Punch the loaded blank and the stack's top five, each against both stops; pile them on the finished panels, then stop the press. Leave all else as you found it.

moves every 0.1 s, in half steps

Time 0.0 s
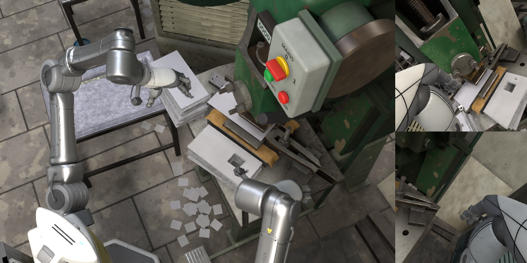C562 R553789344500600500592500540104t509490633i525612635m507613635r489613631e519777257 L474781423500600500408500460104t509510633i525388635m506387635r489387631e387779444

R498498497 L498498497
L499498496
L503500490496502498500
L509502483492504496500
L513506472487504493500
L519508460481506489500
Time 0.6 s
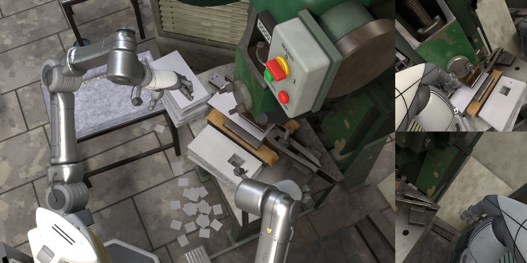C562 R553789344500600500592500540104t509490633i525612635m507613635r489613631e519777257 L476781419503600494407500462104t509510633i525388635m506387635r489387631e388780444

L522508450475508487500e497510505
L526506439465508484500e494510505
L527504431456508483500e493516508
L525498422448508485500e495520509
L524490417438506485500e495520509
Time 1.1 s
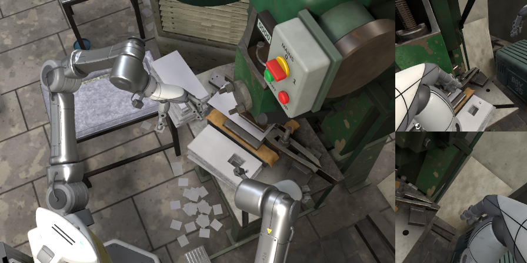C562 R553789344500600500592500540104t509490633i525612635m507613635r489613631e519777257 L483783404513593466405501468104t509510633i525388635m506387635r489387631e386784446

L523478416428502486500e491524512
L521464423419496487500e489526511
L521450436410492492500e487526510
L525438457401486497500e487526510
L530430484393480500500e483528511
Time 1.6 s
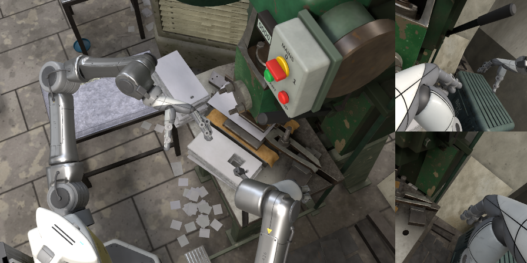C562 R553789344500600500592500540104t509490633i525612635m507613635r489613631e519777257 L490770382523539411406485469104t509510633i525388635m506387635r489387631e383789448

L538434519388474506500e482528509
L546444555383466513500e482528509
L554464592380460518500e481526508
L554496618382454521500
L543516613388452522500
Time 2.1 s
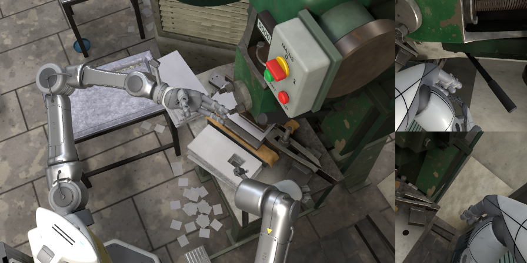C562 R553789344500600500592500540104t509490633i525612635m507613635r489613631e519777257 L504756400553451431420444478104t509510633i525388635m506387635r489387631e378796450

L526490579389460514500
R499498496 L512448551380470505500
L504438540372478502500
L499458534370480503500
L495492527377480508500e550490502
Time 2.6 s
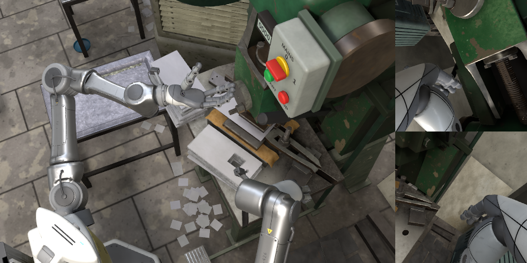C562 R553789344500600500592500540104t509490633i525612635m507613635r489613631e519777257 L509746421567429521426440529104t509510633i525388635m506387635r489387631e384796451

L490522516385480512500e553492499
L487548505393480516500e550494499
L492582499402476524500e553498499
L500628497410472538500e563506499
L502666496419468549500e565518502
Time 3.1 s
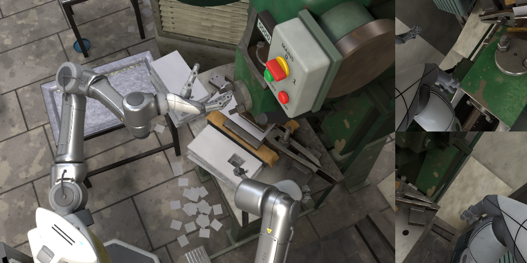C562 R553789344500600500592500540104t509490633i525612635m507613635r489613631e519777257 L507767426562493578424469558104t509510633i525388635m506387635r489387631e396795451

L491678492431466554500e562524502
L475662484444466554500e558526500
R498498497 L461638477457468552500e553524499
L455616475466470547500e547524499
L455592475474474541500e542522498
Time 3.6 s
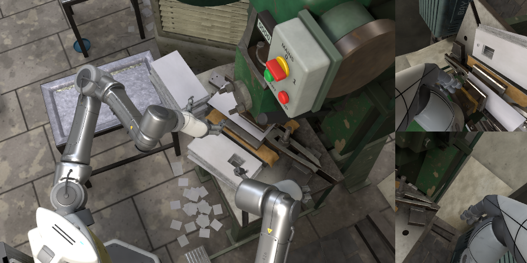C562 R553789344500600500592500540104t509490633i525612635m507613635r489613631e519777257 L499811423526554580424460551104t509510633i525388635m506387635r489387631e409801451

L458572479482478535500e536520497
L464552483488484530500e529516498
L470536485492488522500e523514497
L480520490495492514500e514510499
L489508496498496507500e512508499
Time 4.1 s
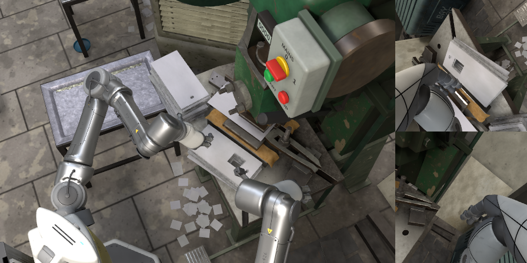C562 R553789344500600500592500540104t509490633i525612635m507613635r489613631e519777257 L490825419502565576428448546104t509510633i525388635m506387635r489387631e415805451

Le507504499
hold
L500498497
hold
hold
L498498497
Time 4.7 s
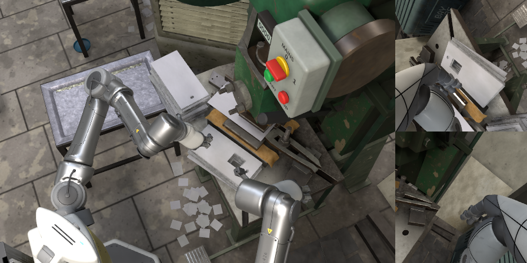C562 R553789344500600500592500540104t509490633i525612635m507613635r489613631e519777257 L489825419499566576428447545104t509510633i525388635m506387635r489387631e415805451

L496496495
hold
hold
hold
R476490486509496488500t500503501i500497501m500497500r500497500 Lt500497501i500503501m500503500r500503500
R452480474516492475500t501505501i500495501m500495500r500495500 Lt501494501i500507501m500507500r500507500
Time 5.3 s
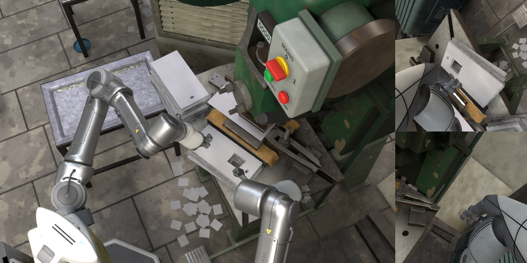C562 R552788344503600502591497541104t509490633i525612635m507612635r489613631e519777254 L489825419500566575428447545104t509510633i525388635m506388635r489387631e415805451

R441474467519492470500m500495500r500495500 Lt501491500i500510500m500510500r500510500
R441474467518492471500t501504500i500497500m500495500r500495500 Lt502489500i500510500m500511500r500511500
R444478470519490472500t501503499i500497499m500495500r500495500 Lt502491499i500509499m500511500r500511500
R445478472519490472500t501503500m500495500r500495500 Lt502491500i500509500m500511500r500511500
R447478471518490471500t501504500i500497500m500495500r500495500 Lt502490500i500510500m500511500r500511500
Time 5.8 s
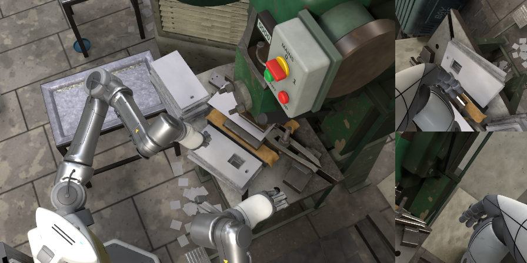C562 R538782337530593520582464544090t510498634i525604635m506604635r489604631e517777235 L489825419500566576428447545075t511495634i525404635m506404635r489404631e415805451

R444478470518490471500t501505500i500495500m500495500r500495500 Lt502489500i500511500m500511500r500511500
R444480470519490472500i500495500m500495500r500495500 Lt502489500i500511500m500511500r500511500
R444480470521490471500t501504500i500496500m500495500r500495500 Lt502489500i500511500m500511500r500511500
R445480472519490470500t501505500i500495500m500495500r500495500 Lt502490501i500511500m500511500r500511500
R447480471518490471500t501505500i500495500m500495500r500495500 Lt501491501i500511500m500511500r500511500
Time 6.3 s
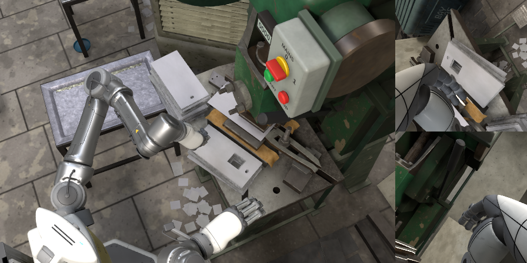C562 R524776330552576540564435542077t511504634i525598636m506596635r489596631e512777221 L489825418500566576428447545042t514479634i525421636m506421635r489421631e415805451

R447480471518490471500t501505500m500495500r500495500 Lt501491500i500505500m500505500r500505500
R447482471519492472500t501505500i500495500m500495500r500495500 Lt501497500i500505500m500505500r500504500
R445482472517492474500t501505500i500495500m500495500r500495500 Lt501496500m500502500
R450482475516492475500t501505500i500495500m500495500r500495500 Lt500495499i500505499m500503499
R469488483509494483500t501505500i500495500m500495500r500495500 Lt500499500i500501500m500501500
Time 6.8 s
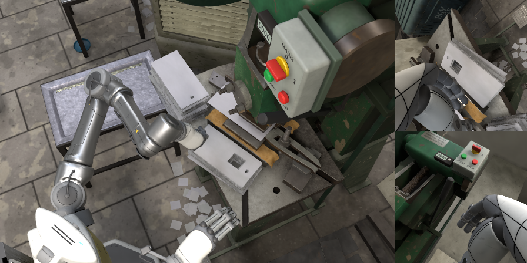C562 R511770323565552555541415533061t512512634i525590635m506589635r489589631e507778210 L489825418500566576428447545025t515470634i525429635m506429635r489428631e415805451

R488496494t501504500i500495500m500495500r500495500 Lt500499500
Rt501504500i500495500m500495500r500495500
Rt501504500i500495500m500495500r500495500
Rt501504500i500495500m500495500r500495500
Rt501504500i500495500m500495500r500495500
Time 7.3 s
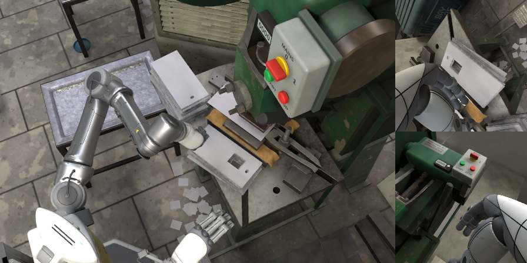C562 R510770323566550556538413533049t513517634i525583635m506582635r489582631e507778209 L489825418499566576428447545024t515469634i525429636m506430635r489428631e415805451

R498498497t501504500i500495500m500495500r500495500
R498496497i500495500m500495500r500495500
Rt501503501i500495500m500495500r500495500
R496498498t500503501i500495500m500495500r500495500
Rt501504500i500495500m500495500r500495500
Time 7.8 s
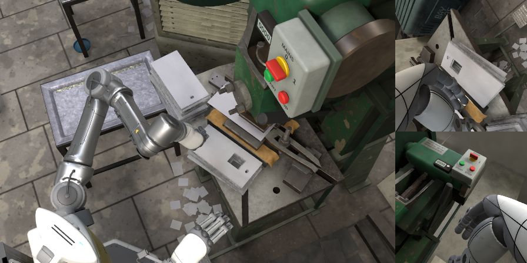C562 R510769323566550556538414533035t514523634i525575635m506573635r489573631e506778209 L489825418500565576428447545024t515469634i525429636m506430635r489428631e415805451

Rt501505500i500495500m500495500r500495500
Rt501506500i500495500m500495500r500495500
Ri500495500m500495500r500495500 B507500505
Rt501505500i500495500m500495500r500495500 B518501515
Rt501505500i500495500m500495500r500495500 B528503523
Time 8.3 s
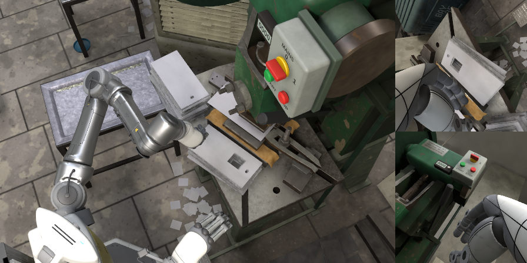C562 R511769325565550558537413533020t515530634i525567636m506566635r489566631e511778212 L488824421498565576427447544024t515469634i525429636m506430635r489428631e415805453

Rt501505500i500495500m500495500r500495500 B529503523
Rt501505500i500494500m500495500r500495500 B520502516
R490494492502500499500t501505500i500494500m500495500r500495500 L491494494500500500500
R484490487t501505500i500494500m500495500r500495500 L488488489
Rt501505500i500494500m500495500r500496500
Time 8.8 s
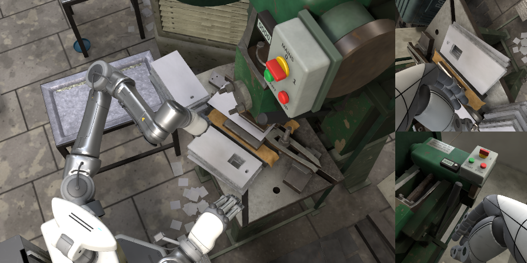C562 R517769336562550561535413535005t516538634i525559636m506558636r489558631e522778222 L490825430494566575425447541024t515469634i525429636m506430635r489428631e415805458

Rt501505500
Rt501505500
Rt501505500
Rt500502499i500498499m500499499
Rt501511496i499493497m500497498
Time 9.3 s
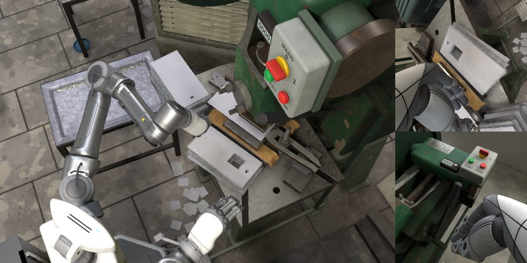C562 R518769336562550561536413535000t517543635i525555636m506555635r489556631e522778222 L491825430494566575426447541024t515469634i525429636m506430635r489428631e415805458

Rt502521491i497487494m500494497
Rt501514495i498492497m500497499
R499496498t500504499i499497499m500499500 L499496498
R497490499t500500499i500498499m500501500e501494502 L499490498e503494501
R496482498e503484501 L497480499e503484501
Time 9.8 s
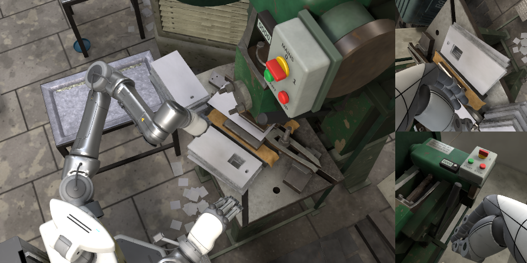C562 R518768336562550561536413535000t518545634i525555636m506553635r489556631e522777222 L491824430494566575426447541024t515469634i525429636m506430635r489428631e415805457

R496472498i499498499e503474501 L497472499e501474502
R499464498e502466499 L499464498e503466501
R499456498e501460502 L499456498e503460501
R499448498e501458502 L499448498e504456499
R497446499e501458502 L496444498e503454498
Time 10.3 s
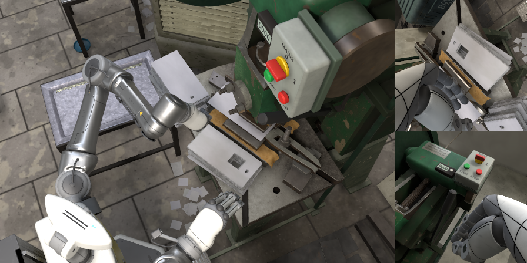C562 R518758336562550561536413535000t518544633i525555635m506554634r489556631e522768222 L491814430494566575426447541024t515469634i525429636m506430635r489428631e415795457

R497452499e501460502 L496450498e503458498
R498460497e502462499 L499460498e503462501
R498458497e502460499 L499458498e503460501
R499454498e501458502 L499454498e503458501
R497456499e501460502 L497456499e503460501
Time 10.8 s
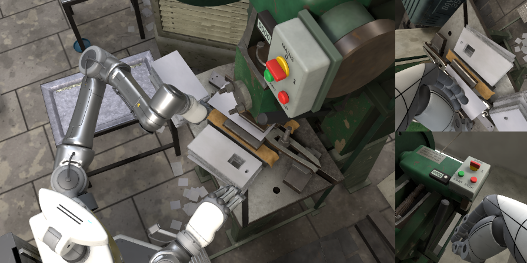C562 R518747336562550561536413535000t518544633i525555635m506554634r489556631e522756222 L491803430494566575426447541024t515469634i525429636m506430635r489428631e416783457

R497460499e503462501 L499460498e503462501
R497458499e503462501 L499458498e503460501
R499458498e503462501 L499458498e503460501
R498456497t500503500i500497499e502460499 L497456499e503460501
R498454497e500458500 L496454498e503458501
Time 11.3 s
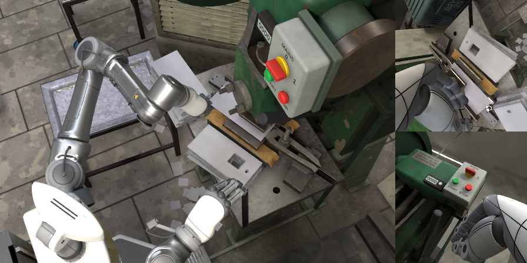C562 R518735336562550561536413535000t517544633i525555635m506554634r489556631e522745222 L491791430494566575426447541024t515469634i525429636m506430635r489428631e416772457

R496456498e501458502 L498456497e503458501
R497458499e503460501 L499456498e503458501
R499456498t500503499e503460501 L499454498e503460501
R499454498t500503499e503460501 L497454499e503460501
R496456498t500503499e501460502 L497456499e503460501
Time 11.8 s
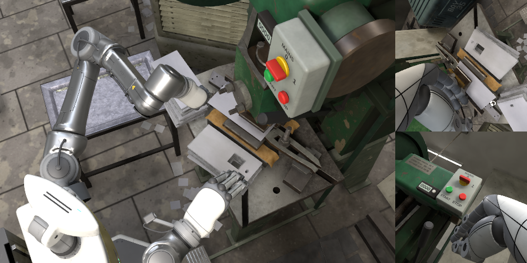C562 R518724336562550561536413535000t518544634i526555635m506554635r489556631e522733222 L491780430494566575426447541024t515469634i525429636m506430635r489428631e416760457

R496458498t500503499e501460502 L497458499e502460499
R497460499t500503499e503462501 L498460497e503460501
R499458498t500503499e503460501 L498458497e503460501
R499458498t500503499e503460501 L499456498e503460501
R498454497t500503499e500458500 L499454498e503458501
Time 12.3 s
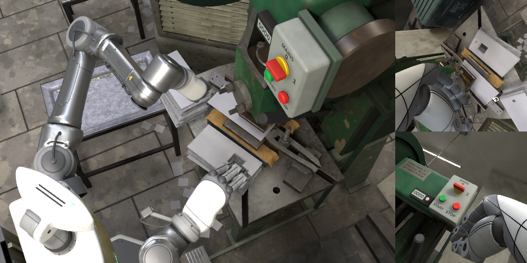C562 R518712336562550561536413535000t518545634i526555635m506554635r489556631e522722222 L491768430494566575426447541024t515469634i525429636m506430635r489428631e415749457

R496456498t500503499e501460502 L499456498e503460501
R496460498t500503499e503462501 L497460499e503462501
R497468499t500503499e503464501 L497468499e501466502
R499476498e503472501 L499478498e501474502
R499486498t500502499i499498499e503486501 L499486498
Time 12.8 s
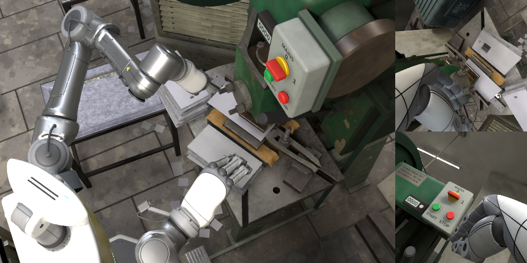C562 R518703336562550561536413535000t518545634i526555635m506554635r489556631e522712222 L491759430494566575426447541024t515469634i525429636m506430635r489428631e415739458

hold
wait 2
Ri499497499
hold
E494506
E474522
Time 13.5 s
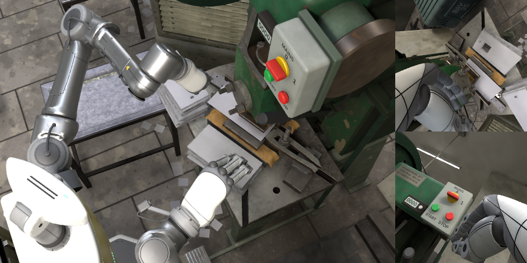C562 R518703336562550561536413535000t518544633i525555635m506554635r489556631e522711222 L491758430494566575426447541024t515469634i525429636m506430635r489428631e415739458

E452542
E440552
E451543
hold
hold
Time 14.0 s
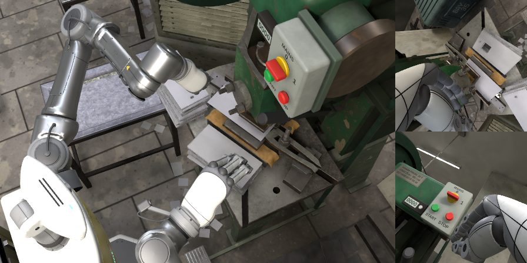C562 R518703336562550561536413535000t518544633i525555635m506554635r489556631e522711222 L491758430494566575426447541024t515469634i525429636m506430635r489428631e415739458

hold
hold
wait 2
R494484540 L491532513507510504500t500499500i500501500m500501500r500501500e475500505
R491470580 L486566528513520509500r500503500e457512510
R494468601 L481582540515524510500t501492498i500505499m500502499e454528513
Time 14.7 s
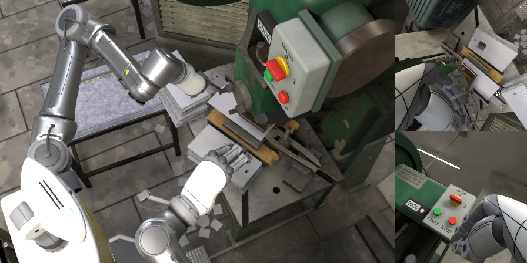C562 R517700344561550561536413535000t518544633i525555635m506554635r489556631e525708233 L490765433497561579430442543022t515469634i525430636m506430635r489429631e410739459

R500470598 L481582540514524512500t500499500i500502500m500501500r500501500e464536511
R506472585 L485578532515524510500t500496499i500503499r500501500e465534510
R511472573i500498499 L488574526515524510500t500491497i499505498m500503499e468538509
R516474567 L489570522515524510500t499500500i500501500m500501500e474546509
R523476565 L489572522515524510500t500496499i500503500m500502499
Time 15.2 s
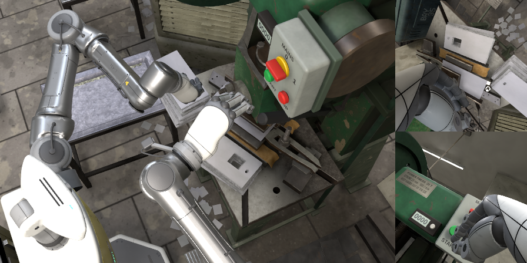C562 R519693366562551560536414535000t518544633i525555635m506554635r489556631e527703256 L487784442509552585445431547011t517461632i524436634m506433635r489432631e401749461

R535480557i499497499 L492570522515524510500t500493498i500504499m500502499
R544486547 L493568520515524510500t499504502i500498501m500500501
R547492531 L494566516515522510500t499507502m500499501
R544496517 L496564510515522510500
R526498504 L500558503512522511500
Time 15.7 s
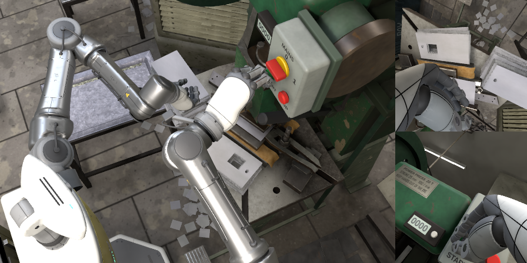C562 R530690380562550561536414535000t518544633i525555635m506553634r489553630e529705263 L486804448524540588465419547016t516466634i525433636m506433635r489432631e396759462

R507500492 L504554498512522511500t500501500i500499500
R479508469t499497501i500504501m500508503r500506501 L510552495513522509500
R456518443t497486501i501515501m500514502r500516502 L514550491513522509500
R465524440502494504500t497480501i502522501m500525502r500525501 L512548486513520509500
R489528448503488508500t497480500i500520500m500520500 L509546484513520509500
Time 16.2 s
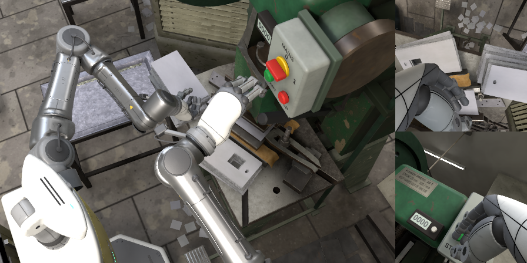C562 R525693372560550562536413535017t516533635i526567636m506566636r489567632e529706257 L489818448538533586481411542018t516466634i525432636m506433635r489432631e399768462

R511536460504484514500i499514499m500515499 L510544485515522510500
R519542463505480515500m500506499r500505499 L515544486515522510500
R519546463505476518500 L515546486513522509500
R517546462507474519500 L515544486513520509500
R515546465509474521500 L513540488513520509500
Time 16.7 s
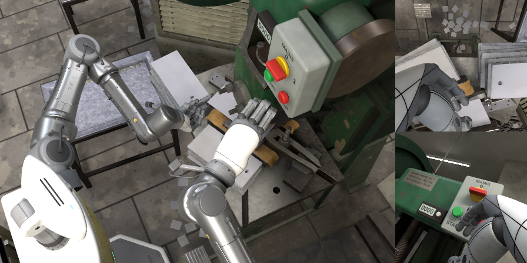C562 R528705363540554574541417538044t514521634i525581635m506581635r489581631e534720239 L494831444552526581497405532018t516466634i525432636m506433635r489432631e403777461

R515546468507474522500 L513540488511520509500
R514546475506474521500 L512542492511518509500
R514546483507474519500 L515542495510516506500
R525544498509472521500 L517540502510514506500
R536542513507472522500 L519538506509514505500
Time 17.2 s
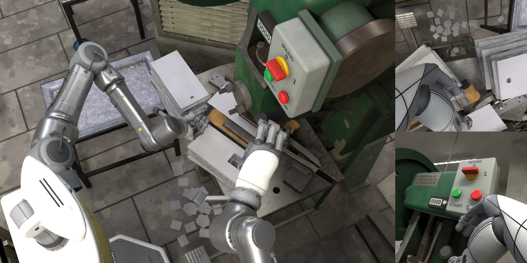C562 R531716358514554583546422543044t514520634i525581635m506581635r489581631e534734224 L498841442562522575507403523018t516466634i525432636m506433635r489432631e407784460

R550542525507472522500 L524536513506512505500
R556544533507472522500 L528534516506510505500
R556540533510476519500 L530532521505510504500
R550532531508482515500 L530530521505508504500
R530522518506490508500 L518518513
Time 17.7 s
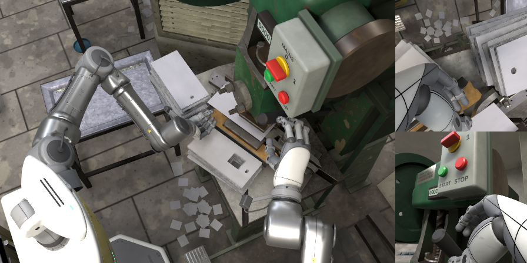C562 R545728367482548586549429550044t514520634i525581635m506581635r489581631e539749229 L507852447569521570515402515018t516466634i525432636m506433635r489432631e411788458

hold
hold
R491496498500500500500
hold
hold
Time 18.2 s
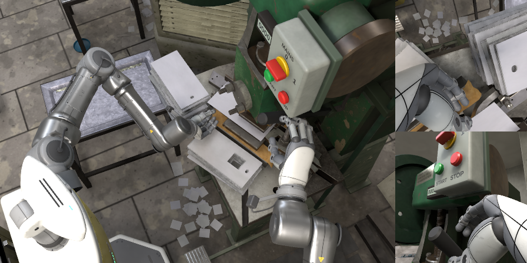C562 R546729367480546586549429550044t514520634i525581635m506581635r489581631e541754231 L507852448569521569515402515018t516466634i525432636m506433635r489432631e412788458

hold
L500498500
R496500499 L500498500
hold
hold
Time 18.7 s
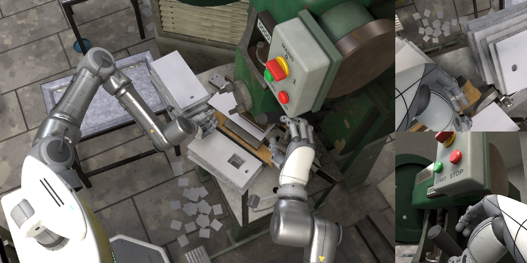C562 R546729368480546586550429550044t514520634i525581635m506581635r489581631e541754231 L508852448569521569515402515018t516466634i525432636m506433635r489432631e412788458

hold
hold
hold
hold
hold
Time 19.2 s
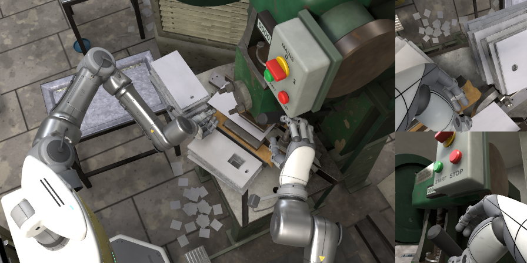C562 R546729368480546586550429550044t514520634i525581635m506581635r489581631e541754231 L508853448569521569515402515018t516466634i525432636m506433635r489432631e412788458

hold
hold
hold
hold
hold
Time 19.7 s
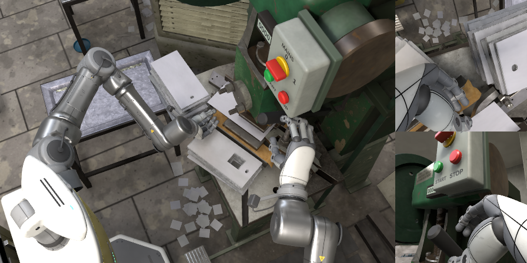C562 R546729368480546586550429550044t514520634i525581635m506581635r489581631e541754231 L508853448569521569515402515018t516466634i525432636m506433635r489432631e412788458

hold
hold
hold
hold
hold
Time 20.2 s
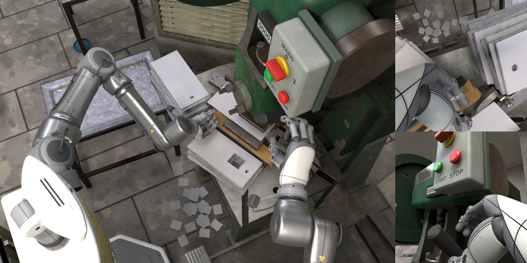C562 R546729368480546586550429550044t514520634i525581635m506581635r489581631e541754231 L508853448569521569515402515018t516466634i525432636m506433635r489432631e412788458

hold
hold
hold
hold
hold
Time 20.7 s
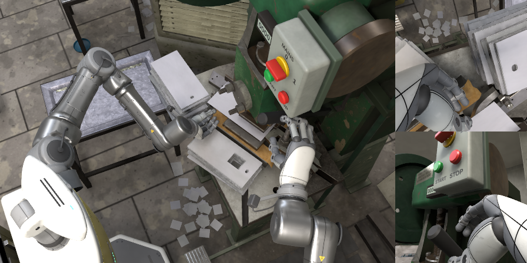C562 R546729368480546586550429550044t514520634i525581635m506581635r489581631e541754231 L508853448569521569515402515018t516466634i525432636m506433635r489432631e412788458

hold
hold
R494510519 L512502516503502497500
R491522540 L525504532505502494500t500499500i500502500m500502500r500502500
R485528556 L531504540t500497500m500501500r500503500
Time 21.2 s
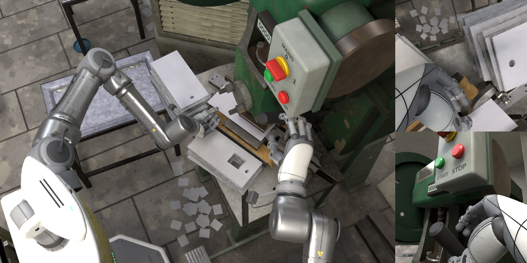C562 R546732372480546586550429550044t514520634i525581635m506581635r489581631e542753234 L511853451570518569513402513018t516466634i525433636m506433635r489432631e412789458

R480526557 L529502536501500498500t501490497i500506498m500503499r500502500
R484514534 L518498521t500498500i500501500m500501500
Rm500499500
hold
R497498497 Li500501500m500500501r500502500
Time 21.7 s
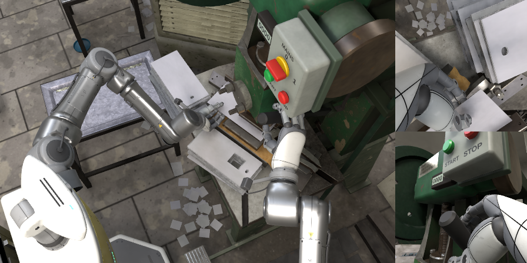C562 R544735380480546586549429550044t514520634i525581635m506581635r489582631e542747240 L515853456570518569513402513011t516463634i525435636m506436635r489434631e414788458

Rr499499500 Lt500497501i500505500m500504501r500505500
Lt501496500i500506500
Lt501495500i500505500m500506500r500505500
Rr500499500 Lt501494500i500506500m500506500r500505500
Li500505500r500505500
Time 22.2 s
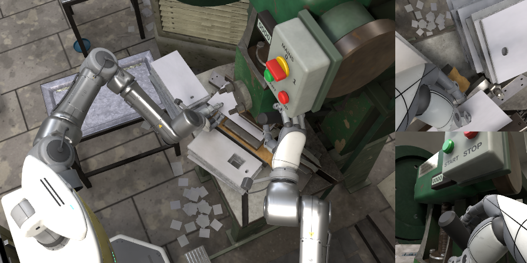C562 R544735380480546586550429550044t514520634i525581635m506581635r488582631e542747240 L515853456570518569512402512001t517459635i525441636m506442636r489441631e414788458

Rr500498500 Lt500499499i500502499m500501499r500505500
L506496500509502502500t501491496i499504497m500503497r500506500e520498496
L511496499514502505500t502482492i498508495m500505496r500503499
Rr501499500 L510496498513502503500t502477490i498512494m500507496r500505498
Lt502479491r500506497
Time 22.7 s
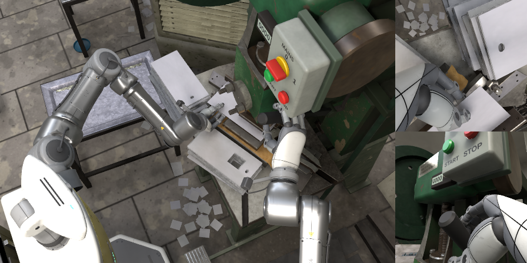C562 R544735380480546586550429550044t514520634i525581635m506581635r488581631e542747240 L516853457570514570515401506000t518456633i525443635m507444635r489444632e417788457

Lt501481492i497513495m499507497r500505498
Lt501481492
Lt501481492
Lt501481492r500505498
Lt501481492
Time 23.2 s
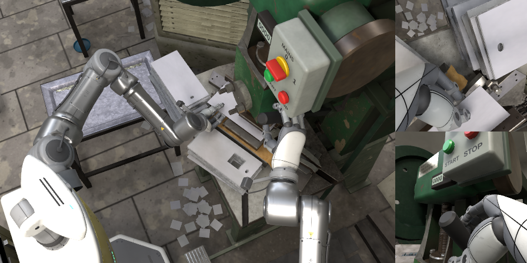C562 R544735380480546586549429550044t514520634i525581635m506581635r489581631e542747240 L516853457570514570515401504000t518455633i524443635m506444635r489445632e417788457

R493500496 Lt501481492
Lt501481492r500506497
Lt501481492
Lt501481492
Lt501481492
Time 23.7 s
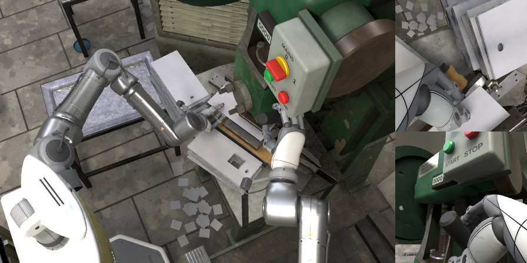C562 R543735380480546586549429550044t514520634i525581635m506581635r489582632e542747239 L516853457570514570515401504000t518455633i524443635m506444635r488445632e417788457

Rr500497500 L503496497498500499500t500481492
Lt500481492
Rm500499500r499497500 Lt500481492
Lt500481492i499512495r501506497
R490510494r500497499e503518503 Lt500481492
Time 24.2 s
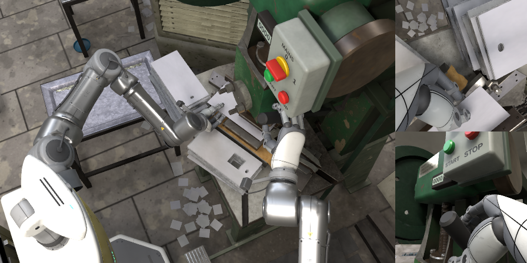C562 R543735380480546586549429550044t514520634i525581635m506581636r488582632e542747239 L516853457570514570515401505000t518455633i524443635m506444635r488445632e417788457

R472544484m500498499e504552493 Lt500481492
R462568477m500497499r500494499e505584488 Lt499481492
R468562482m500493498r500490499 Lt499481492
R481544491i500499500m499490498r500487499 Lt499481492
R490530496m499488498r500485499 Lt499481492
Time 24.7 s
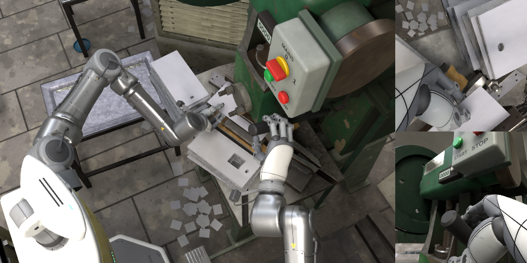C562 R538745376481545587548427548049t514520634i525582635m507589636r489592631e543761237 L516853457570514570515401505000t518455633i525443635m506444635r489445632e417788457

Rm499486498r500483499 Lt499481492
Rm499484497r499481498 Lt499481492m500506497
R497512500i500498500m498483497r499480498 Lt499481492
R500504503m498482496r499478497 Lt499481492
R509486508i499498500m498482496r499477497 Lt499481492
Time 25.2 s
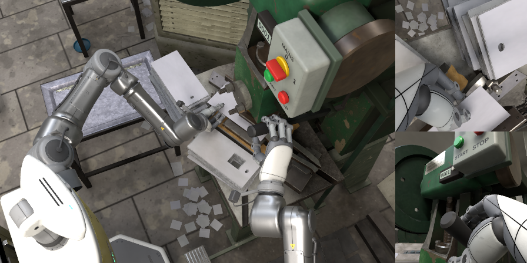C562 R538744376481545587548427548046t514520634i525580635m507586636r489589631e543761237 L516853457570514570515401505000t518455633i525443635m507444635r489445632e417788457

R522458517i499500500m499482495r500476497 Lt499482492
R531444519i500501500m499483495r500477496e497420519 Lt499482492
R521462510r501480496 Lt499482492
Rm500491497 Lt499481492i497511495r500506497
Rm500494498r501488497 Lt499481492
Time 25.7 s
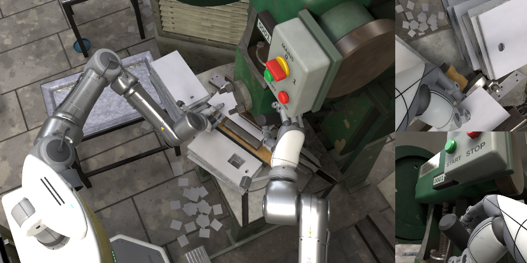C562 R543735381480546586549428550040t514521634i525581635m506574634r488575631e542748240 L516853457570514570515401505000t518456633i525444635m507444635r489445631e417789457

Rm500496498r500490497 Lt499481492
R497500492m500497499r500491498 Lt499481493
Rm500499499r500492498 Lt499481493
Rm501499499r501493498 Lt499481493
R497502492m501500499r501494498 Lt498481492r500507496
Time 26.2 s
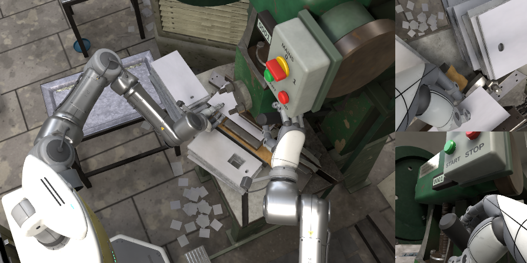C562 R543735380480546586549428550042t514521634i525581635m506576634r488577631e542747240 L516853457570514570515401505000t518456633i524443635m507444635r489445631e417789457

Rm501500500 L498496496498500496500t498482492
Rr501493498 L489496491489498485500t498482492
Rm500499500r501493498 L473498479483496474500t498481492
Rm499499500 L447500451487498470500t498481493i499510496r501507496
Rr500493498 L428498427495500469500t498481492
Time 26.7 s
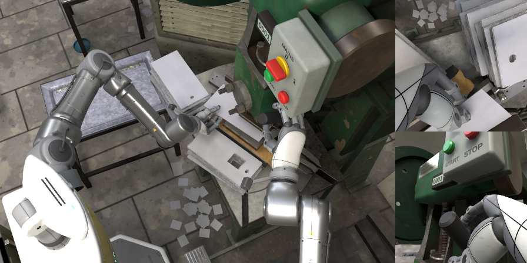C562 R544735380480546586549428550043t514521634i525581635m507579635r489580631e542748239 L511853452570509570500401513000t517457634i524445634m507444635r488443632e409792458

Rm499499500 L426492414508500473500t498480492i499508497
Rm500499500r500494499 L432490417518500476500t498480492i499506497
L447490427519500482500t498479492
Rm500500499 L459490438515500486500t498479492r500509495
Rr500494499 L469490447511500491500t498479492r500507496
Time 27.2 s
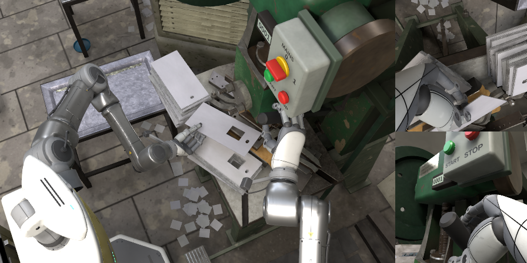C562 R543735380480546586549429550043t514521634i525581635m507580635r489580631e542748240 L495851432570489570482402503000t517457634i525445634m507444635r489444631e402805453

L477490459508500494500t498479491
L488492477t498479491r499505497
Rm500499500r500495499 Lt498479491
Lt498479491r500504498
Lt498479492
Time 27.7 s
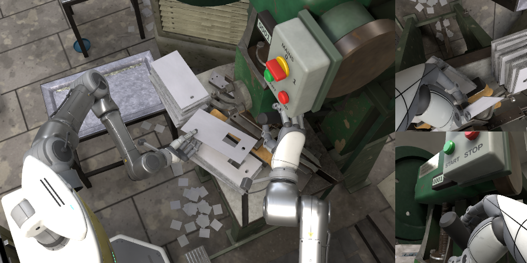C562 R543735380480546586549429550044t514521634i525581635m506580635r489580631e542748240 L492850427570485570480402499000t517457634i525445634m507443635r488444630e402809451

Lt498479492
Rm500499500 Lt498479492i498507498
Rr500495499 L497496497t498479491
L497496497500500497500t498479491
Rr500496499 Lt498479491i498507497
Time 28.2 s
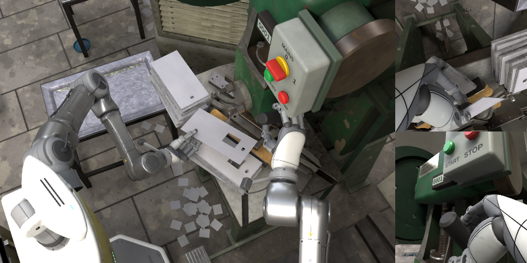C562 R543735380480546586549429550044t514521634i525581635m506581635r489580631e542748240 L492849427570485570480402499000t517457634i525445635m507443635r489443630e402809451

Rm500499501 Lt498479491
Lt498479491r500504498
Lt498479491
Rr499496500 Lt498479491
Rm500500499 Lt498479491m499508496
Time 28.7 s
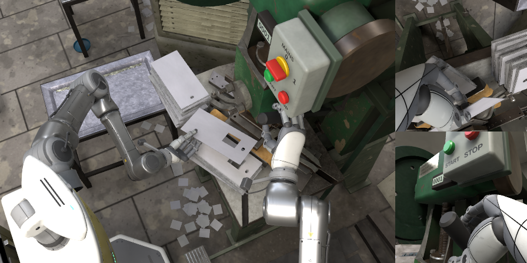C562 R543735380480546586549429550044t514521634i525581635m506581636r489581631e542748240 L492849427570485570480402499000t517457634i524445635m507443635r489443630e402809451

Lt498479491
Lt498479491
L501508477501498498500t498479491e520516489
Rr501496499 L503524447501496498500t498479491i499506497
L505534430500494503500t498479491
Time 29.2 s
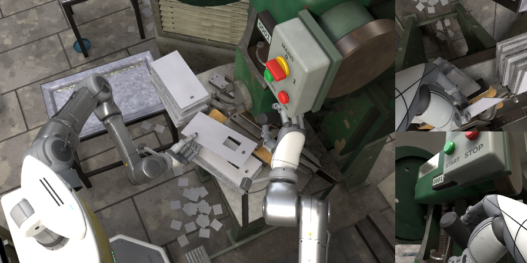C562 R543735380480546586549429550044t514521634i525581635m506581635r488581631e542747239 L492851424569484570480402499000t517458634i524445635m507443635r489443630e406814448

Rr501497499 L505534430499492504500t498479491r500504498
L504532440499492504500t498479491
L502532452496492505500t498479491
L499532470494494510500t498479491r500503498
L499530486489496519500t498479491
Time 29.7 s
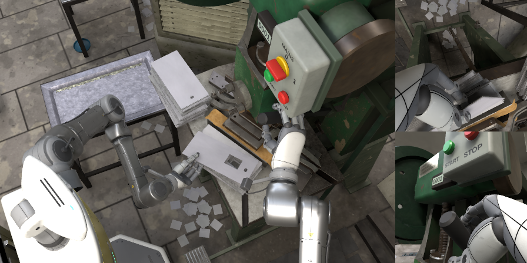C562 R544735380480546586549429550044t514521634i525581635m507581635r489581631e542747240 L493862408565491575487401500000t517457634i525444634m507443635r489443630e414827437

L497524497486498525500t498479492
Rm500499500 L498520499486500525500t498481492r500502499
L500514500490502521500t499491497i499503499m500504498r500501500
Rr499497500 Lt500501500i500501500m500499500r500501500
Li500500499r500500499
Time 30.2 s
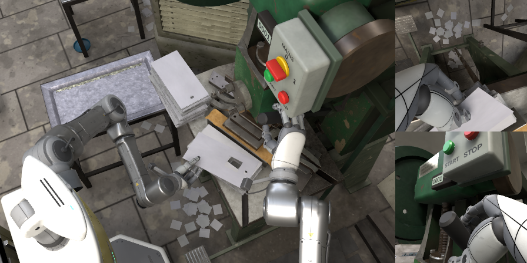C562 R544735380480546586549429550044t514521634i525581635m507581635r489581631e542747239 L493868408565510575506401509000t517457634i525443635m507443635r489442630e415827437

Rm500498500 Lt500501500i500500499m500499500r500500499
Rr500497500 Lt500501500i500499500m500499500r500499500
Lt500502500i500499500m500498500r500499500
Lt499505500i500495500m500494500r500495500
Li500493500m500493499r500493501
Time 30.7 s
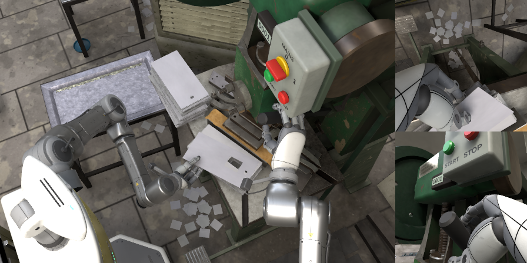C562 R544735379480546586549429550044t514521634i525581635m507581636r488581632e542747239 L493868408565510575505401509004t517460634i525441635m507439635r489440630e415827437

Lm500495500r500493501
Li500498501r500498501
Rm500498499 L492500491499496502500t499504500i500497500m500495501r500497501
Rr501497499 L484498473498492506500i500498500m500495501
L480494462495492509500
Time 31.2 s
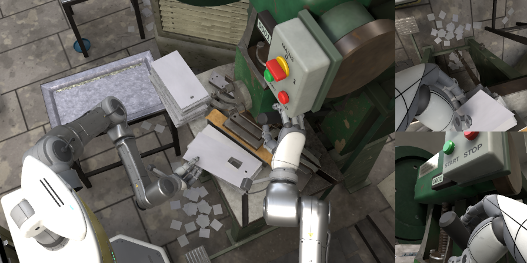C562 R544735380480546586549429550044t514521634i525581635m507581635r488581632e542747239 L492868407563512577506401510015t516464634i525434635m507433635r489433631e416829435

L481490457492494509500m500499500
Rm499498499r500498500 L488482468489498509500m500501500e516504490
L496472489486502509500
L508472515489502509500
L518486537495504506500
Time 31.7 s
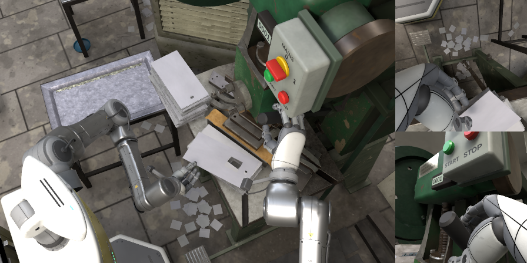C562 R544735379480546586549429550044t514521634i525581635m506581635r489581631e542747240 L490864400560524576515403519018t516467634i525433635m507432635r489432631e419828434

L523496547499504502500
L525498548
L502488528501502498500i500500501
Rm500497500 L470474498
L462474483
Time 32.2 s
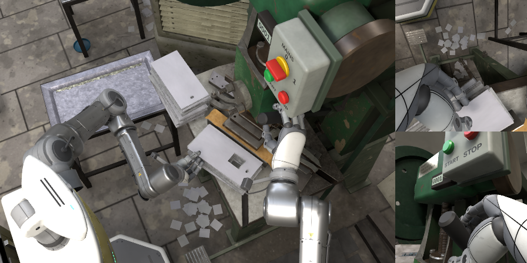C562 R544735380480546586549429550044t514521634i525581635m506581635r489581631e542747239 L493862409562526574517403520018t516467634i525432636m507433635r489432631e415823440

L479486490
Rm501497500 L494496498
hold
Rr499498499 L498498499
hold
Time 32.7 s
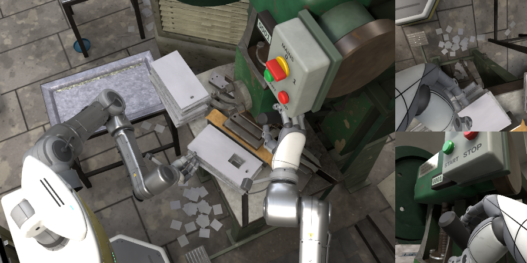C562 R544735379480546586549429550044t514521634i525581635m507581636r489581631e542747239 L489859408562526574517403519018t516467634i525433636m507433635r489432631e415823440

hold
Rm500497499
hold
Rm499498499r501498500
Rm499498499
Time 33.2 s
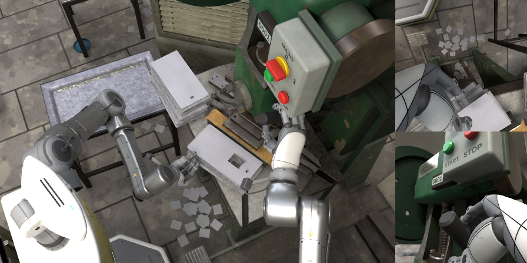C562 R544735380480546586549429550044t514521634i525581635m507581636r488581631e542747239 L489859408562526574517403519018t516467634i525433636m507433635r489432631e415823440

hold
hold
Rr500498500
hold
hold
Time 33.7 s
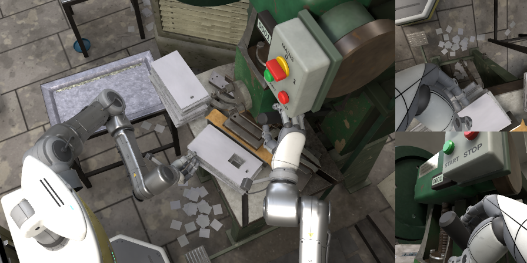C562 R544735380480546586549429550044t514521634i525581635m506581635r489581631e542747239 L489859408562526574517403519018t516467634i525433636m507433635r489432631e415823440

hold
hold
Rm500497499
hold
hold
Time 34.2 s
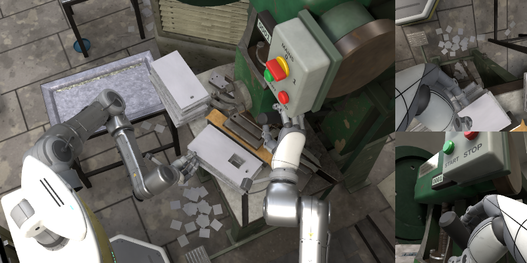C562 R544735380480546586549429550044t514521634i525581635m506581635r489581631e542747239 L489859408562526574517403519018t516467634i525433636m507433635r489432631e415823440

hold
Rr500498501
hold
hold
hold
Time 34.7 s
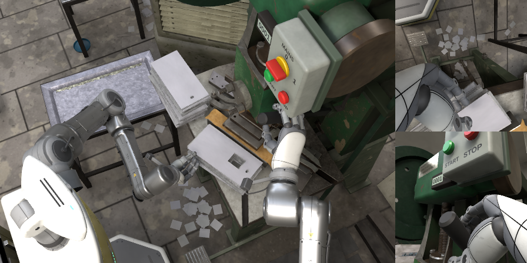C562 R544735379480546586549429550044t514521634i525581635m506581635r489581632e542747239 L489859408562526574517403519018t516467634i525433636m507433635r489432631e415823440

Rr500498499
L495494509499500502500
L484476537493498505500
L472460563489498506500
L467456575489498509500
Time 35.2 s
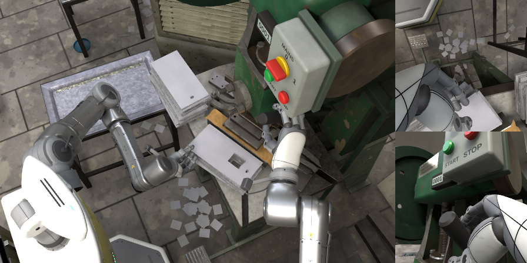C562 R544735380480546586549429550044t514521634i525581635m507581635r488581631e542747240 L486855415560531574519405524018t516467634i525433636m507432635r489432631e409817446

L467456577489496509500
Rm500498499r501499500 L468458576489496509500
L468462576489498509500
L468466576491498508500
L468468576491498508500
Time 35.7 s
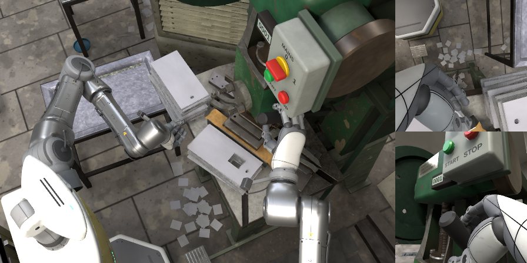C562 R544735380480546586549429550044t514521634i525581635m507581635r489582631e542747239 L478845435556543571526410534018t516467634i525433636m507432635r489432631e392795458

Rr500498499 L468472576489496509500
Rm500498500 L471480579491498508500
L480488586491498508500
L488496593491498508500
L496500600492500506500
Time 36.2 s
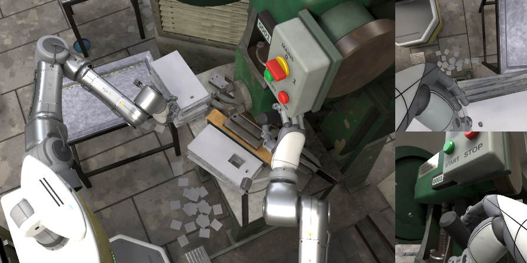C562 R543735380480546586549429550044t514521634i525581635m507581635r489582631e542747239 L472842458550554568532416543018t516467634i525433636m507432635r489432631e378774460

L502500605492500506500
L506500606492500506500
Rr499498500 L510500607492500506500
Rm499498500 L515500608492500506500
L517502605492500506500
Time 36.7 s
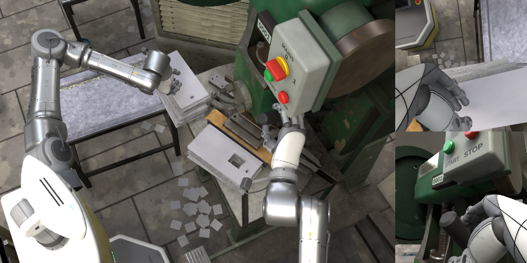C562 R543735380480546586549429550044t514521634i525581635m507581635r489581631e542747239 L474843484548561563537421549018t516467634i525433636m507432635r489432631e379769461

L521502601492500506500
Rm500498500r500498501 L524504595492500506500
L526506589493500508500
L531512580492500509500
Rr501498500 L540524567492500509500
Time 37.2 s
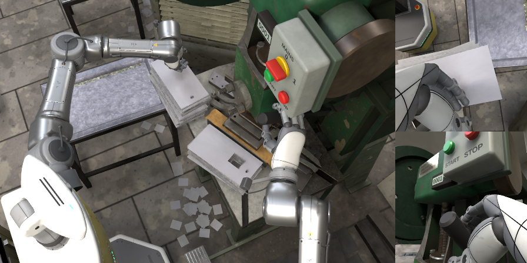C562 R544735380480546586549429550044t514521634i525581635m506580636r488581632e542747239 L480845511544569557541428555018t516467634i525433636m507432635r489432631e395775462

L542532550492500509500
Rr501498499 L526520522
Rm501499499
hold
L497498495
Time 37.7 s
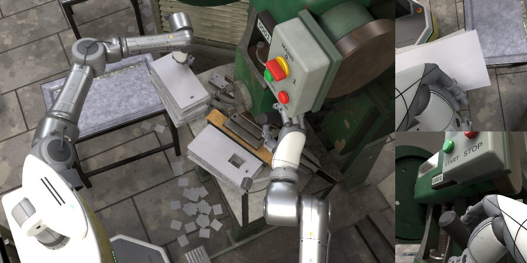C562 R544735380480546586549429550044t514521634i525581635m507580635r489581631e542747239 L486850520541574554545433559018t516467634i525433636m507432635r489432631e407779460

Rr499498499
hold
hold
Rm499499500 L498514493
L497528492
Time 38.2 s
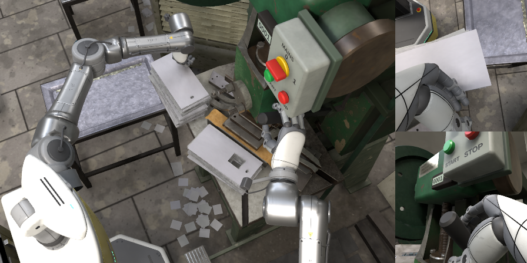C562 R543735380480546586549429550044t514521634i525581635m507580635r488581631e542747239 L486852520541574554545432559018t516467634i525433636m507432635r489432631e408780460

Rr500497500 L492522491
L485504490i500500499
L476502485m500494502
L467500480m500493502
Rr501498500 L459502475m500491502
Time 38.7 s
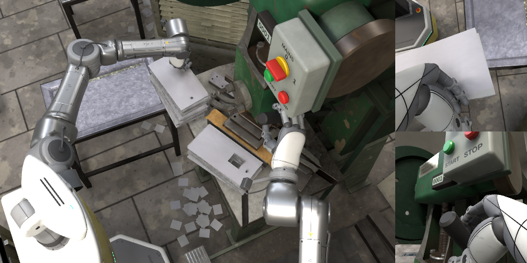C562 R543735380480546586549429550044t514521634i525581635m506581635r488581631e542747239 L482854517541574554545432559015t516467634i525433635m506438634r489432631e402780461

L454498473501500498500m501490503
L447484470511504491500m501489503
Rr500497500 L441470464520508483500m501489503
L427472453524510481500m500492502
L417482443523510480500m500501500
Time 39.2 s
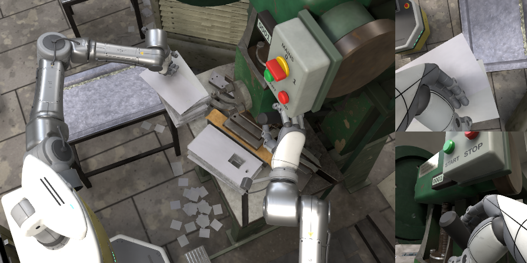C562 R543735380480546586549429550044t514521634i525581635m506581635r489581631e542747239 L468850509549562561540422548021t516467634i525433635m507426636r489432631e378771461

L411492438523512480500m500505499
L409494437523512480500m500506499
L414496438520512480500
L425500443518514479500
L443516456518516479500
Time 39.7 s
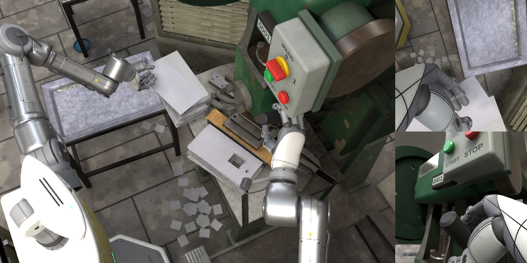C562 R543735380480546586549429550044t514521634i525581635m506581635r489582632e542747239 L448848495563541565529409529018t516467634i525433635m507432636r489432631e355752453

Rm501498500 L458536466518518479500
L469554475517520478500
L475560481516520479500e455584485
Rr500496499 L481542489512514486500
hold
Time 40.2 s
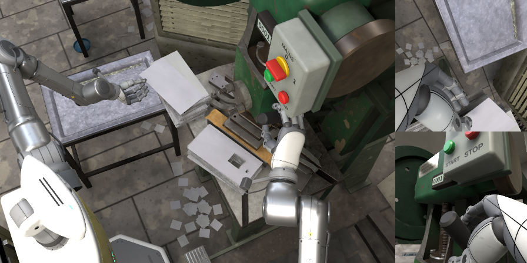C562 R543735380480546586549429550044t514520634i525581635m507580636r489582632e542748239 L439859487579518558514402511018t516467634i525433635m507432636r489432631e345765449

Rm499499499 L497498497
hold
hold
hold
Rm500499500
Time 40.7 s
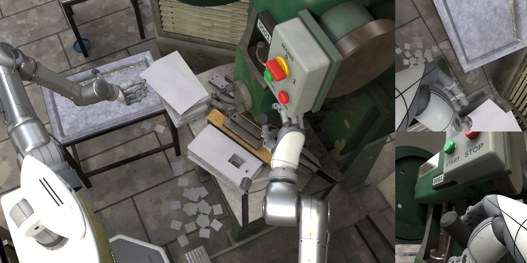C562 R543735380480546586549429550044t514520634i525581635m506581635r489581631e542748240 L439859487580517558514402510018t516467634i525433635m507432636r489432631e344765449

hold
L501498498500498500500
L510500504500494500500
L522502508500494500500i500501501m500503500r500502500
L531500519500496500500t500497501i500504501m500506500r500505500
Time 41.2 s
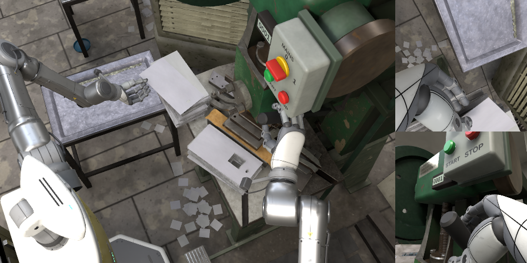C562 R543735380480546586549429550044t514520634i525581635m506581635r489582631e542748240 L442860489578517560514402511018t516467634i525433635m507433636r489432631e346767450

L530498523
L517496514t501496500i500507499m500506499r500505500
L504496501501500498500t501494500i500507500m500506500r500505500
L497496497505500491500t501494500i500506500m500505500r500505500
L498494496507500482500i500506500m500505500r500505500
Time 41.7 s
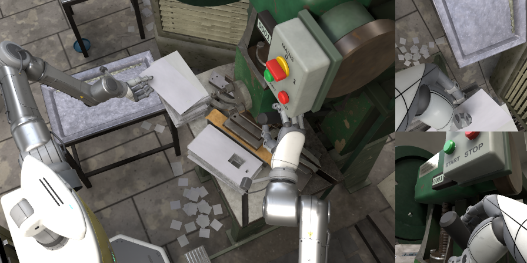C562 R543735380480546586549429550044t514520634i525581635m506581635r489581631e542748240 L446860492578515561511401509003t517460635i525441636m507442636r489440631e348771450

Rm500499500 L498490496511500475500t501495500m500501499r499505500
L497488495512500474500m500502499
L495486493512500474500t501492497i498506497m499503498r500505499
L495480490511498475500t502483493i497510495m499506497
L493468475509496481500t503476489i497514494m499508497r501505498
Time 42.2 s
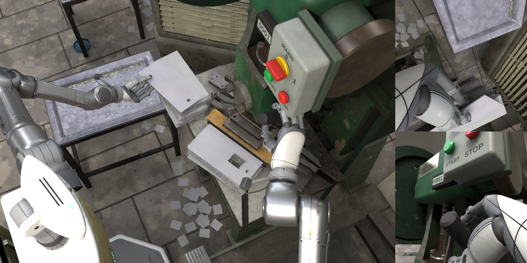C562 R543735380480546586549429550044t514520634i525581635m506581635r489581631e542748239 L446856491578491562489401500000t517458635i525445635m506443635r489444632e336789440

L494456458508496488500t502476490i497512495
L498450445505496491500t502476490r500505498
L506454441505496491500t502476489i497510495r500507497
L523466437t502476489
L537476434501498496500t502476490
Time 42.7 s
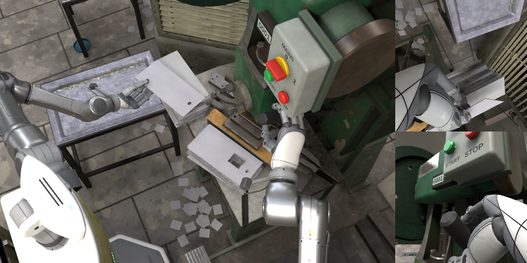C562 R543735380480546586549429550044t514520634i525581635m506581635r489582631e542748240 L446846478575483564482402495000t517458634i524446635m506443636r489443632e333786439

Rr500495500 L548482430500498497500t502476490i498510496
L552484428501498498500t502476490
L557484425501498498500t502476489i498509496
Rr500496499 L560484425500496497500t502476490
L562486426t502476490
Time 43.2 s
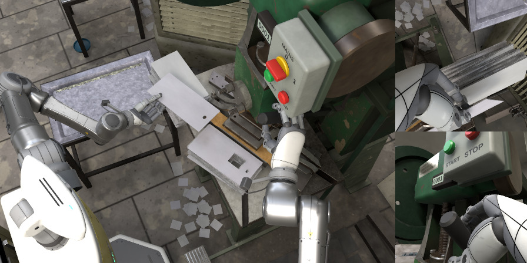C562 R543735380480546586549429550044t514520634i525581635m506581635r489581632e542748240 L461842459573483566482402494000t517458634i524446635m506443636r489443632e343799441

L563486428501498498500t502476490
L562488429501498498500t501476490r500507497
L561488436t501476490
L558490442498498499500t501476490
L556492451498496499500t501476490
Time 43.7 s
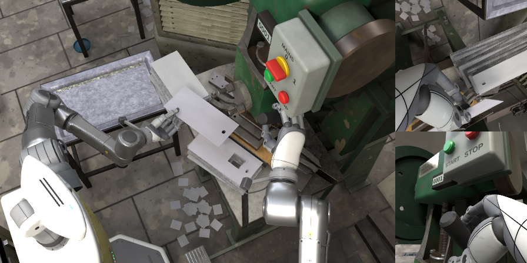C562 R543735380480546586549429550044t514520634i525581635m506581635r489581631e542747240 L477840442572483567483402493000t517458634i524446635m506444636r489443632e362821439

L556500464t501476490i499509497
L554508478498498499500t501476490
L554512486t501476490
Rm500499499 L549512490497498500500t501476490i498508496
L527506494t501476490
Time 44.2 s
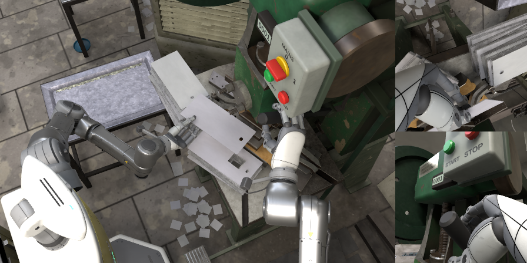C562 R543735380480546586549429550044t514520634i525581635m507581635r489581631e542747240 L492843437570484570484402494000t517458634i525446635m506444636r489443632e380832435

Lt501476490r500507496
Lt501476490
Rm500499500 L498496499t500476490
Lt500476490r500506497
Lt500476490i499508497r500505497
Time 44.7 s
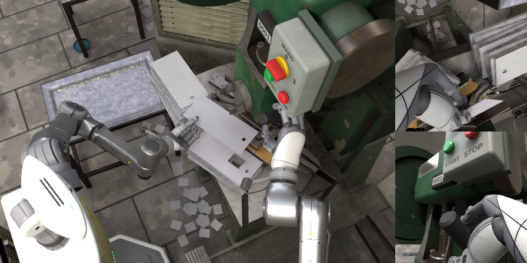C562 R544735380480546586549429550044t514520634i525581635m507581635r489581631e542747239 L493843437570485570484401494000t517458634i524446635m506444636r489443631e381832435

L497496497501500498500t500476490
Lt500476490
L498498499t500476490i498507497m500507496r500505498
Lt500476490r500504498
Lt500476490
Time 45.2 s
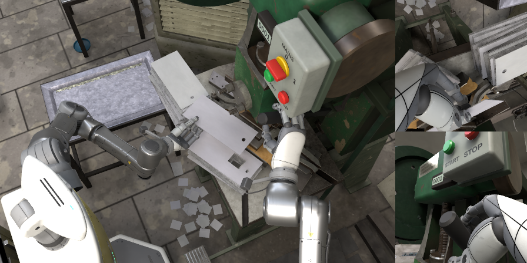C562 R544735380480546586549429550044t514520634i525581635m507581635r489581631e542747239 L493843437570484570484401494000t517458634i525446635m507443635r489442631e381832434

Lt500476490r500505498
L503508503500500500500t500476490
L509522508499502502500t500476490
Rm500498500 L514530515499502504500t500476490
L515528519498502509500t500476490
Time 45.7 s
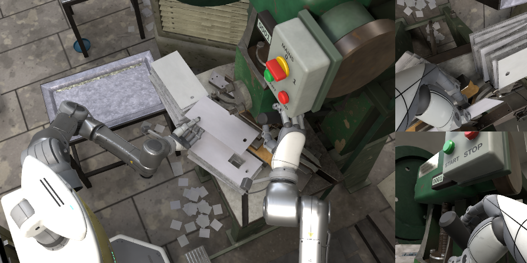C562 R544735380480546586549429550044t514520634i525581635m507581635r489581631e542747240 L495847439571486569486401494000t517457634i525445635m507443635r488443631e382832435

L520522523491502516500t499477491
L523514531483500525500t499477490i497509496
L533506542482500527500t499478491i497510496
L542498550484500521500t499478491
Rm499498500r501497499 L548496555486500517500t499479491i498511496
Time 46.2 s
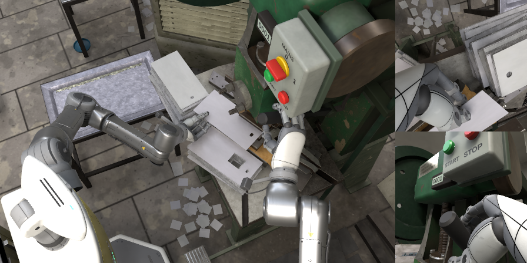C562 R544735380480546586549429550044t514520634i525581635m507581635r489581631e542747240 L503852448572508569506400506000t517456634i524444636m507444635r488444631e391825441

L548496555488500514500t499479491
L541496544493502508500t498479491e542482513
L532498530499504504500t498479491e530490505
L524498513505504504500t498479491e526496501
Rm500499499r499497500 L520498496509506502500t498479491e524502497
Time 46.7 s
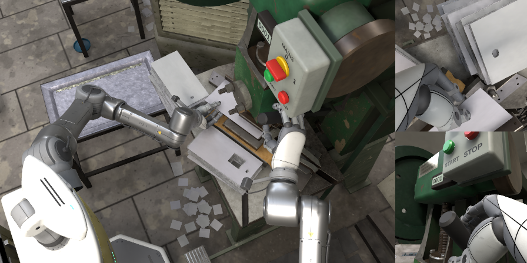C562 R544735380480546586549429550044t514520634i525581635m506581636r489581631e542747239 L513853458572517567514401509000t518455633i525444636m507443635r488443631e400821445

L519498487508504499500t498480492i498512495r501505498
Rm501498499 L519498487506502500500t498480492
L514498493506502500500t497480492
L507496498t497481492
Lt497481492
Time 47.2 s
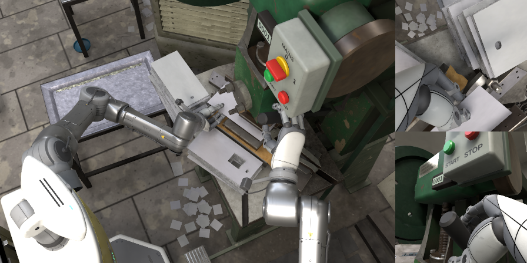C562 R543735380480546586549429550044t514520634i525581635m507581635r488581631e542748240 L516853456574513566515401504000t518455633i526443636m507443635r489444631e403822443

Lt497481492
Lt497481492
Lt497481492
Lt497481492
Lt497481492
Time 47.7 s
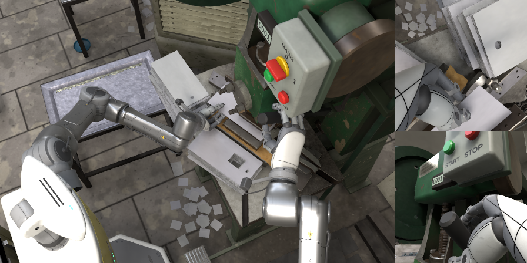C562 R543735380480546586549429550044t514520634i525581635m507581635r488581631e542748239 L516853456574513566515401504000t518455633i526443636m507444635r489444631e403822444

Lt497481492i496514494
R488514495e503518500 Lt497481492
R471548485r501497500e504552490 Lt497481492
R460570479e503578487 Lt497481492
R469562484m499493499e502568489 Lt496481492
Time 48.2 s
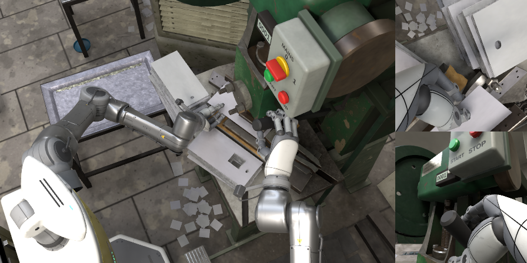C562 R539742377481545587549428549047t514520634i525581635m507587636r489589632e543757237 L516853456574513566515401504000t518455633i524443636m507443635r489444631e403822444

R481542494m499490499r500487499e503542500 Lt496481492
R490528499m498488498r499485499 L504498498498500499500t496481492
Ri500498500m498486497r499483499 Lt496481492
R495518503m498484497r499482499 Lt496481492
R497514503i499497500m498483496r499480498 Lt496481492
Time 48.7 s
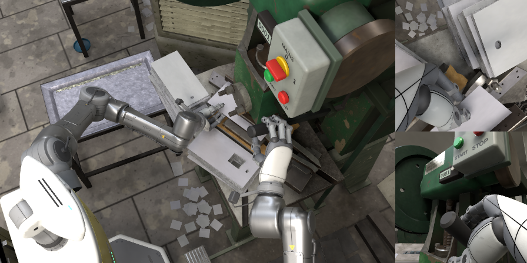C562 R538745376481545587548427548048t514520634i525582636m507588636r489591632e543762237 L516853456574514566515401504000t518455633i524443636m507444635r489444631e403822443

R500504506m498482496r499479498 Lt496481492
R509484511m499482496r499477497 Lt496481492
R524456518i500499500m499482495r499477497 Lt496481492
R530446521i500501500r500479496e499426520 L503498497t495481492
R519466511r500482496 Lt495481492
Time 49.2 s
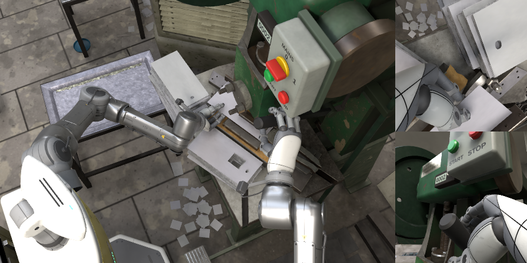C562 R542736380481546587548428549041t514520634i524579636m506577635r488578631e543750239 L516853457574514566515401504000t518455633i524443636m507444635r489444631e403822443

Rr501486497 Lt495481492
R498500493m500494498r501489497 Lt495481492
Rm500496498r501492498 Lt495481492
Rm500497499r501493498 Lt495481492r499503498
Rm500498499r501494498 Lt495481492
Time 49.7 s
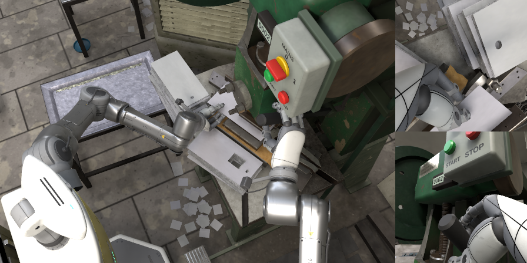C562 R543735380480546586549428550041t514521634i524580636m506575634r488576631e543748240 L516853457574514566515401504000t518455633i524443636m507444635r489444631e403822443

Rm500498499r501494498 Lt495481492
Rm500499499r501494499 Lt494481492
Rr501494499 Lt494481492r501503499
Rm500498499r501494499 L500496494497500495500t494481492
Rm500498500r500494498 L488498489488498484500t494482492
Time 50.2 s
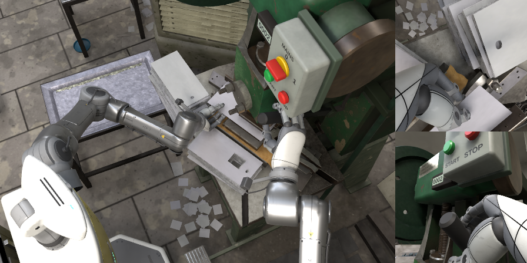C562 R544735380480546586549428550042t514521634i524580636m506579635r489579631e543748240 L516853456574514566514401505000t518455633i524443636m507444635r489444630e403822443

L470498474483496474500t494481492
Rm500498500r500495499 L444498446487498470500t494481492
Rm500498500 L428498424497500470500t494480491i499511495
Rm500499499r500495499 L423494415510500474500t494480491r500506497e424552450
Rr500495499 L432490417517500475500t494480491i499509496
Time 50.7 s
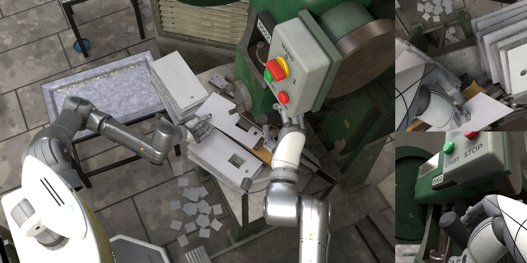C562 R544735380480546586549429550043t514521634i524580636m506580635r489580631e543749240 L503852442575500566490401512000t517457634i525446635m507443635r489441632e384831436

Rr500495499 L447490427517500480500t494479491i498507497
Rr500495499 L460490439513500488500t494479491
Rm500498500 L471490448511500491500t494478491m499507497r500505498
Rr500496499 L479490460508500494500t494478491i498508497
L490492478t494478491
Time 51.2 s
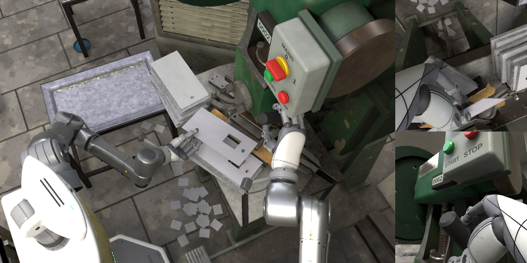C562 R544735380480546586549429550043t514521634i524580636m507580635r489580631e543749240 L492849427574485566480402501000t517458634i525445635m507443635r489442631e376838427

L495496493t494478491
Lt494478491m499508496
Rm500498500 Lt494478491
Rr500496500 Lt494478491
Lt494478491
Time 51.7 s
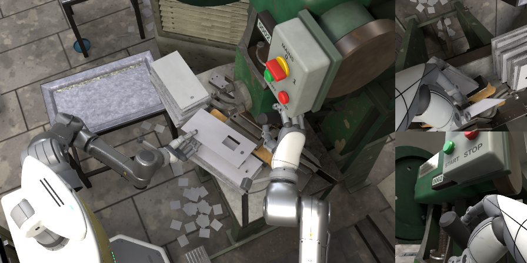C562 R544735380480546586549429550044t514521634i524580636m507581635r489581631e543749240 L492849426574485565480402500000t517458634i525445635m506443635r489442631e376839427

Lt494478491
Lt494478491
L500506482500496497500t494478491
Rr500496499 L501522450501490498500t494478491
L504532429502488501500t494478491
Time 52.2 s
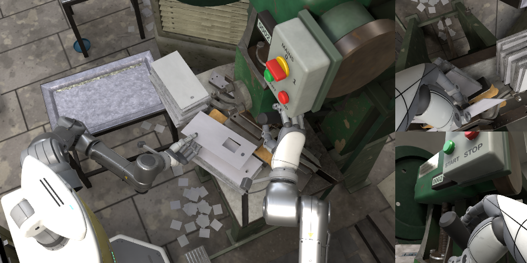C562 R544735380480546586549429550043t514521634i524580636m507580635r489581631e543749240 L492852422572485568480402499000t517458634i525445635m506443635r489442631e378843422

Rr500497499 L505532427500488503500t494478491
Rm500499499 L504532440497488503500t493478491
Rr500497500 L502532452496488505500t493478491
L502530467495490512500t493478491
L500530484490496521500t493478491
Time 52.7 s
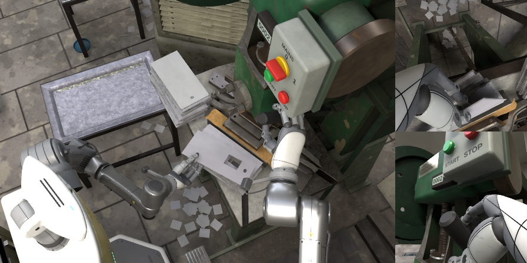C562 R544735380480546586549429550044t514521634i524580636m507581635r489581631e543749240 L493861408565490575487401499000t517458634i525445635m506443635r489443631e387853407

L498526496486498525500t493478491
L497522500486500525500t493479491
Rm500498500 L500514500489502522500t496489496i499504498m500503498r500501499
L500506500t500501500i500501500m500499500r500501500
Li500499500r500499500
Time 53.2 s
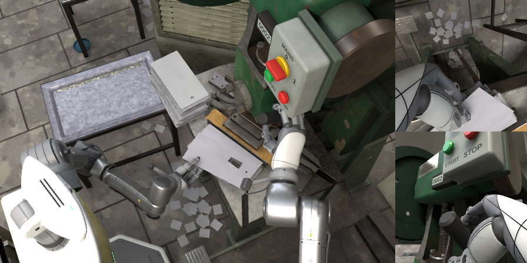C562 R544735380480546586549429550044t514521634i524580636m507581635r489581631e543749240 L493867407565510575506401508000t517457634i526444636m506443635r489443631e391854406

Rm499497500 Lt500502500m500499500
Lt500501500m500499500r500499500
Lt500502500i500499500m500499500r500499500
Lt499505500i500495499m500495500r500495500
Lt499505500i500490499m500494500r500493500
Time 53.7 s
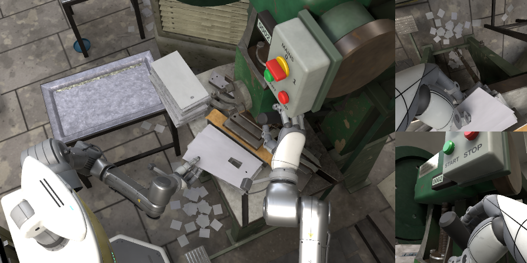C562 R544735379480546586549429550044t514521634i524580636m506581636r489581631e543749240 L493867407565510575506401509003t517460634i526441636m506440635r489440631e391854405

Rm500497499r500497499 Li499492499
Li499496500m500497500
L492498491499496502500t500502501i499498501m500497500r500497500
L484498476498492506500t500503501m500497500
L482494463495490509500
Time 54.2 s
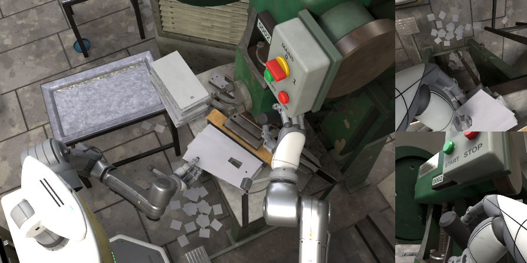C562 R544735380480546586549429550044t514521634i524580636m506580635r489581631e543749240 L492867406564511576506401509015t516465634i525433635m506434635r489433631e392855403

L483490459491492508500t500501500
L489482470488496508500
Rm501498499 L496472489488500511500
L508474512489502509500
L519486536493504505500
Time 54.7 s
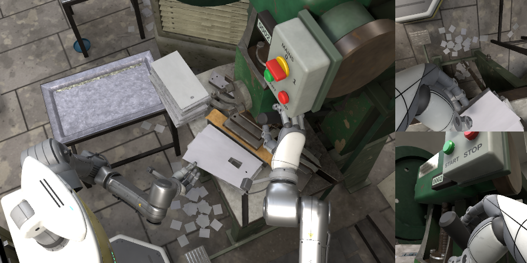C562 R544735380480546586549429550044t514521634i524580636m507581635r489581631e543749240 L490863400559525577516403520018t516466634i524433636m506433635r489432631e397857398

Rm500497499 L523494549499506502500
Rr501497500 L523498552
L505490534501504498500
Rm499497499 L472474502
Rr500497500 L461472484
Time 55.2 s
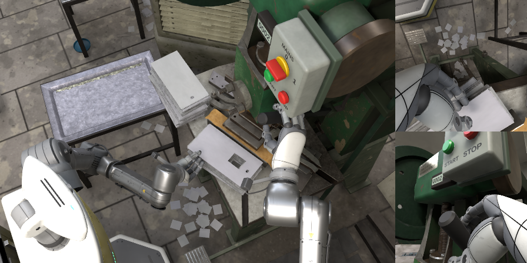C562 R544735380480546586549429550044t514521634i524580636m507581635r490581631e543749240 L492861409562526574517403519018t516466634i524432636m506433635r489432631e396854405

L475484489
hold
Rm500497500r500497500
hold
Rr499497500
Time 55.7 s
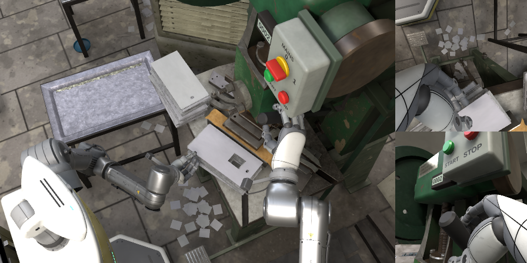C562 R544735380480546586549429550044t514521634i524580636m506581635r489581632e543749240 L489859408562525574517403519018t516466634i524432636m506433635r489432631e395854405

hold
hold
Rr500497499
Rm500497499
hold
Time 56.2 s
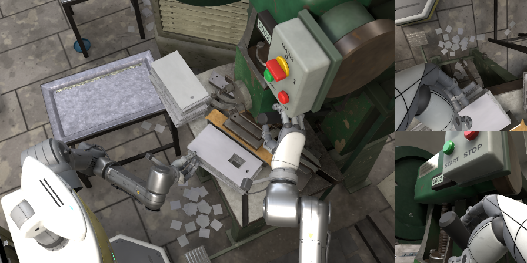C562 R544735379480546586549429550044t514521634i524580636m506581635r488581631e543749240 L489859408562525574517403519018t516466634i524432636m506433635r489432631e395854405

hold
hold
hold
hold
hold
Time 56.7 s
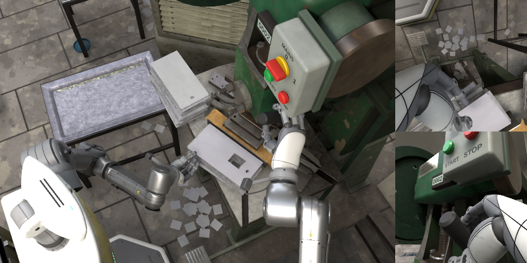C562 R544735380480546586549429550044t514521634i524580636m507581635r488581631e543749240 L489859408562525574517403519018t516466634i524432636m506433635r489432631e395854405

hold
hold
Rr501498500
hold
hold
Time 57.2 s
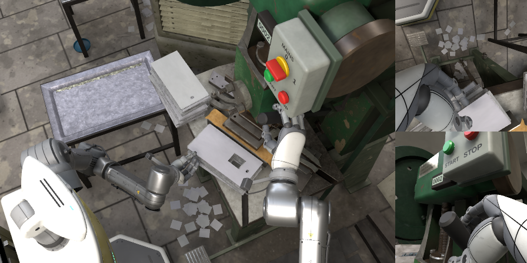C562 R544735380480546586549429550044t514521634i524580636m507581635r489581631e543749240 L489859408562525574517403519018t516466634i524432636m506433635r489432631e395854405

hold
hold
hold
hold
Rr499497500
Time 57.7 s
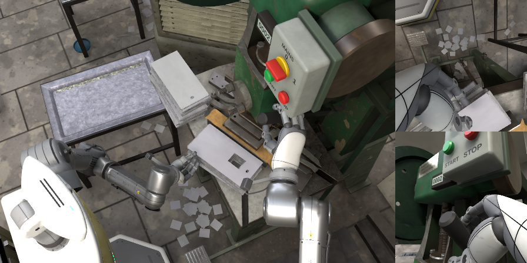C562 R544735379480546586549429550044t514521634i524580636m507581635r489581631e543749240 L489859408562525574517403519018t516466634i524432636m506433635r489432631e395854405

hold
hold
Rr500497499
hold
Rm499496500
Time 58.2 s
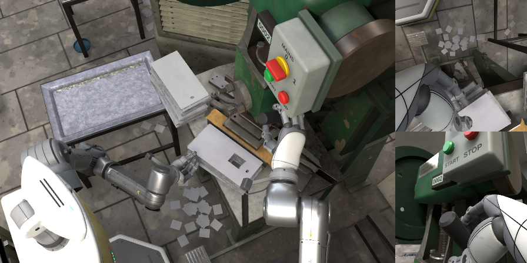C562 R544735380480546586549429550044t514521634i524580636m507581635r488581631e543749240 L489859408562525574517403519018t516466634i524432636m506433635r489432631e395854405

hold
hold
Rm500497499r500498500
L496496505499500502500
L485482532495498503500
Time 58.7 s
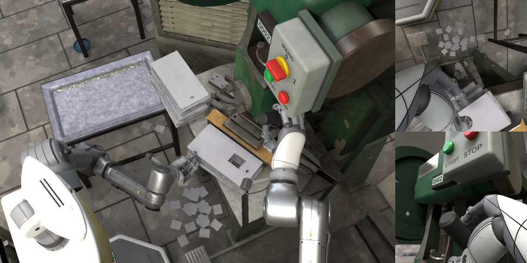C562 R544735380480546586549429550044t514521634i524580636m506581636r488581631e543749240 L489859408562526574517403520018t516466634i524432636m506433635r489432631e395854405

L474464560491496508500e490488526
L468456573489496509500e490484533
L468456576488498508500e488480538
L468460576488498508500e490478539
L467462577489496509500e491478537
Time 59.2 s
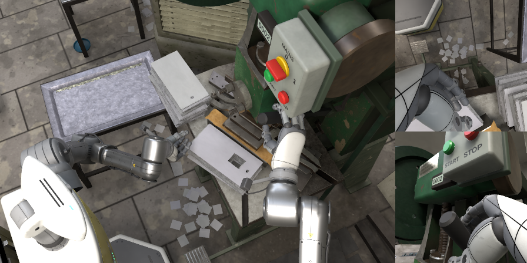C562 R544735380480546586549429550044t514521634i524580636m506581635r488581631e543749240 L482849426558538572523408530018t516466634i524432636m506433635r489432631e391849414

L467466577491496508500e491476537
Rm500497499r501498500 L468470576491496508500e489474540
L468474576492496509500e485468545
L470478580492498509500e481460550
L479488585491498508500e468442567
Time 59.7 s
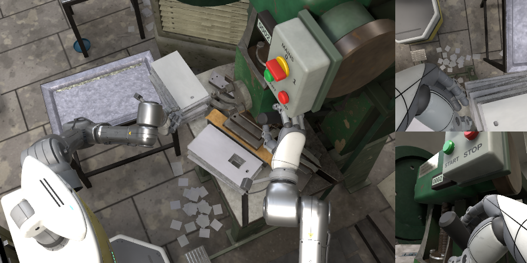C562 R544735380480546586549429550044t514521634i524580636m506581635r489581631e543749240 L474843445553548570529412538018t516466634i524432636m506433635r489432631e387841425

Rm500497499 L486496592491498508500e459418584
L494500598492500506500e461400588
L499500602492500506500e470398580
Rr499498500 L503500606492500506500e493422557
L508500610490500505500e515448537
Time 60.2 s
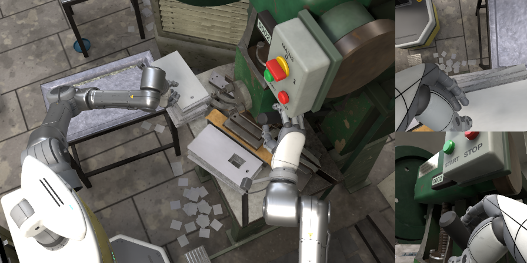C562 R544735380480546586549429550043t514521634i524580636m506580635r489581631e543749240 L472843474548558565535419546018t516466634i524432636m506433635r489432631e379818445

L515502608490502505500e533464526
L517502608492502506500e547468525
L521504603493500508500e560470523
Rr500498499 L524506598493500508500e569472521
L526504592492500506500
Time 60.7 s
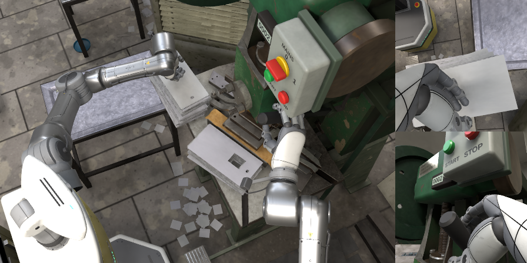C562 R544735380480546586549429550043t514521634i524580636m506580635r488581631e543748240 L477845503545566560540425553018t516466634i524432636m506433635r489432631e390809452

L528508583492500506500
Rm500498500 L537522570491500508500
Rr501498500 L540534551492500509500
L529524525
L512508505
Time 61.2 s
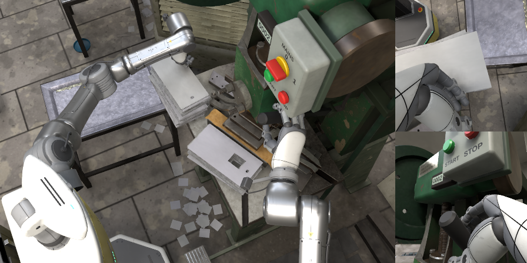C562 R544735380480546586549429550043t514521634i524580636m507580635r489581631e543748240 L486851520541574554544433559018t516466634i524432636m506433635r489432631e411803453

hold
hold
Rm500498500
Rr500498500
L501496496
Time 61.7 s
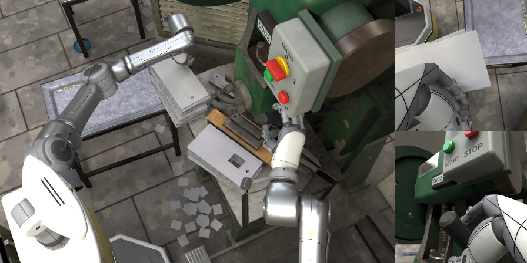C562 R544735380480546586549429550043t514521634i524580636m507580636r489581631e543748240 L486851520541573554544432559018t516466634i524432636m506433635r489432631e411803453

Rm500499499r499498500 L501496493
hold
hold
Rr500497500
hold
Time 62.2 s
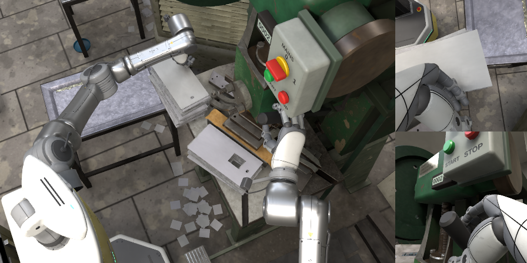C562 R543735380480546586549429550044t514521634i524580636m507581635r488581631e543748240 L486851519541573554544432559018t516466634i524432636m506433635r489432631e411803453

hold
hold
L498500499
L498512499
L497524497
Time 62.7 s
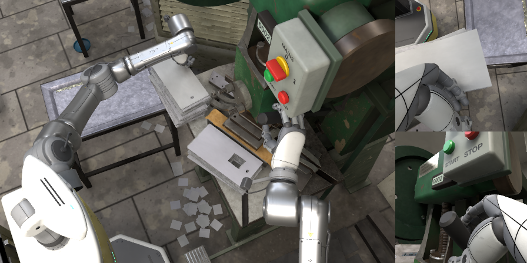C562 R544735380480546586549429550044t514521634i524580636m507581635r488581632e543748240 L486852520541573554544432559018t516466634i524432636m506433635r489432631e412803453

L492520493
L488506489
Rm500499500r501498500 L476500485m500495502
L467500480
Rr501497499 L459502475m501492503
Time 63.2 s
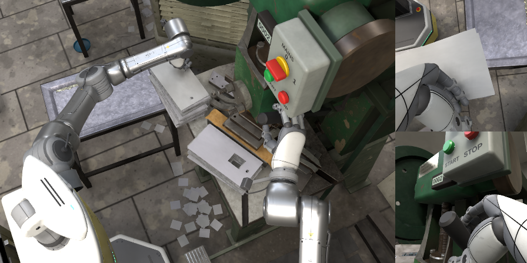C562 R544735380480546586549429550044t514521634i524580636m507581635r489582632e543748240 L482855517541573554544432559015t516466634i524432636m506437634r489432631e406806453

Rm500498500r500497499 L453498472501502498500
L448484468509504492500m501490503
L441470464520508486500m500490502e391518488
L429474454524510481500e371518478
L418484445523510480500m500501499e360516466
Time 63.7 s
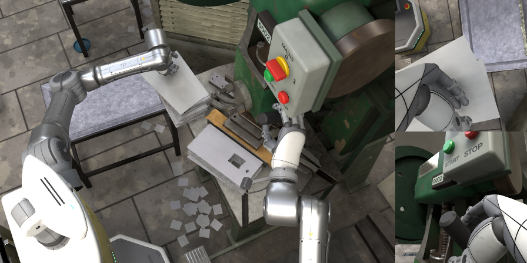C562 R544735380480546586549429550043t514521634i524580636m507580635r489581631e543748240 L468850509550563560540422548020t516466634i524432636m507427637r489432631e380810450

Rm499499500 L411492438523512480500m500505499e357512455
L409494434523512480500e360512442
Rr500497500 L413496438521512479500e372514431
L424500444520512480500e387518423
L442516457520514480500
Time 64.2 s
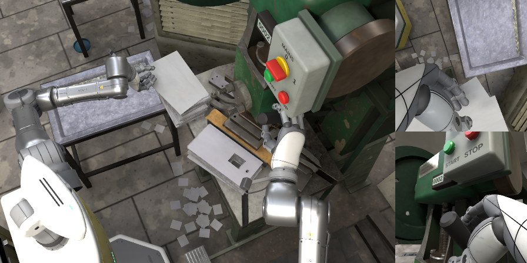C562 R543735380480546586549429550044t514521634i524580636m506581636r489582631e543749240 L448849495564542564530409530018t516466634i524432636m507432636r489432631e344813434

L458534469520518477500
Rm501498499 L467550477520520477500
L473556482518518479500
L485536487512512486500e476516461
L492512493e491502489
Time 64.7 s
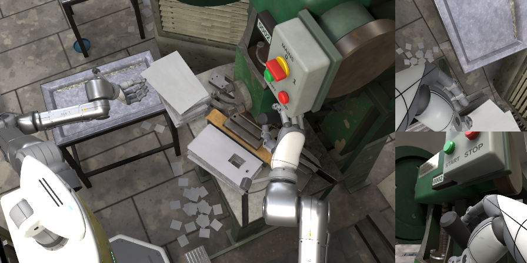C562 R543735380480546586549429550044t514520634i524580636m507581635r489582631e543749240 L439859488580518558514402511018t516466634i524432636m507432636r489432631e330820416

Le500498500
L500498497
L500498497
Rr500496499
hold
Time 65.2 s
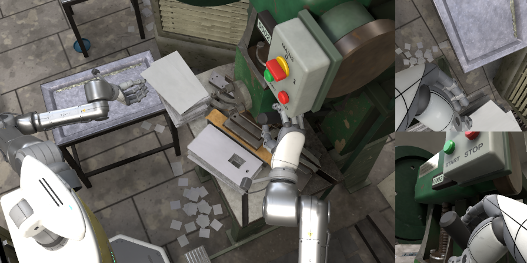C562 R543735380480546586549429550044t514520634i524580636m507580635r489581631e543748240 L439860488580518558514402510018t516466634i524432636m507432636r489432631e330820416

hold
hold
Rm499499500 L512500505500498500500
L525502514500496500500t500498500i500503500m500502500r499501500
L534502522500496500500t501495500i500506500m500506500r499504500
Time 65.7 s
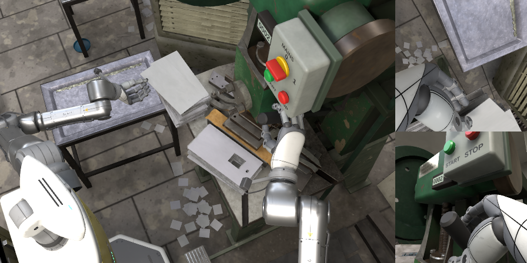C562 R543735380480546586549429550044t514520634i524580636m506581635r489581631e543748240 L442860489579518559514402510017t516466634i524433636m507432636r489432631e333821417

Rr500496500 L534498525t501495500i500506500
L521498516t501495500i500507500m500506500r500504500
L506496505501500498500t501495500i500507500m500506500r500504500
Rm500499499 L497496497504500493500t501496500i500507500m500506500r500504500
L498494496507500485500t501495500m500506499r500504500
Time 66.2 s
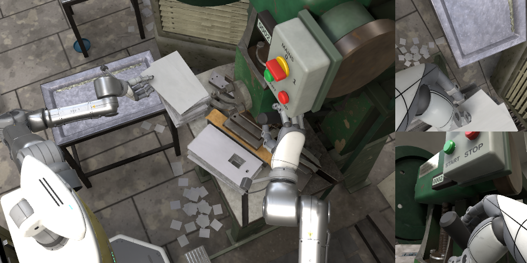C562 R543735380480546586549429550044t514520634i524580636m506581635r489581631e543748240 L447860493579516559513401510002t517459635i525442636m507441636r488438631e337823420

L498490496510500477500t501495500i500503499m500504499r500504500
Rm501499500 L498488496511500472500t501492497i499508497m500503498r500507500e488522465
L495486493512500474500t502484493i498512495m499505497r500508500e491522465
L495482490513498476500t503477489i496516493m499508495r501503499
L496470478509496481500t503476489i496514494m499507496r501505498
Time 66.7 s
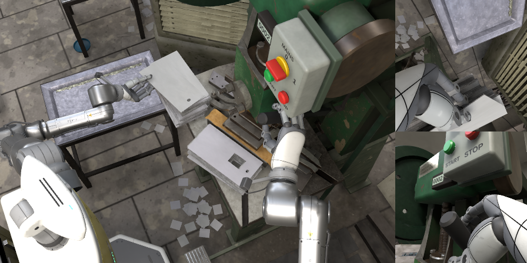C562 R543735380480546586549429550044t514520634i524580636m507581635r489581631e543749240 L446857493580494560492400501000t517458634i526445636m507443635r488444632e335830410

L494458461507496485500t503476489m500507497r501505498
L495452448505496488500t503476489r500505498
L502452440504496490500t503476490r500506497
L517462438t503475490i498512495m499507497r500507497e518538452
Rm499499500 L535474435503498497500t503475490e537548455
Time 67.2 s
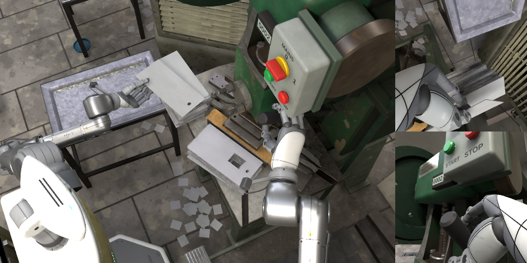C562 R543735380480546586549429550044t514520634i524580636m507581635r488581632e543749240 L446846479576484563482402496000t517458634i524446635m507444635r489443632e334837397

L546480432503496497500t503475490m499506497r500506497e548552457
L552484428t503475489i498511495e555552458
L556484427501496496500t503475489e562552456
L559484424501496498500t503475489e568550456
L561484423501496498500t503475490r500506497e573546455
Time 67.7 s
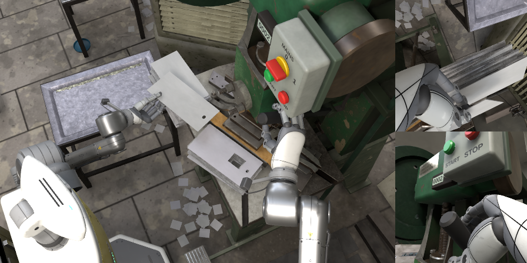C562 R543735380480546586549429550044t514520634i524580636m506581635r489581632e543748240 L459843463574482565482402494000t517458634i524446635m507443635r489442632e349850385

L562486426t502476490e575542457
Rr500496499 L560488431501498498500t502475490i498511496
L561490433500496500500t502475490
L558490439t502475490e563520489
L556492448498498499500t502475489e555514500
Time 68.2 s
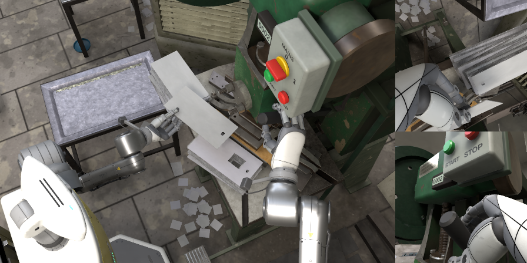C562 R543735380480546586549429550044t514520634i524580636m506581635r489581631e543749240 L475840444572483568483402493000t517458634i524446636m507443635r489442632e368859376

Rm501498500 L553500464498498499500t502475489r500506497e550510509
Rr501497499 L554506478498498499500t502475490e546504527
L554512486498498499500t502475490e547504525
Rm500498499 L550514491t502475490r500505497
L531510495498500499500t502475489m499506498
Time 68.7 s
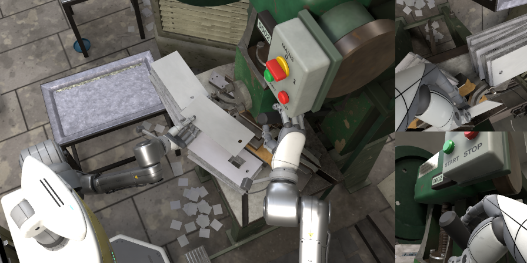C562 R544735380480546586549429550044t514520634i524580636m507581636r489581631e543749240 L492842437570484569484401493000t517458635i523446636m507443635r488442631e380861380

Lt502475489i499510496
Rm499498499r499497500 L498496499t502475489r500505498
Lt502475490m500507497
Lt502475489
Lt502475489i498509496
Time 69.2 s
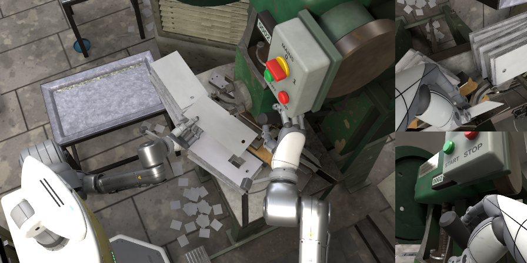C562 R544735380480546586549429550044t514520634i524580636m506581635r489581631e543748240 L493843436570484569484401494000t517458634i525446636m506442636r488441631e382861380

Lt502475489
Lt502475489
Lt502476489r501506497
Rm500498500 L500508503500498500500t502476489
L506522508499496502500t502476489e511500509
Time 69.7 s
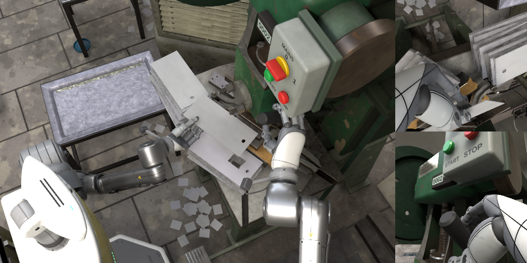C562 R544735380480546586549429550044t514520634i524580636m506581635r488581631e543748240 L493844437570485570485401494000t517458634i526446635m507442636r489441631e382861380

L512528513499494504500t502476490r500505498e515496529
L517528517498492506500t502476490e522494532
Rm500497499r500496500 L519524524491494513500t502476490i497510496e541494533
L522518530485498524500t502476490r500503499e560494541
L531508538480500525500t502477490i496512495e576488550
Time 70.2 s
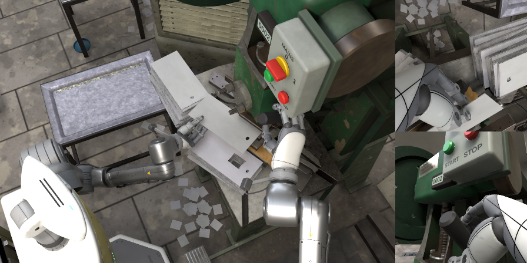C562 R544735380480546586549429550044t514520634i524580636m506581635r488581631e543749240 L497851442567494574494400498000t517456634i526445636m507443636r489443630e389860388

L542500550482500521500t502477490e583482554
L546496556484500515500t501478491i496513495e582476552
L548496555487500512500t501478491
L542496547492500509500t501478491
L534498535498502506500t501478490i497514494r500504498
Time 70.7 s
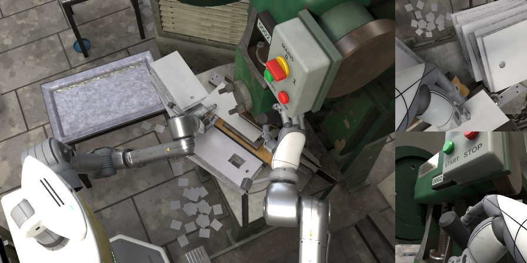C562 R544735380480546586549429550044t514520634i524580636m507581635r488581632e543748240 L509853455567515573510401512000t518455634i525444636m507443636r489442630e408854401

Rr501497499 L524500518503504503500t501479490
L520498499507506504500t501479490
L518498489509506502500t501479491m499507496
Rr500497500 L519498487508504499500t501480492i497515494r500503499
L516498490t501480492i497516494
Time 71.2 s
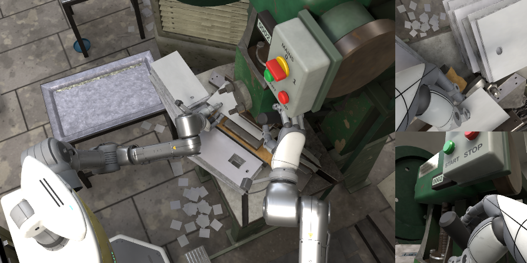C562 R544735380480546586549429550044t514520634i524580636m507581635r489581631e543748240 L515853457569514571514401506000t518454633i526443636m506443636r488443630e411853403

Lt501481492
Lt501480492
Rr500497499 Lt501480491m500507497
Lt501480491i493516493
Lt501479491
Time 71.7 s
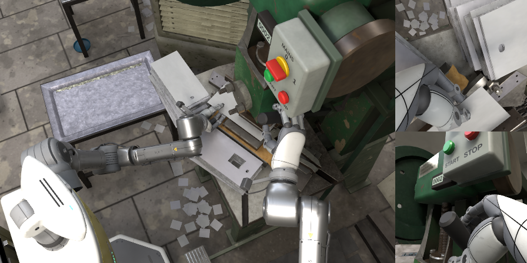C562 R544735380480546586549429550044t514520634i524580636m507581635r489581631e543748240 L516853456569514571514401506000t518455633i527443637m507444635r488443630e411853403

Lt501480491
Lt501480492i497517493
Lt500480492
R493506496 Lt500480492
R475536489 Lt500480492
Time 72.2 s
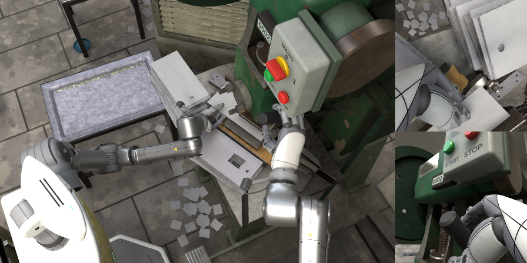C562 R543735379480546586549429550044t514520634i524580636m507582635r489582631e543748239 L516853456569514571514401506000t518455633i524443636m507443636r488443630e411853403

R460566479 Lt500480492
R463566481 Lt500480491
R477548490i501500500m499490499r499489500 Lt500480491
R489530498m499488498 Lt500480491
R493522502i500498500m499486498r499485499 Lt500481492
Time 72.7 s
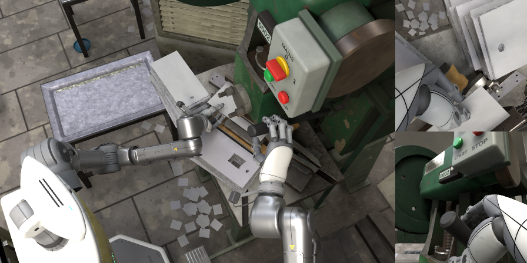C562 R538745376481545587548427548049t514520634i525582636m507589637r489591632e543761236 L516853456569514571514401505000t518454633i524443637m507443636r488443630e411853403

Rm499484497r499483499 Lt500481492
R496516505i500497500m499482497r499481498 Lt499481492
R499506507i500497499m499481496r499480498 Lt499481492
R505494510m498481495r499479497 Lt499481492
R515472516m498481495r500478497 Lt499481492
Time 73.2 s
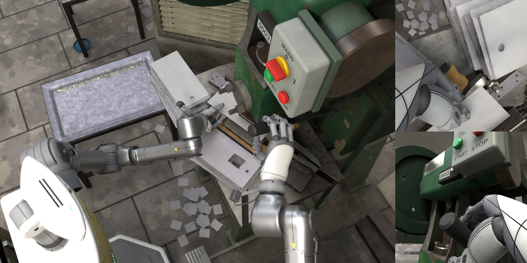C562 R538744376481545587548427548046t514520634i525580635m507585636r489587631e543758237 L516853456569514571514401505000t518455633i524443636m507443636r488443630e411853403

R525452520i500501500r500479497e494408516 Lt499481492
R524456515e494428513 Lt499481492
R510478506m500489496e498472509 Lt499481492
R500496497r501489497e500496503 Lt499481492
Rm501493497r501491498 Lt499481492
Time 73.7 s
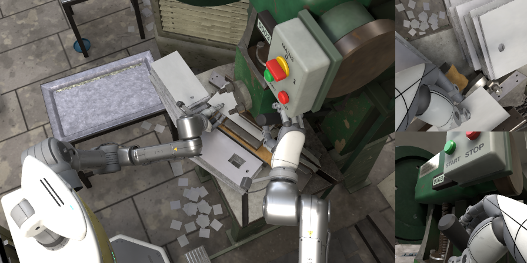C562 R543735380480546586549428550040t514521634i525580635m505575634r488575631e542744239 L516853456569514571514401506000t518455633i524443636m507443636r488443630e411853403

Rm501495497r501493498 Lt499481492
Rm501496498r501494498 Lt498481492
Rm500497498r501495498 Lt498481492
Rm500497498r500495499 Lt498481492
Rm499497499r500495499 Lt498481492
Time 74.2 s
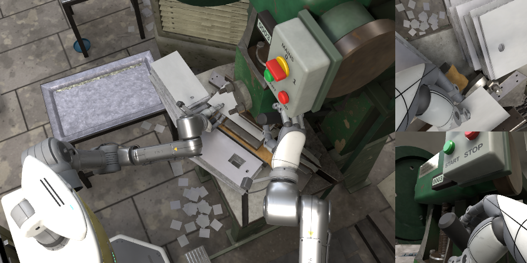C562 R544735380480546586549428550042t514521634i525580635m507578634r489578631e542744239 L516853456569514571514401506000t518455633i524443636m507443636r488443630e411853403

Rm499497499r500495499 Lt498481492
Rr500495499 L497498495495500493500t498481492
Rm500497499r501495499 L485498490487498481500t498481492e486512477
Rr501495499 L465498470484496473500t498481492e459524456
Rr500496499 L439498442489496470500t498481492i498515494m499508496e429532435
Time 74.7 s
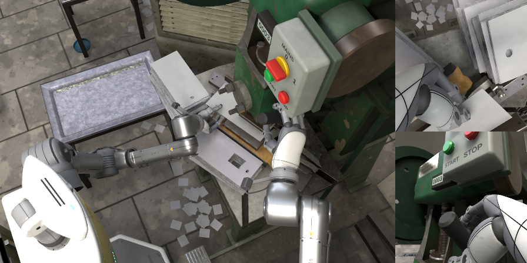C562 R544735380480546586549428550043t514521634i525580635m507579635r489579631e542744239 L513853454570511571503401513000t518456634i524444636m507443636r488441631e407856398

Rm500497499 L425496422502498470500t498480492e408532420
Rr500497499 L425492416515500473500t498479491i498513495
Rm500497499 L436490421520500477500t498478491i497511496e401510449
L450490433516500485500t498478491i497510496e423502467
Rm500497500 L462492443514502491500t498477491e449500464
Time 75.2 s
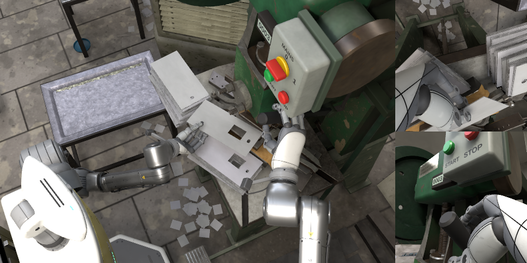C562 R544735380480546586549429550043t514521634i525580635m507580635r489580631e542744239 L496851434569491572482402504000t517458634i525447635m506443636r488441631e382861382

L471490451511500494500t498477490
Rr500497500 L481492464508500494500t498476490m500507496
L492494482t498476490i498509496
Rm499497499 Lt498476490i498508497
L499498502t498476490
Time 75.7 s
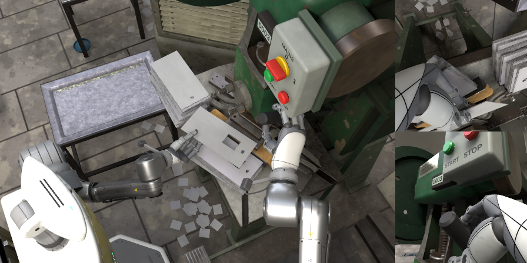C562 R544735379480546586549429550043t514521634i525580635m507581635r489581631e542744239 L492849426569484571479402499000t517459635i525448635m507443636r488441631e376861375

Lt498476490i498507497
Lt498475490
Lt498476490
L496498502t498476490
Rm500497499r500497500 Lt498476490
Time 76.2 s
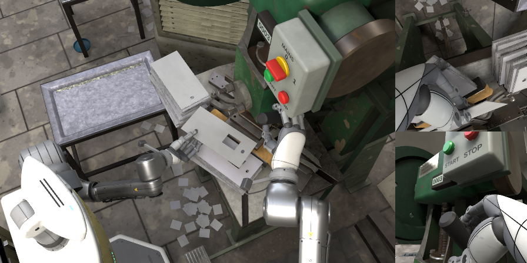C562 R544735380480546586549429550043t514521634i525580635m506581635r489581631e542744239 L492849427569484571479402499000t517459635i525447635m507443636r488441631e376861375

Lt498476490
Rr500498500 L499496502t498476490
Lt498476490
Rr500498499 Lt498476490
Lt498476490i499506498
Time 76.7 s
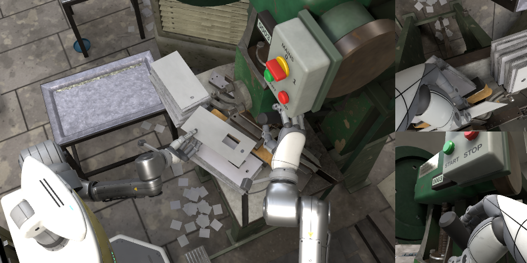C562 R544735380480546586549429550043t514521634i525580635m506581635r489581631e542744239 L492849427569484571479402499000t517459635i525448635m507443635r488441631e376861376

Rm500498499 Lt498476490
Lt498475490
Rr500498500 L498500496t498475490
L501512469500496500500t498476490e502500501
L501526438500492500500t498476490e504500498
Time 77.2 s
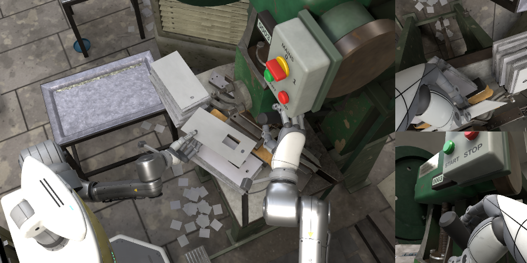C562 R544735380480546586549429550044t514521634i525580635m506581635r489581631e542744239 L492851425568485571480402498000t517458634i526447636m507443636r488441631e376861376

Rm500497500 L503532426500492500500t498476490e507500501
L504532432499492504500t498476490e516502509
Rr500498500 L503530444498492506500t498476490e524502515
L503532457496492507500t498476490e526502512
L501530477492494512500t498476490e529502507
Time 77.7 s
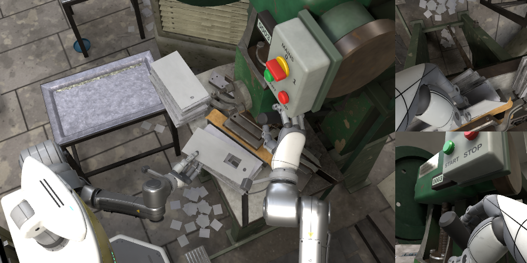C562 R544735379480546586549429550044t514521634i525580635m507581635r489581631e542744239 L493860408563489577485401498000t517458634i526446636m507443636r488441631e380861377

L499530492487496521500t498476490i497508497e534500513
L498524499485500527500t498476490e536498529
Rr500498500 L497520500485502527500t498481492i498507497m500505497e533498523
L500510500491502516500t499493498i500503499m500502499r500501500
L500502500t500501500i501501500m500499500r500499500
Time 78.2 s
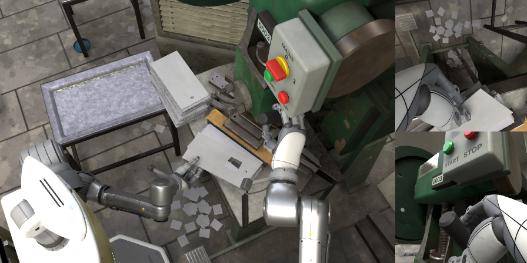C562 R544735379480546586549429550043t514521634i525580635m507581635r489581631e542744239 L493867407563509577505400508000t517457634i526445636m507444635r488443630e386861381

L498500499499500502500t500501500i500500501r500498500
Lt500501500m500498500r500498500
Rm500497499 Lt500501500i499500500r500498500
Lt500503500i500495501m500497500r500497500
Lt499506500i500492500m500494500r500493500
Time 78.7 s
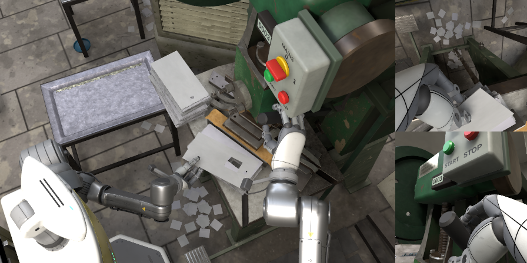C562 R544735379480546586549429550044t514521634i525580635m507581635r489581631e542744239 L493867407563510577505401509001t517459634i526443637m507441635r488440630e387861381

Lt499506500i500488499m500494500r500493501
Lt499504500i499491498r500496501
Lt500501500i499496499
Lt500499500i499501500
L496498499t500501500i500501500m500498500r500499500
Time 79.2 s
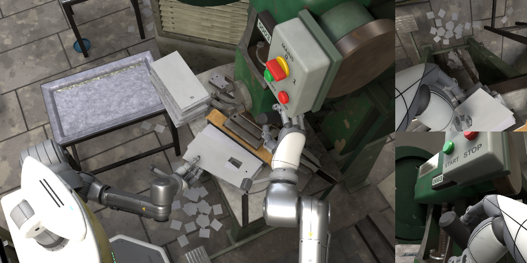C562 R544735379480546586549429550044t514521634i525580635m507581635r489581631e542744239 L493867407563510577505401509015t516465634i525433635m507435635r488434631e387861381

L489498485497496503500t500502500i500499500m500497500r500498500
L481496470496492507500e512502489
L480492462493494508500e517500502
L483488464491498508500e518502500
L491480479488500511500e525502493
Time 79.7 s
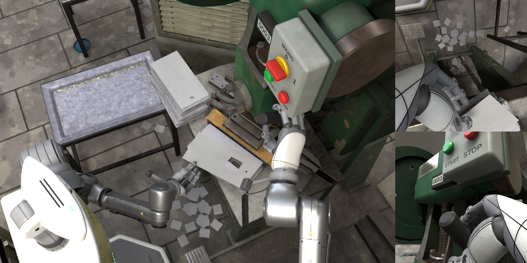C562 R544735379480546586549429550044t514521634i525580635m507581635r489581631e542744239 L489866400559517579510402514018t516467634i525432636m507432635r488432631e389862379

L500470497485502511500
L512476523491504508500
L520490544497506503500
L525496554500506500500
Rm499496499 L522496548
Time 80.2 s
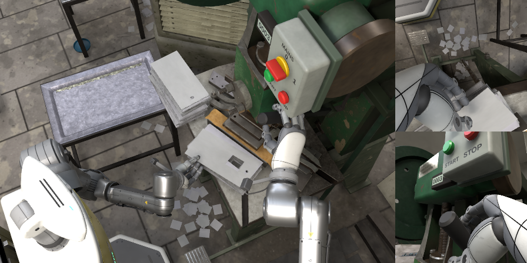C562 R544735379480546586549429550044t514521634i525580635m507581635r489581631e542744239 L493863407561526575517403520018t516467634i525432636m507432635r488432631e395861384

L493484523500502500500
L464472493
L463476484
hold
hold
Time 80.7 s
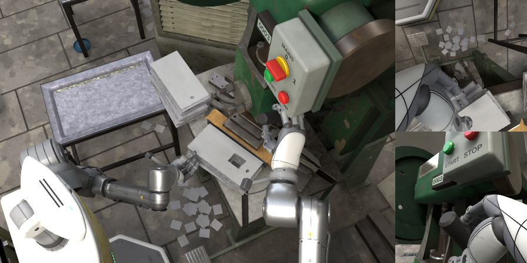C562 R544735379480546586549429550044t514521634i525580635m506581635r488581631e542744239 L489858408562526574517403520018t516467634i525432636m507432635r488432631e393860385

hold
hold
Rm501496499
hold
hold
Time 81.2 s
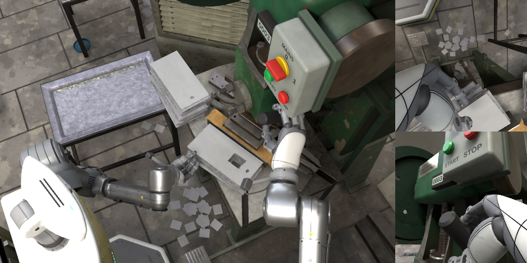C562 R544735379480546586549429550044t514521634i525580635m506581635r489581631e542744239 L489859408562526574517403520018t516467634i525432636m507432635r488432631e393860385

L485482529495500503500e504498511
L472464563491498508500e509494526
L467456577489496509500e513492537
L468458576488496508500e517490541
Rm499496499 L469462569491496508500e516488540
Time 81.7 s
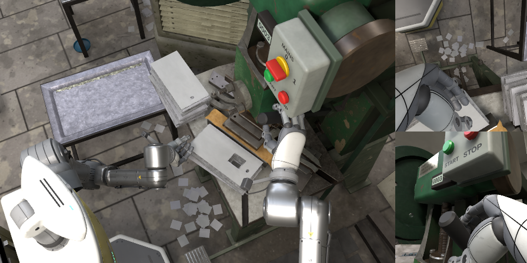C562 R544735380480546586549429550043t514521634i525580635m507581635r489581631e542744239 L483851423559536573522407528018t516467634i525432636m507432635r488432631e395859392

L472468566492496506500e506478566
L473470567492496506500e477442639
Rr500498499 L470472572491498508500e463422656
L466474576489498509500e462424623
L468476576489498509500e461430593
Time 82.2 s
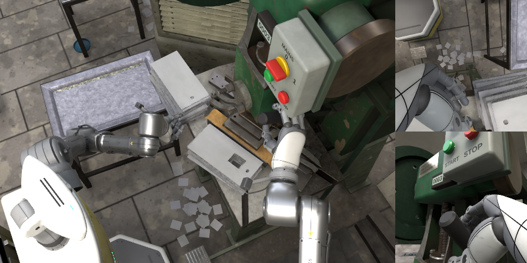C562 R544735380480546586549429550043t514521634i525580635m506580635r489581631e542744239 L475844441554546571528411536018t516467634i525432636m507432635r488432631e388845421

L474482581489498509500e458422588
Rm500497500 L482492588491500508500e455410588
Rr500498500 L490498594491500508500e456400587
L496500600489500506500e467390580
L503500603490500505500e483404562
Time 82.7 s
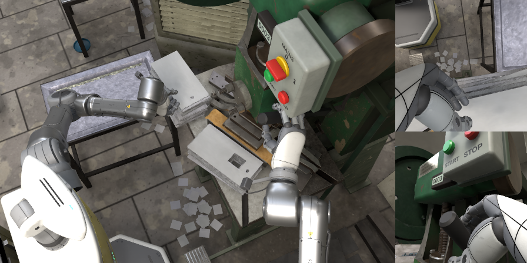C562 R544735380480546586549429550043t514521634i525580635m506580636r488581631e542744239 L472843465550556567534417544018t516467634i525432636m507432635r488432631e377820444

L507500607492500506500
Rr501499501 L512502608492502506500
L517504608492502506500
Rm500498499 L520504605492502506500
Rr500498500 L523506602492500506500e565482517
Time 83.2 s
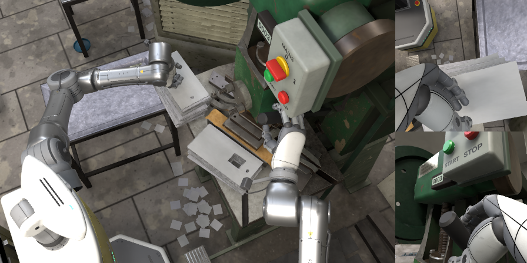C562 R544735380480546586550429550043t514521634i525580635m506580636r489581632e542744239 L475844495546564561538423551018t516467634i525432636m507432635r488432631e383807452

L525506596492500506500e576484513
L527506587492500506500e584482510
L533516574492502509500
Rr500498499 L542530561492502509500
L538530538493500508500
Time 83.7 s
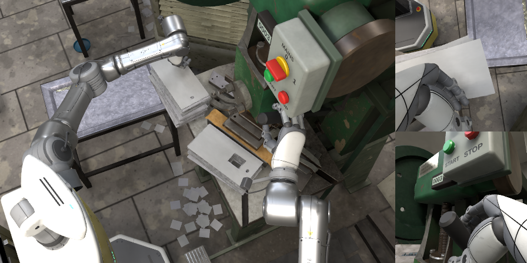C562 R544735380480546586549429550043t514521634i525580635m506580635r489581632e542744239 L482848516543572555543430557018t516467634i525432636m507432635r488432631e405801454

Rr499498499 L519516514
hold
hold
Rm501499500
hold
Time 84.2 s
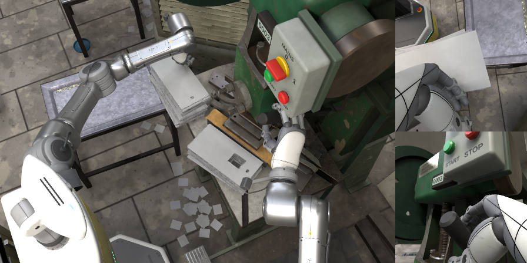C562 R543735380480546586549429550043t514521634i525580635m506580635r488581631e542744239 L486851520541574554544432559018t516467634i525432636m507432635r488432631e411801454

Rr501498500
L502498494
Rm499499500
L500496494
hold
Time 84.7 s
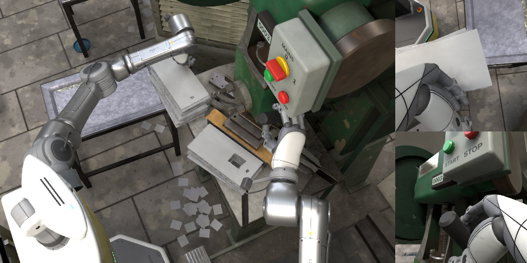C562 R544735380480546586549429550043t514521634i525580635m507581635r489581631e542744239 L486851519541574554544432559018t516467634i525432636m507432635r488432631e411801454

hold
hold
L500498497
hold
Rm500499499 L500498497
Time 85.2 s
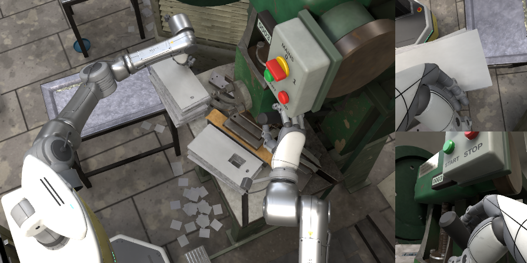C562 R544735380480546586549429550043t514521634i525580635m506581635r489581631e542744239 L486851519541574554544432559018t516467634i525432636m507432635r488432631e411801454

L498510499
L497524497
L492520493
L487506491
L476502485m500497501
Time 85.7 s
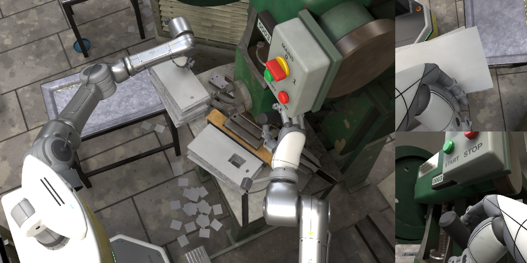C562 R544735380480546586549429550044t514521634i525580635m507581635r489581631e542744239 L485855519541574554544432559017t516467634i525432636m507436634r488432631e410803453

Rr500497499 L466500478m500495502
Rm500498500 L459502475
L454500473501502498500m500492503
L447486470509504492500
L441470464519508485500m500491503
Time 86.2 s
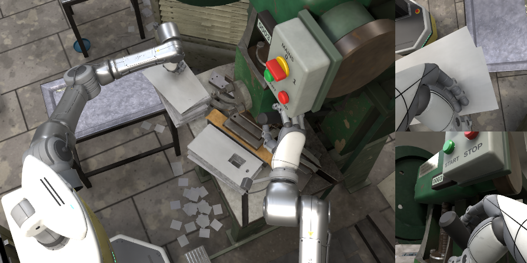C562 R544735380480546586549429550043t514521634i525580635m507581635r489581631e542744239 L475854513543571556543430556018t516467634i525432636m506434635r488432631e393805454

Rm500499500r500498500 L429472454524510481500e368510484
L418482445523510480500m500500499e361508471
L411492438523510480500m500503499e357506457
L408494435523512480500m500504499e359504446
L413498438520512480500e369506437
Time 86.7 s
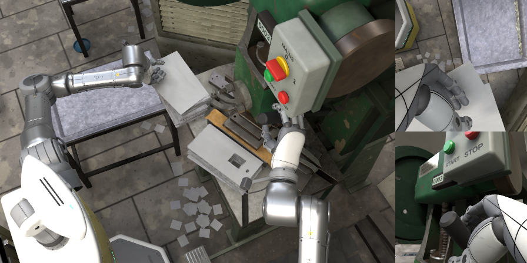C562 R543735380480546586549429550044t514521634i525580635m507581635r489582631e542744239 L455849499559549564534413536019t516467634i525432636m506431636r488432631e356806444

Rr500497500 L422500443520512480500e384510429
L440514456521514479500e408524423
L457532468520518477500e426538420
L469550475520520477500
Rm499498500 L473560479518518479500
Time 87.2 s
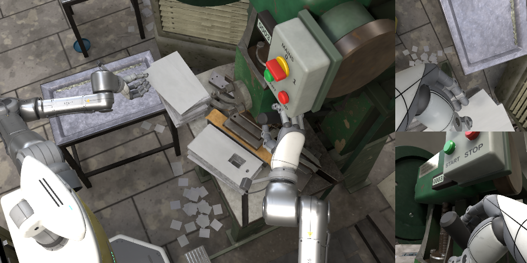C562 R543735380480546586549429550044t514521634i525580635m507581635r488582631e542744239 L441855489575525561519403516018t516467634i525432636m506432636r488432631e332813425

L482540487512512486500
L491516492
hold
Rr501496500
hold
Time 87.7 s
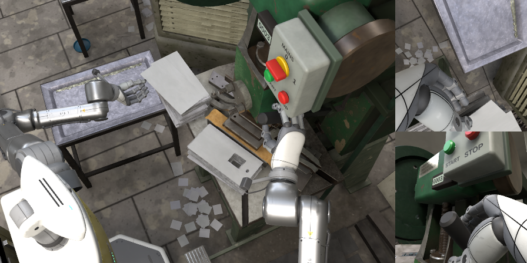C562 R543735380480546586549429550043t514521634i525580635m506581636r489581631e542744239 L439860487580518558514402510018t516467634i525432636m506432636r488432631e329817418

Rm501499500
Rm501499499 L497496500501500498500
hold
Rr500497499
hold
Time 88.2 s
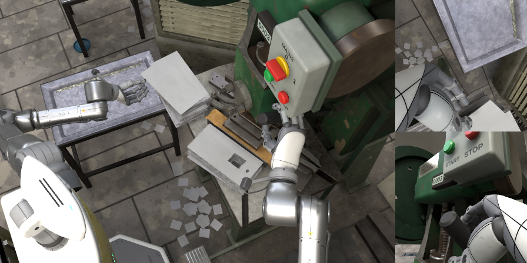C562 R543735380480546586549429550043t514521634i525580635m507581635r489581632e542744239 L439860488580517558514401510018t516467634i525432636m506432636r488432631e329817418

hold
hold
Rr499496499
hold
hold
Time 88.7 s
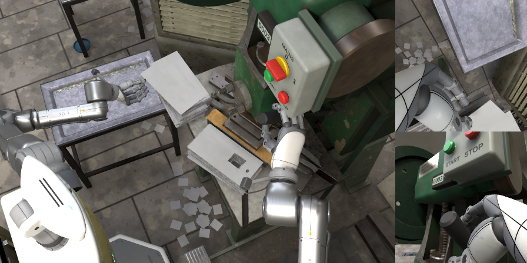C562 R543735380480546586549429550043t514521634i525580635m507581635r488581631e542744239 L439860488580517558514401510018t516467634i525432636m506432636r488432631e329817418

Rm499499500 L507500504500498500500
L522502511500496500500i500501500m500502500r500501500
L533502520t501496500i500505500m500505500r500505500e540522519
Rr501496500 L536498526t501495500i500506500m500506500
Rm500499500 L525498520i500506500m500506500r500505500
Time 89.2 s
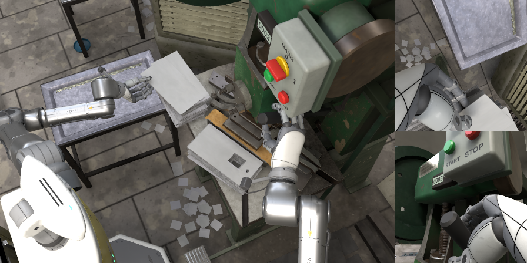C562 R543735380480546586549429550043t514521634i525580635m506581635r488581631e542744239 L445861492579517559513401510012t516464634i525436636m506436636r488436632e335820421

Lt501496500i500506499m500506499r500506500
Rr500497500 L501494498502500494500t501496500i500506499m500506499r500505500
L498492496506500487500t501496500i500506500m500505500r500506500
Rm501499500 L497492497510500479500t501496500m501500500
L497490495511500475500t501496500i500499500m500499500
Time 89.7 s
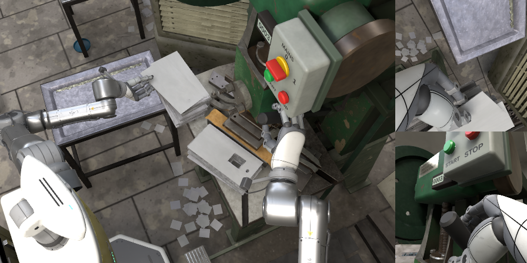C562 R543735380480546586549429550044t514521634i525580635m506581635r489581631e542744239 L447860493580508560505400507000t517458634i525443636m507443636r488442632e335823418

L497488495512500474500t500498499i499502499m500502499
L495484493512498474500t501490496i498508497m499506498r500504498
L494474482508498478500t502482492i497513495m499508497r501506498e502540449
L493460465506496484500t502477490i497514494m499508496r501506498e496532449
L495452451506496490500t502476490r500504498e495528451
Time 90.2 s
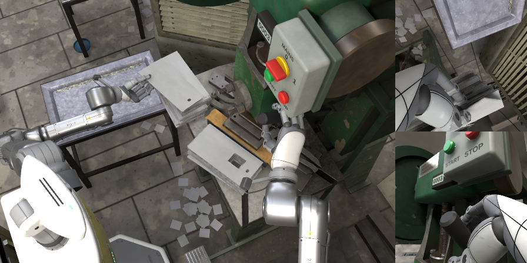C562 R543735380480546586549429550043t514521634i525580635m507581636r489581631e542744239 L445854490578487561485401498000t517458634i524445635m506443636r489443632e334832405

L499452443505496491500t502476490i499511495r500505498
Rr500496499 L514460438504496493500t502476490r500506497
Rm499499499 L530470436502496494500t502476490
L543478432501496496500t502476490i497509496e547550456
L549482429t502476490e556552454
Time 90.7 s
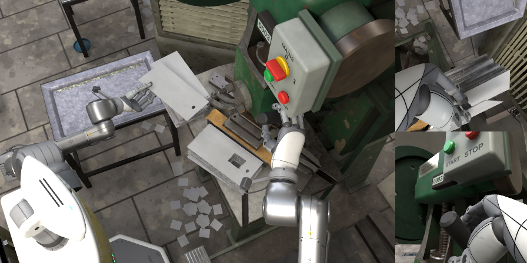C562 R543735380480546586549429550043t514521634i525580635m506581635r489581631e542744239 L450845474575483563482402495000t517458634i525446635m506443635r489442632e338842393

L554482425501496498500t502476490e562552453
Rm500499500 L559484424501496498500t502476490e568550456
L561484423501496498500t502476490e573548455
L562486426t502476490e575544454
L562486429500498497500t502476490e576538455
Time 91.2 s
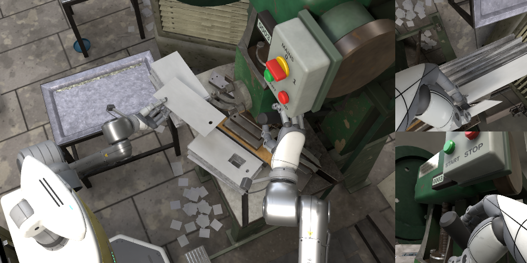C562 R543735380480546586549429550044t514521634i525580635m506581635r489581631e542744239 L466841454573483566483402493000t517458634i524446635m506443635r489443632e356854380

L560488431500496497500t502476490
Rr500496500 L558490436501496498500t502476490e562522480
L556492445500498500500t502476490e552514501
L554496459500498500500t502476490e545508521
L552504474498498499500t501476490i499509497e543504530
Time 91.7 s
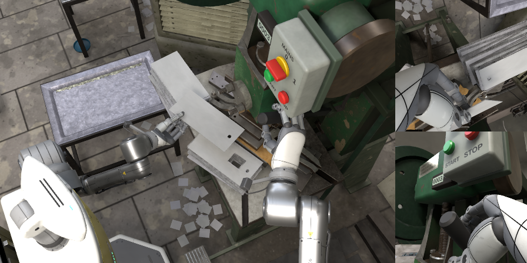C562 R543735380480546586549429550044t514521634i525580635m506581635r489581632e542744239 L482840439571483568484402493000t517458634i524446635m506443635r489443632e372860376

Rm500498500 L554512484498498499500t501476490
L555514489t501476490e551506515
L538510493498500499500t501476489i498508496e534502519
L515504498t501476490e514500515
Rr500496499 Lt501476490
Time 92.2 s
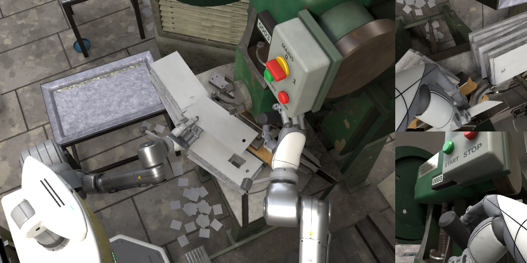C562 R544735380480546586549429550044t514521634i525580635m506581636r489581632e542744239 L493843436570484570484401493000t517458634i524446635m506443635r489442632e381861381

Lt501476490
Lt501476490
Lt501476490
Rr500497499 Lt501476490i499508497
L496498502t501476490
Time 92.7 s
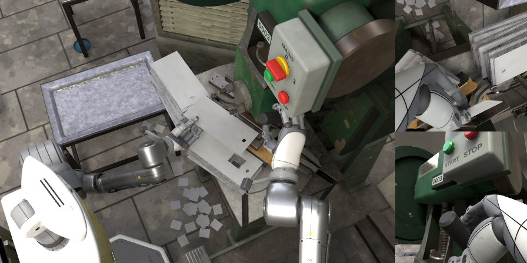C562 R544735380480546586549429550044t514521634i525580635m506581636r489581631e542744239 L493843436570484569484401494000t517458634i524446635m506443635r489442632e381861381

Lt501476490
Rm501498499 Lt501476490
Lt501476490i498507497
Rr500497500 Lt501476490
Lt501476490
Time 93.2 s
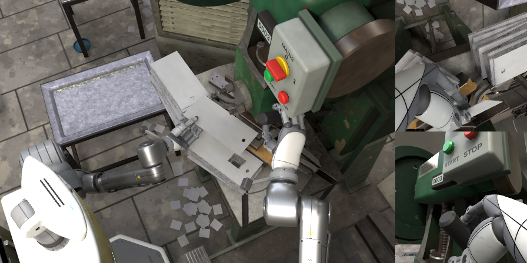C562 R544735380480546586549429550044t514521634i525580635m507581635r489581631e542744239 L493843437570484569484401494000t517458634i525446635m506443635r489442632e381861381

Rm499498500 Lt501476490
Lt500476490
Lt500476490
Lt500476490
Rm500498499 L502504501t500476490
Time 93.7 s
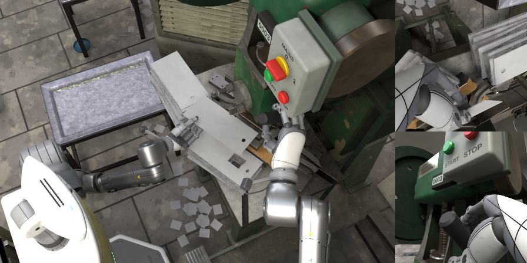C562 R544735380480546586549429550044t514521634i525580635m507581636r489581631e542744239 L493843437570484569484401494000t517458634i525446635m506443635r489442632e381861381

L506516508499500502500t500476490
L509526514497498503500t500476490
L513528519498498506500t500476490
L517524523494498513500t500476490r500506497
L520518528486500522500t500477490m500507497
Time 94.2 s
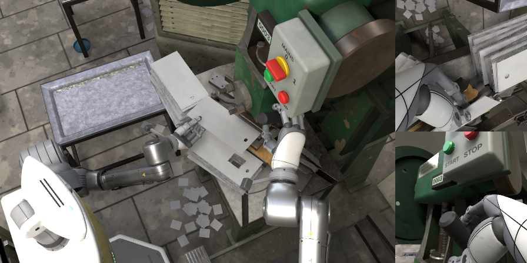C562 R544735380480546586549429550044t514521634i525580635m507581635r488581631e542744239 L496850441570490571491401496000t517457634i525445635m506444635r489444631e385860384

L529510536480500525500t500477490i498509496r500504498e570490550
L540502545482500521500t500477490r500503499e582484552
L546496554486500517500t499478490i498510496e585478555
L546496556488500514500t499478491r500504498e577476554
L543496551491500511500t499479491e566476547
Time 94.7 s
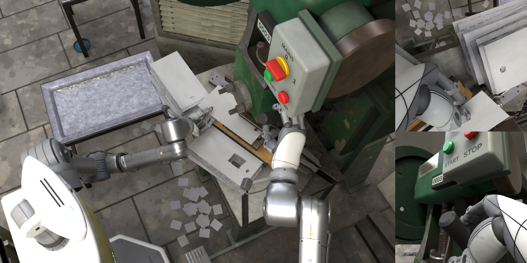C562 R544735380480546586549429550044t514521634i525580635m507581635r489581631e542744239 L507852454570513570509401510000t518456633i525444636m506444635r489443631e403856398

Rm499498500 L535498539496502507500t499479491e546478535
L527500521502506504500t499479491e527484524
L520500501506506502500t499479491
Rr500498500 L519498490508506499500t499480491
L520498489508504499500t499480491i497512495
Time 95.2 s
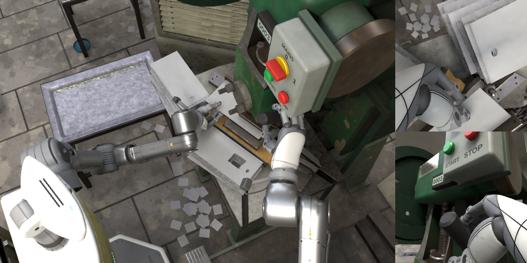C562 R543735379480546586549429550044t514521634i525580635m506581636r488581631e542744239 L514853458572515568514401507000t518455633i525443636m506444635r488444631e409853403

L516498490506502500500t498481492m500508496r500504498
Rm501497499 Lt498481492
Rr501497499 L506498500501500498500t498482492i497514494
Lt498482492
Lt498482492r500503499
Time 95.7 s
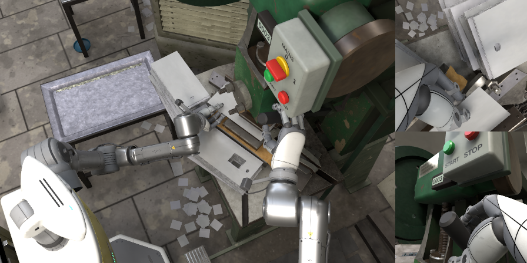C562 R544735380480546586549429550044t514521634i525580635m507581635r489581631e542744239 L516853457572514568514401505000t518455633i525443636m507444635r488444631e410853403

Lt498481492m499507496
Lt498481492
Lt498481492
Rr500498500 Lt498482492m499508496
R494502498 Lt498482492
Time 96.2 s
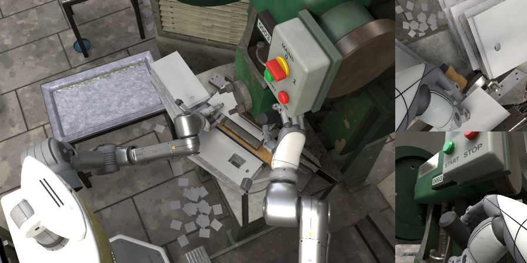C562 R544735380480546586549429550043t514521634i525580635m507581635r489581631e542744239 L516853457572514568514401505000t518455633i525443636m507443635r488444631e410853403

R477530490 Lt497482492
R460564481m499497499 Lt497482492
R463568481r500493500 Lt497482492
R475552489m499491498r499490499 Lt497482493
R487534497m499488498r499487499 Lt497482493
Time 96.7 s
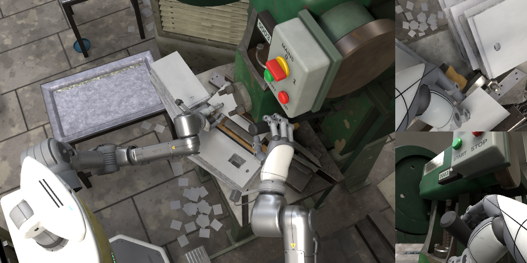C562 R538744376481545587549427548048t514520634i525582635m507588636r489591632e543759236 L516853457572514568514401505000t518455633i525443636m507444635r488444631e410853403

Rm499486498r499485499 Lt497482493
Ri499498500m498484497r499483499 Lt497482492
Rm498483497r499482498 Lt497482492
R499510504m498482496r499480498 Lt497482492
R503498508i500498500m499481496r499479498 Lt497482492
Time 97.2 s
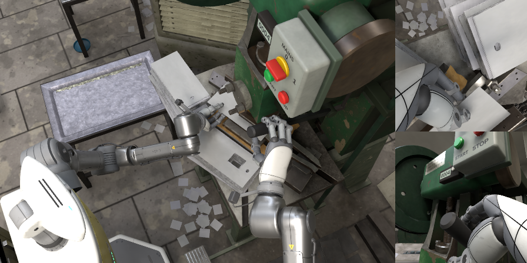C562 R538745376481545587548427548047t514520634i525581635m506587636r488589631e543759236 L516853457572514568514401505000t518455633i525443636m507444635r488444631e410853403

R515478513m499481495r500478497 Lt497482492
R522462517m499482495r500478497 Lt497482492
R525454517i500501500m499484495e493416515 Lt496482493
R516470509r500484497e495452512 Lt496482493
Rm500490496r501487497e498482506 Lt496482493
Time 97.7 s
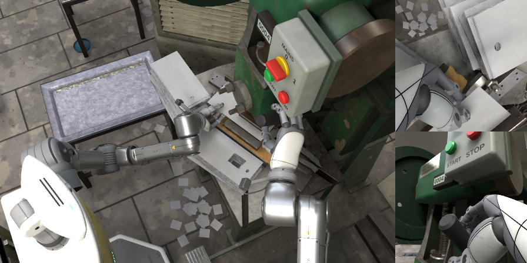C562 R543735380480546586549428550041t514520634i525580635m505575634r487576631e542743239 L516853457572514568514401505000t518455633i525443636m507444635r488444631e410853403

R498500496m500493497r501490497 Lt496482492
Rm500495498r501492498 Lt496482492
Rm500496498r501493498 Lt496482492
Rm501497498r501495498 Lt496482493
Rm501498499r501495498 Lt496482493i497514494
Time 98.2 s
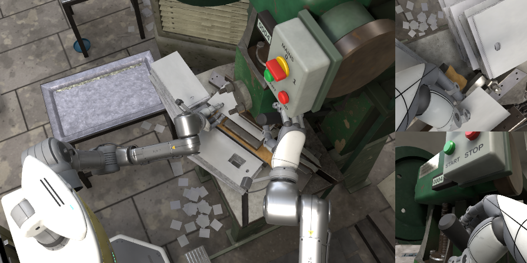C562 R544735380480546586549428550041t514521634i525581635m506575634r488576631e541743239 L516853457572514568514401505000t518455633i525443636m507444635r488444631e410853403

Rm500498499r501495498 Lt496482493
Rm500498499r501495499 Lt496482493
Rr501495499 L500496497500500497500t496482492
Rm500498499r501495499 L488498492492498488500t496481492
Rr500496499 L473498482483496477500t496481492
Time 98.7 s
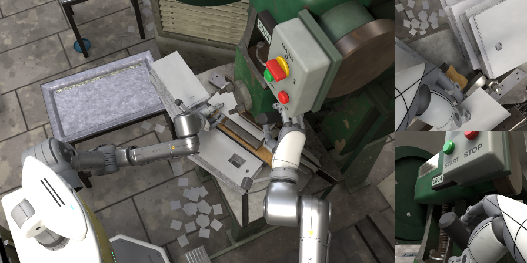C562 R544735380480546586549428550043t514521634i525581635m507579635r489579631e541743239 L516853457572513568513401506000t518456633i527444636m507444635r488444631e409854402

L449498455485498471500t496481492e442526444
Rm499498500 L431498430494498471500t496480492i496511495e419532422
Rm499499500r500497499 L425494416507498471500t496480492
L429490417517500475500t496480492r501506497e394514439
Rr500497500 L442490426517500480500t496479492e409504455
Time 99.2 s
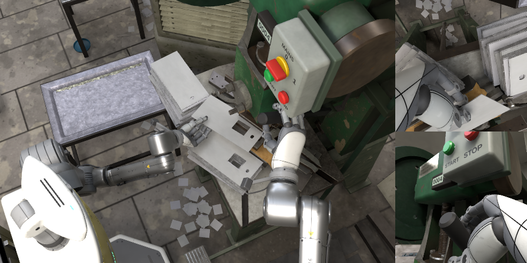C562 R544735380480546586549429550043t514521634i525581635m506580635r489580631e541743239 L499851439573496569487401509000t517458634i525446635m507443635r488442632e386860384

L456492438515502486500t496479491i497509496e437502453
R496502499m500498500r500497500 L468490448511502491500t496478491r500505498e458502453
Rr500498500 L474490456509500492500t496478491r500504498e468498472
L485492474t496477491e482496493
Rm500498499 Lt496478491
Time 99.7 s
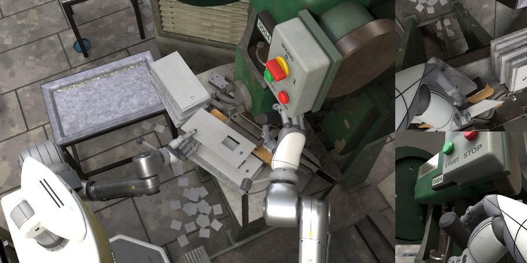C562 R544735379480546586549429550044t514521634i525581635m506581636r489580631e541743239 L491849427572485568480402500000t517458634i524446635m507443635r489442631e374860376

Lt496478491r500503499
Lt496478491
Rr499498500 Lt496478491
Lt496478491
Rm501498500 L498498499t496478491
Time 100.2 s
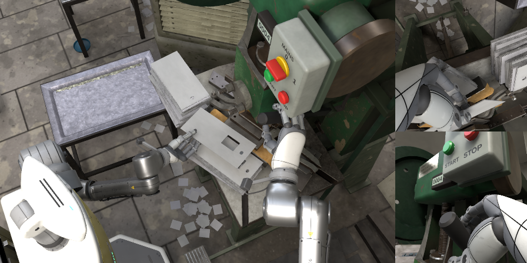C562 R544735379480546586549429550044t514521634i525581635m506581635r488581631e541743239 L491849427572484567479402499000t517458634i524446635m507443635r489442631e374860376

Lt496478491
Rr500498500 L500498497t496478491
L501510474501494498500t496478491e505502494
Rr501499499 L503524444500488500500t496477491i499508497e509502487
Rm499498499 L505532430499486502500t496478491e516504490
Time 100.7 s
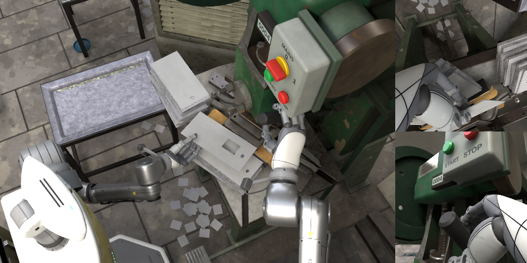C562 R544735380480546586549429550044t514521634i525581635m507581635r488581631e541742239 L492852421569485570480402498000t517458634i524446635m507443635r489442631e375861374

L507532431499488502500t496478491r500504498e521504503
L506532444499488504500t496478491e525504508
Rr500498500 L504530459496488507500t496478491e529502509
L501530474491492513500t496478491r500503499e531500519
L499528492487496521500t496478491e535500530
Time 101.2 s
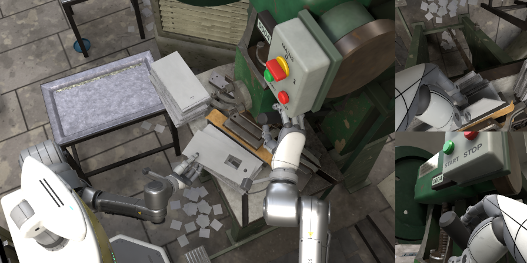C562 R544735379480546586549429550044t514521634i525581635m507581635r489581631e541743239 L493861408562492578487401499000t517458634i525446635m507443635r488442631e381861376

L497526500486500525500t495478491e534500525
Rr500498500 L499520502485502527500t496482493i498507497m500507497e533500510
L500512500490502518500t498493498i499504499m500503499r500501500
Lt500501500i500501500m500499500r500499500
L497500500499500502500t500502500i500500499
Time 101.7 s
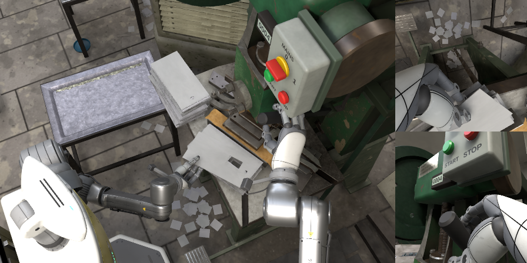C562 R544735379480546586549429550044t514521634i525581635m507581635r489581631e541742239 L493867408562510578505400508000t517458634i525444636m507443636r488442631e386861379

Li500500499m500499499r500499500
Lt500501500i500500499m500499500r500498500
Lt500502500i500499500m500497500r500497500
Lt499506500i500492500m500492500r500494500
Rr500498501 Li500489500
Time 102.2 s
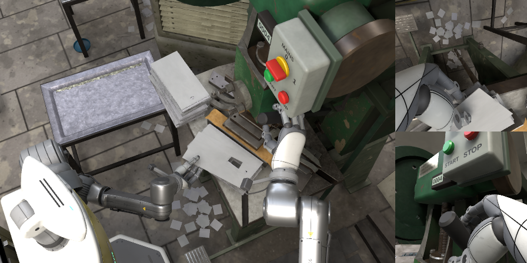C562 R544735379480546586549429550044t514521634i525581635m507581635r489581631e541742239 L493867408562510578505401509005t517461634i525441636m507439635r488439631e386861379

L498498499t499503501i500492500m500495500r500496500
Li500498500m500499500
Rm499497500r500498500 L492498488497496503500t500502500i500499500m500498500r500496500e510500504
Rr500498499 L485498471496494507500e516500509
L482494463493496508500e519500514
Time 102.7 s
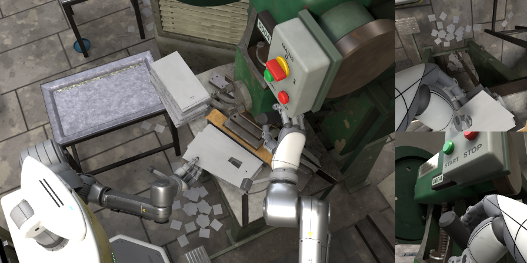C562 R544735379480546586549429550044t514521634i525581635m506581636r489581632e541742239 L491867405560513579508401510016t516465634i525433635m507433635r488432631e388861379

L485488463491498508500e520498517
L491478477486500509500e526498512
Rm500496499 L500470494485504511500e533498505
Rm501497499 L510476519491504508500
L520488538497504503500
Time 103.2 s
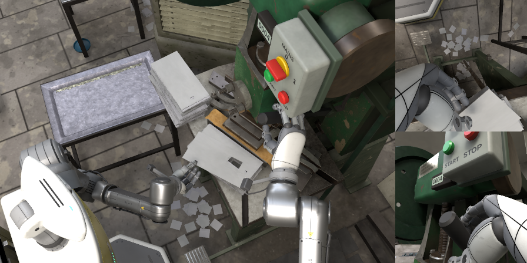C562 R544735379480546586549429550044t514521634i525581635m506581636r489581631e541742239 L491862401560525576516403520018t516466634i525432635m507432635r488431631e394861382

L523496549499504502500e517496520
L520498550500504500500e512498513
Rm500497499 L494486522
L464472493
L463476484
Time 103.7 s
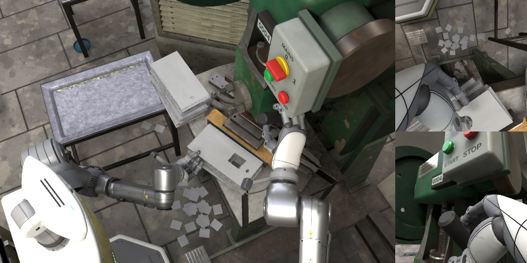C562 R544735380480546586549429550044t514521634i525581635m507581635r489581631e541743239 L491859409562526574517403520018t516466634i525432636m507433635r488431631e394860385

L482488493
Rr500498499
Rm499496499
hold
hold
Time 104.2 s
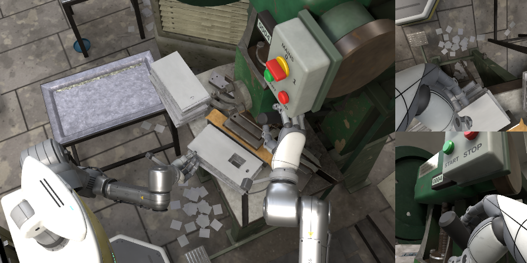C562 R544735380480546586549429550044t514521634i525581635m506581635r489581631e541743239 L489858408562526574517403520018t516466634i525432636m507433635r488431631e393860385

Rr500498500
hold
L495496506497500500500
Rm500497500 L484480534495500503500
L473466561491498508500
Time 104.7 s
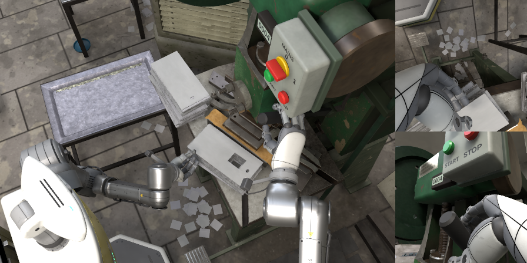C562 R544735379480546586549429550044t514521634i525581635m506581635r489581631e541743239 L488857411561528574518404521018t516466634i525432636m507433635r488431631e393860387

L467460575489496509500
Rm500496499 L467460577489496509500e515490537
Rr500498500 L467462577489496509500e517488536
L472464571489498506500e510480556
L484472555e478442635
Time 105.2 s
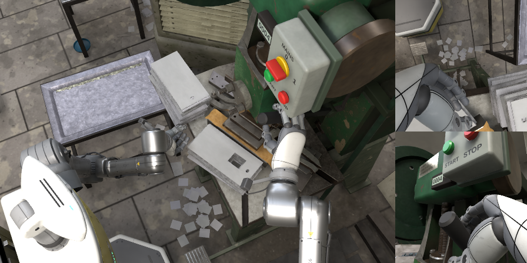C562 R544735379480546586549429550044t514521634i525581635m507581635r489581631e541742239 L480847430557540571525408532018t516466634i525432635m507432635r488431631e395857398

L483484538496498505500e458416667
Rr500498500 L480492533495496506500e468434610
L482490530493498505500e485470545
L485488529495500503500e493486518
Rm500498499 L479486545495500506500e486480528
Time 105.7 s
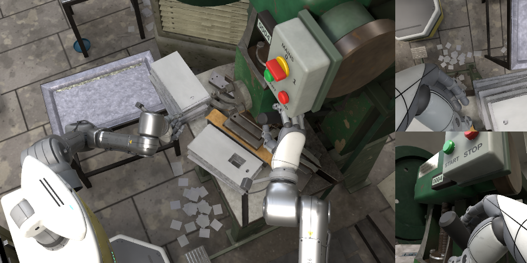C562 R544735380480546586549429550044t514521634i525581635m507580635r488581631e541742239 L476844440555545570527411536018t516466634i525432635m507432635r488431631e388844422

L473486567492498506500e471454554
L477490584491498508500e459426578
L485496590491500508500e456404587
L493498597491500508500e462394583
L499498602492500506500e473390577
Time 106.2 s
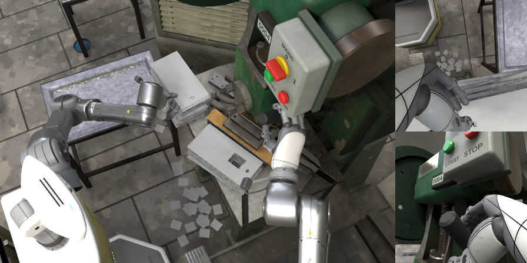C562 R544735380480546586549429550044t514521634i525581635m507580635r488581631e541742239 L472843462550555567533416543018t516466634i525432635m507432635r488431631e378824441

L505498607490500505500e494416556
Rm499498500 L509500609490500505500
L515500608492500506500
L516502607492502506500
Rr501497500 L521504603492502506500
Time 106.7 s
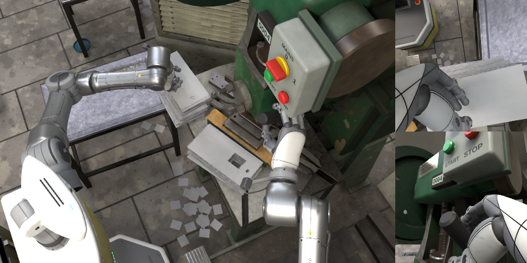C562 R544735380480546586549429550044t514521634i525581635m506580635r488581631e541742239 L475844491547563562538422550018t516466634i525432635m507432635r488431631e381808451

Rm500498500 L525506599492500506500
L526506592492500506500
L528508583492500509500
Rm501498499 L537520570492500509500
L543532554492502509500
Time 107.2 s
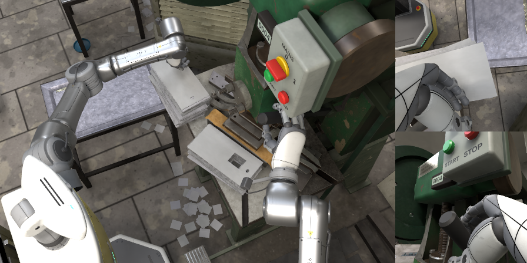C562 R544735380480546586549429550044t514521634i525581635m506580636r489581632e541742239 L481847514543571556542429557018t516466634i525432635m507432635r488431631e402801455

Rr499498499 L532526530
L512508508500500503500
hold
hold
Rm499499500 L501498496
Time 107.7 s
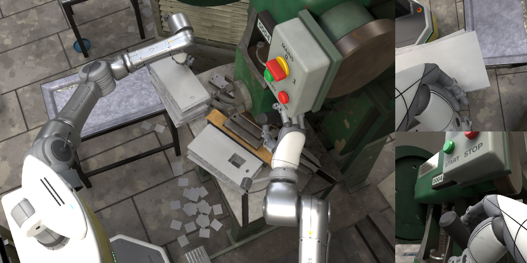C562 R544735380480546586549429550044t514521634i525581635m507580635r488581631e541742239 L486851520541574554544433559018t516466634i525432635m507432635r488431631e410800454

hold
hold
hold
Rm500499500r501498500
L500506497
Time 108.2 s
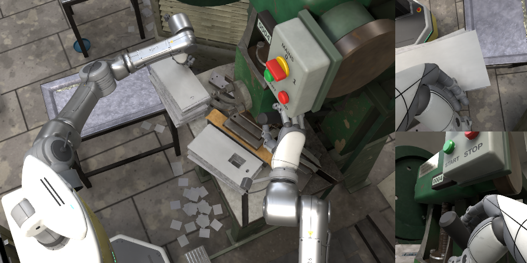C562 R544735380480546586549429550044t514521634i525581635m506581635r488581631e541742239 L486851520541574554545432559018t516466634i525432635m507432635r488431631e411800454

L501522496
L498526493
L491512489
L481502486m500497501
Rr500498500 L470500482m500495502
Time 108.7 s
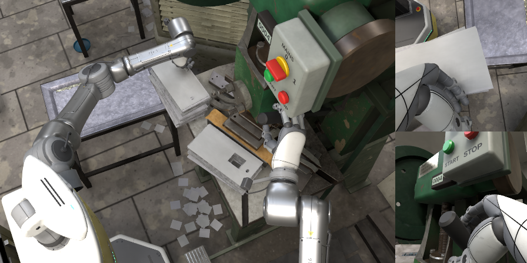C562 R544735380480546586549429550044t514521634i525581635m506581636r489581631e541742239 L485855518541574554544432559016t516466634i525432635m507437634r488431631e409803454

L462500477m500493502e460516497
L456500475m500492502
L448492471507502495500m500491502
L444476467516506488500m500491503
L432470459521510482500m500492503
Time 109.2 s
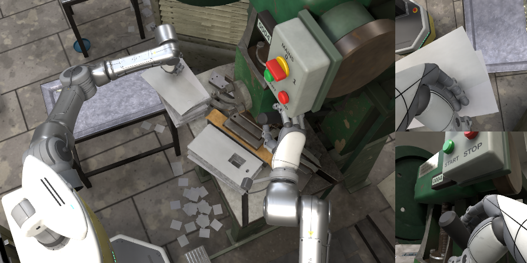C562 R544735380480546586549429550044t514521634i525581635m506581636r489581631e541742239 L473853512544569557543428554019t516466634i525432635m506430636r488431631e389806453

Rm500499499 L421478450523510480500m500498501
L414490441523510480500m500503499e357508463
L410494435523512480500m500505498e356508449
Rr500497500 L410496435523512480500m500504499e367506440
L418496442521512479500e378506430
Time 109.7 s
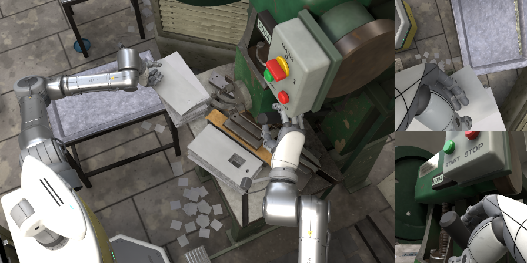C562 R543735380480546586549429550044t514521634i525581635m506581635r489582632e541742239 L452850498561547564532412534018t516466634i525432635m506432635r488431631e351806443

L431506451521514479500e397520424
L449524464521516479500
Rm501498500r500497499 L464544474520518477500
L473558479520520477500
Rr500496499 L479550484514516483500
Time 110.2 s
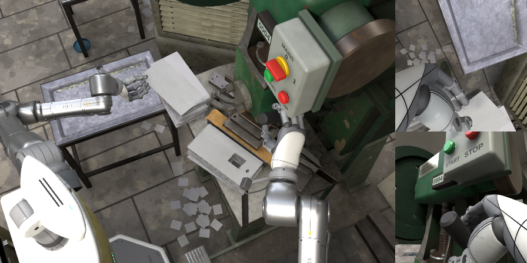C562 R543735380480546586549429550044t514521634i525581635m507581635r489582632e541742239 L441855489575525561519403516018t516466634i525433635m506432635r488431631e331814422

L488524489508508491500
Rm499498500 L497504495
hold
Rm499499500
hold
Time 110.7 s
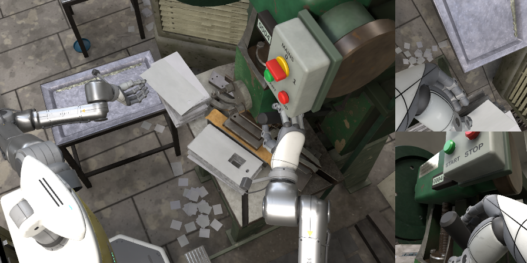C562 R543735380480546586549429550044t514520634i525581635m507580635r489582631e541742239 L439860488580517558514401510018t516466634i525432635m506432635r488431631e329816418

hold
L500496497
hold
hold
hold
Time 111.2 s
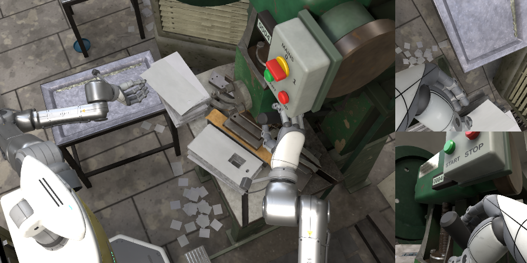C562 R543735380480546586549429550044t514520634i525581635m506580635r489582631e541742239 L439860488580517558514401510018t516466634i525432635m506432635r488431631e329816418

Rr500496499
hold
hold
L511500499500496500500e520524499
L523502504500492500500i500502500m500502500r500501500
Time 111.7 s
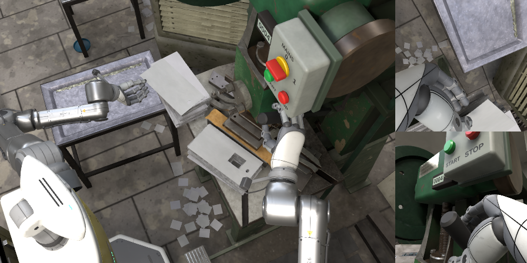C562 R543735380480546586549429550044t514520634i525581635m506580635r489582631e541742239 L440860488579517558513401510018t516466634i525432635m506432635r488431631e330818418

L532502515t501496500i500505500m500505500r500504500
L533500523m500505500
L522498517i500505500m500505500r500504500
Rr500495500 Lt500497501i500505500m500506500r500504500
Rm500500499 L498494499504498493500t500497501i500505500m500505500r500504500
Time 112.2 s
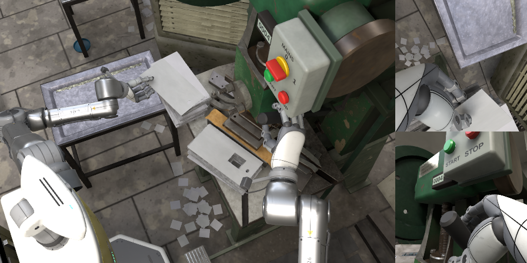C562 R543735380480546586549429550044t514520634i525581635m506580635r489581631e541742239 L447861492578517560513401511007t516462634i525439636m506439636r488436631e337821422

L495492496507500485500t501496500i500506500m500506500r500504500
Rr500496500 L497492495511500478500t501494500i500505500m500501500r500505500
L498488496512500474500t501494500i499501500m500501499r500505500e499544446
Rm500499500 L497488495512500474500t501497500i499501499m500503499r500505500
L497482492511498475500t501492497i498508497m500506498r500501499
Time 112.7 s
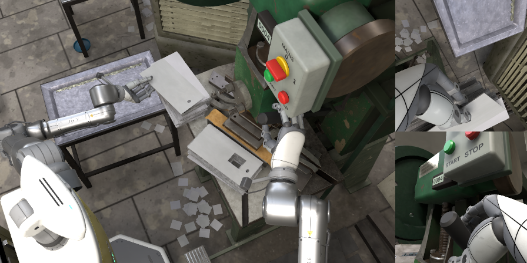C562 R543735380480546586549429550044t514520634i525581635m506581635r489581632e541742239 L446858492579497561494400502000t517457635i525442636m506441636r488442632e335830411

Rm500499501 L496470478509496481500t502483492i498513495m500509496r500504498
L494458461507496485500t503476489i497515494m499509495r501504498
Rr500496499 L496452446506496490500t503476489i497513495r501503499
L502452440505496491500t503475489i497511496m499509496e502530449
L518462439t503475489i498510496r500505498e519536453
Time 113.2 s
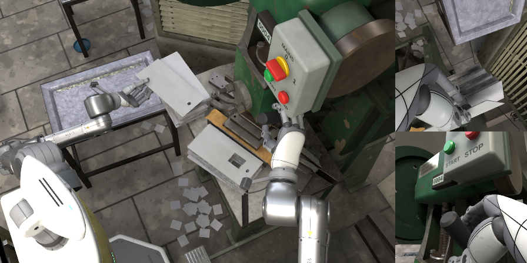C562 R543735380480546586549429550044t514520634i525581635m506581636r489581632e541742239 L445848481576484564483402496000t517458634i525446635m506443636r489441632e334837397

L534474437501498496500t503475489e534542458
Rm501499499r500495499 L548478433503498497500t503475490
L552482428503496497500t503475489i497509496
L556482427t503475489
L559482426500498497500t503475489e567548460
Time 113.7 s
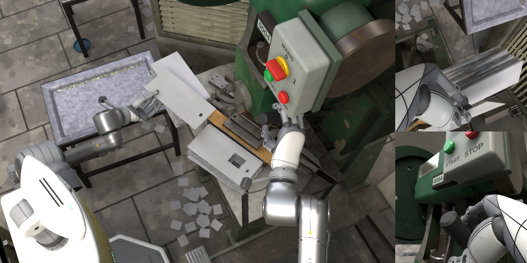C562 R543735380480546586549429550044t514520634i525581635m507581635r489581631e541742239 L457843464574482565482402494000t517458634i525447635m507443636r489441632e345848387

Rm499499500 L560484428501498498500t503475489i497508496e575546457
L560486428501498498500t503475490i497509496e575540457
L560486431501498498500t503475490e575534459
L561488436500498500500t503475490e574528467
L558490442498498499500t503475489e560518492
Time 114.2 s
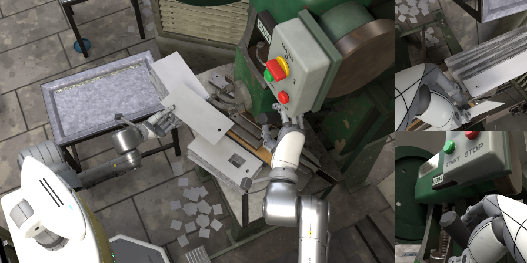C562 R543735380480546586549429550044t514520634i525581635m506581635r489581631e541742239 L474840445572483567483402493000t517458634i525446635m507443636r489441632e365858376

Rm500499500 L555492449500498497500t503475489e553512503
L553500464498498499500t503475489e549510511
L555506476t503475490e547506528
L554512486498498499500t503475490r500506497e547504525
L550514491500498500500t503475490e550506509
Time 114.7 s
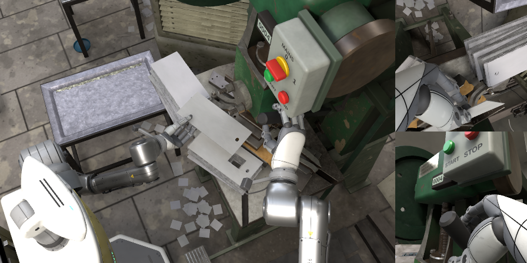C562 R544735380480546586549429550044t514520634i525581635m507581636r489581631e541742239 L489841437570484569484402493000t517458634i525446635m507443636r489441631e378861379

L532508494t503475489i498509496
L510502498498500499500t503475489r500505498
Lt503475490i498508497
Lt503475490
Rr501496499 Lt503475490
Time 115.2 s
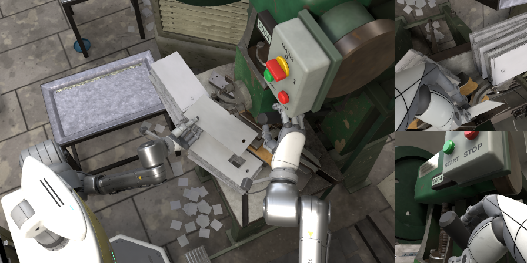C562 R544735380480546586549429550044t514520634i525581635m507581636r488581631e541742239 L493843436570485570485401494000t517458634i525446635m507443636r489441631e382861379

Lt503475489
Rm500498499 Lt503475489
L497496500500500497500t503475489
Lt503475489
Rr500497500 L497498500t503475489
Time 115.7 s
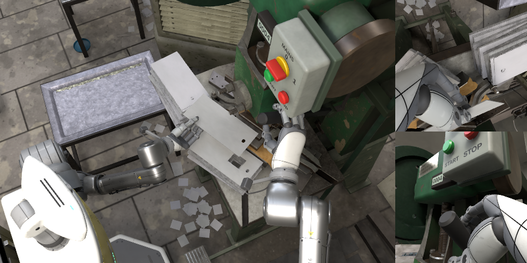C562 R544735380480546586549429550044t514520634i525581635m507581635r489581631e541742239 L493843436570484570484401494000t517458634i524446635m507443636r489441631e382861379

Lt503475489
Lt503475489
Lt503475490
Lt503475490
Rr499497499 Lt503475490
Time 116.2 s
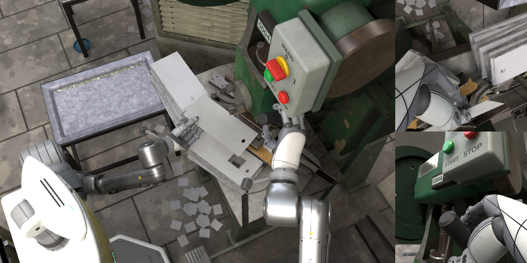C562 R544735380480546586549429550044t514520634i525581635m507581635r489581631e541742239 L493843437570484570484401494000t517458635i524446635m507443636r489441631e382861379

Lt503475489
L500504503t503475489i499508497
Rr500497500 L506518508499498502500t503475489e505498512
L512528511499496504500t502475490e509494532
Rm499498500 L515528516498496506500t502475489i498507497r500506497e517494539
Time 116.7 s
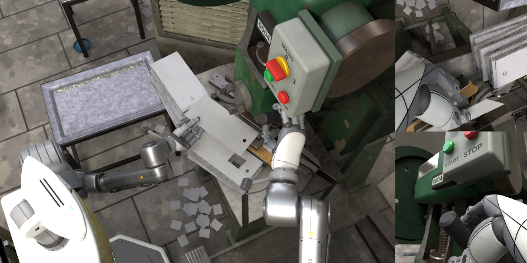C562 R544735380480546586549429550044t514520634i525581635m507581635r488581631e541742239 L494847438569486571486401494000t517457634i526446636m507443636r489442631e382861382

L518524521494498513500t502475490
L522518530486498522500t502476489r500504498
Rr501497500 L531508538480498525500t502476489i497510496r500502499
L540500548480500523500t502477490
Rm500497499 L545498555483500517500t502477490e582478552
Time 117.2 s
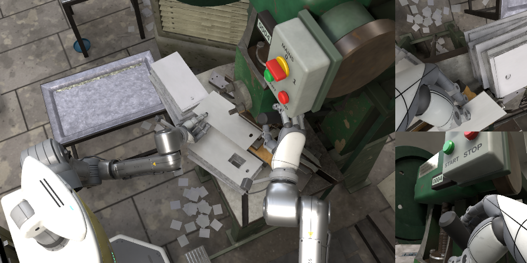C562 R544735380480546586549429550044t514520634i525581635m506581636r489581631e541742239 L501852446569505572503400504000t518456634i526444636m507444636r489443630e396858395

L548496555487500512500t502478490e577476546
Rm501497499 L543496548492502509500t502478490e561476540
L534498537498504506500t502478490
L525500520503504503500t502478490
Rm500498499 L520500499507506504500t502478490i497512495
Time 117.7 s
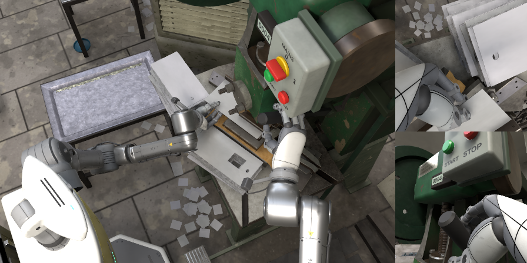C562 R544735380480546586549429550044t514520634i525581635m507580635r489581632e541742239 L513853458569517570513401511000t518455633i526443636m507443636r489442630e409853404

L518498489509506502500t502479491m499509495
L519498487508502499500t501480492m499510495
Rr500497499 L515498492t501480492
Lt501480491i496514494
L507496498501502498500t501480491
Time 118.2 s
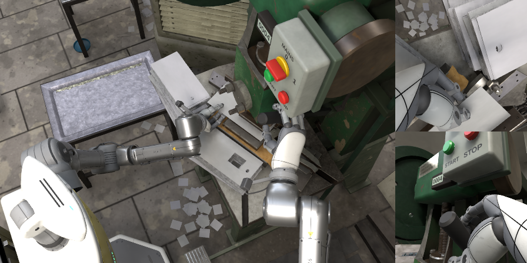C562 R544735380480546586549429550044t514520634i525581635m507581635r489581631e541742239 L516853456570514570514401505000t518454633i527442636m507443636r489443630e410853404

Lt501480491
Rm499498500 L504498498t501480491
Rr500498499 Lt501481492
Lt501480491
Lt501480491
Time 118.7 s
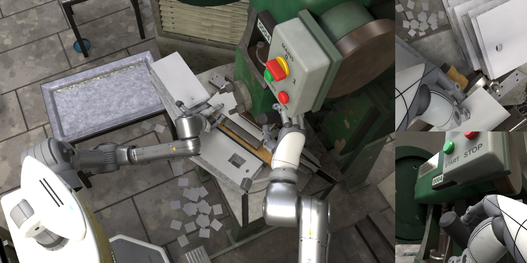C562 R543735380480546586549429550044t514520634i525581635m506581635r489581631e541742239 L516853456571513569514401505000t518454633i528442636m507443636r489443630e410853404

Rr500498500 Lt501481492r500502499
R494502498 Lt501481492
R481524491e504528495 Lt501481492i495515494
R469550484m500497500r500497500e509572492 Lt501481492
R466562481e509590489 Lt501481492
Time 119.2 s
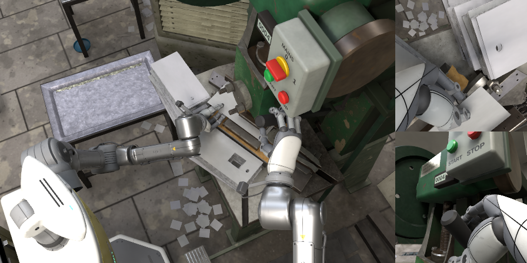C562 R541739378480546587549428549046t514520634i525581635m506586636r488587631e542749237 L516853456571513569514401505000t518454633i528443636m507443636r489443630e410853404

R474554488m500491499r500490500e505570494 Lt501481492i494515494
R481544494m500489498r500487499e503544500 Lt501481492
Rm500487497 Lt501481492e510500498
R493522502i500498500m499485497r500484499 Lt501481492i496516493
Rm499484496r499482499 Lt501481492
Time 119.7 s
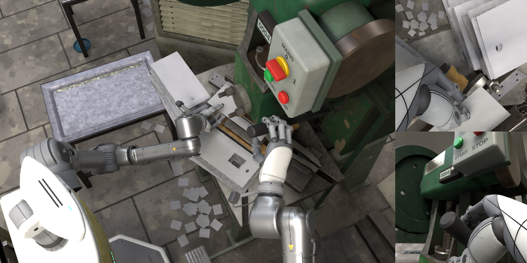C562 R538745376481545587548427548048t514520634i525582636m508588637r489590632e543760236 L516853456571513569514401505000t518454633i526443636m507443636r489443630e410853403

R496514505i500498500m499483496r499481498 Lt501481492
R500506506m498482496r499479498 Lt501481492
R505494510m498481496r499478497 Lt501481492i495515494
R512478513m498482495r499478497 Lt501481492
R517468514m499483495r499479497e491406508 Lt501481492
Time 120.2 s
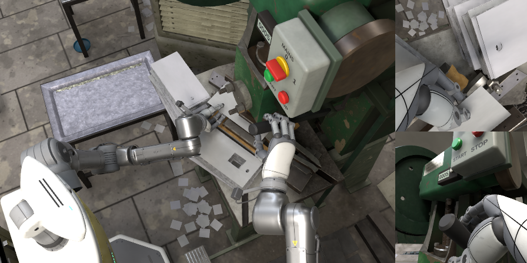C562 R539742377481545587548427548044t514520634i525580636m506582636r488584631e543753237 L516853456571513569514401505000t518455633i527443636m507443636r489443630e410853403

R518462516496498505500i500501500r500482497e478366510 Lt501481492i495516493r500501500
R516470509e474386509 Lt501481492
R509484502499502504500m500492496e485442505 Lt501481492
R498498496m500494497r501491498 Lt501481492r500502499
Rm500496497r501492498 Lt502480492
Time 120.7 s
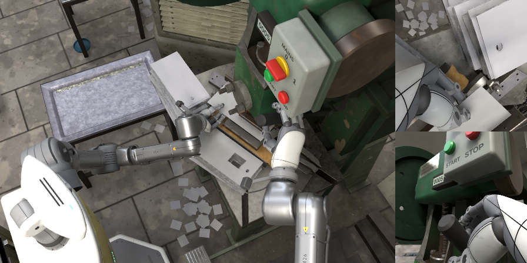C562 R543735380480546586549428550041t514521634i525581636m506574634r488575631e538732238 L516853456571513569514401505000t518455633i528443636m507444636r489443630e410853403

Rm500497498r501494498 Lt502480492
Rm500497499r501495498 Lt502480492
Rm500498499r501495498 Lt502480491r500501500
Rr501495498 Lt502480491
Rm500497499r501495499 Lt502480491
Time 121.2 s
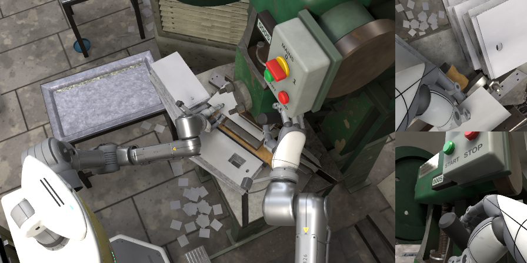C562 R544735380480546586549429550043t514521634i525581636m506578634r489579631e538731238 L516853456571513569514401505000t518455633i528443636m507444636r489443630e410853403

Rm500497499 Lt502480492
Rr500495499 L494496495495500493500t502480492i494516493r500502499
Rm500497500 L481498489485498481500t502480492
Rr500495499 L459500467484496473500t502479491
Rm499498500r500496499 L436498439491496471500t502479491i494514494e426532433
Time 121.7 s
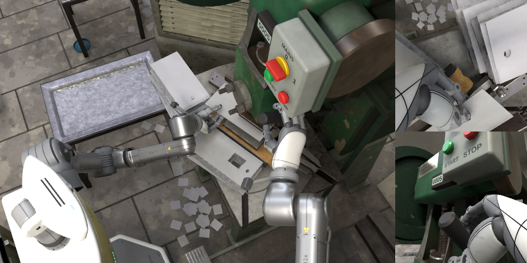C562 R544735380480546586549429550043t514521634i525581636m507579635r489579631e538731238 L513853453571511569503401513000t517456634i528445635m507444636r488441631e405855399

L426494420502498470500t502479491e409532416
Rr500496499 L426492414514500472500t502478492i495512495e400526408
Rr500496499 L438490422518500479500t502478491e409512434
Rr500496499 L451490434517500486500t503477491e424500466
Rr500496499 L464490444514500491500t503477490i497511495
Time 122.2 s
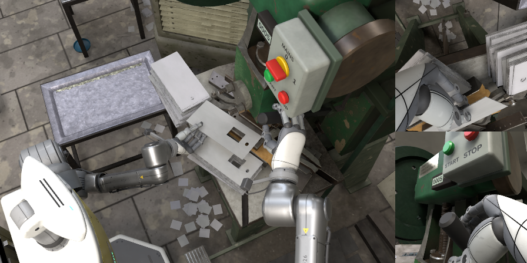C562 R544735379480546586549429550044t514521634i525581636m506580635r489580631e538732238 L496851433571490570482402504000t517457634i525446635m507443636r488441631e381860381

L473492452509500492500t503477490
Rm500498500r500497500 L481492467507502492500t503477490
L492494485t503476490
Rr500497500 L497496497501500498500t503476490
Lt503476491i498510496
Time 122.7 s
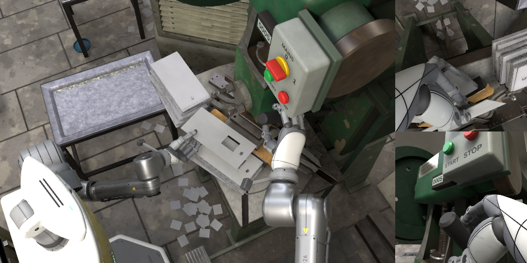C562 R544735379480546586549429550044t514521634i525581636m506581636r489581631e538732238 L492849426571484569479402499000t517458634i524446635m507443636r488441631e375860376

R496500499500500500500r500497500 Lt503476490
Lt503476490
Rr500498500 Lt503476490
Rm501497499 Lt503476490
Lt503476490
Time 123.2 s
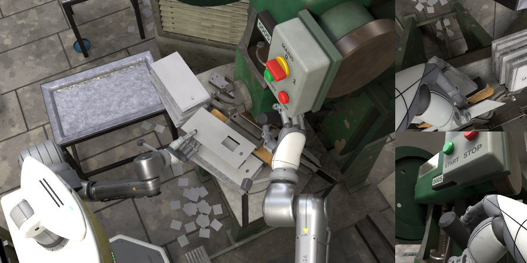C562 R544735379480546586549429550044t514521634i525581636m506581636r489581631e538731238 L492849426571485569479402499000t517458635i524446635m507443636r488441631e375860376

L501508480500496497500t503476490e505502494
L505522449501490498500t502476490e511504488
L505530430502486501500t502476490e518504492
Rm499498499 L507530431500486503500t502476490i499509496m499511494e523502504
R494500500r500498499 L505530443496488505500t502476490e529502509
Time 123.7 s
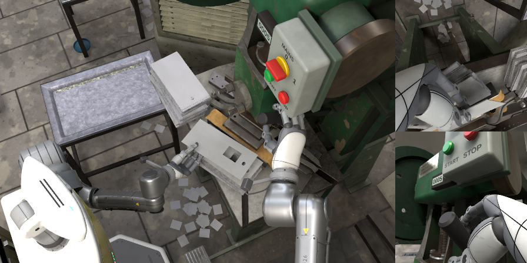C562 R544735379480546586549429550044t514521634i525581636m507581635r489581631e538731238 L493855414565485575481402497000t517458635i524446635m507443636r488441631e378861374

L504530456495488506500t502476490e532502509
Rr499499499 L502528473492490512500t502476490i497508497e534502516
L501528487489494519500t502476490e536500526
Rr500499500 L500526497485500524500t502476490e534500525
L499522502483502525500t502478491i498510496m499509495r500502499e533498523
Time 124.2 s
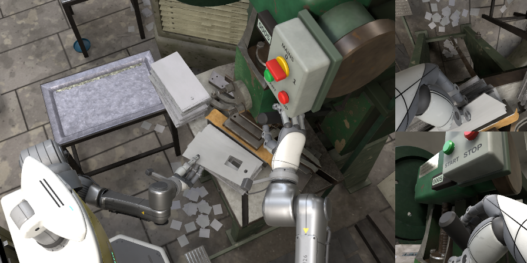C562 R544735379480546586549429550044t514521634i525581636m507581635r488581631e538731238 L493864408560500580496400504000t517457634i524445636m507444636r489443630e386861378

L497514500489502519500t501490497i499505498m499504498r500501500e525498520
L498504499495500509500t500501500i500501500m500499500r500499500e516498512
Li500500499
Lt500502500i500500499m500499500r500499500
Rr500499501 Li500500499m500499500r500499500
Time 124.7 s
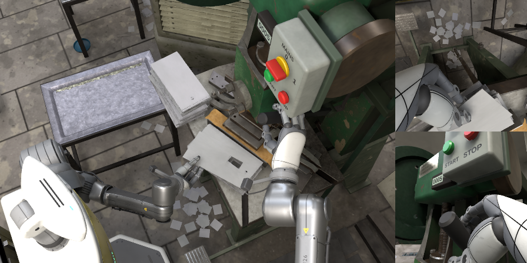C562 R544735379480546586549429550044t514521634i525581636m507581635r489581631e538731238 L493867407560510579505401509000t517459635i525445636m507442636r488442631e389861381

Lt500501500i500495501m500498500r500498500
Lt499504500i500491500m500494500r500494500
Lt499507499i501486499m500493499r500493500
Lt499505500i500491497r500494501
Rm500497500 Lt500502500i500495499r500498501
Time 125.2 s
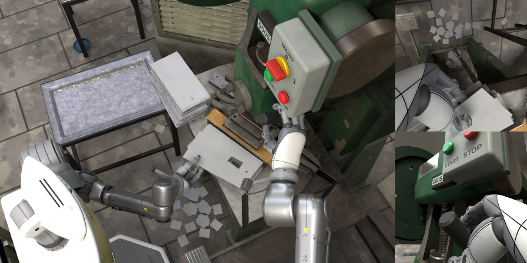C562 R544735379480546586549429550044t514521634i525581636m507581635r488581632e538731238 L493866407560510579505401509014t516465634i525434635m507435635r488435631e389861381

Rr500498499 Lt500499500i500500501
Lt500501500i500500501m500498500r500499500
L494498492499500502500i500499500r500498500
L484498478496498507500e507502492
L479496466495498509500i500499500e510500504
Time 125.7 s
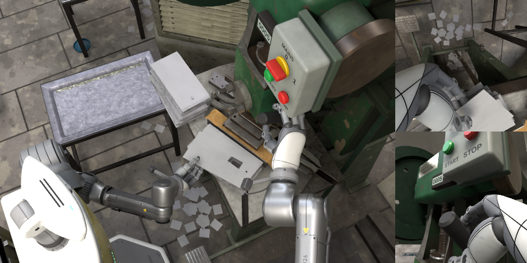C562 R544735379480546586549429550044t514521634i525581636m507581636r488581631e538731238 L492866405560513579507401510017t516466634i525433635m507433635r488433631e389861380

Rm499497499 L481490464491500508500r500499500e512500505
Rr501499500 L488482474488502508500e520500499
L496472489485504511500
L507474514489504509500
L518486537496504505500
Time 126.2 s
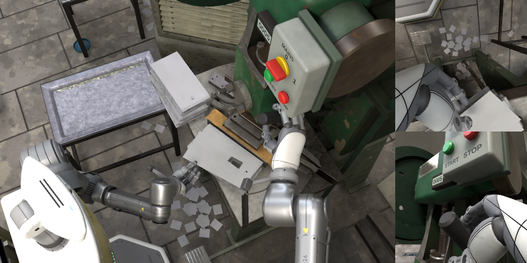C562 R544735379480546586549429550044t514521634i525581636m506581635r489581631e538731238 L490863400560524576515403519018t516466634i525432635m507433635r488432631e394861381

L523496549499504502500
Rm500497499r500498500 L522498551500504500500e514496520
L502488528e501500498
Rr499498500 L469474497e484502488
Rr499499500 L461472484e479502490
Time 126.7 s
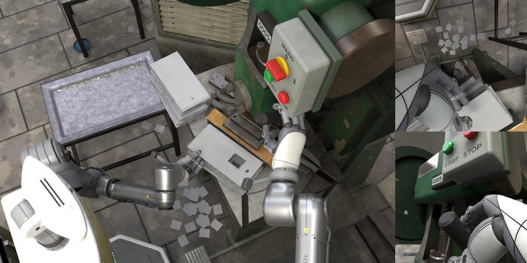C562 R544735380480546586549429550044t514521634i525581636m506580635r489581631e538731238 L492860409562526574517403520018t516466634i525432635m507433635r488432631e395861384

Rm500497500 L477486490e491502495
hold
hold
Rm501497499
L498498499
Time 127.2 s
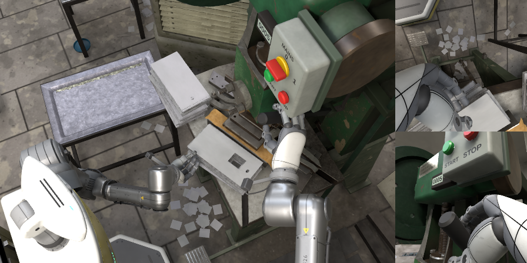C562 R544735379480546586549429550044t514521634i525581636m506581636r488581632e538731238 L489858408562526574517403520018t516466634i525432635m507433635r488432631e393861383

Rr500498499
Rm500497499
hold
Rm499497499r501499500
L491492516497500500500
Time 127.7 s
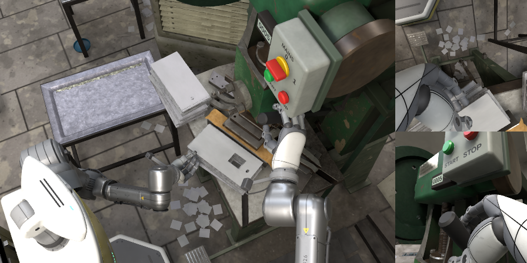C562 R544735379480546586549429550044t514521634i525581636m507581635r488581631e538731238 L489858408562526574517403520018t516466634i525432635m507433635r488432631e393861383

L475472553492498506500
L463458585488498511500
L460454598485496511500e518486550
L463456595485496511500e522486548
L466464582489496509500e497464604
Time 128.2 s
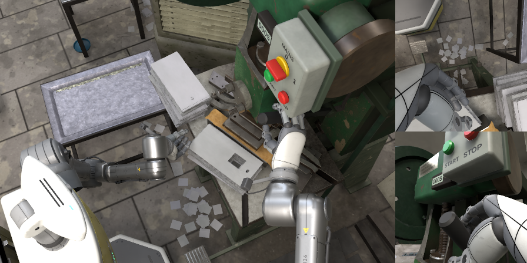C562 R544735380480546586549429550044t514521634i525581636m506581635r489581631e538731238 L481849428558539572524408531018t516466634i525432635m507433635r488432631e396858394

L470468574491496508500e467432660
Rr499499500 L466472579489496509500e459422647
L464476588488498511500e466436600
Rm500497500 L470480593489498509500e465438583
L480490596491500508500e458422588
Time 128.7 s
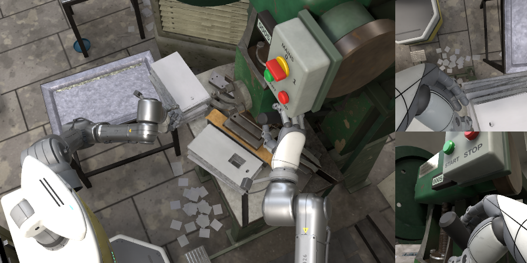C562 R544735380480546586549429550044t514521634i525581636m506580635r488581631e538731238 L473843450552550569530413540018t516466634i525432635m507433635r488432631e386841426

L490498600491500508500e458406591
L496500602489500506500e466396587
Rm500498500 L502500605489500506500e485410569
L507500607492500506500
L512502608492500506500
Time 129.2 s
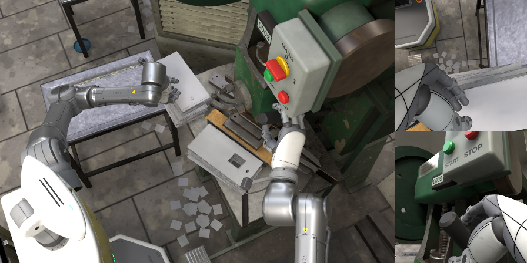C562 R544735380480546586549429550044t514521634i525581636m506580636r488581631e538731238 L472844478548559564536420548018t516466634i525432635m507433635r488432631e379818445

Rm500498499r501498500 L517504608492500506500
L521504603492502506500
L524504598492502506500
Rr500499500 L526506592492500506500e573474516
L527508585493500508500e585476513
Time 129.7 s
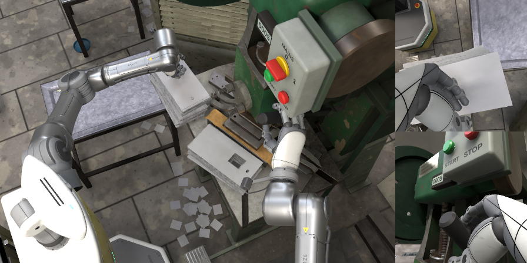C562 R544735380480546586549429550043t514521634i525581636m507580635r489581631e538732238 L478846506545568558540426554018t516466634i525432635m507433635r488432631e393809452

Rm500499500 L535518573493500508500
L542530561492500509500
L535528539493500508500
L518514513
hold
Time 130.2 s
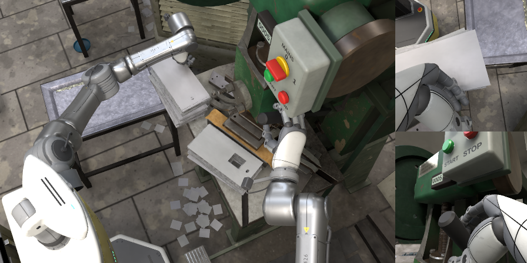C562 R544735380480546586549429550044t514521634i525581636m507580635r489581631e538732238 L486852520541574553544433559018t516466634i525432635m507433635r488432631e413803453

Rm500500499
hold
hold
hold
L502498494
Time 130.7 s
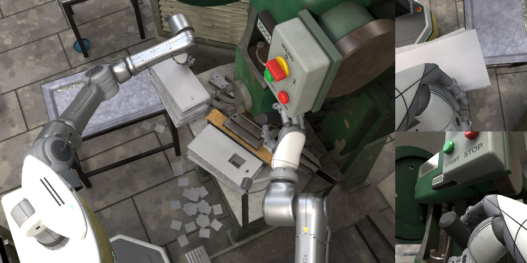C562 R544735380480546586549429550044t514521634i525581636m507581635r489581631e538731238 L486852520541574554544432559018t516466634i525432635m507433635r488432631e412804453

Rm499499501
hold
hold
Rm500499500
hold
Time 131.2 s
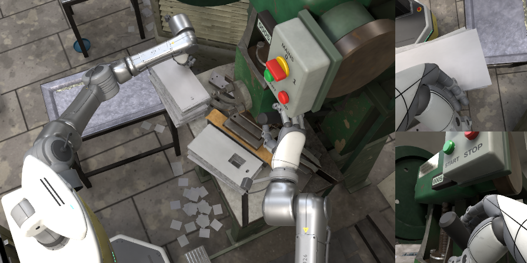C562 R544735380480546586549429550044t514521634i525581636m506581636r489581631e538731238 L487852520541574554544432559018t516466634i525432635m507433635r488432631e413804452

L498498496
L497510497
L494524498
Rm501499499 L491522495
L487508491
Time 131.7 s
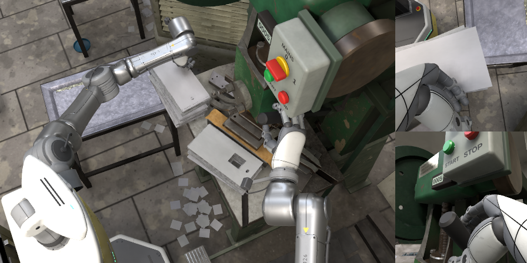C562 R544735380480546586549429550044t514521634i525581636m506581636r489581631e538731238 L486855519541574554544432559017t516466634i525432635m507435634r488432631e412805452

L476502485m500496501
L467500480m500494502
L460502476m500492503
L457500473m500491503
Rr499498499 L450488469508504494500m500491503
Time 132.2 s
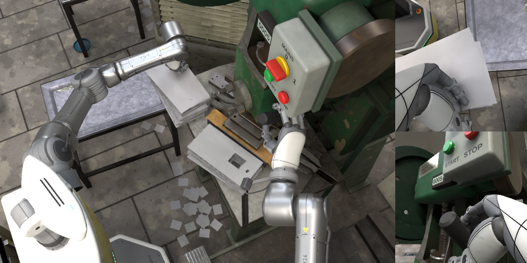C562 R544735380480546586549429550044t514521634i525581636m507581635r489582631e538731238 L479855515541573554544432559016t516466634i525432635m506437634r488432631e401808452

L444472464519508485500m500490503
Rm499499500 L430472455524510481500e372522479
L420482446523510480500m500500501e363524465
L414492438523510480500m500504499e358520453
Rr501498500 L410494435523512480500e360514442
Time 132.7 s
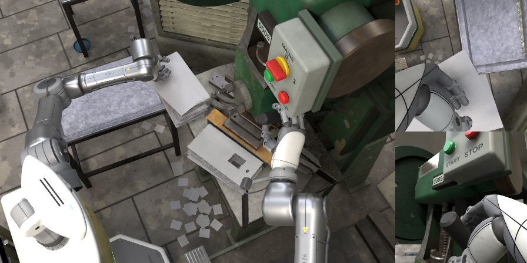C562 R543735380480546586549429550044t514521634i525581636m506581635r488581631e538731238 L462850505554557562537418543020t516466634i525432635m506428637r488432631e366813445

Rm500499500 L412496437521512479500m500503499e366514431
L421498442521512479500e383516424
Rr501498500 L437512453521514479500e405522420
L455530466520518480500e428530419
L467550477520520477500
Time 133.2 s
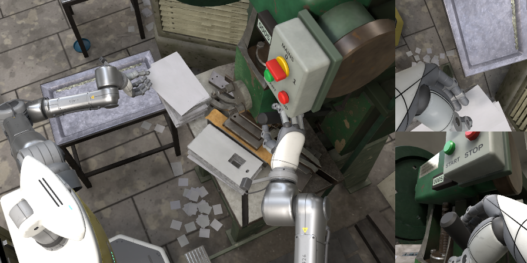C562 R543735380480546586549429550044t514521634i525581636m506581635r489582631e538731238 L443852490572531563523405521018t516466634i525432635m506432636r488432631e337818425

Rr500497500 L473560482520518477500e454530428
L482542484513512485500
L491516492505506494500
Rr500497500 L498502496
Rm501499500
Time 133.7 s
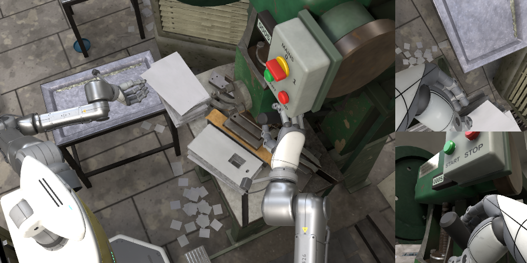C562 R543735380480546586549429550044t514520634i525581636m506581635r489581631e538731238 L439861488580517558514401510018t516466634i525432635m506432636r488431631e330821415

hold
hold
Rm500499500
hold
L501498498
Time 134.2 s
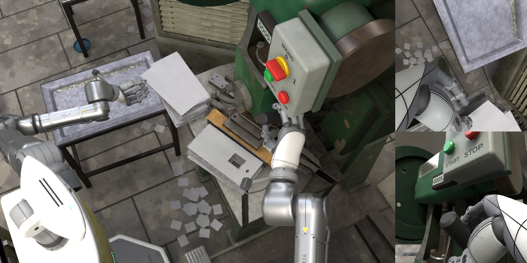C562 R543735380480546586549429550044t514520634i525581636m507581636r489581631e538731238 L439861488580517558514401510018t516466634i525432635m506432636r488431631e330822415

L511500499500496500500
L523502504500492500500t500498500i500501500m500503499r500502500
Rm499499500 L532502515t501495500i500505500m500506499r500505500
Rm499499499 L534498525m500506500r500505500
L522496517t501495500i500505500m500505500r500506500
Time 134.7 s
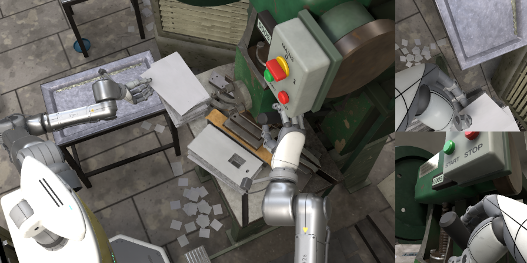C562 R543735380480546586549429550044t514520634i525581636m506581636r489581632e538731238 L446861491578517560514402511010t516463634i525436635m506437635r488435632e337825418

L506496505501500498500t501496500i500505500m500505500r500506500
Rr499497500 L497496497504500493500t501496500i500505500m500505500r500506500
L495494496507500485500t501496500i500505500m500505500r500506500
Rm500499500 L498492496510500477500t501496500i500505500m500504500
Rr500497499 L498488496511500472500t501496500m500500499r500501499e490522462
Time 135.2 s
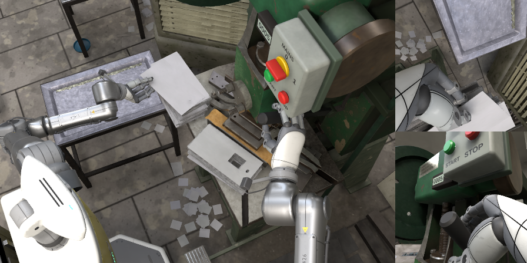C562 R543735380480546586549429550044t514520634i525581636m506581635r488581632e538731238 L446861492579509561506400507000t517458634i525442636m506442636r488442632e337829414

L497486495512498474500t501492497i499504498m500503498r500503499e493522462
L495482490513498476500t502483493i498508496m500506497r500505498e498528456
L496470478509498481500t502477489i497512494m500509496
L494458461507496485500t502477490
Rr501497499 L496452446506496490500t502477490i498512495r501505498
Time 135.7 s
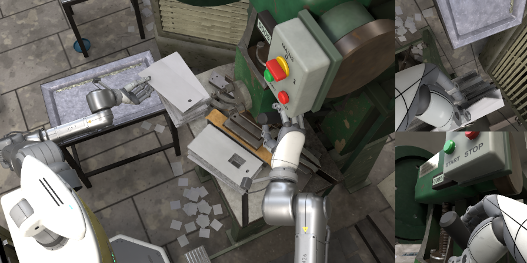C562 R543735380480546586549429550044t514520634i525581636m506581635r488581631e538731238 L445854488577487562485401498000t517457634i524445635m507443635r488442632e335834403

Rm501499500 L504452440505496491500t502476490i498511496
L524460433502496494500t502476490i498510496r501507497e522540450
L540470426501496496500t502476490e543552450
Rm500499500 L557476420t503476490e558556452
Rr500496500 L565480413503498497500t503476490r500506497
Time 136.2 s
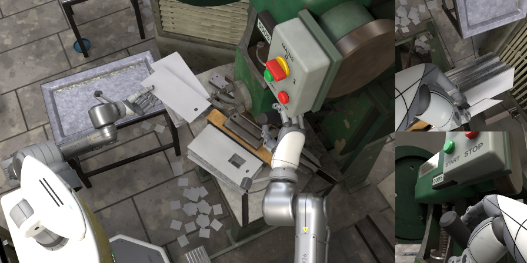C562 R543735380480546586549429550044t514520634i525581636m507581635r489582631e538731238 L453845470574483565482402495000t517457634i524445635m508443635r489442632e341845390

L569480412501496498500t503476490
L572480411501496498500t503476490e586552450
Rm499499500 L575480414501496498500t503476490e593548448
L575484420t503476490i499509496e590540454
L570486429500498497500t503476490e574526482
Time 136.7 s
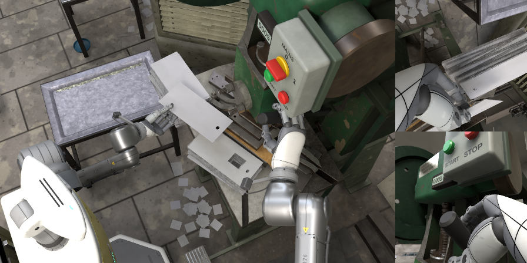C562 R544735380480546586549429550044t514520634i525581636m506581636r489581631e538731238 L472840447572483567483402493000t517457634i524445635m508443635r489442632e363858376

L565490437498498499500t503476490e561516500
L561498458500498500500t503476489e551508523
Rr499496499 L556506475t503476489e549506526
L554512486498498499500t503476489e551506515
L550514491t503476490e547504517
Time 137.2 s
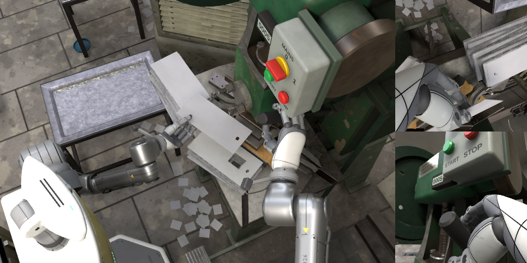C562 R544735380480546586549429550044t514520634i525581636m506581636r489581631e538731238 L487841437571483569484402493000t517457634i525445635m508443635r489442632e378861379

Rr500497500 L532508494498500499500t503476490i498508496e527500518
L510502498t503476490
Lt503476490i498508497
Rm501498499 Lt503476490
Rr500498500 Lt503476490m498509496
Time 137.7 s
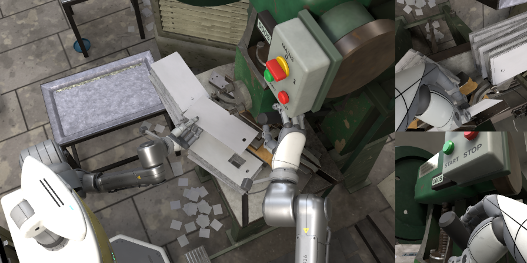C562 R544735379480546586549429550044t514520634i525581636m506581636r488581631e538731238 L493843436570484569484401493000t517457634i524445635m508443635r489442632e381861381

L497498500t503476490
Rr501498499 L496498502t503476489
L495498503t503476489
L496496502500500497500t503476489m500508496r500505498
Rm499498500 L497496500t503476490
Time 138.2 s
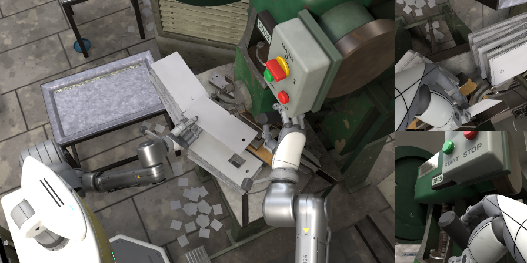C562 R544735380480546586549429550044t514520634i525581636m507581635r489581631e538731238 L493843437570484569484401494000t517457634i524445635m506442636r489442632e381860382

Rr500498500 Lt503476490
Lt503476490m499509496
Lt503476490
Rm500498499 Lt503476490
Lt503476490
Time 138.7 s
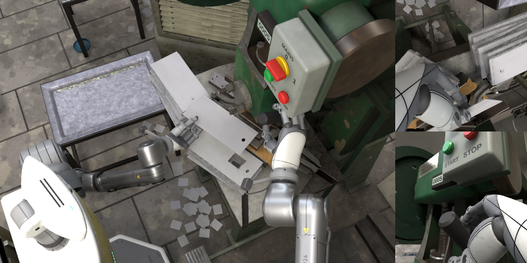C562 R544735379480546586549429550044t514520634i525581636m506581636r489581631e538731238 L492843437570484569484401494000t517457634i524445635m506442636r489442632e381860382

Rr500499500 Lt503476490
L499502502t503476490
L505516507499500502500t503476490
L511528512499500504500t503476490
L515530516498500506500t503476490
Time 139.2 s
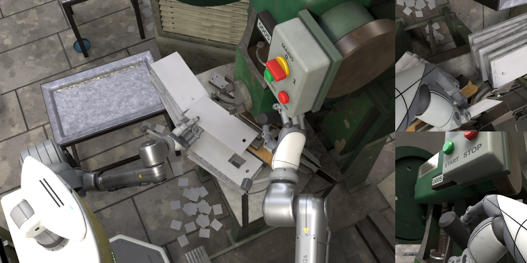C562 R544735379480546586549429550044t514520634i525581636m506581635r489581631e538731238 L493846438570486569486401494000t517457634i524445635m506442636r489442632e381860383

L517524520494500510500t503476489
L522518527487500521500t502476490i499509496
L528510535482500527500t502476490e571490549
L539502547482500524500t502477490e583486554
L546498554484500518500t502477490e582480555
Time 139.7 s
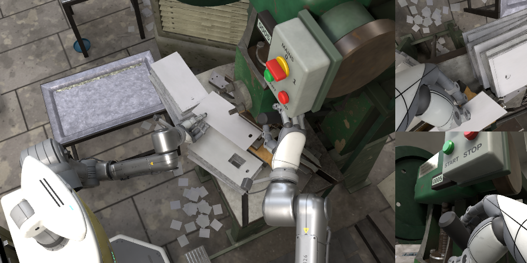C562 R544735379480546586549429550044t514520634i525581636m506581635r489581631e538731238 L501852447571506570504400505000t518455634i525444635m506443635r489443631e394858393

L546498556487500512500t502478490e577476554
L543496551491500511500t502478490e566476547
L535498539496502507500t502478490e548480536
L527498524502504504500t502478491r500505498e530484523
L521500503506506502500t502479491
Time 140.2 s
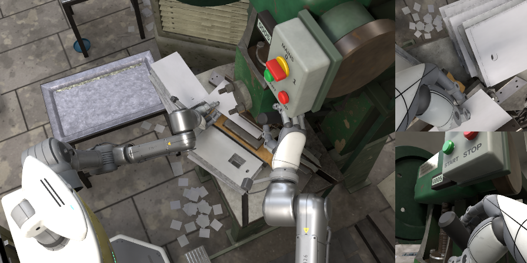C562 R544735380480546586549429550044t514520634i525581636m506581635r489581631e538731238 L512853459571517568513401510000t518455633i525443635m506443636r489443632e408853404

Rm500498500 L519498490509506502500t502479491
L519498487508504499500t501480491i497512495
Rr500499500 L516498490t501480491
Rm500497500 L511498494t501480492
L507498498501500498500t501480492
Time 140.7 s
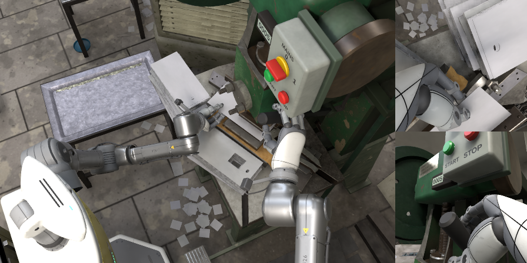C562 R543735379480546586549429550044t514520634i525581636m507581635r489581631e538731238 L516853456573514567515401505000t518454633i525442636m506443636r489443631e409853404

Lt501481492
Lt501480492
Lt501480492
Lt501480492
Lt501480491
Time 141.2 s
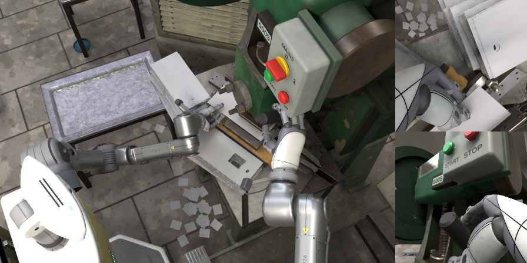C562 R543735379480546586549429550044t514520634i525581636m507581636r489581631e538731238 L516853456573514567514401504000t518454634i525442636m506443636r489443631e409853404

Rm500498499 Lt501480491
R494504500 Lt501480491
R483520496 Lt501480491
R475540489 Lt501481491i497513494
R475554480r501494500 Lt501481492
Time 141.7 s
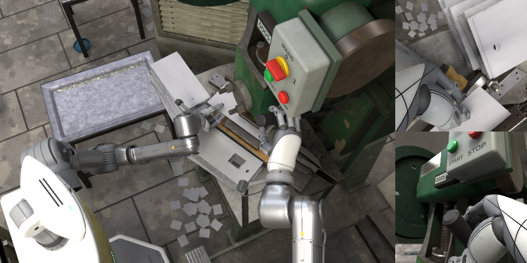C562 R541738379480546586549428550046t514520634i525581636m507585636r489588632e542745238 L516853457573514567514401504000t518454633i525442636m506443636r489443631e409853404

R475554483m499493498r500490500 Lt501481492
R481548489m498490498r500487499 Lt500481492i497513495
R488538492i500499500m498487497r499485499 Lt500481492
Rm498486497r499483499 Lt500481492
R498520499m498484497r499481498 Lt500481492
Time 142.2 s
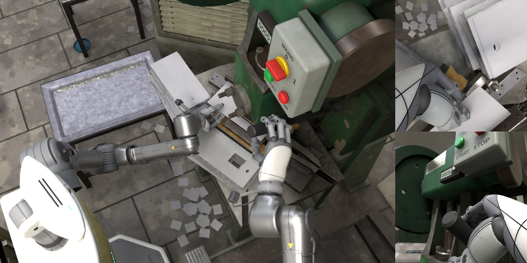C562 R537745376481545587548427549048t514520634i525581636m507588636r490592632e542757236 L516853457573514567514401504000t518454633i525442636m506443636r489443631e409853404

Rm498483496r499479498 Lt500481492
R502512501m498482496r499478497 Lt500481492
R506502502m498481495r499476497 Lt500481492
R513488506m499481495r499475496 Lt500481492
R519472511m499482495r499475495 Lt500481492
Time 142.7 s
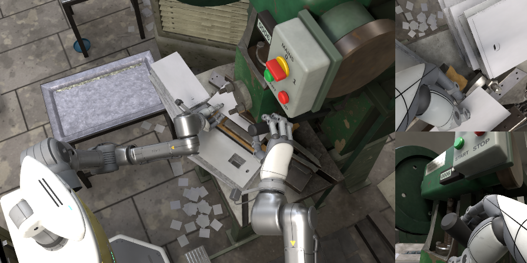C562 R538743377480545587548427549045t514520634i525581636m506582636r489586632e542753237 L516853457573514567514401504000t518454633i525442636m506443636r489443631e409853404

R525460514m499484495r499477495e485392511 Lt500481492
R526460510r500479495 Lt500481492
R516476500m500491497r500483496 Lt500481492r500503499
Rm500494497r501486496 Lt500481492
Rm500496498r501489496 Lt500481492
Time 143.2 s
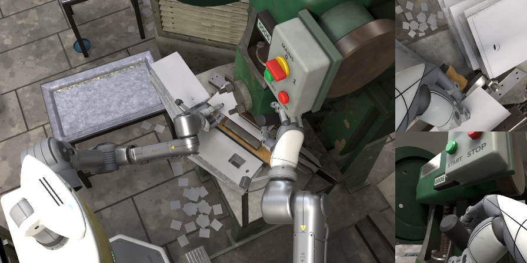C562 R543735381480546586548428550040t514521634i525581636m506573633r488575631e538732239 L516853457573514567514401504000t518454633i525442636m506443636r489443631e409853404

Rm500498499r501490497 Lt500481492i497513494r500504498
R501502490m500499499r501491497 Lt499481492
Rm501500500r501492497 Lt499481492i498514494
Rm501500500r500492497 Lt499481492r500503499
Rm501500500r500492498 Lt499481492
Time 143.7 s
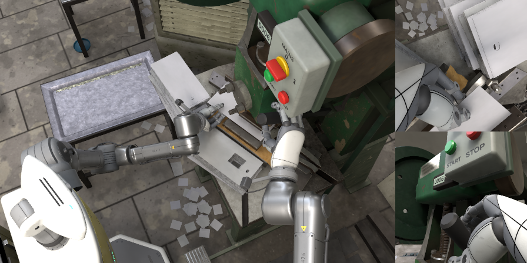C562 R543735380479546586549428550042t514521634i525581636m507577634r489579631e538731239 L516853457573514567514401504000t518454633i526443635m506443636r489444631e409853404

R500498484 L497496497497500495500t499481492i496513495
R507486461m500499500r500491498 L484498491488498484500t499481492
R512476441m499499500 L466498475483496474500t499481492
R507468434r500499499 L441498446488498471500t499480491m500509495r500505498e435530438
R498466445498504499500t501504500i500496500m500498500r500500502 L427496423497498470500t499480492e415534418
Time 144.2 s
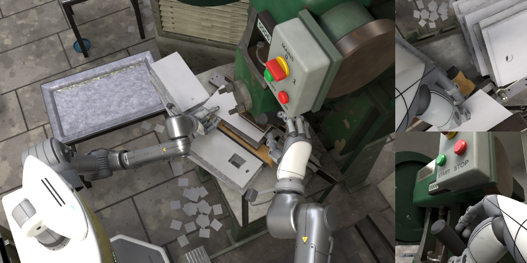C562 R546731370480546587549429549042t514521634i525580636m506578635r489571629e530717231 L510853451574509567499401514000t518455634i524444635m506443636r489441632e400857396

R484468460497508495500t501506500i500494500m500496501r500499502 L425494416508500473500t499480491i498511495r500507497e404528406
R471472475497510492500r500498502 L435492425515500476500t499479491i498509496e409516418
R469478481495512490500t501505500i500494500m500496500r500496500 L455492442514500483500t499478491e429502457
R470482479495514490500t501505500i500494500m500495500r500495500 L471494457511500491500t500478491e449496485
R470480477495516488500t501505500i500494500m500495500r500495500 L476494463509500492500t499478491m499508496r500505498
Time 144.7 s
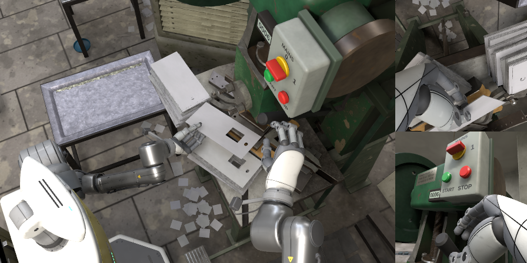C562 R540724363491550586549427547028t515528634i525572636m506572635r489568631e530725222 L495851433573490567483402504000t517457634i524444635m507443635r488443632e379860380

R461472474495518485500t501505500i500494500m500495500r500496500 L476492461509500492500t500478491
R451466474495522482500t501504500i500494500m500495500r500495500 L476490463507500492500t500477491
R453464478494524479500t501504500i500494500m500495500r500495500 L484494478t499477491
R465468485494522482500t501504500i500494500m500495500r500495500 Lt499477491
R483482496495512490500t501505500i500494500m500495500r500495500 Lt499477490
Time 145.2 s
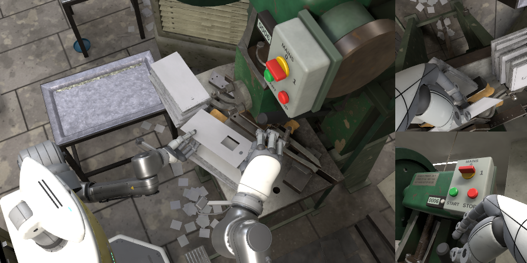C562 R532717356516553583546421542013t516534634i525563636m506565636r489561631e528724220 L491849426573484567479402500000t517457634i524444635m506443636r488442632e374860374

Rt501505500i500494500m500495500r500495500 Lt499477490
Rt501505500i500493500m500495500r500496500 Lt499477490
R495498496t501505500m500494500 L498496499t499477490
Rt501504500m500495500 Lt499477491
Rt501504500 Lt499477491i499509496
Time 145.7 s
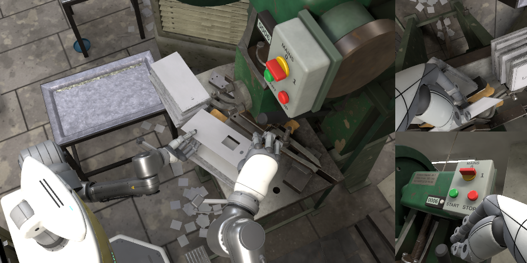C562 R531716356518554582546421542000t517542634i525555636m506556636r489556631e527723220 L491849427573484567479402500000t517457634i524444635m506443636r488442632e374860374

R496498502t501504500 Lt499477490
R496498502t500504499i499497499m500498499 Lt499477490
Rt501512496i498493497m500496498 Lt499477490
Rt501515494i498491496m500495498 Lt499477490
Rt501509497i499495498m500498499 Lt498477490
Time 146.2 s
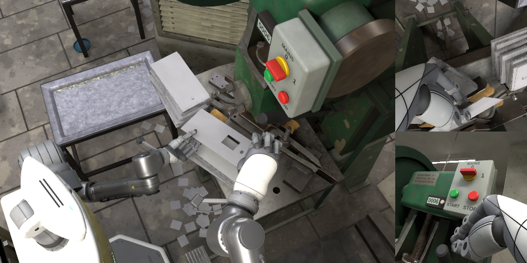C562 R531716356518554582546422542000t518545634i525554636m507554635r489555631e527723220 L491849427573484567479402500000t517457634i525444635m506443636r488442632e374860374

Rt500502499i499498499m499500500 Lt498477490
R497498500m499500500 Lt498477490
Lt498477490
Lt498477490
Rm501500500 Lt498477490
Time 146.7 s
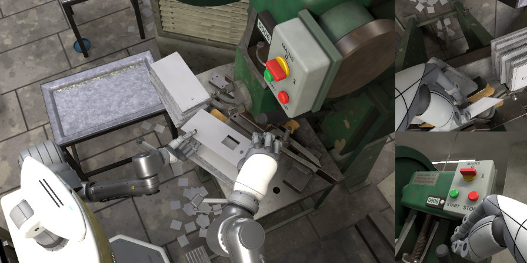C562 R531716356518554582546422542000t518544634i525555636m506554635r489555631e527723220 L491849427573484567479402500000t517457634i525444635m506443636r488442632e374860374

R494488500498506496500 L499504486501498498500t498477491i498508497e504502493
R487470502496514489500 L503518454501490498500t498477491e509504481
R480454504495522482500i500498499 L504528432500484500500t498477490e514504481
R479444506493524481500 L505528427499484502500t498478490i498509496e519502493
R479442509493526481500 L506528439497486503500t498478490e524502503
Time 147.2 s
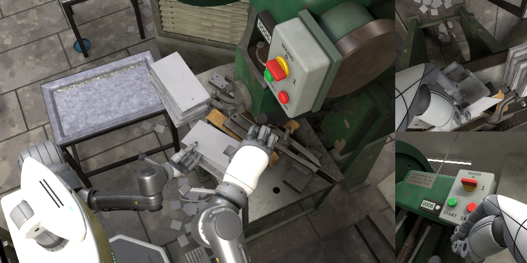C562 R530707356534554577543418539000t518544634i525555635m507554635r489555631e527716226 L492855415566485573481402498000t517457634i524444635m506442636r488442632e376861371

R480440514491526479500 L504530453498488506500t498478490e527504505
R480438517491526479500 L503530469494490510500t498477490e531504513
R481436518493528478500 L501528487489494519500t498477491e534500527
R484446515495524482500i499497499 L500526497485498524500t498477491e537498537
R488472508 L497524500483500525500t498478491e534498543
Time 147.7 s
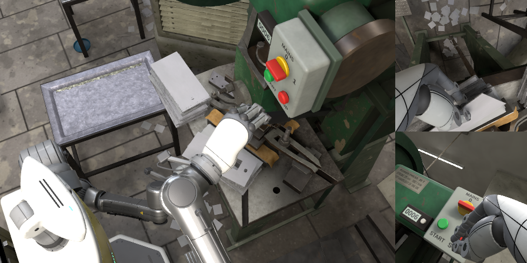C562 R527692360560551562536414535000t518545634i525555635m507554635r489555631e523701240 L493863408562500579495400503000t517456634i524444635m506443635r488443632e384862376

L498516499487502521500t498488495i499505498m500505498r500503499e529498536
L500506500492502512500t500499500i500501500m500501500r500501500e517498520
Lt500501500i500500499m500499500r500499500
L498498499500500500500t500502500i500500499
L497498500i500499499m500499499r500499499
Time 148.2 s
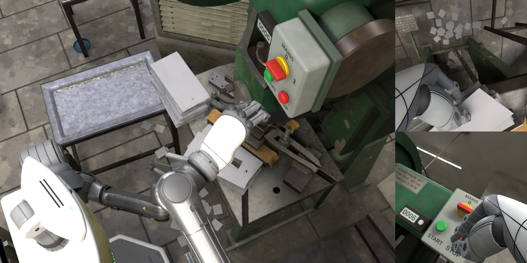C562 R527691360561550561536414535000t518545634i525555635m507554635r489555631e522700241 L493866408562511578505401509000t517458634i525443635m506442636r488441632e387861381

Lt500501500i500499500m500499500r500499499
R497498500 Lt499504500i500496500m500495500r500495500
Lt499506500i500493500m500493500r500493500
Lt499505500
Li500496501m500497500r501497500
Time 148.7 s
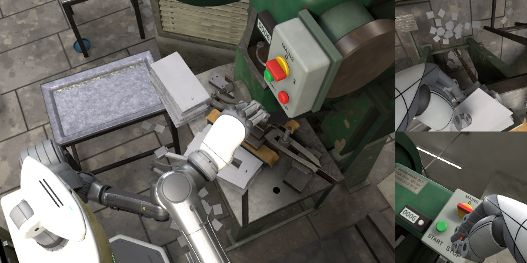C562 R527691360561550561536414535000t518545634i525555635m507554635r489555631e522700241 L493866408562510578505401509011t516463634i525436635m506435635r488435632e387861381

L495498493499498502500t500502500i500498501m500498500r501498500e507500501
L488498477498494506500t500503501i500498501m501498500r500498500e513498506
L483494464495494509500t500503500i500498500r500498500e516500503
L483490461491498508500
L487484470488502508500
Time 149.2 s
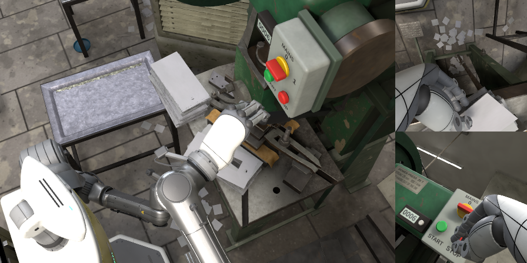C562 R527691360561550561536414535000t518545634i525555635m507554635r489555631e522700241 L490866402559516579510401513018t516466634i525433636m507433636r489432632e389861380

L495474488486504509500
L506472511489504509500
L516482533495504506500
L523494547499504502500
L525498551500504500500
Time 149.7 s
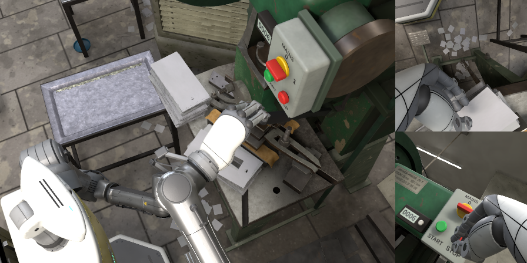C562 R527691360561550561536414535000t518545634i525555635m507554635r489555631e522700241 L492862404561526575517403520018t516467634i525432636m507432636r489432632e395861383

L507492535
L475478505
L461472484
L474482488
hold
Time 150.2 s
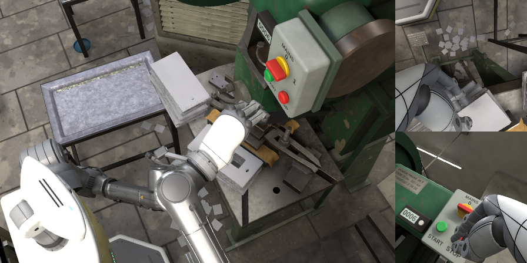C562 R526691360561550561536413535000t518545634i525555635m507554635r489555631e522700241 L489858408562526574517403520018t516467634i525432636m507433635r489432632e393860385

L500500500500500500500
hold
hold
hold
R496498499
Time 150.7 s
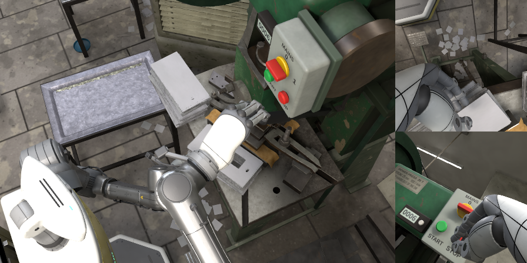C562 R527691360561550561536414535000t518545634i525555635m507554635r489555631e522700241 L489858408562526574517403520018t516467634i525432636m507433635r489432632e393860385

R500498500 L498498499
hold
hold
L498498499
hold
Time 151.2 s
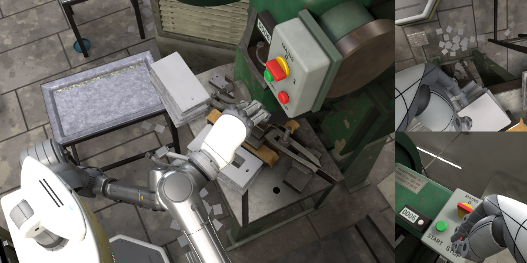C562 R527691360561550561536414535000t518545634i525555635m507554635r489555631e522700241 L489858408562526574517403520018t516467634i525432636m507433635r489432632e393860385

hold
hold
hold
hold
R521494516 L483498486503500497500t499503500i500497500m500496500r500496500
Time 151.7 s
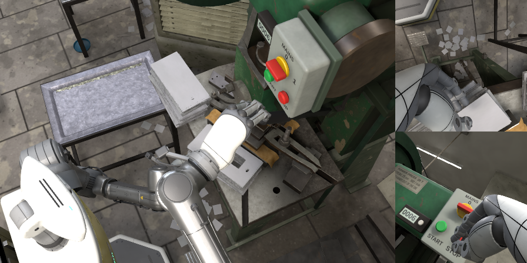C562 R527691360561550561536414535000t518545634i525555635m507554635r489555631e522700241 L489858407562526574517403520018t516467634i525432636m507433635r489432632e394860385

R546488529 L470496471505500494500t499506500i500493500m500493500r500493500e467504480
R553490530 L462496467505500494500t498509500i500490500m500490500r500490500
R544496522 L464496466507500495500t499508500i500492500m500492500
R522498511 L464498466507500495500
R501500498 L462498467507500495500
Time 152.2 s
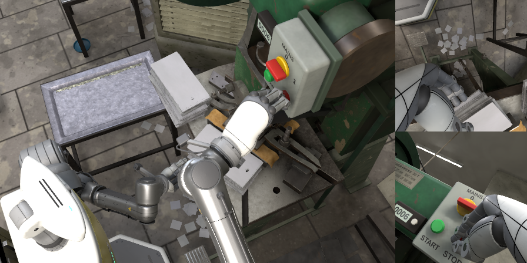C562 R537689366561550561536414535000t518544634i525555635m507552634r489553630e525703245 L480857399563519575512402515038t514476634i525422636m507422635r489422632e384861380

R466504478t499497500i500503500m500508501r500508502 L464498468507500495500
R432510457t498487501i501514501m500514502r500514502 L468498470505500494500
R415516439t497482501i501521501m501526503r500523500 L479498479504500495500
R416522432t497482500i500519500m500518500r500519500
R426532430i499512499m500512499r500512499
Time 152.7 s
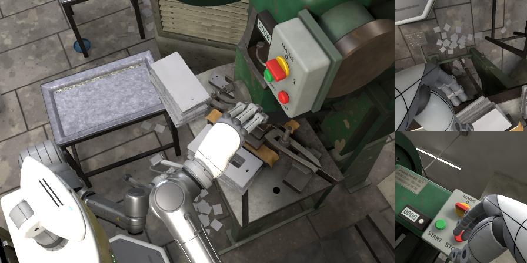C562 R522693355561549561536413534030t515528635i526574636m507575637r489575632e521701238 L474856393564514576509401510039t514477634i525422636m507421635r489421632e376860378

R440538435r500504500
R465526459
R486510485r500501500
hold
hold
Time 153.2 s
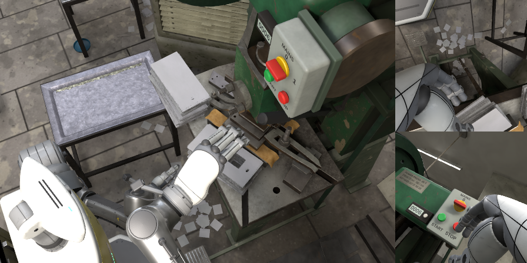C562 R514699346561550561536413535039t514523634i525578635m507578635r489579631e519701231 L474856393564514576509401510039t514477634i525422636m507421635r489421632e376860378

R494498500
hold
R494498498
hold
R496498499
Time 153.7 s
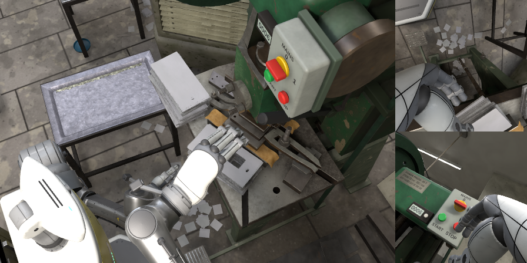C562 R514699346561550561536414535039t514523634i525578635m507578635r489579631e519700231 L474856393564514576509401510039t514477634i525422636m507421635r489421632e376860378

hold
hold
hold
hold
hold
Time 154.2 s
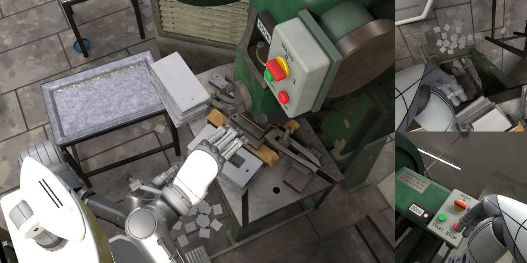C562 R514698346561550561536414535039t514523634i525578635m507578635r489579631e519700231 L474856393564514576509401510039t514477634i525422636m507421635r489421632e376860378

hold
hold
hold
hold
hold
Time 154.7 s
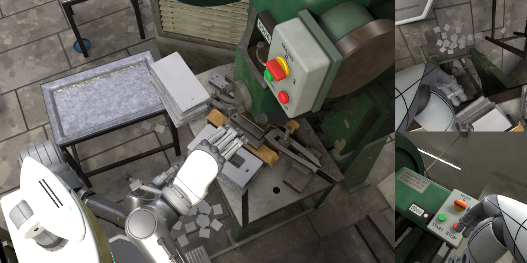C562 R514698346561550561536414535039t514523634i525578635m507578635r489579631e519700231 L474856393564514576509401510039t514477634i525422636m507421635r489421632e376860378

hold
hold
hold
hold
hold
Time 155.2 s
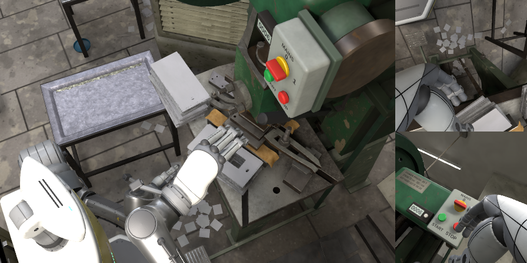C562 R514698346561550561536414535039t514523634i525578635m507578635r489579631e519700231 L474856393564514576509401510039t514477634i525422636m507421635r489421632e376860378

hold
hold
hold
hold
hold
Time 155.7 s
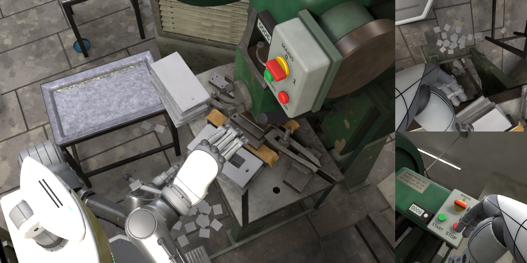C562 R514698346561550561536414535039t514523634i525578635m507578635r489579631e519700231 L474856393564514576509401510039t514477634i525422636m507421635r489421632e376860378

hold
hold
hold
hold
hold
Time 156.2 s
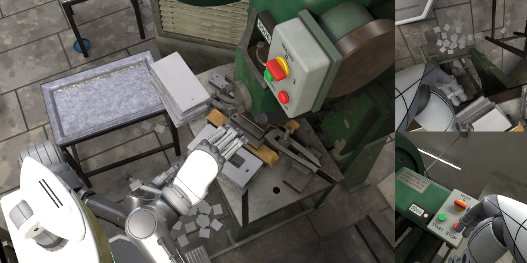C562 R514698346561550561536414535039t514523634i525578635m507578635r489579631e519700231 L474856393564514576509401510039t514477634i525422636m507421635r489421632e376860378

hold
hold
hold
hold
hold
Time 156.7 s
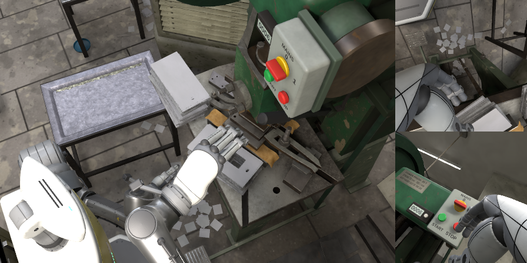C562 R514698346561550561536414535039t514523634i525578635m507578635r489579631e519700231 L474856393564514576509401510039t514477634i525422636m507421635r489421632e376860378

hold
hold
hold
hold
hold
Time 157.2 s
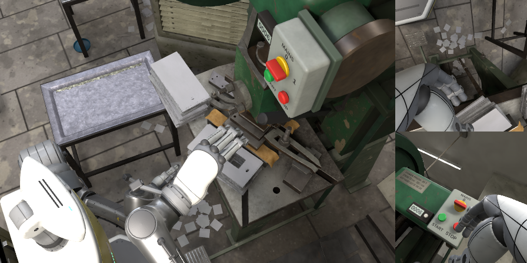C562 R514698346561550561536414535039t514523634i525578635m507578635r489579631e519700231 L474856393564514576509401510039t514477634i525422636m507421635r489421632e376860378

hold
hold
hold
hold
hold
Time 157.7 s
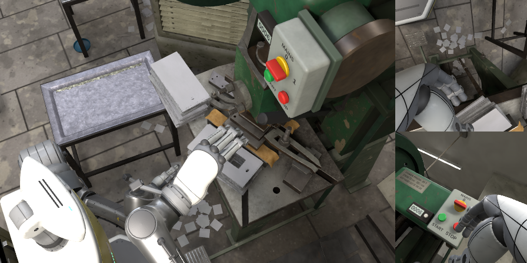C562 R514698346561550561536414535039t514523634i525578635m507578635r489579631e519700231 L474856393564514576509401510039t514477634i525422636m507421635r489421632e376860378

hold
hold
hold
hold
hold
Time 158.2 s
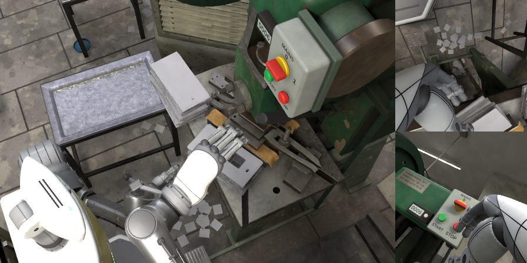C562 R514698346561550561536414535039t514523634i525578635m507578635r489579631e519700231 L474856393564514576509401510039t514477634i525422636m507421635r489421632e376860378

hold
hold
hold
hold
hold
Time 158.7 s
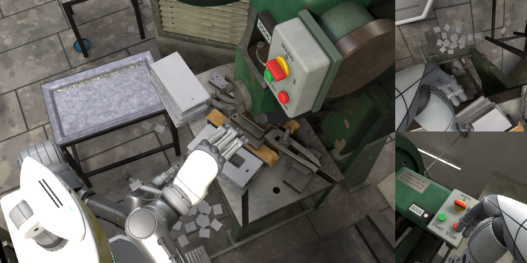C562 R514698346561550561536414535039t514523634i525578635m507578635r489579631e519700231 L474856393564514576509401510039t514477634i525422636m507421635r489421632e376860378

hold
hold
hold
hold
hold
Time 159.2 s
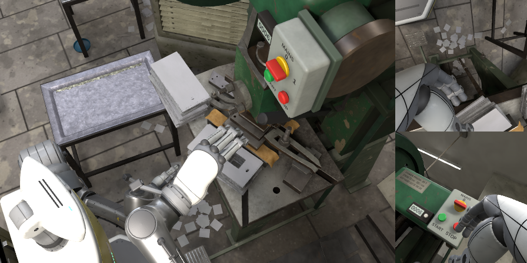C562 R514698346561550561536414535039t514523634i525578635m507578635r489579631e519700231 L474856393564514576509401510039t514477634i525422636m507421635r489421632e376860378

hold
hold
hold
hold
hold
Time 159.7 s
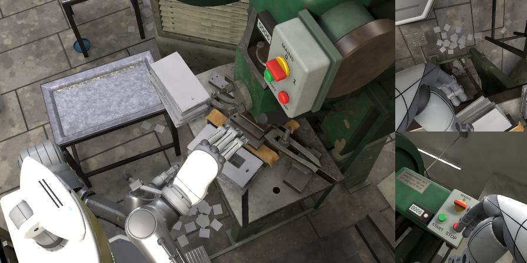C562 R514698346561550561536414535039t514523634i525578635m507578635r489579631e519700231 L474856393564514576509401510039t514477634i525422636m507421635r489421632e376860378

hold
hold
hold
hold
hold
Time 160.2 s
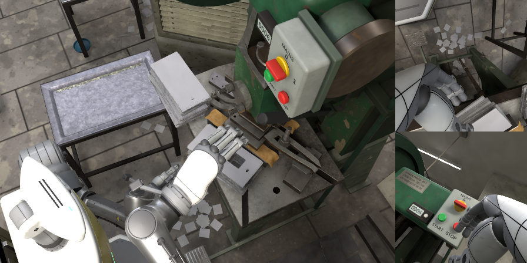C562 R514698346561550561536414535039t514523634i525578635m507578635r489579631e519700231 L474856393564514576509401510039t514477634i525422636m507421635r489421632e376860378

hold
hold
hold
hold
hold
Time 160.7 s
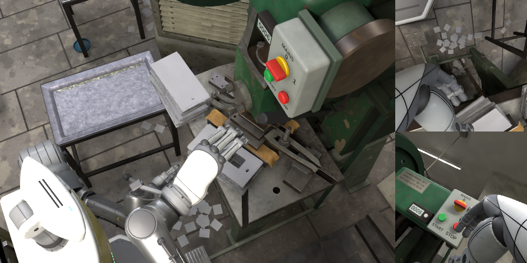C562 R514698346561550561536414535039t514523634i525578635m507578635r489579631e519700231 L474856393564514576509401510039t514477634i525422636m507421635r489421632e376860378

hold
hold
hold
hold
hold
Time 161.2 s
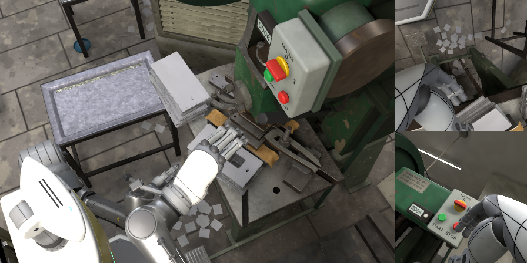C562 R514698346561550561536414535039t514523634i525578635m507578635r489579631e519700231 L474856393564514576509401510039t514477634i525422636m507421635r489421632e376860378

hold
hold
hold
hold
hold
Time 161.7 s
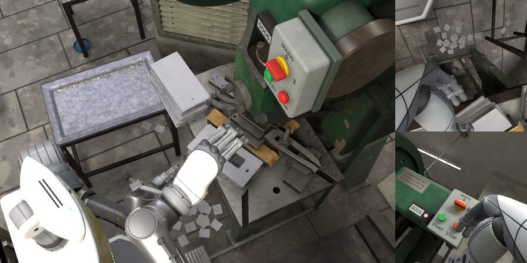C562 R514698346561550561536414535039t514523634i525578635m507578635r489579631e519700231 L474856393564514576509401510039t514477634i525422636m507421635r489421632e376860378

hold
hold
hold
hold
hold
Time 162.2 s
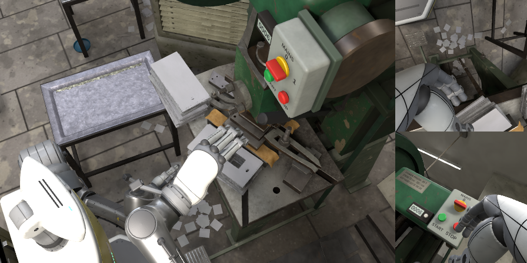C562 R514698346561550561536414535039t514523634i525578635m507578635r489579631e519700231 L474856393564514576509401510039t514477634i525422636m507421635r489421632e376860378

hold
hold
hold
hold
hold
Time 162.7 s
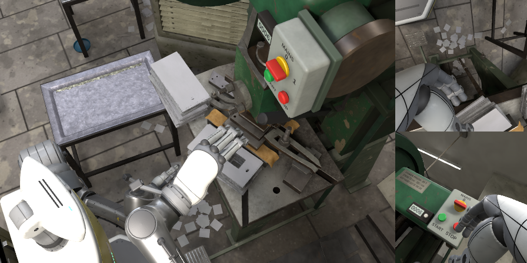C562 R514698346561550561536414535039t514523634i525578635m507578635r489579631e519700231 L474856393564514576509401510039t514477634i525422636m507421635r489421632e376860378

hold
hold
hold
hold
hold
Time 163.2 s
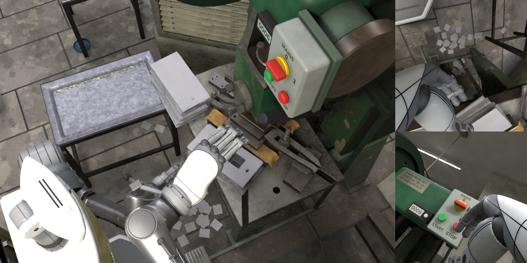C562 R514698346561550561536414535039t514523634i525578635m507578635r489579631e519700231 L474856393564514576509401510039t514477634i525422636m507421635r489421632e376860378

hold
hold
hold
hold
hold
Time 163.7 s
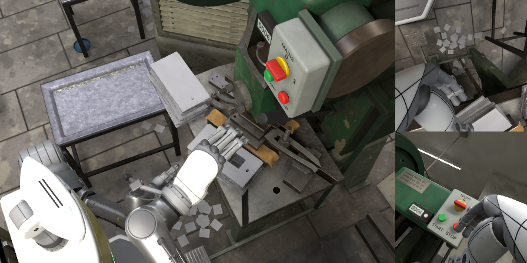C562 R514698346561550561536414535039t514523634i525578635m507578635r489579631e519700231 L474856393564514576509401510039t514477634i525422636m507421635r489421632e376860378

hold
hold
hold
hold
hold
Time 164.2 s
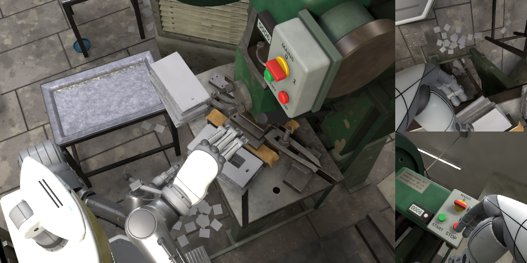C562 R514698346561550561536414535039t514523634i525578635m507578635r489579631e519700231 L474856393564514576509401510039t514477634i525422636m507421635r489421632e376860378

hold
hold
hold
hold
hold
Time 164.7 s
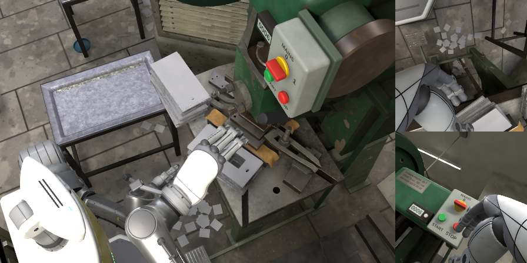C562 R514698346561550561536414535039t514523634i525578635m507578635r489579631e519700231 L474856393564514576509401510039t514477634i525422636m507421635r489421632e376860378

hold
hold
hold
hold
hold
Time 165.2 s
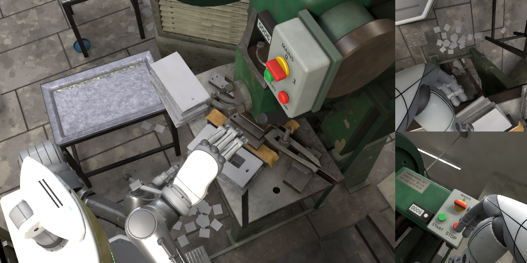C562 R514698346561550561536414535039t514523634i525578635m507578635r489579631e519700231 L474856393564514576509401510039t514477634i525422636m507421635r489421632e376860378

hold
hold
hold
hold
hold
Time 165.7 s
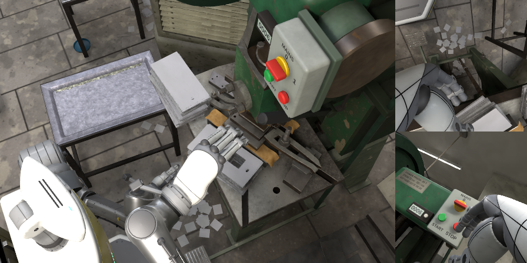C562 R514698346561550561536414535039t514523634i525578635m507578635r489579631e519700231 L474856393564514576509401510039t514477634i525422636m507421635r489421632e376860378

hold
hold
hold
hold
hold
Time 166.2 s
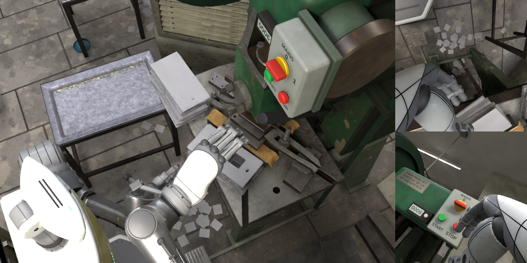C562 R514698346561550561536414535039t514523634i525578635m507578635r489579631e519700231 L474856393564514576509401510039t514477634i525422636m507421635r489421632e376860378

hold
hold
hold
hold
hold
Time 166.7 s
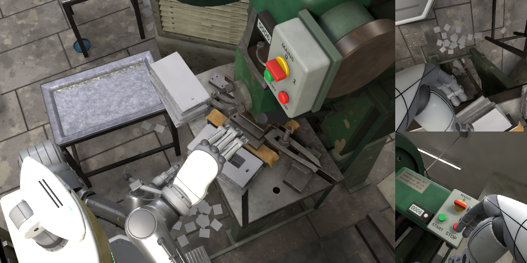C562 R514698346561550561536414535039t514523634i525578635m507578635r489579631e519700231 L474856393564514576509401510039t514477634i525422636m507421635r489421632e376860378

hold
hold
hold
hold
hold
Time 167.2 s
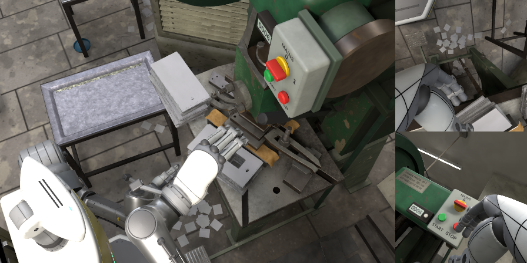C562 R514698346561550561536414535039t514523634i525578635m507578635r489579631e519700231 L474856393564514576509401510039t514477634i525422636m507421635r489421632e376860378

hold
hold
hold
hold
hold
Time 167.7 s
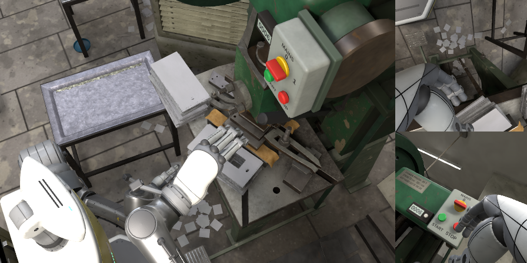C562 R514698346561550561536414535039t514523634i525578635m507578635r489579631e519700231 L474856393564514576509401510039t514477634i525422636m507421635r489421632e376860378

hold
hold
hold
hold
hold
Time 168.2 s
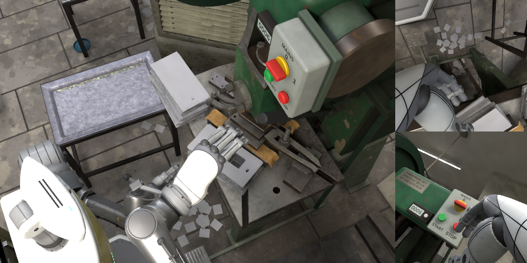C562 R514698346561550561536414535039t514523634i525578635m507578635r489579631e519700231 L474856393564514576509401510039t514477634i525422636m507421635r489421632e376860378

hold
hold
hold
hold
hold
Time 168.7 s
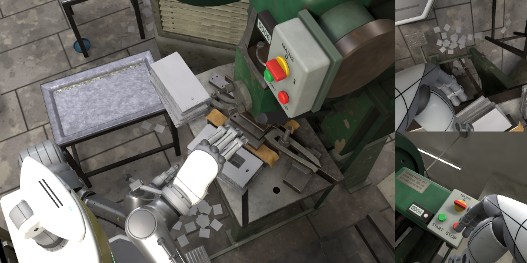C562 R514698346561550561536414535039t514523634i525578635m507578635r489579631e519700231 L474856393564514576509401510039t514477634i525422636m507421635r489421632e376860378

hold
hold
hold
hold
hold
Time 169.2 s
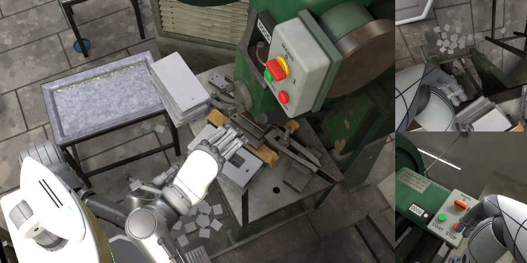C562 R514698346561550561536414535039t514523634i525578635m507578635r489579631e519700231 L474856393564514576509401510039t514477634i525422636m507421635r489421632e376860378

hold
hold
hold
hold
hold
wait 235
done
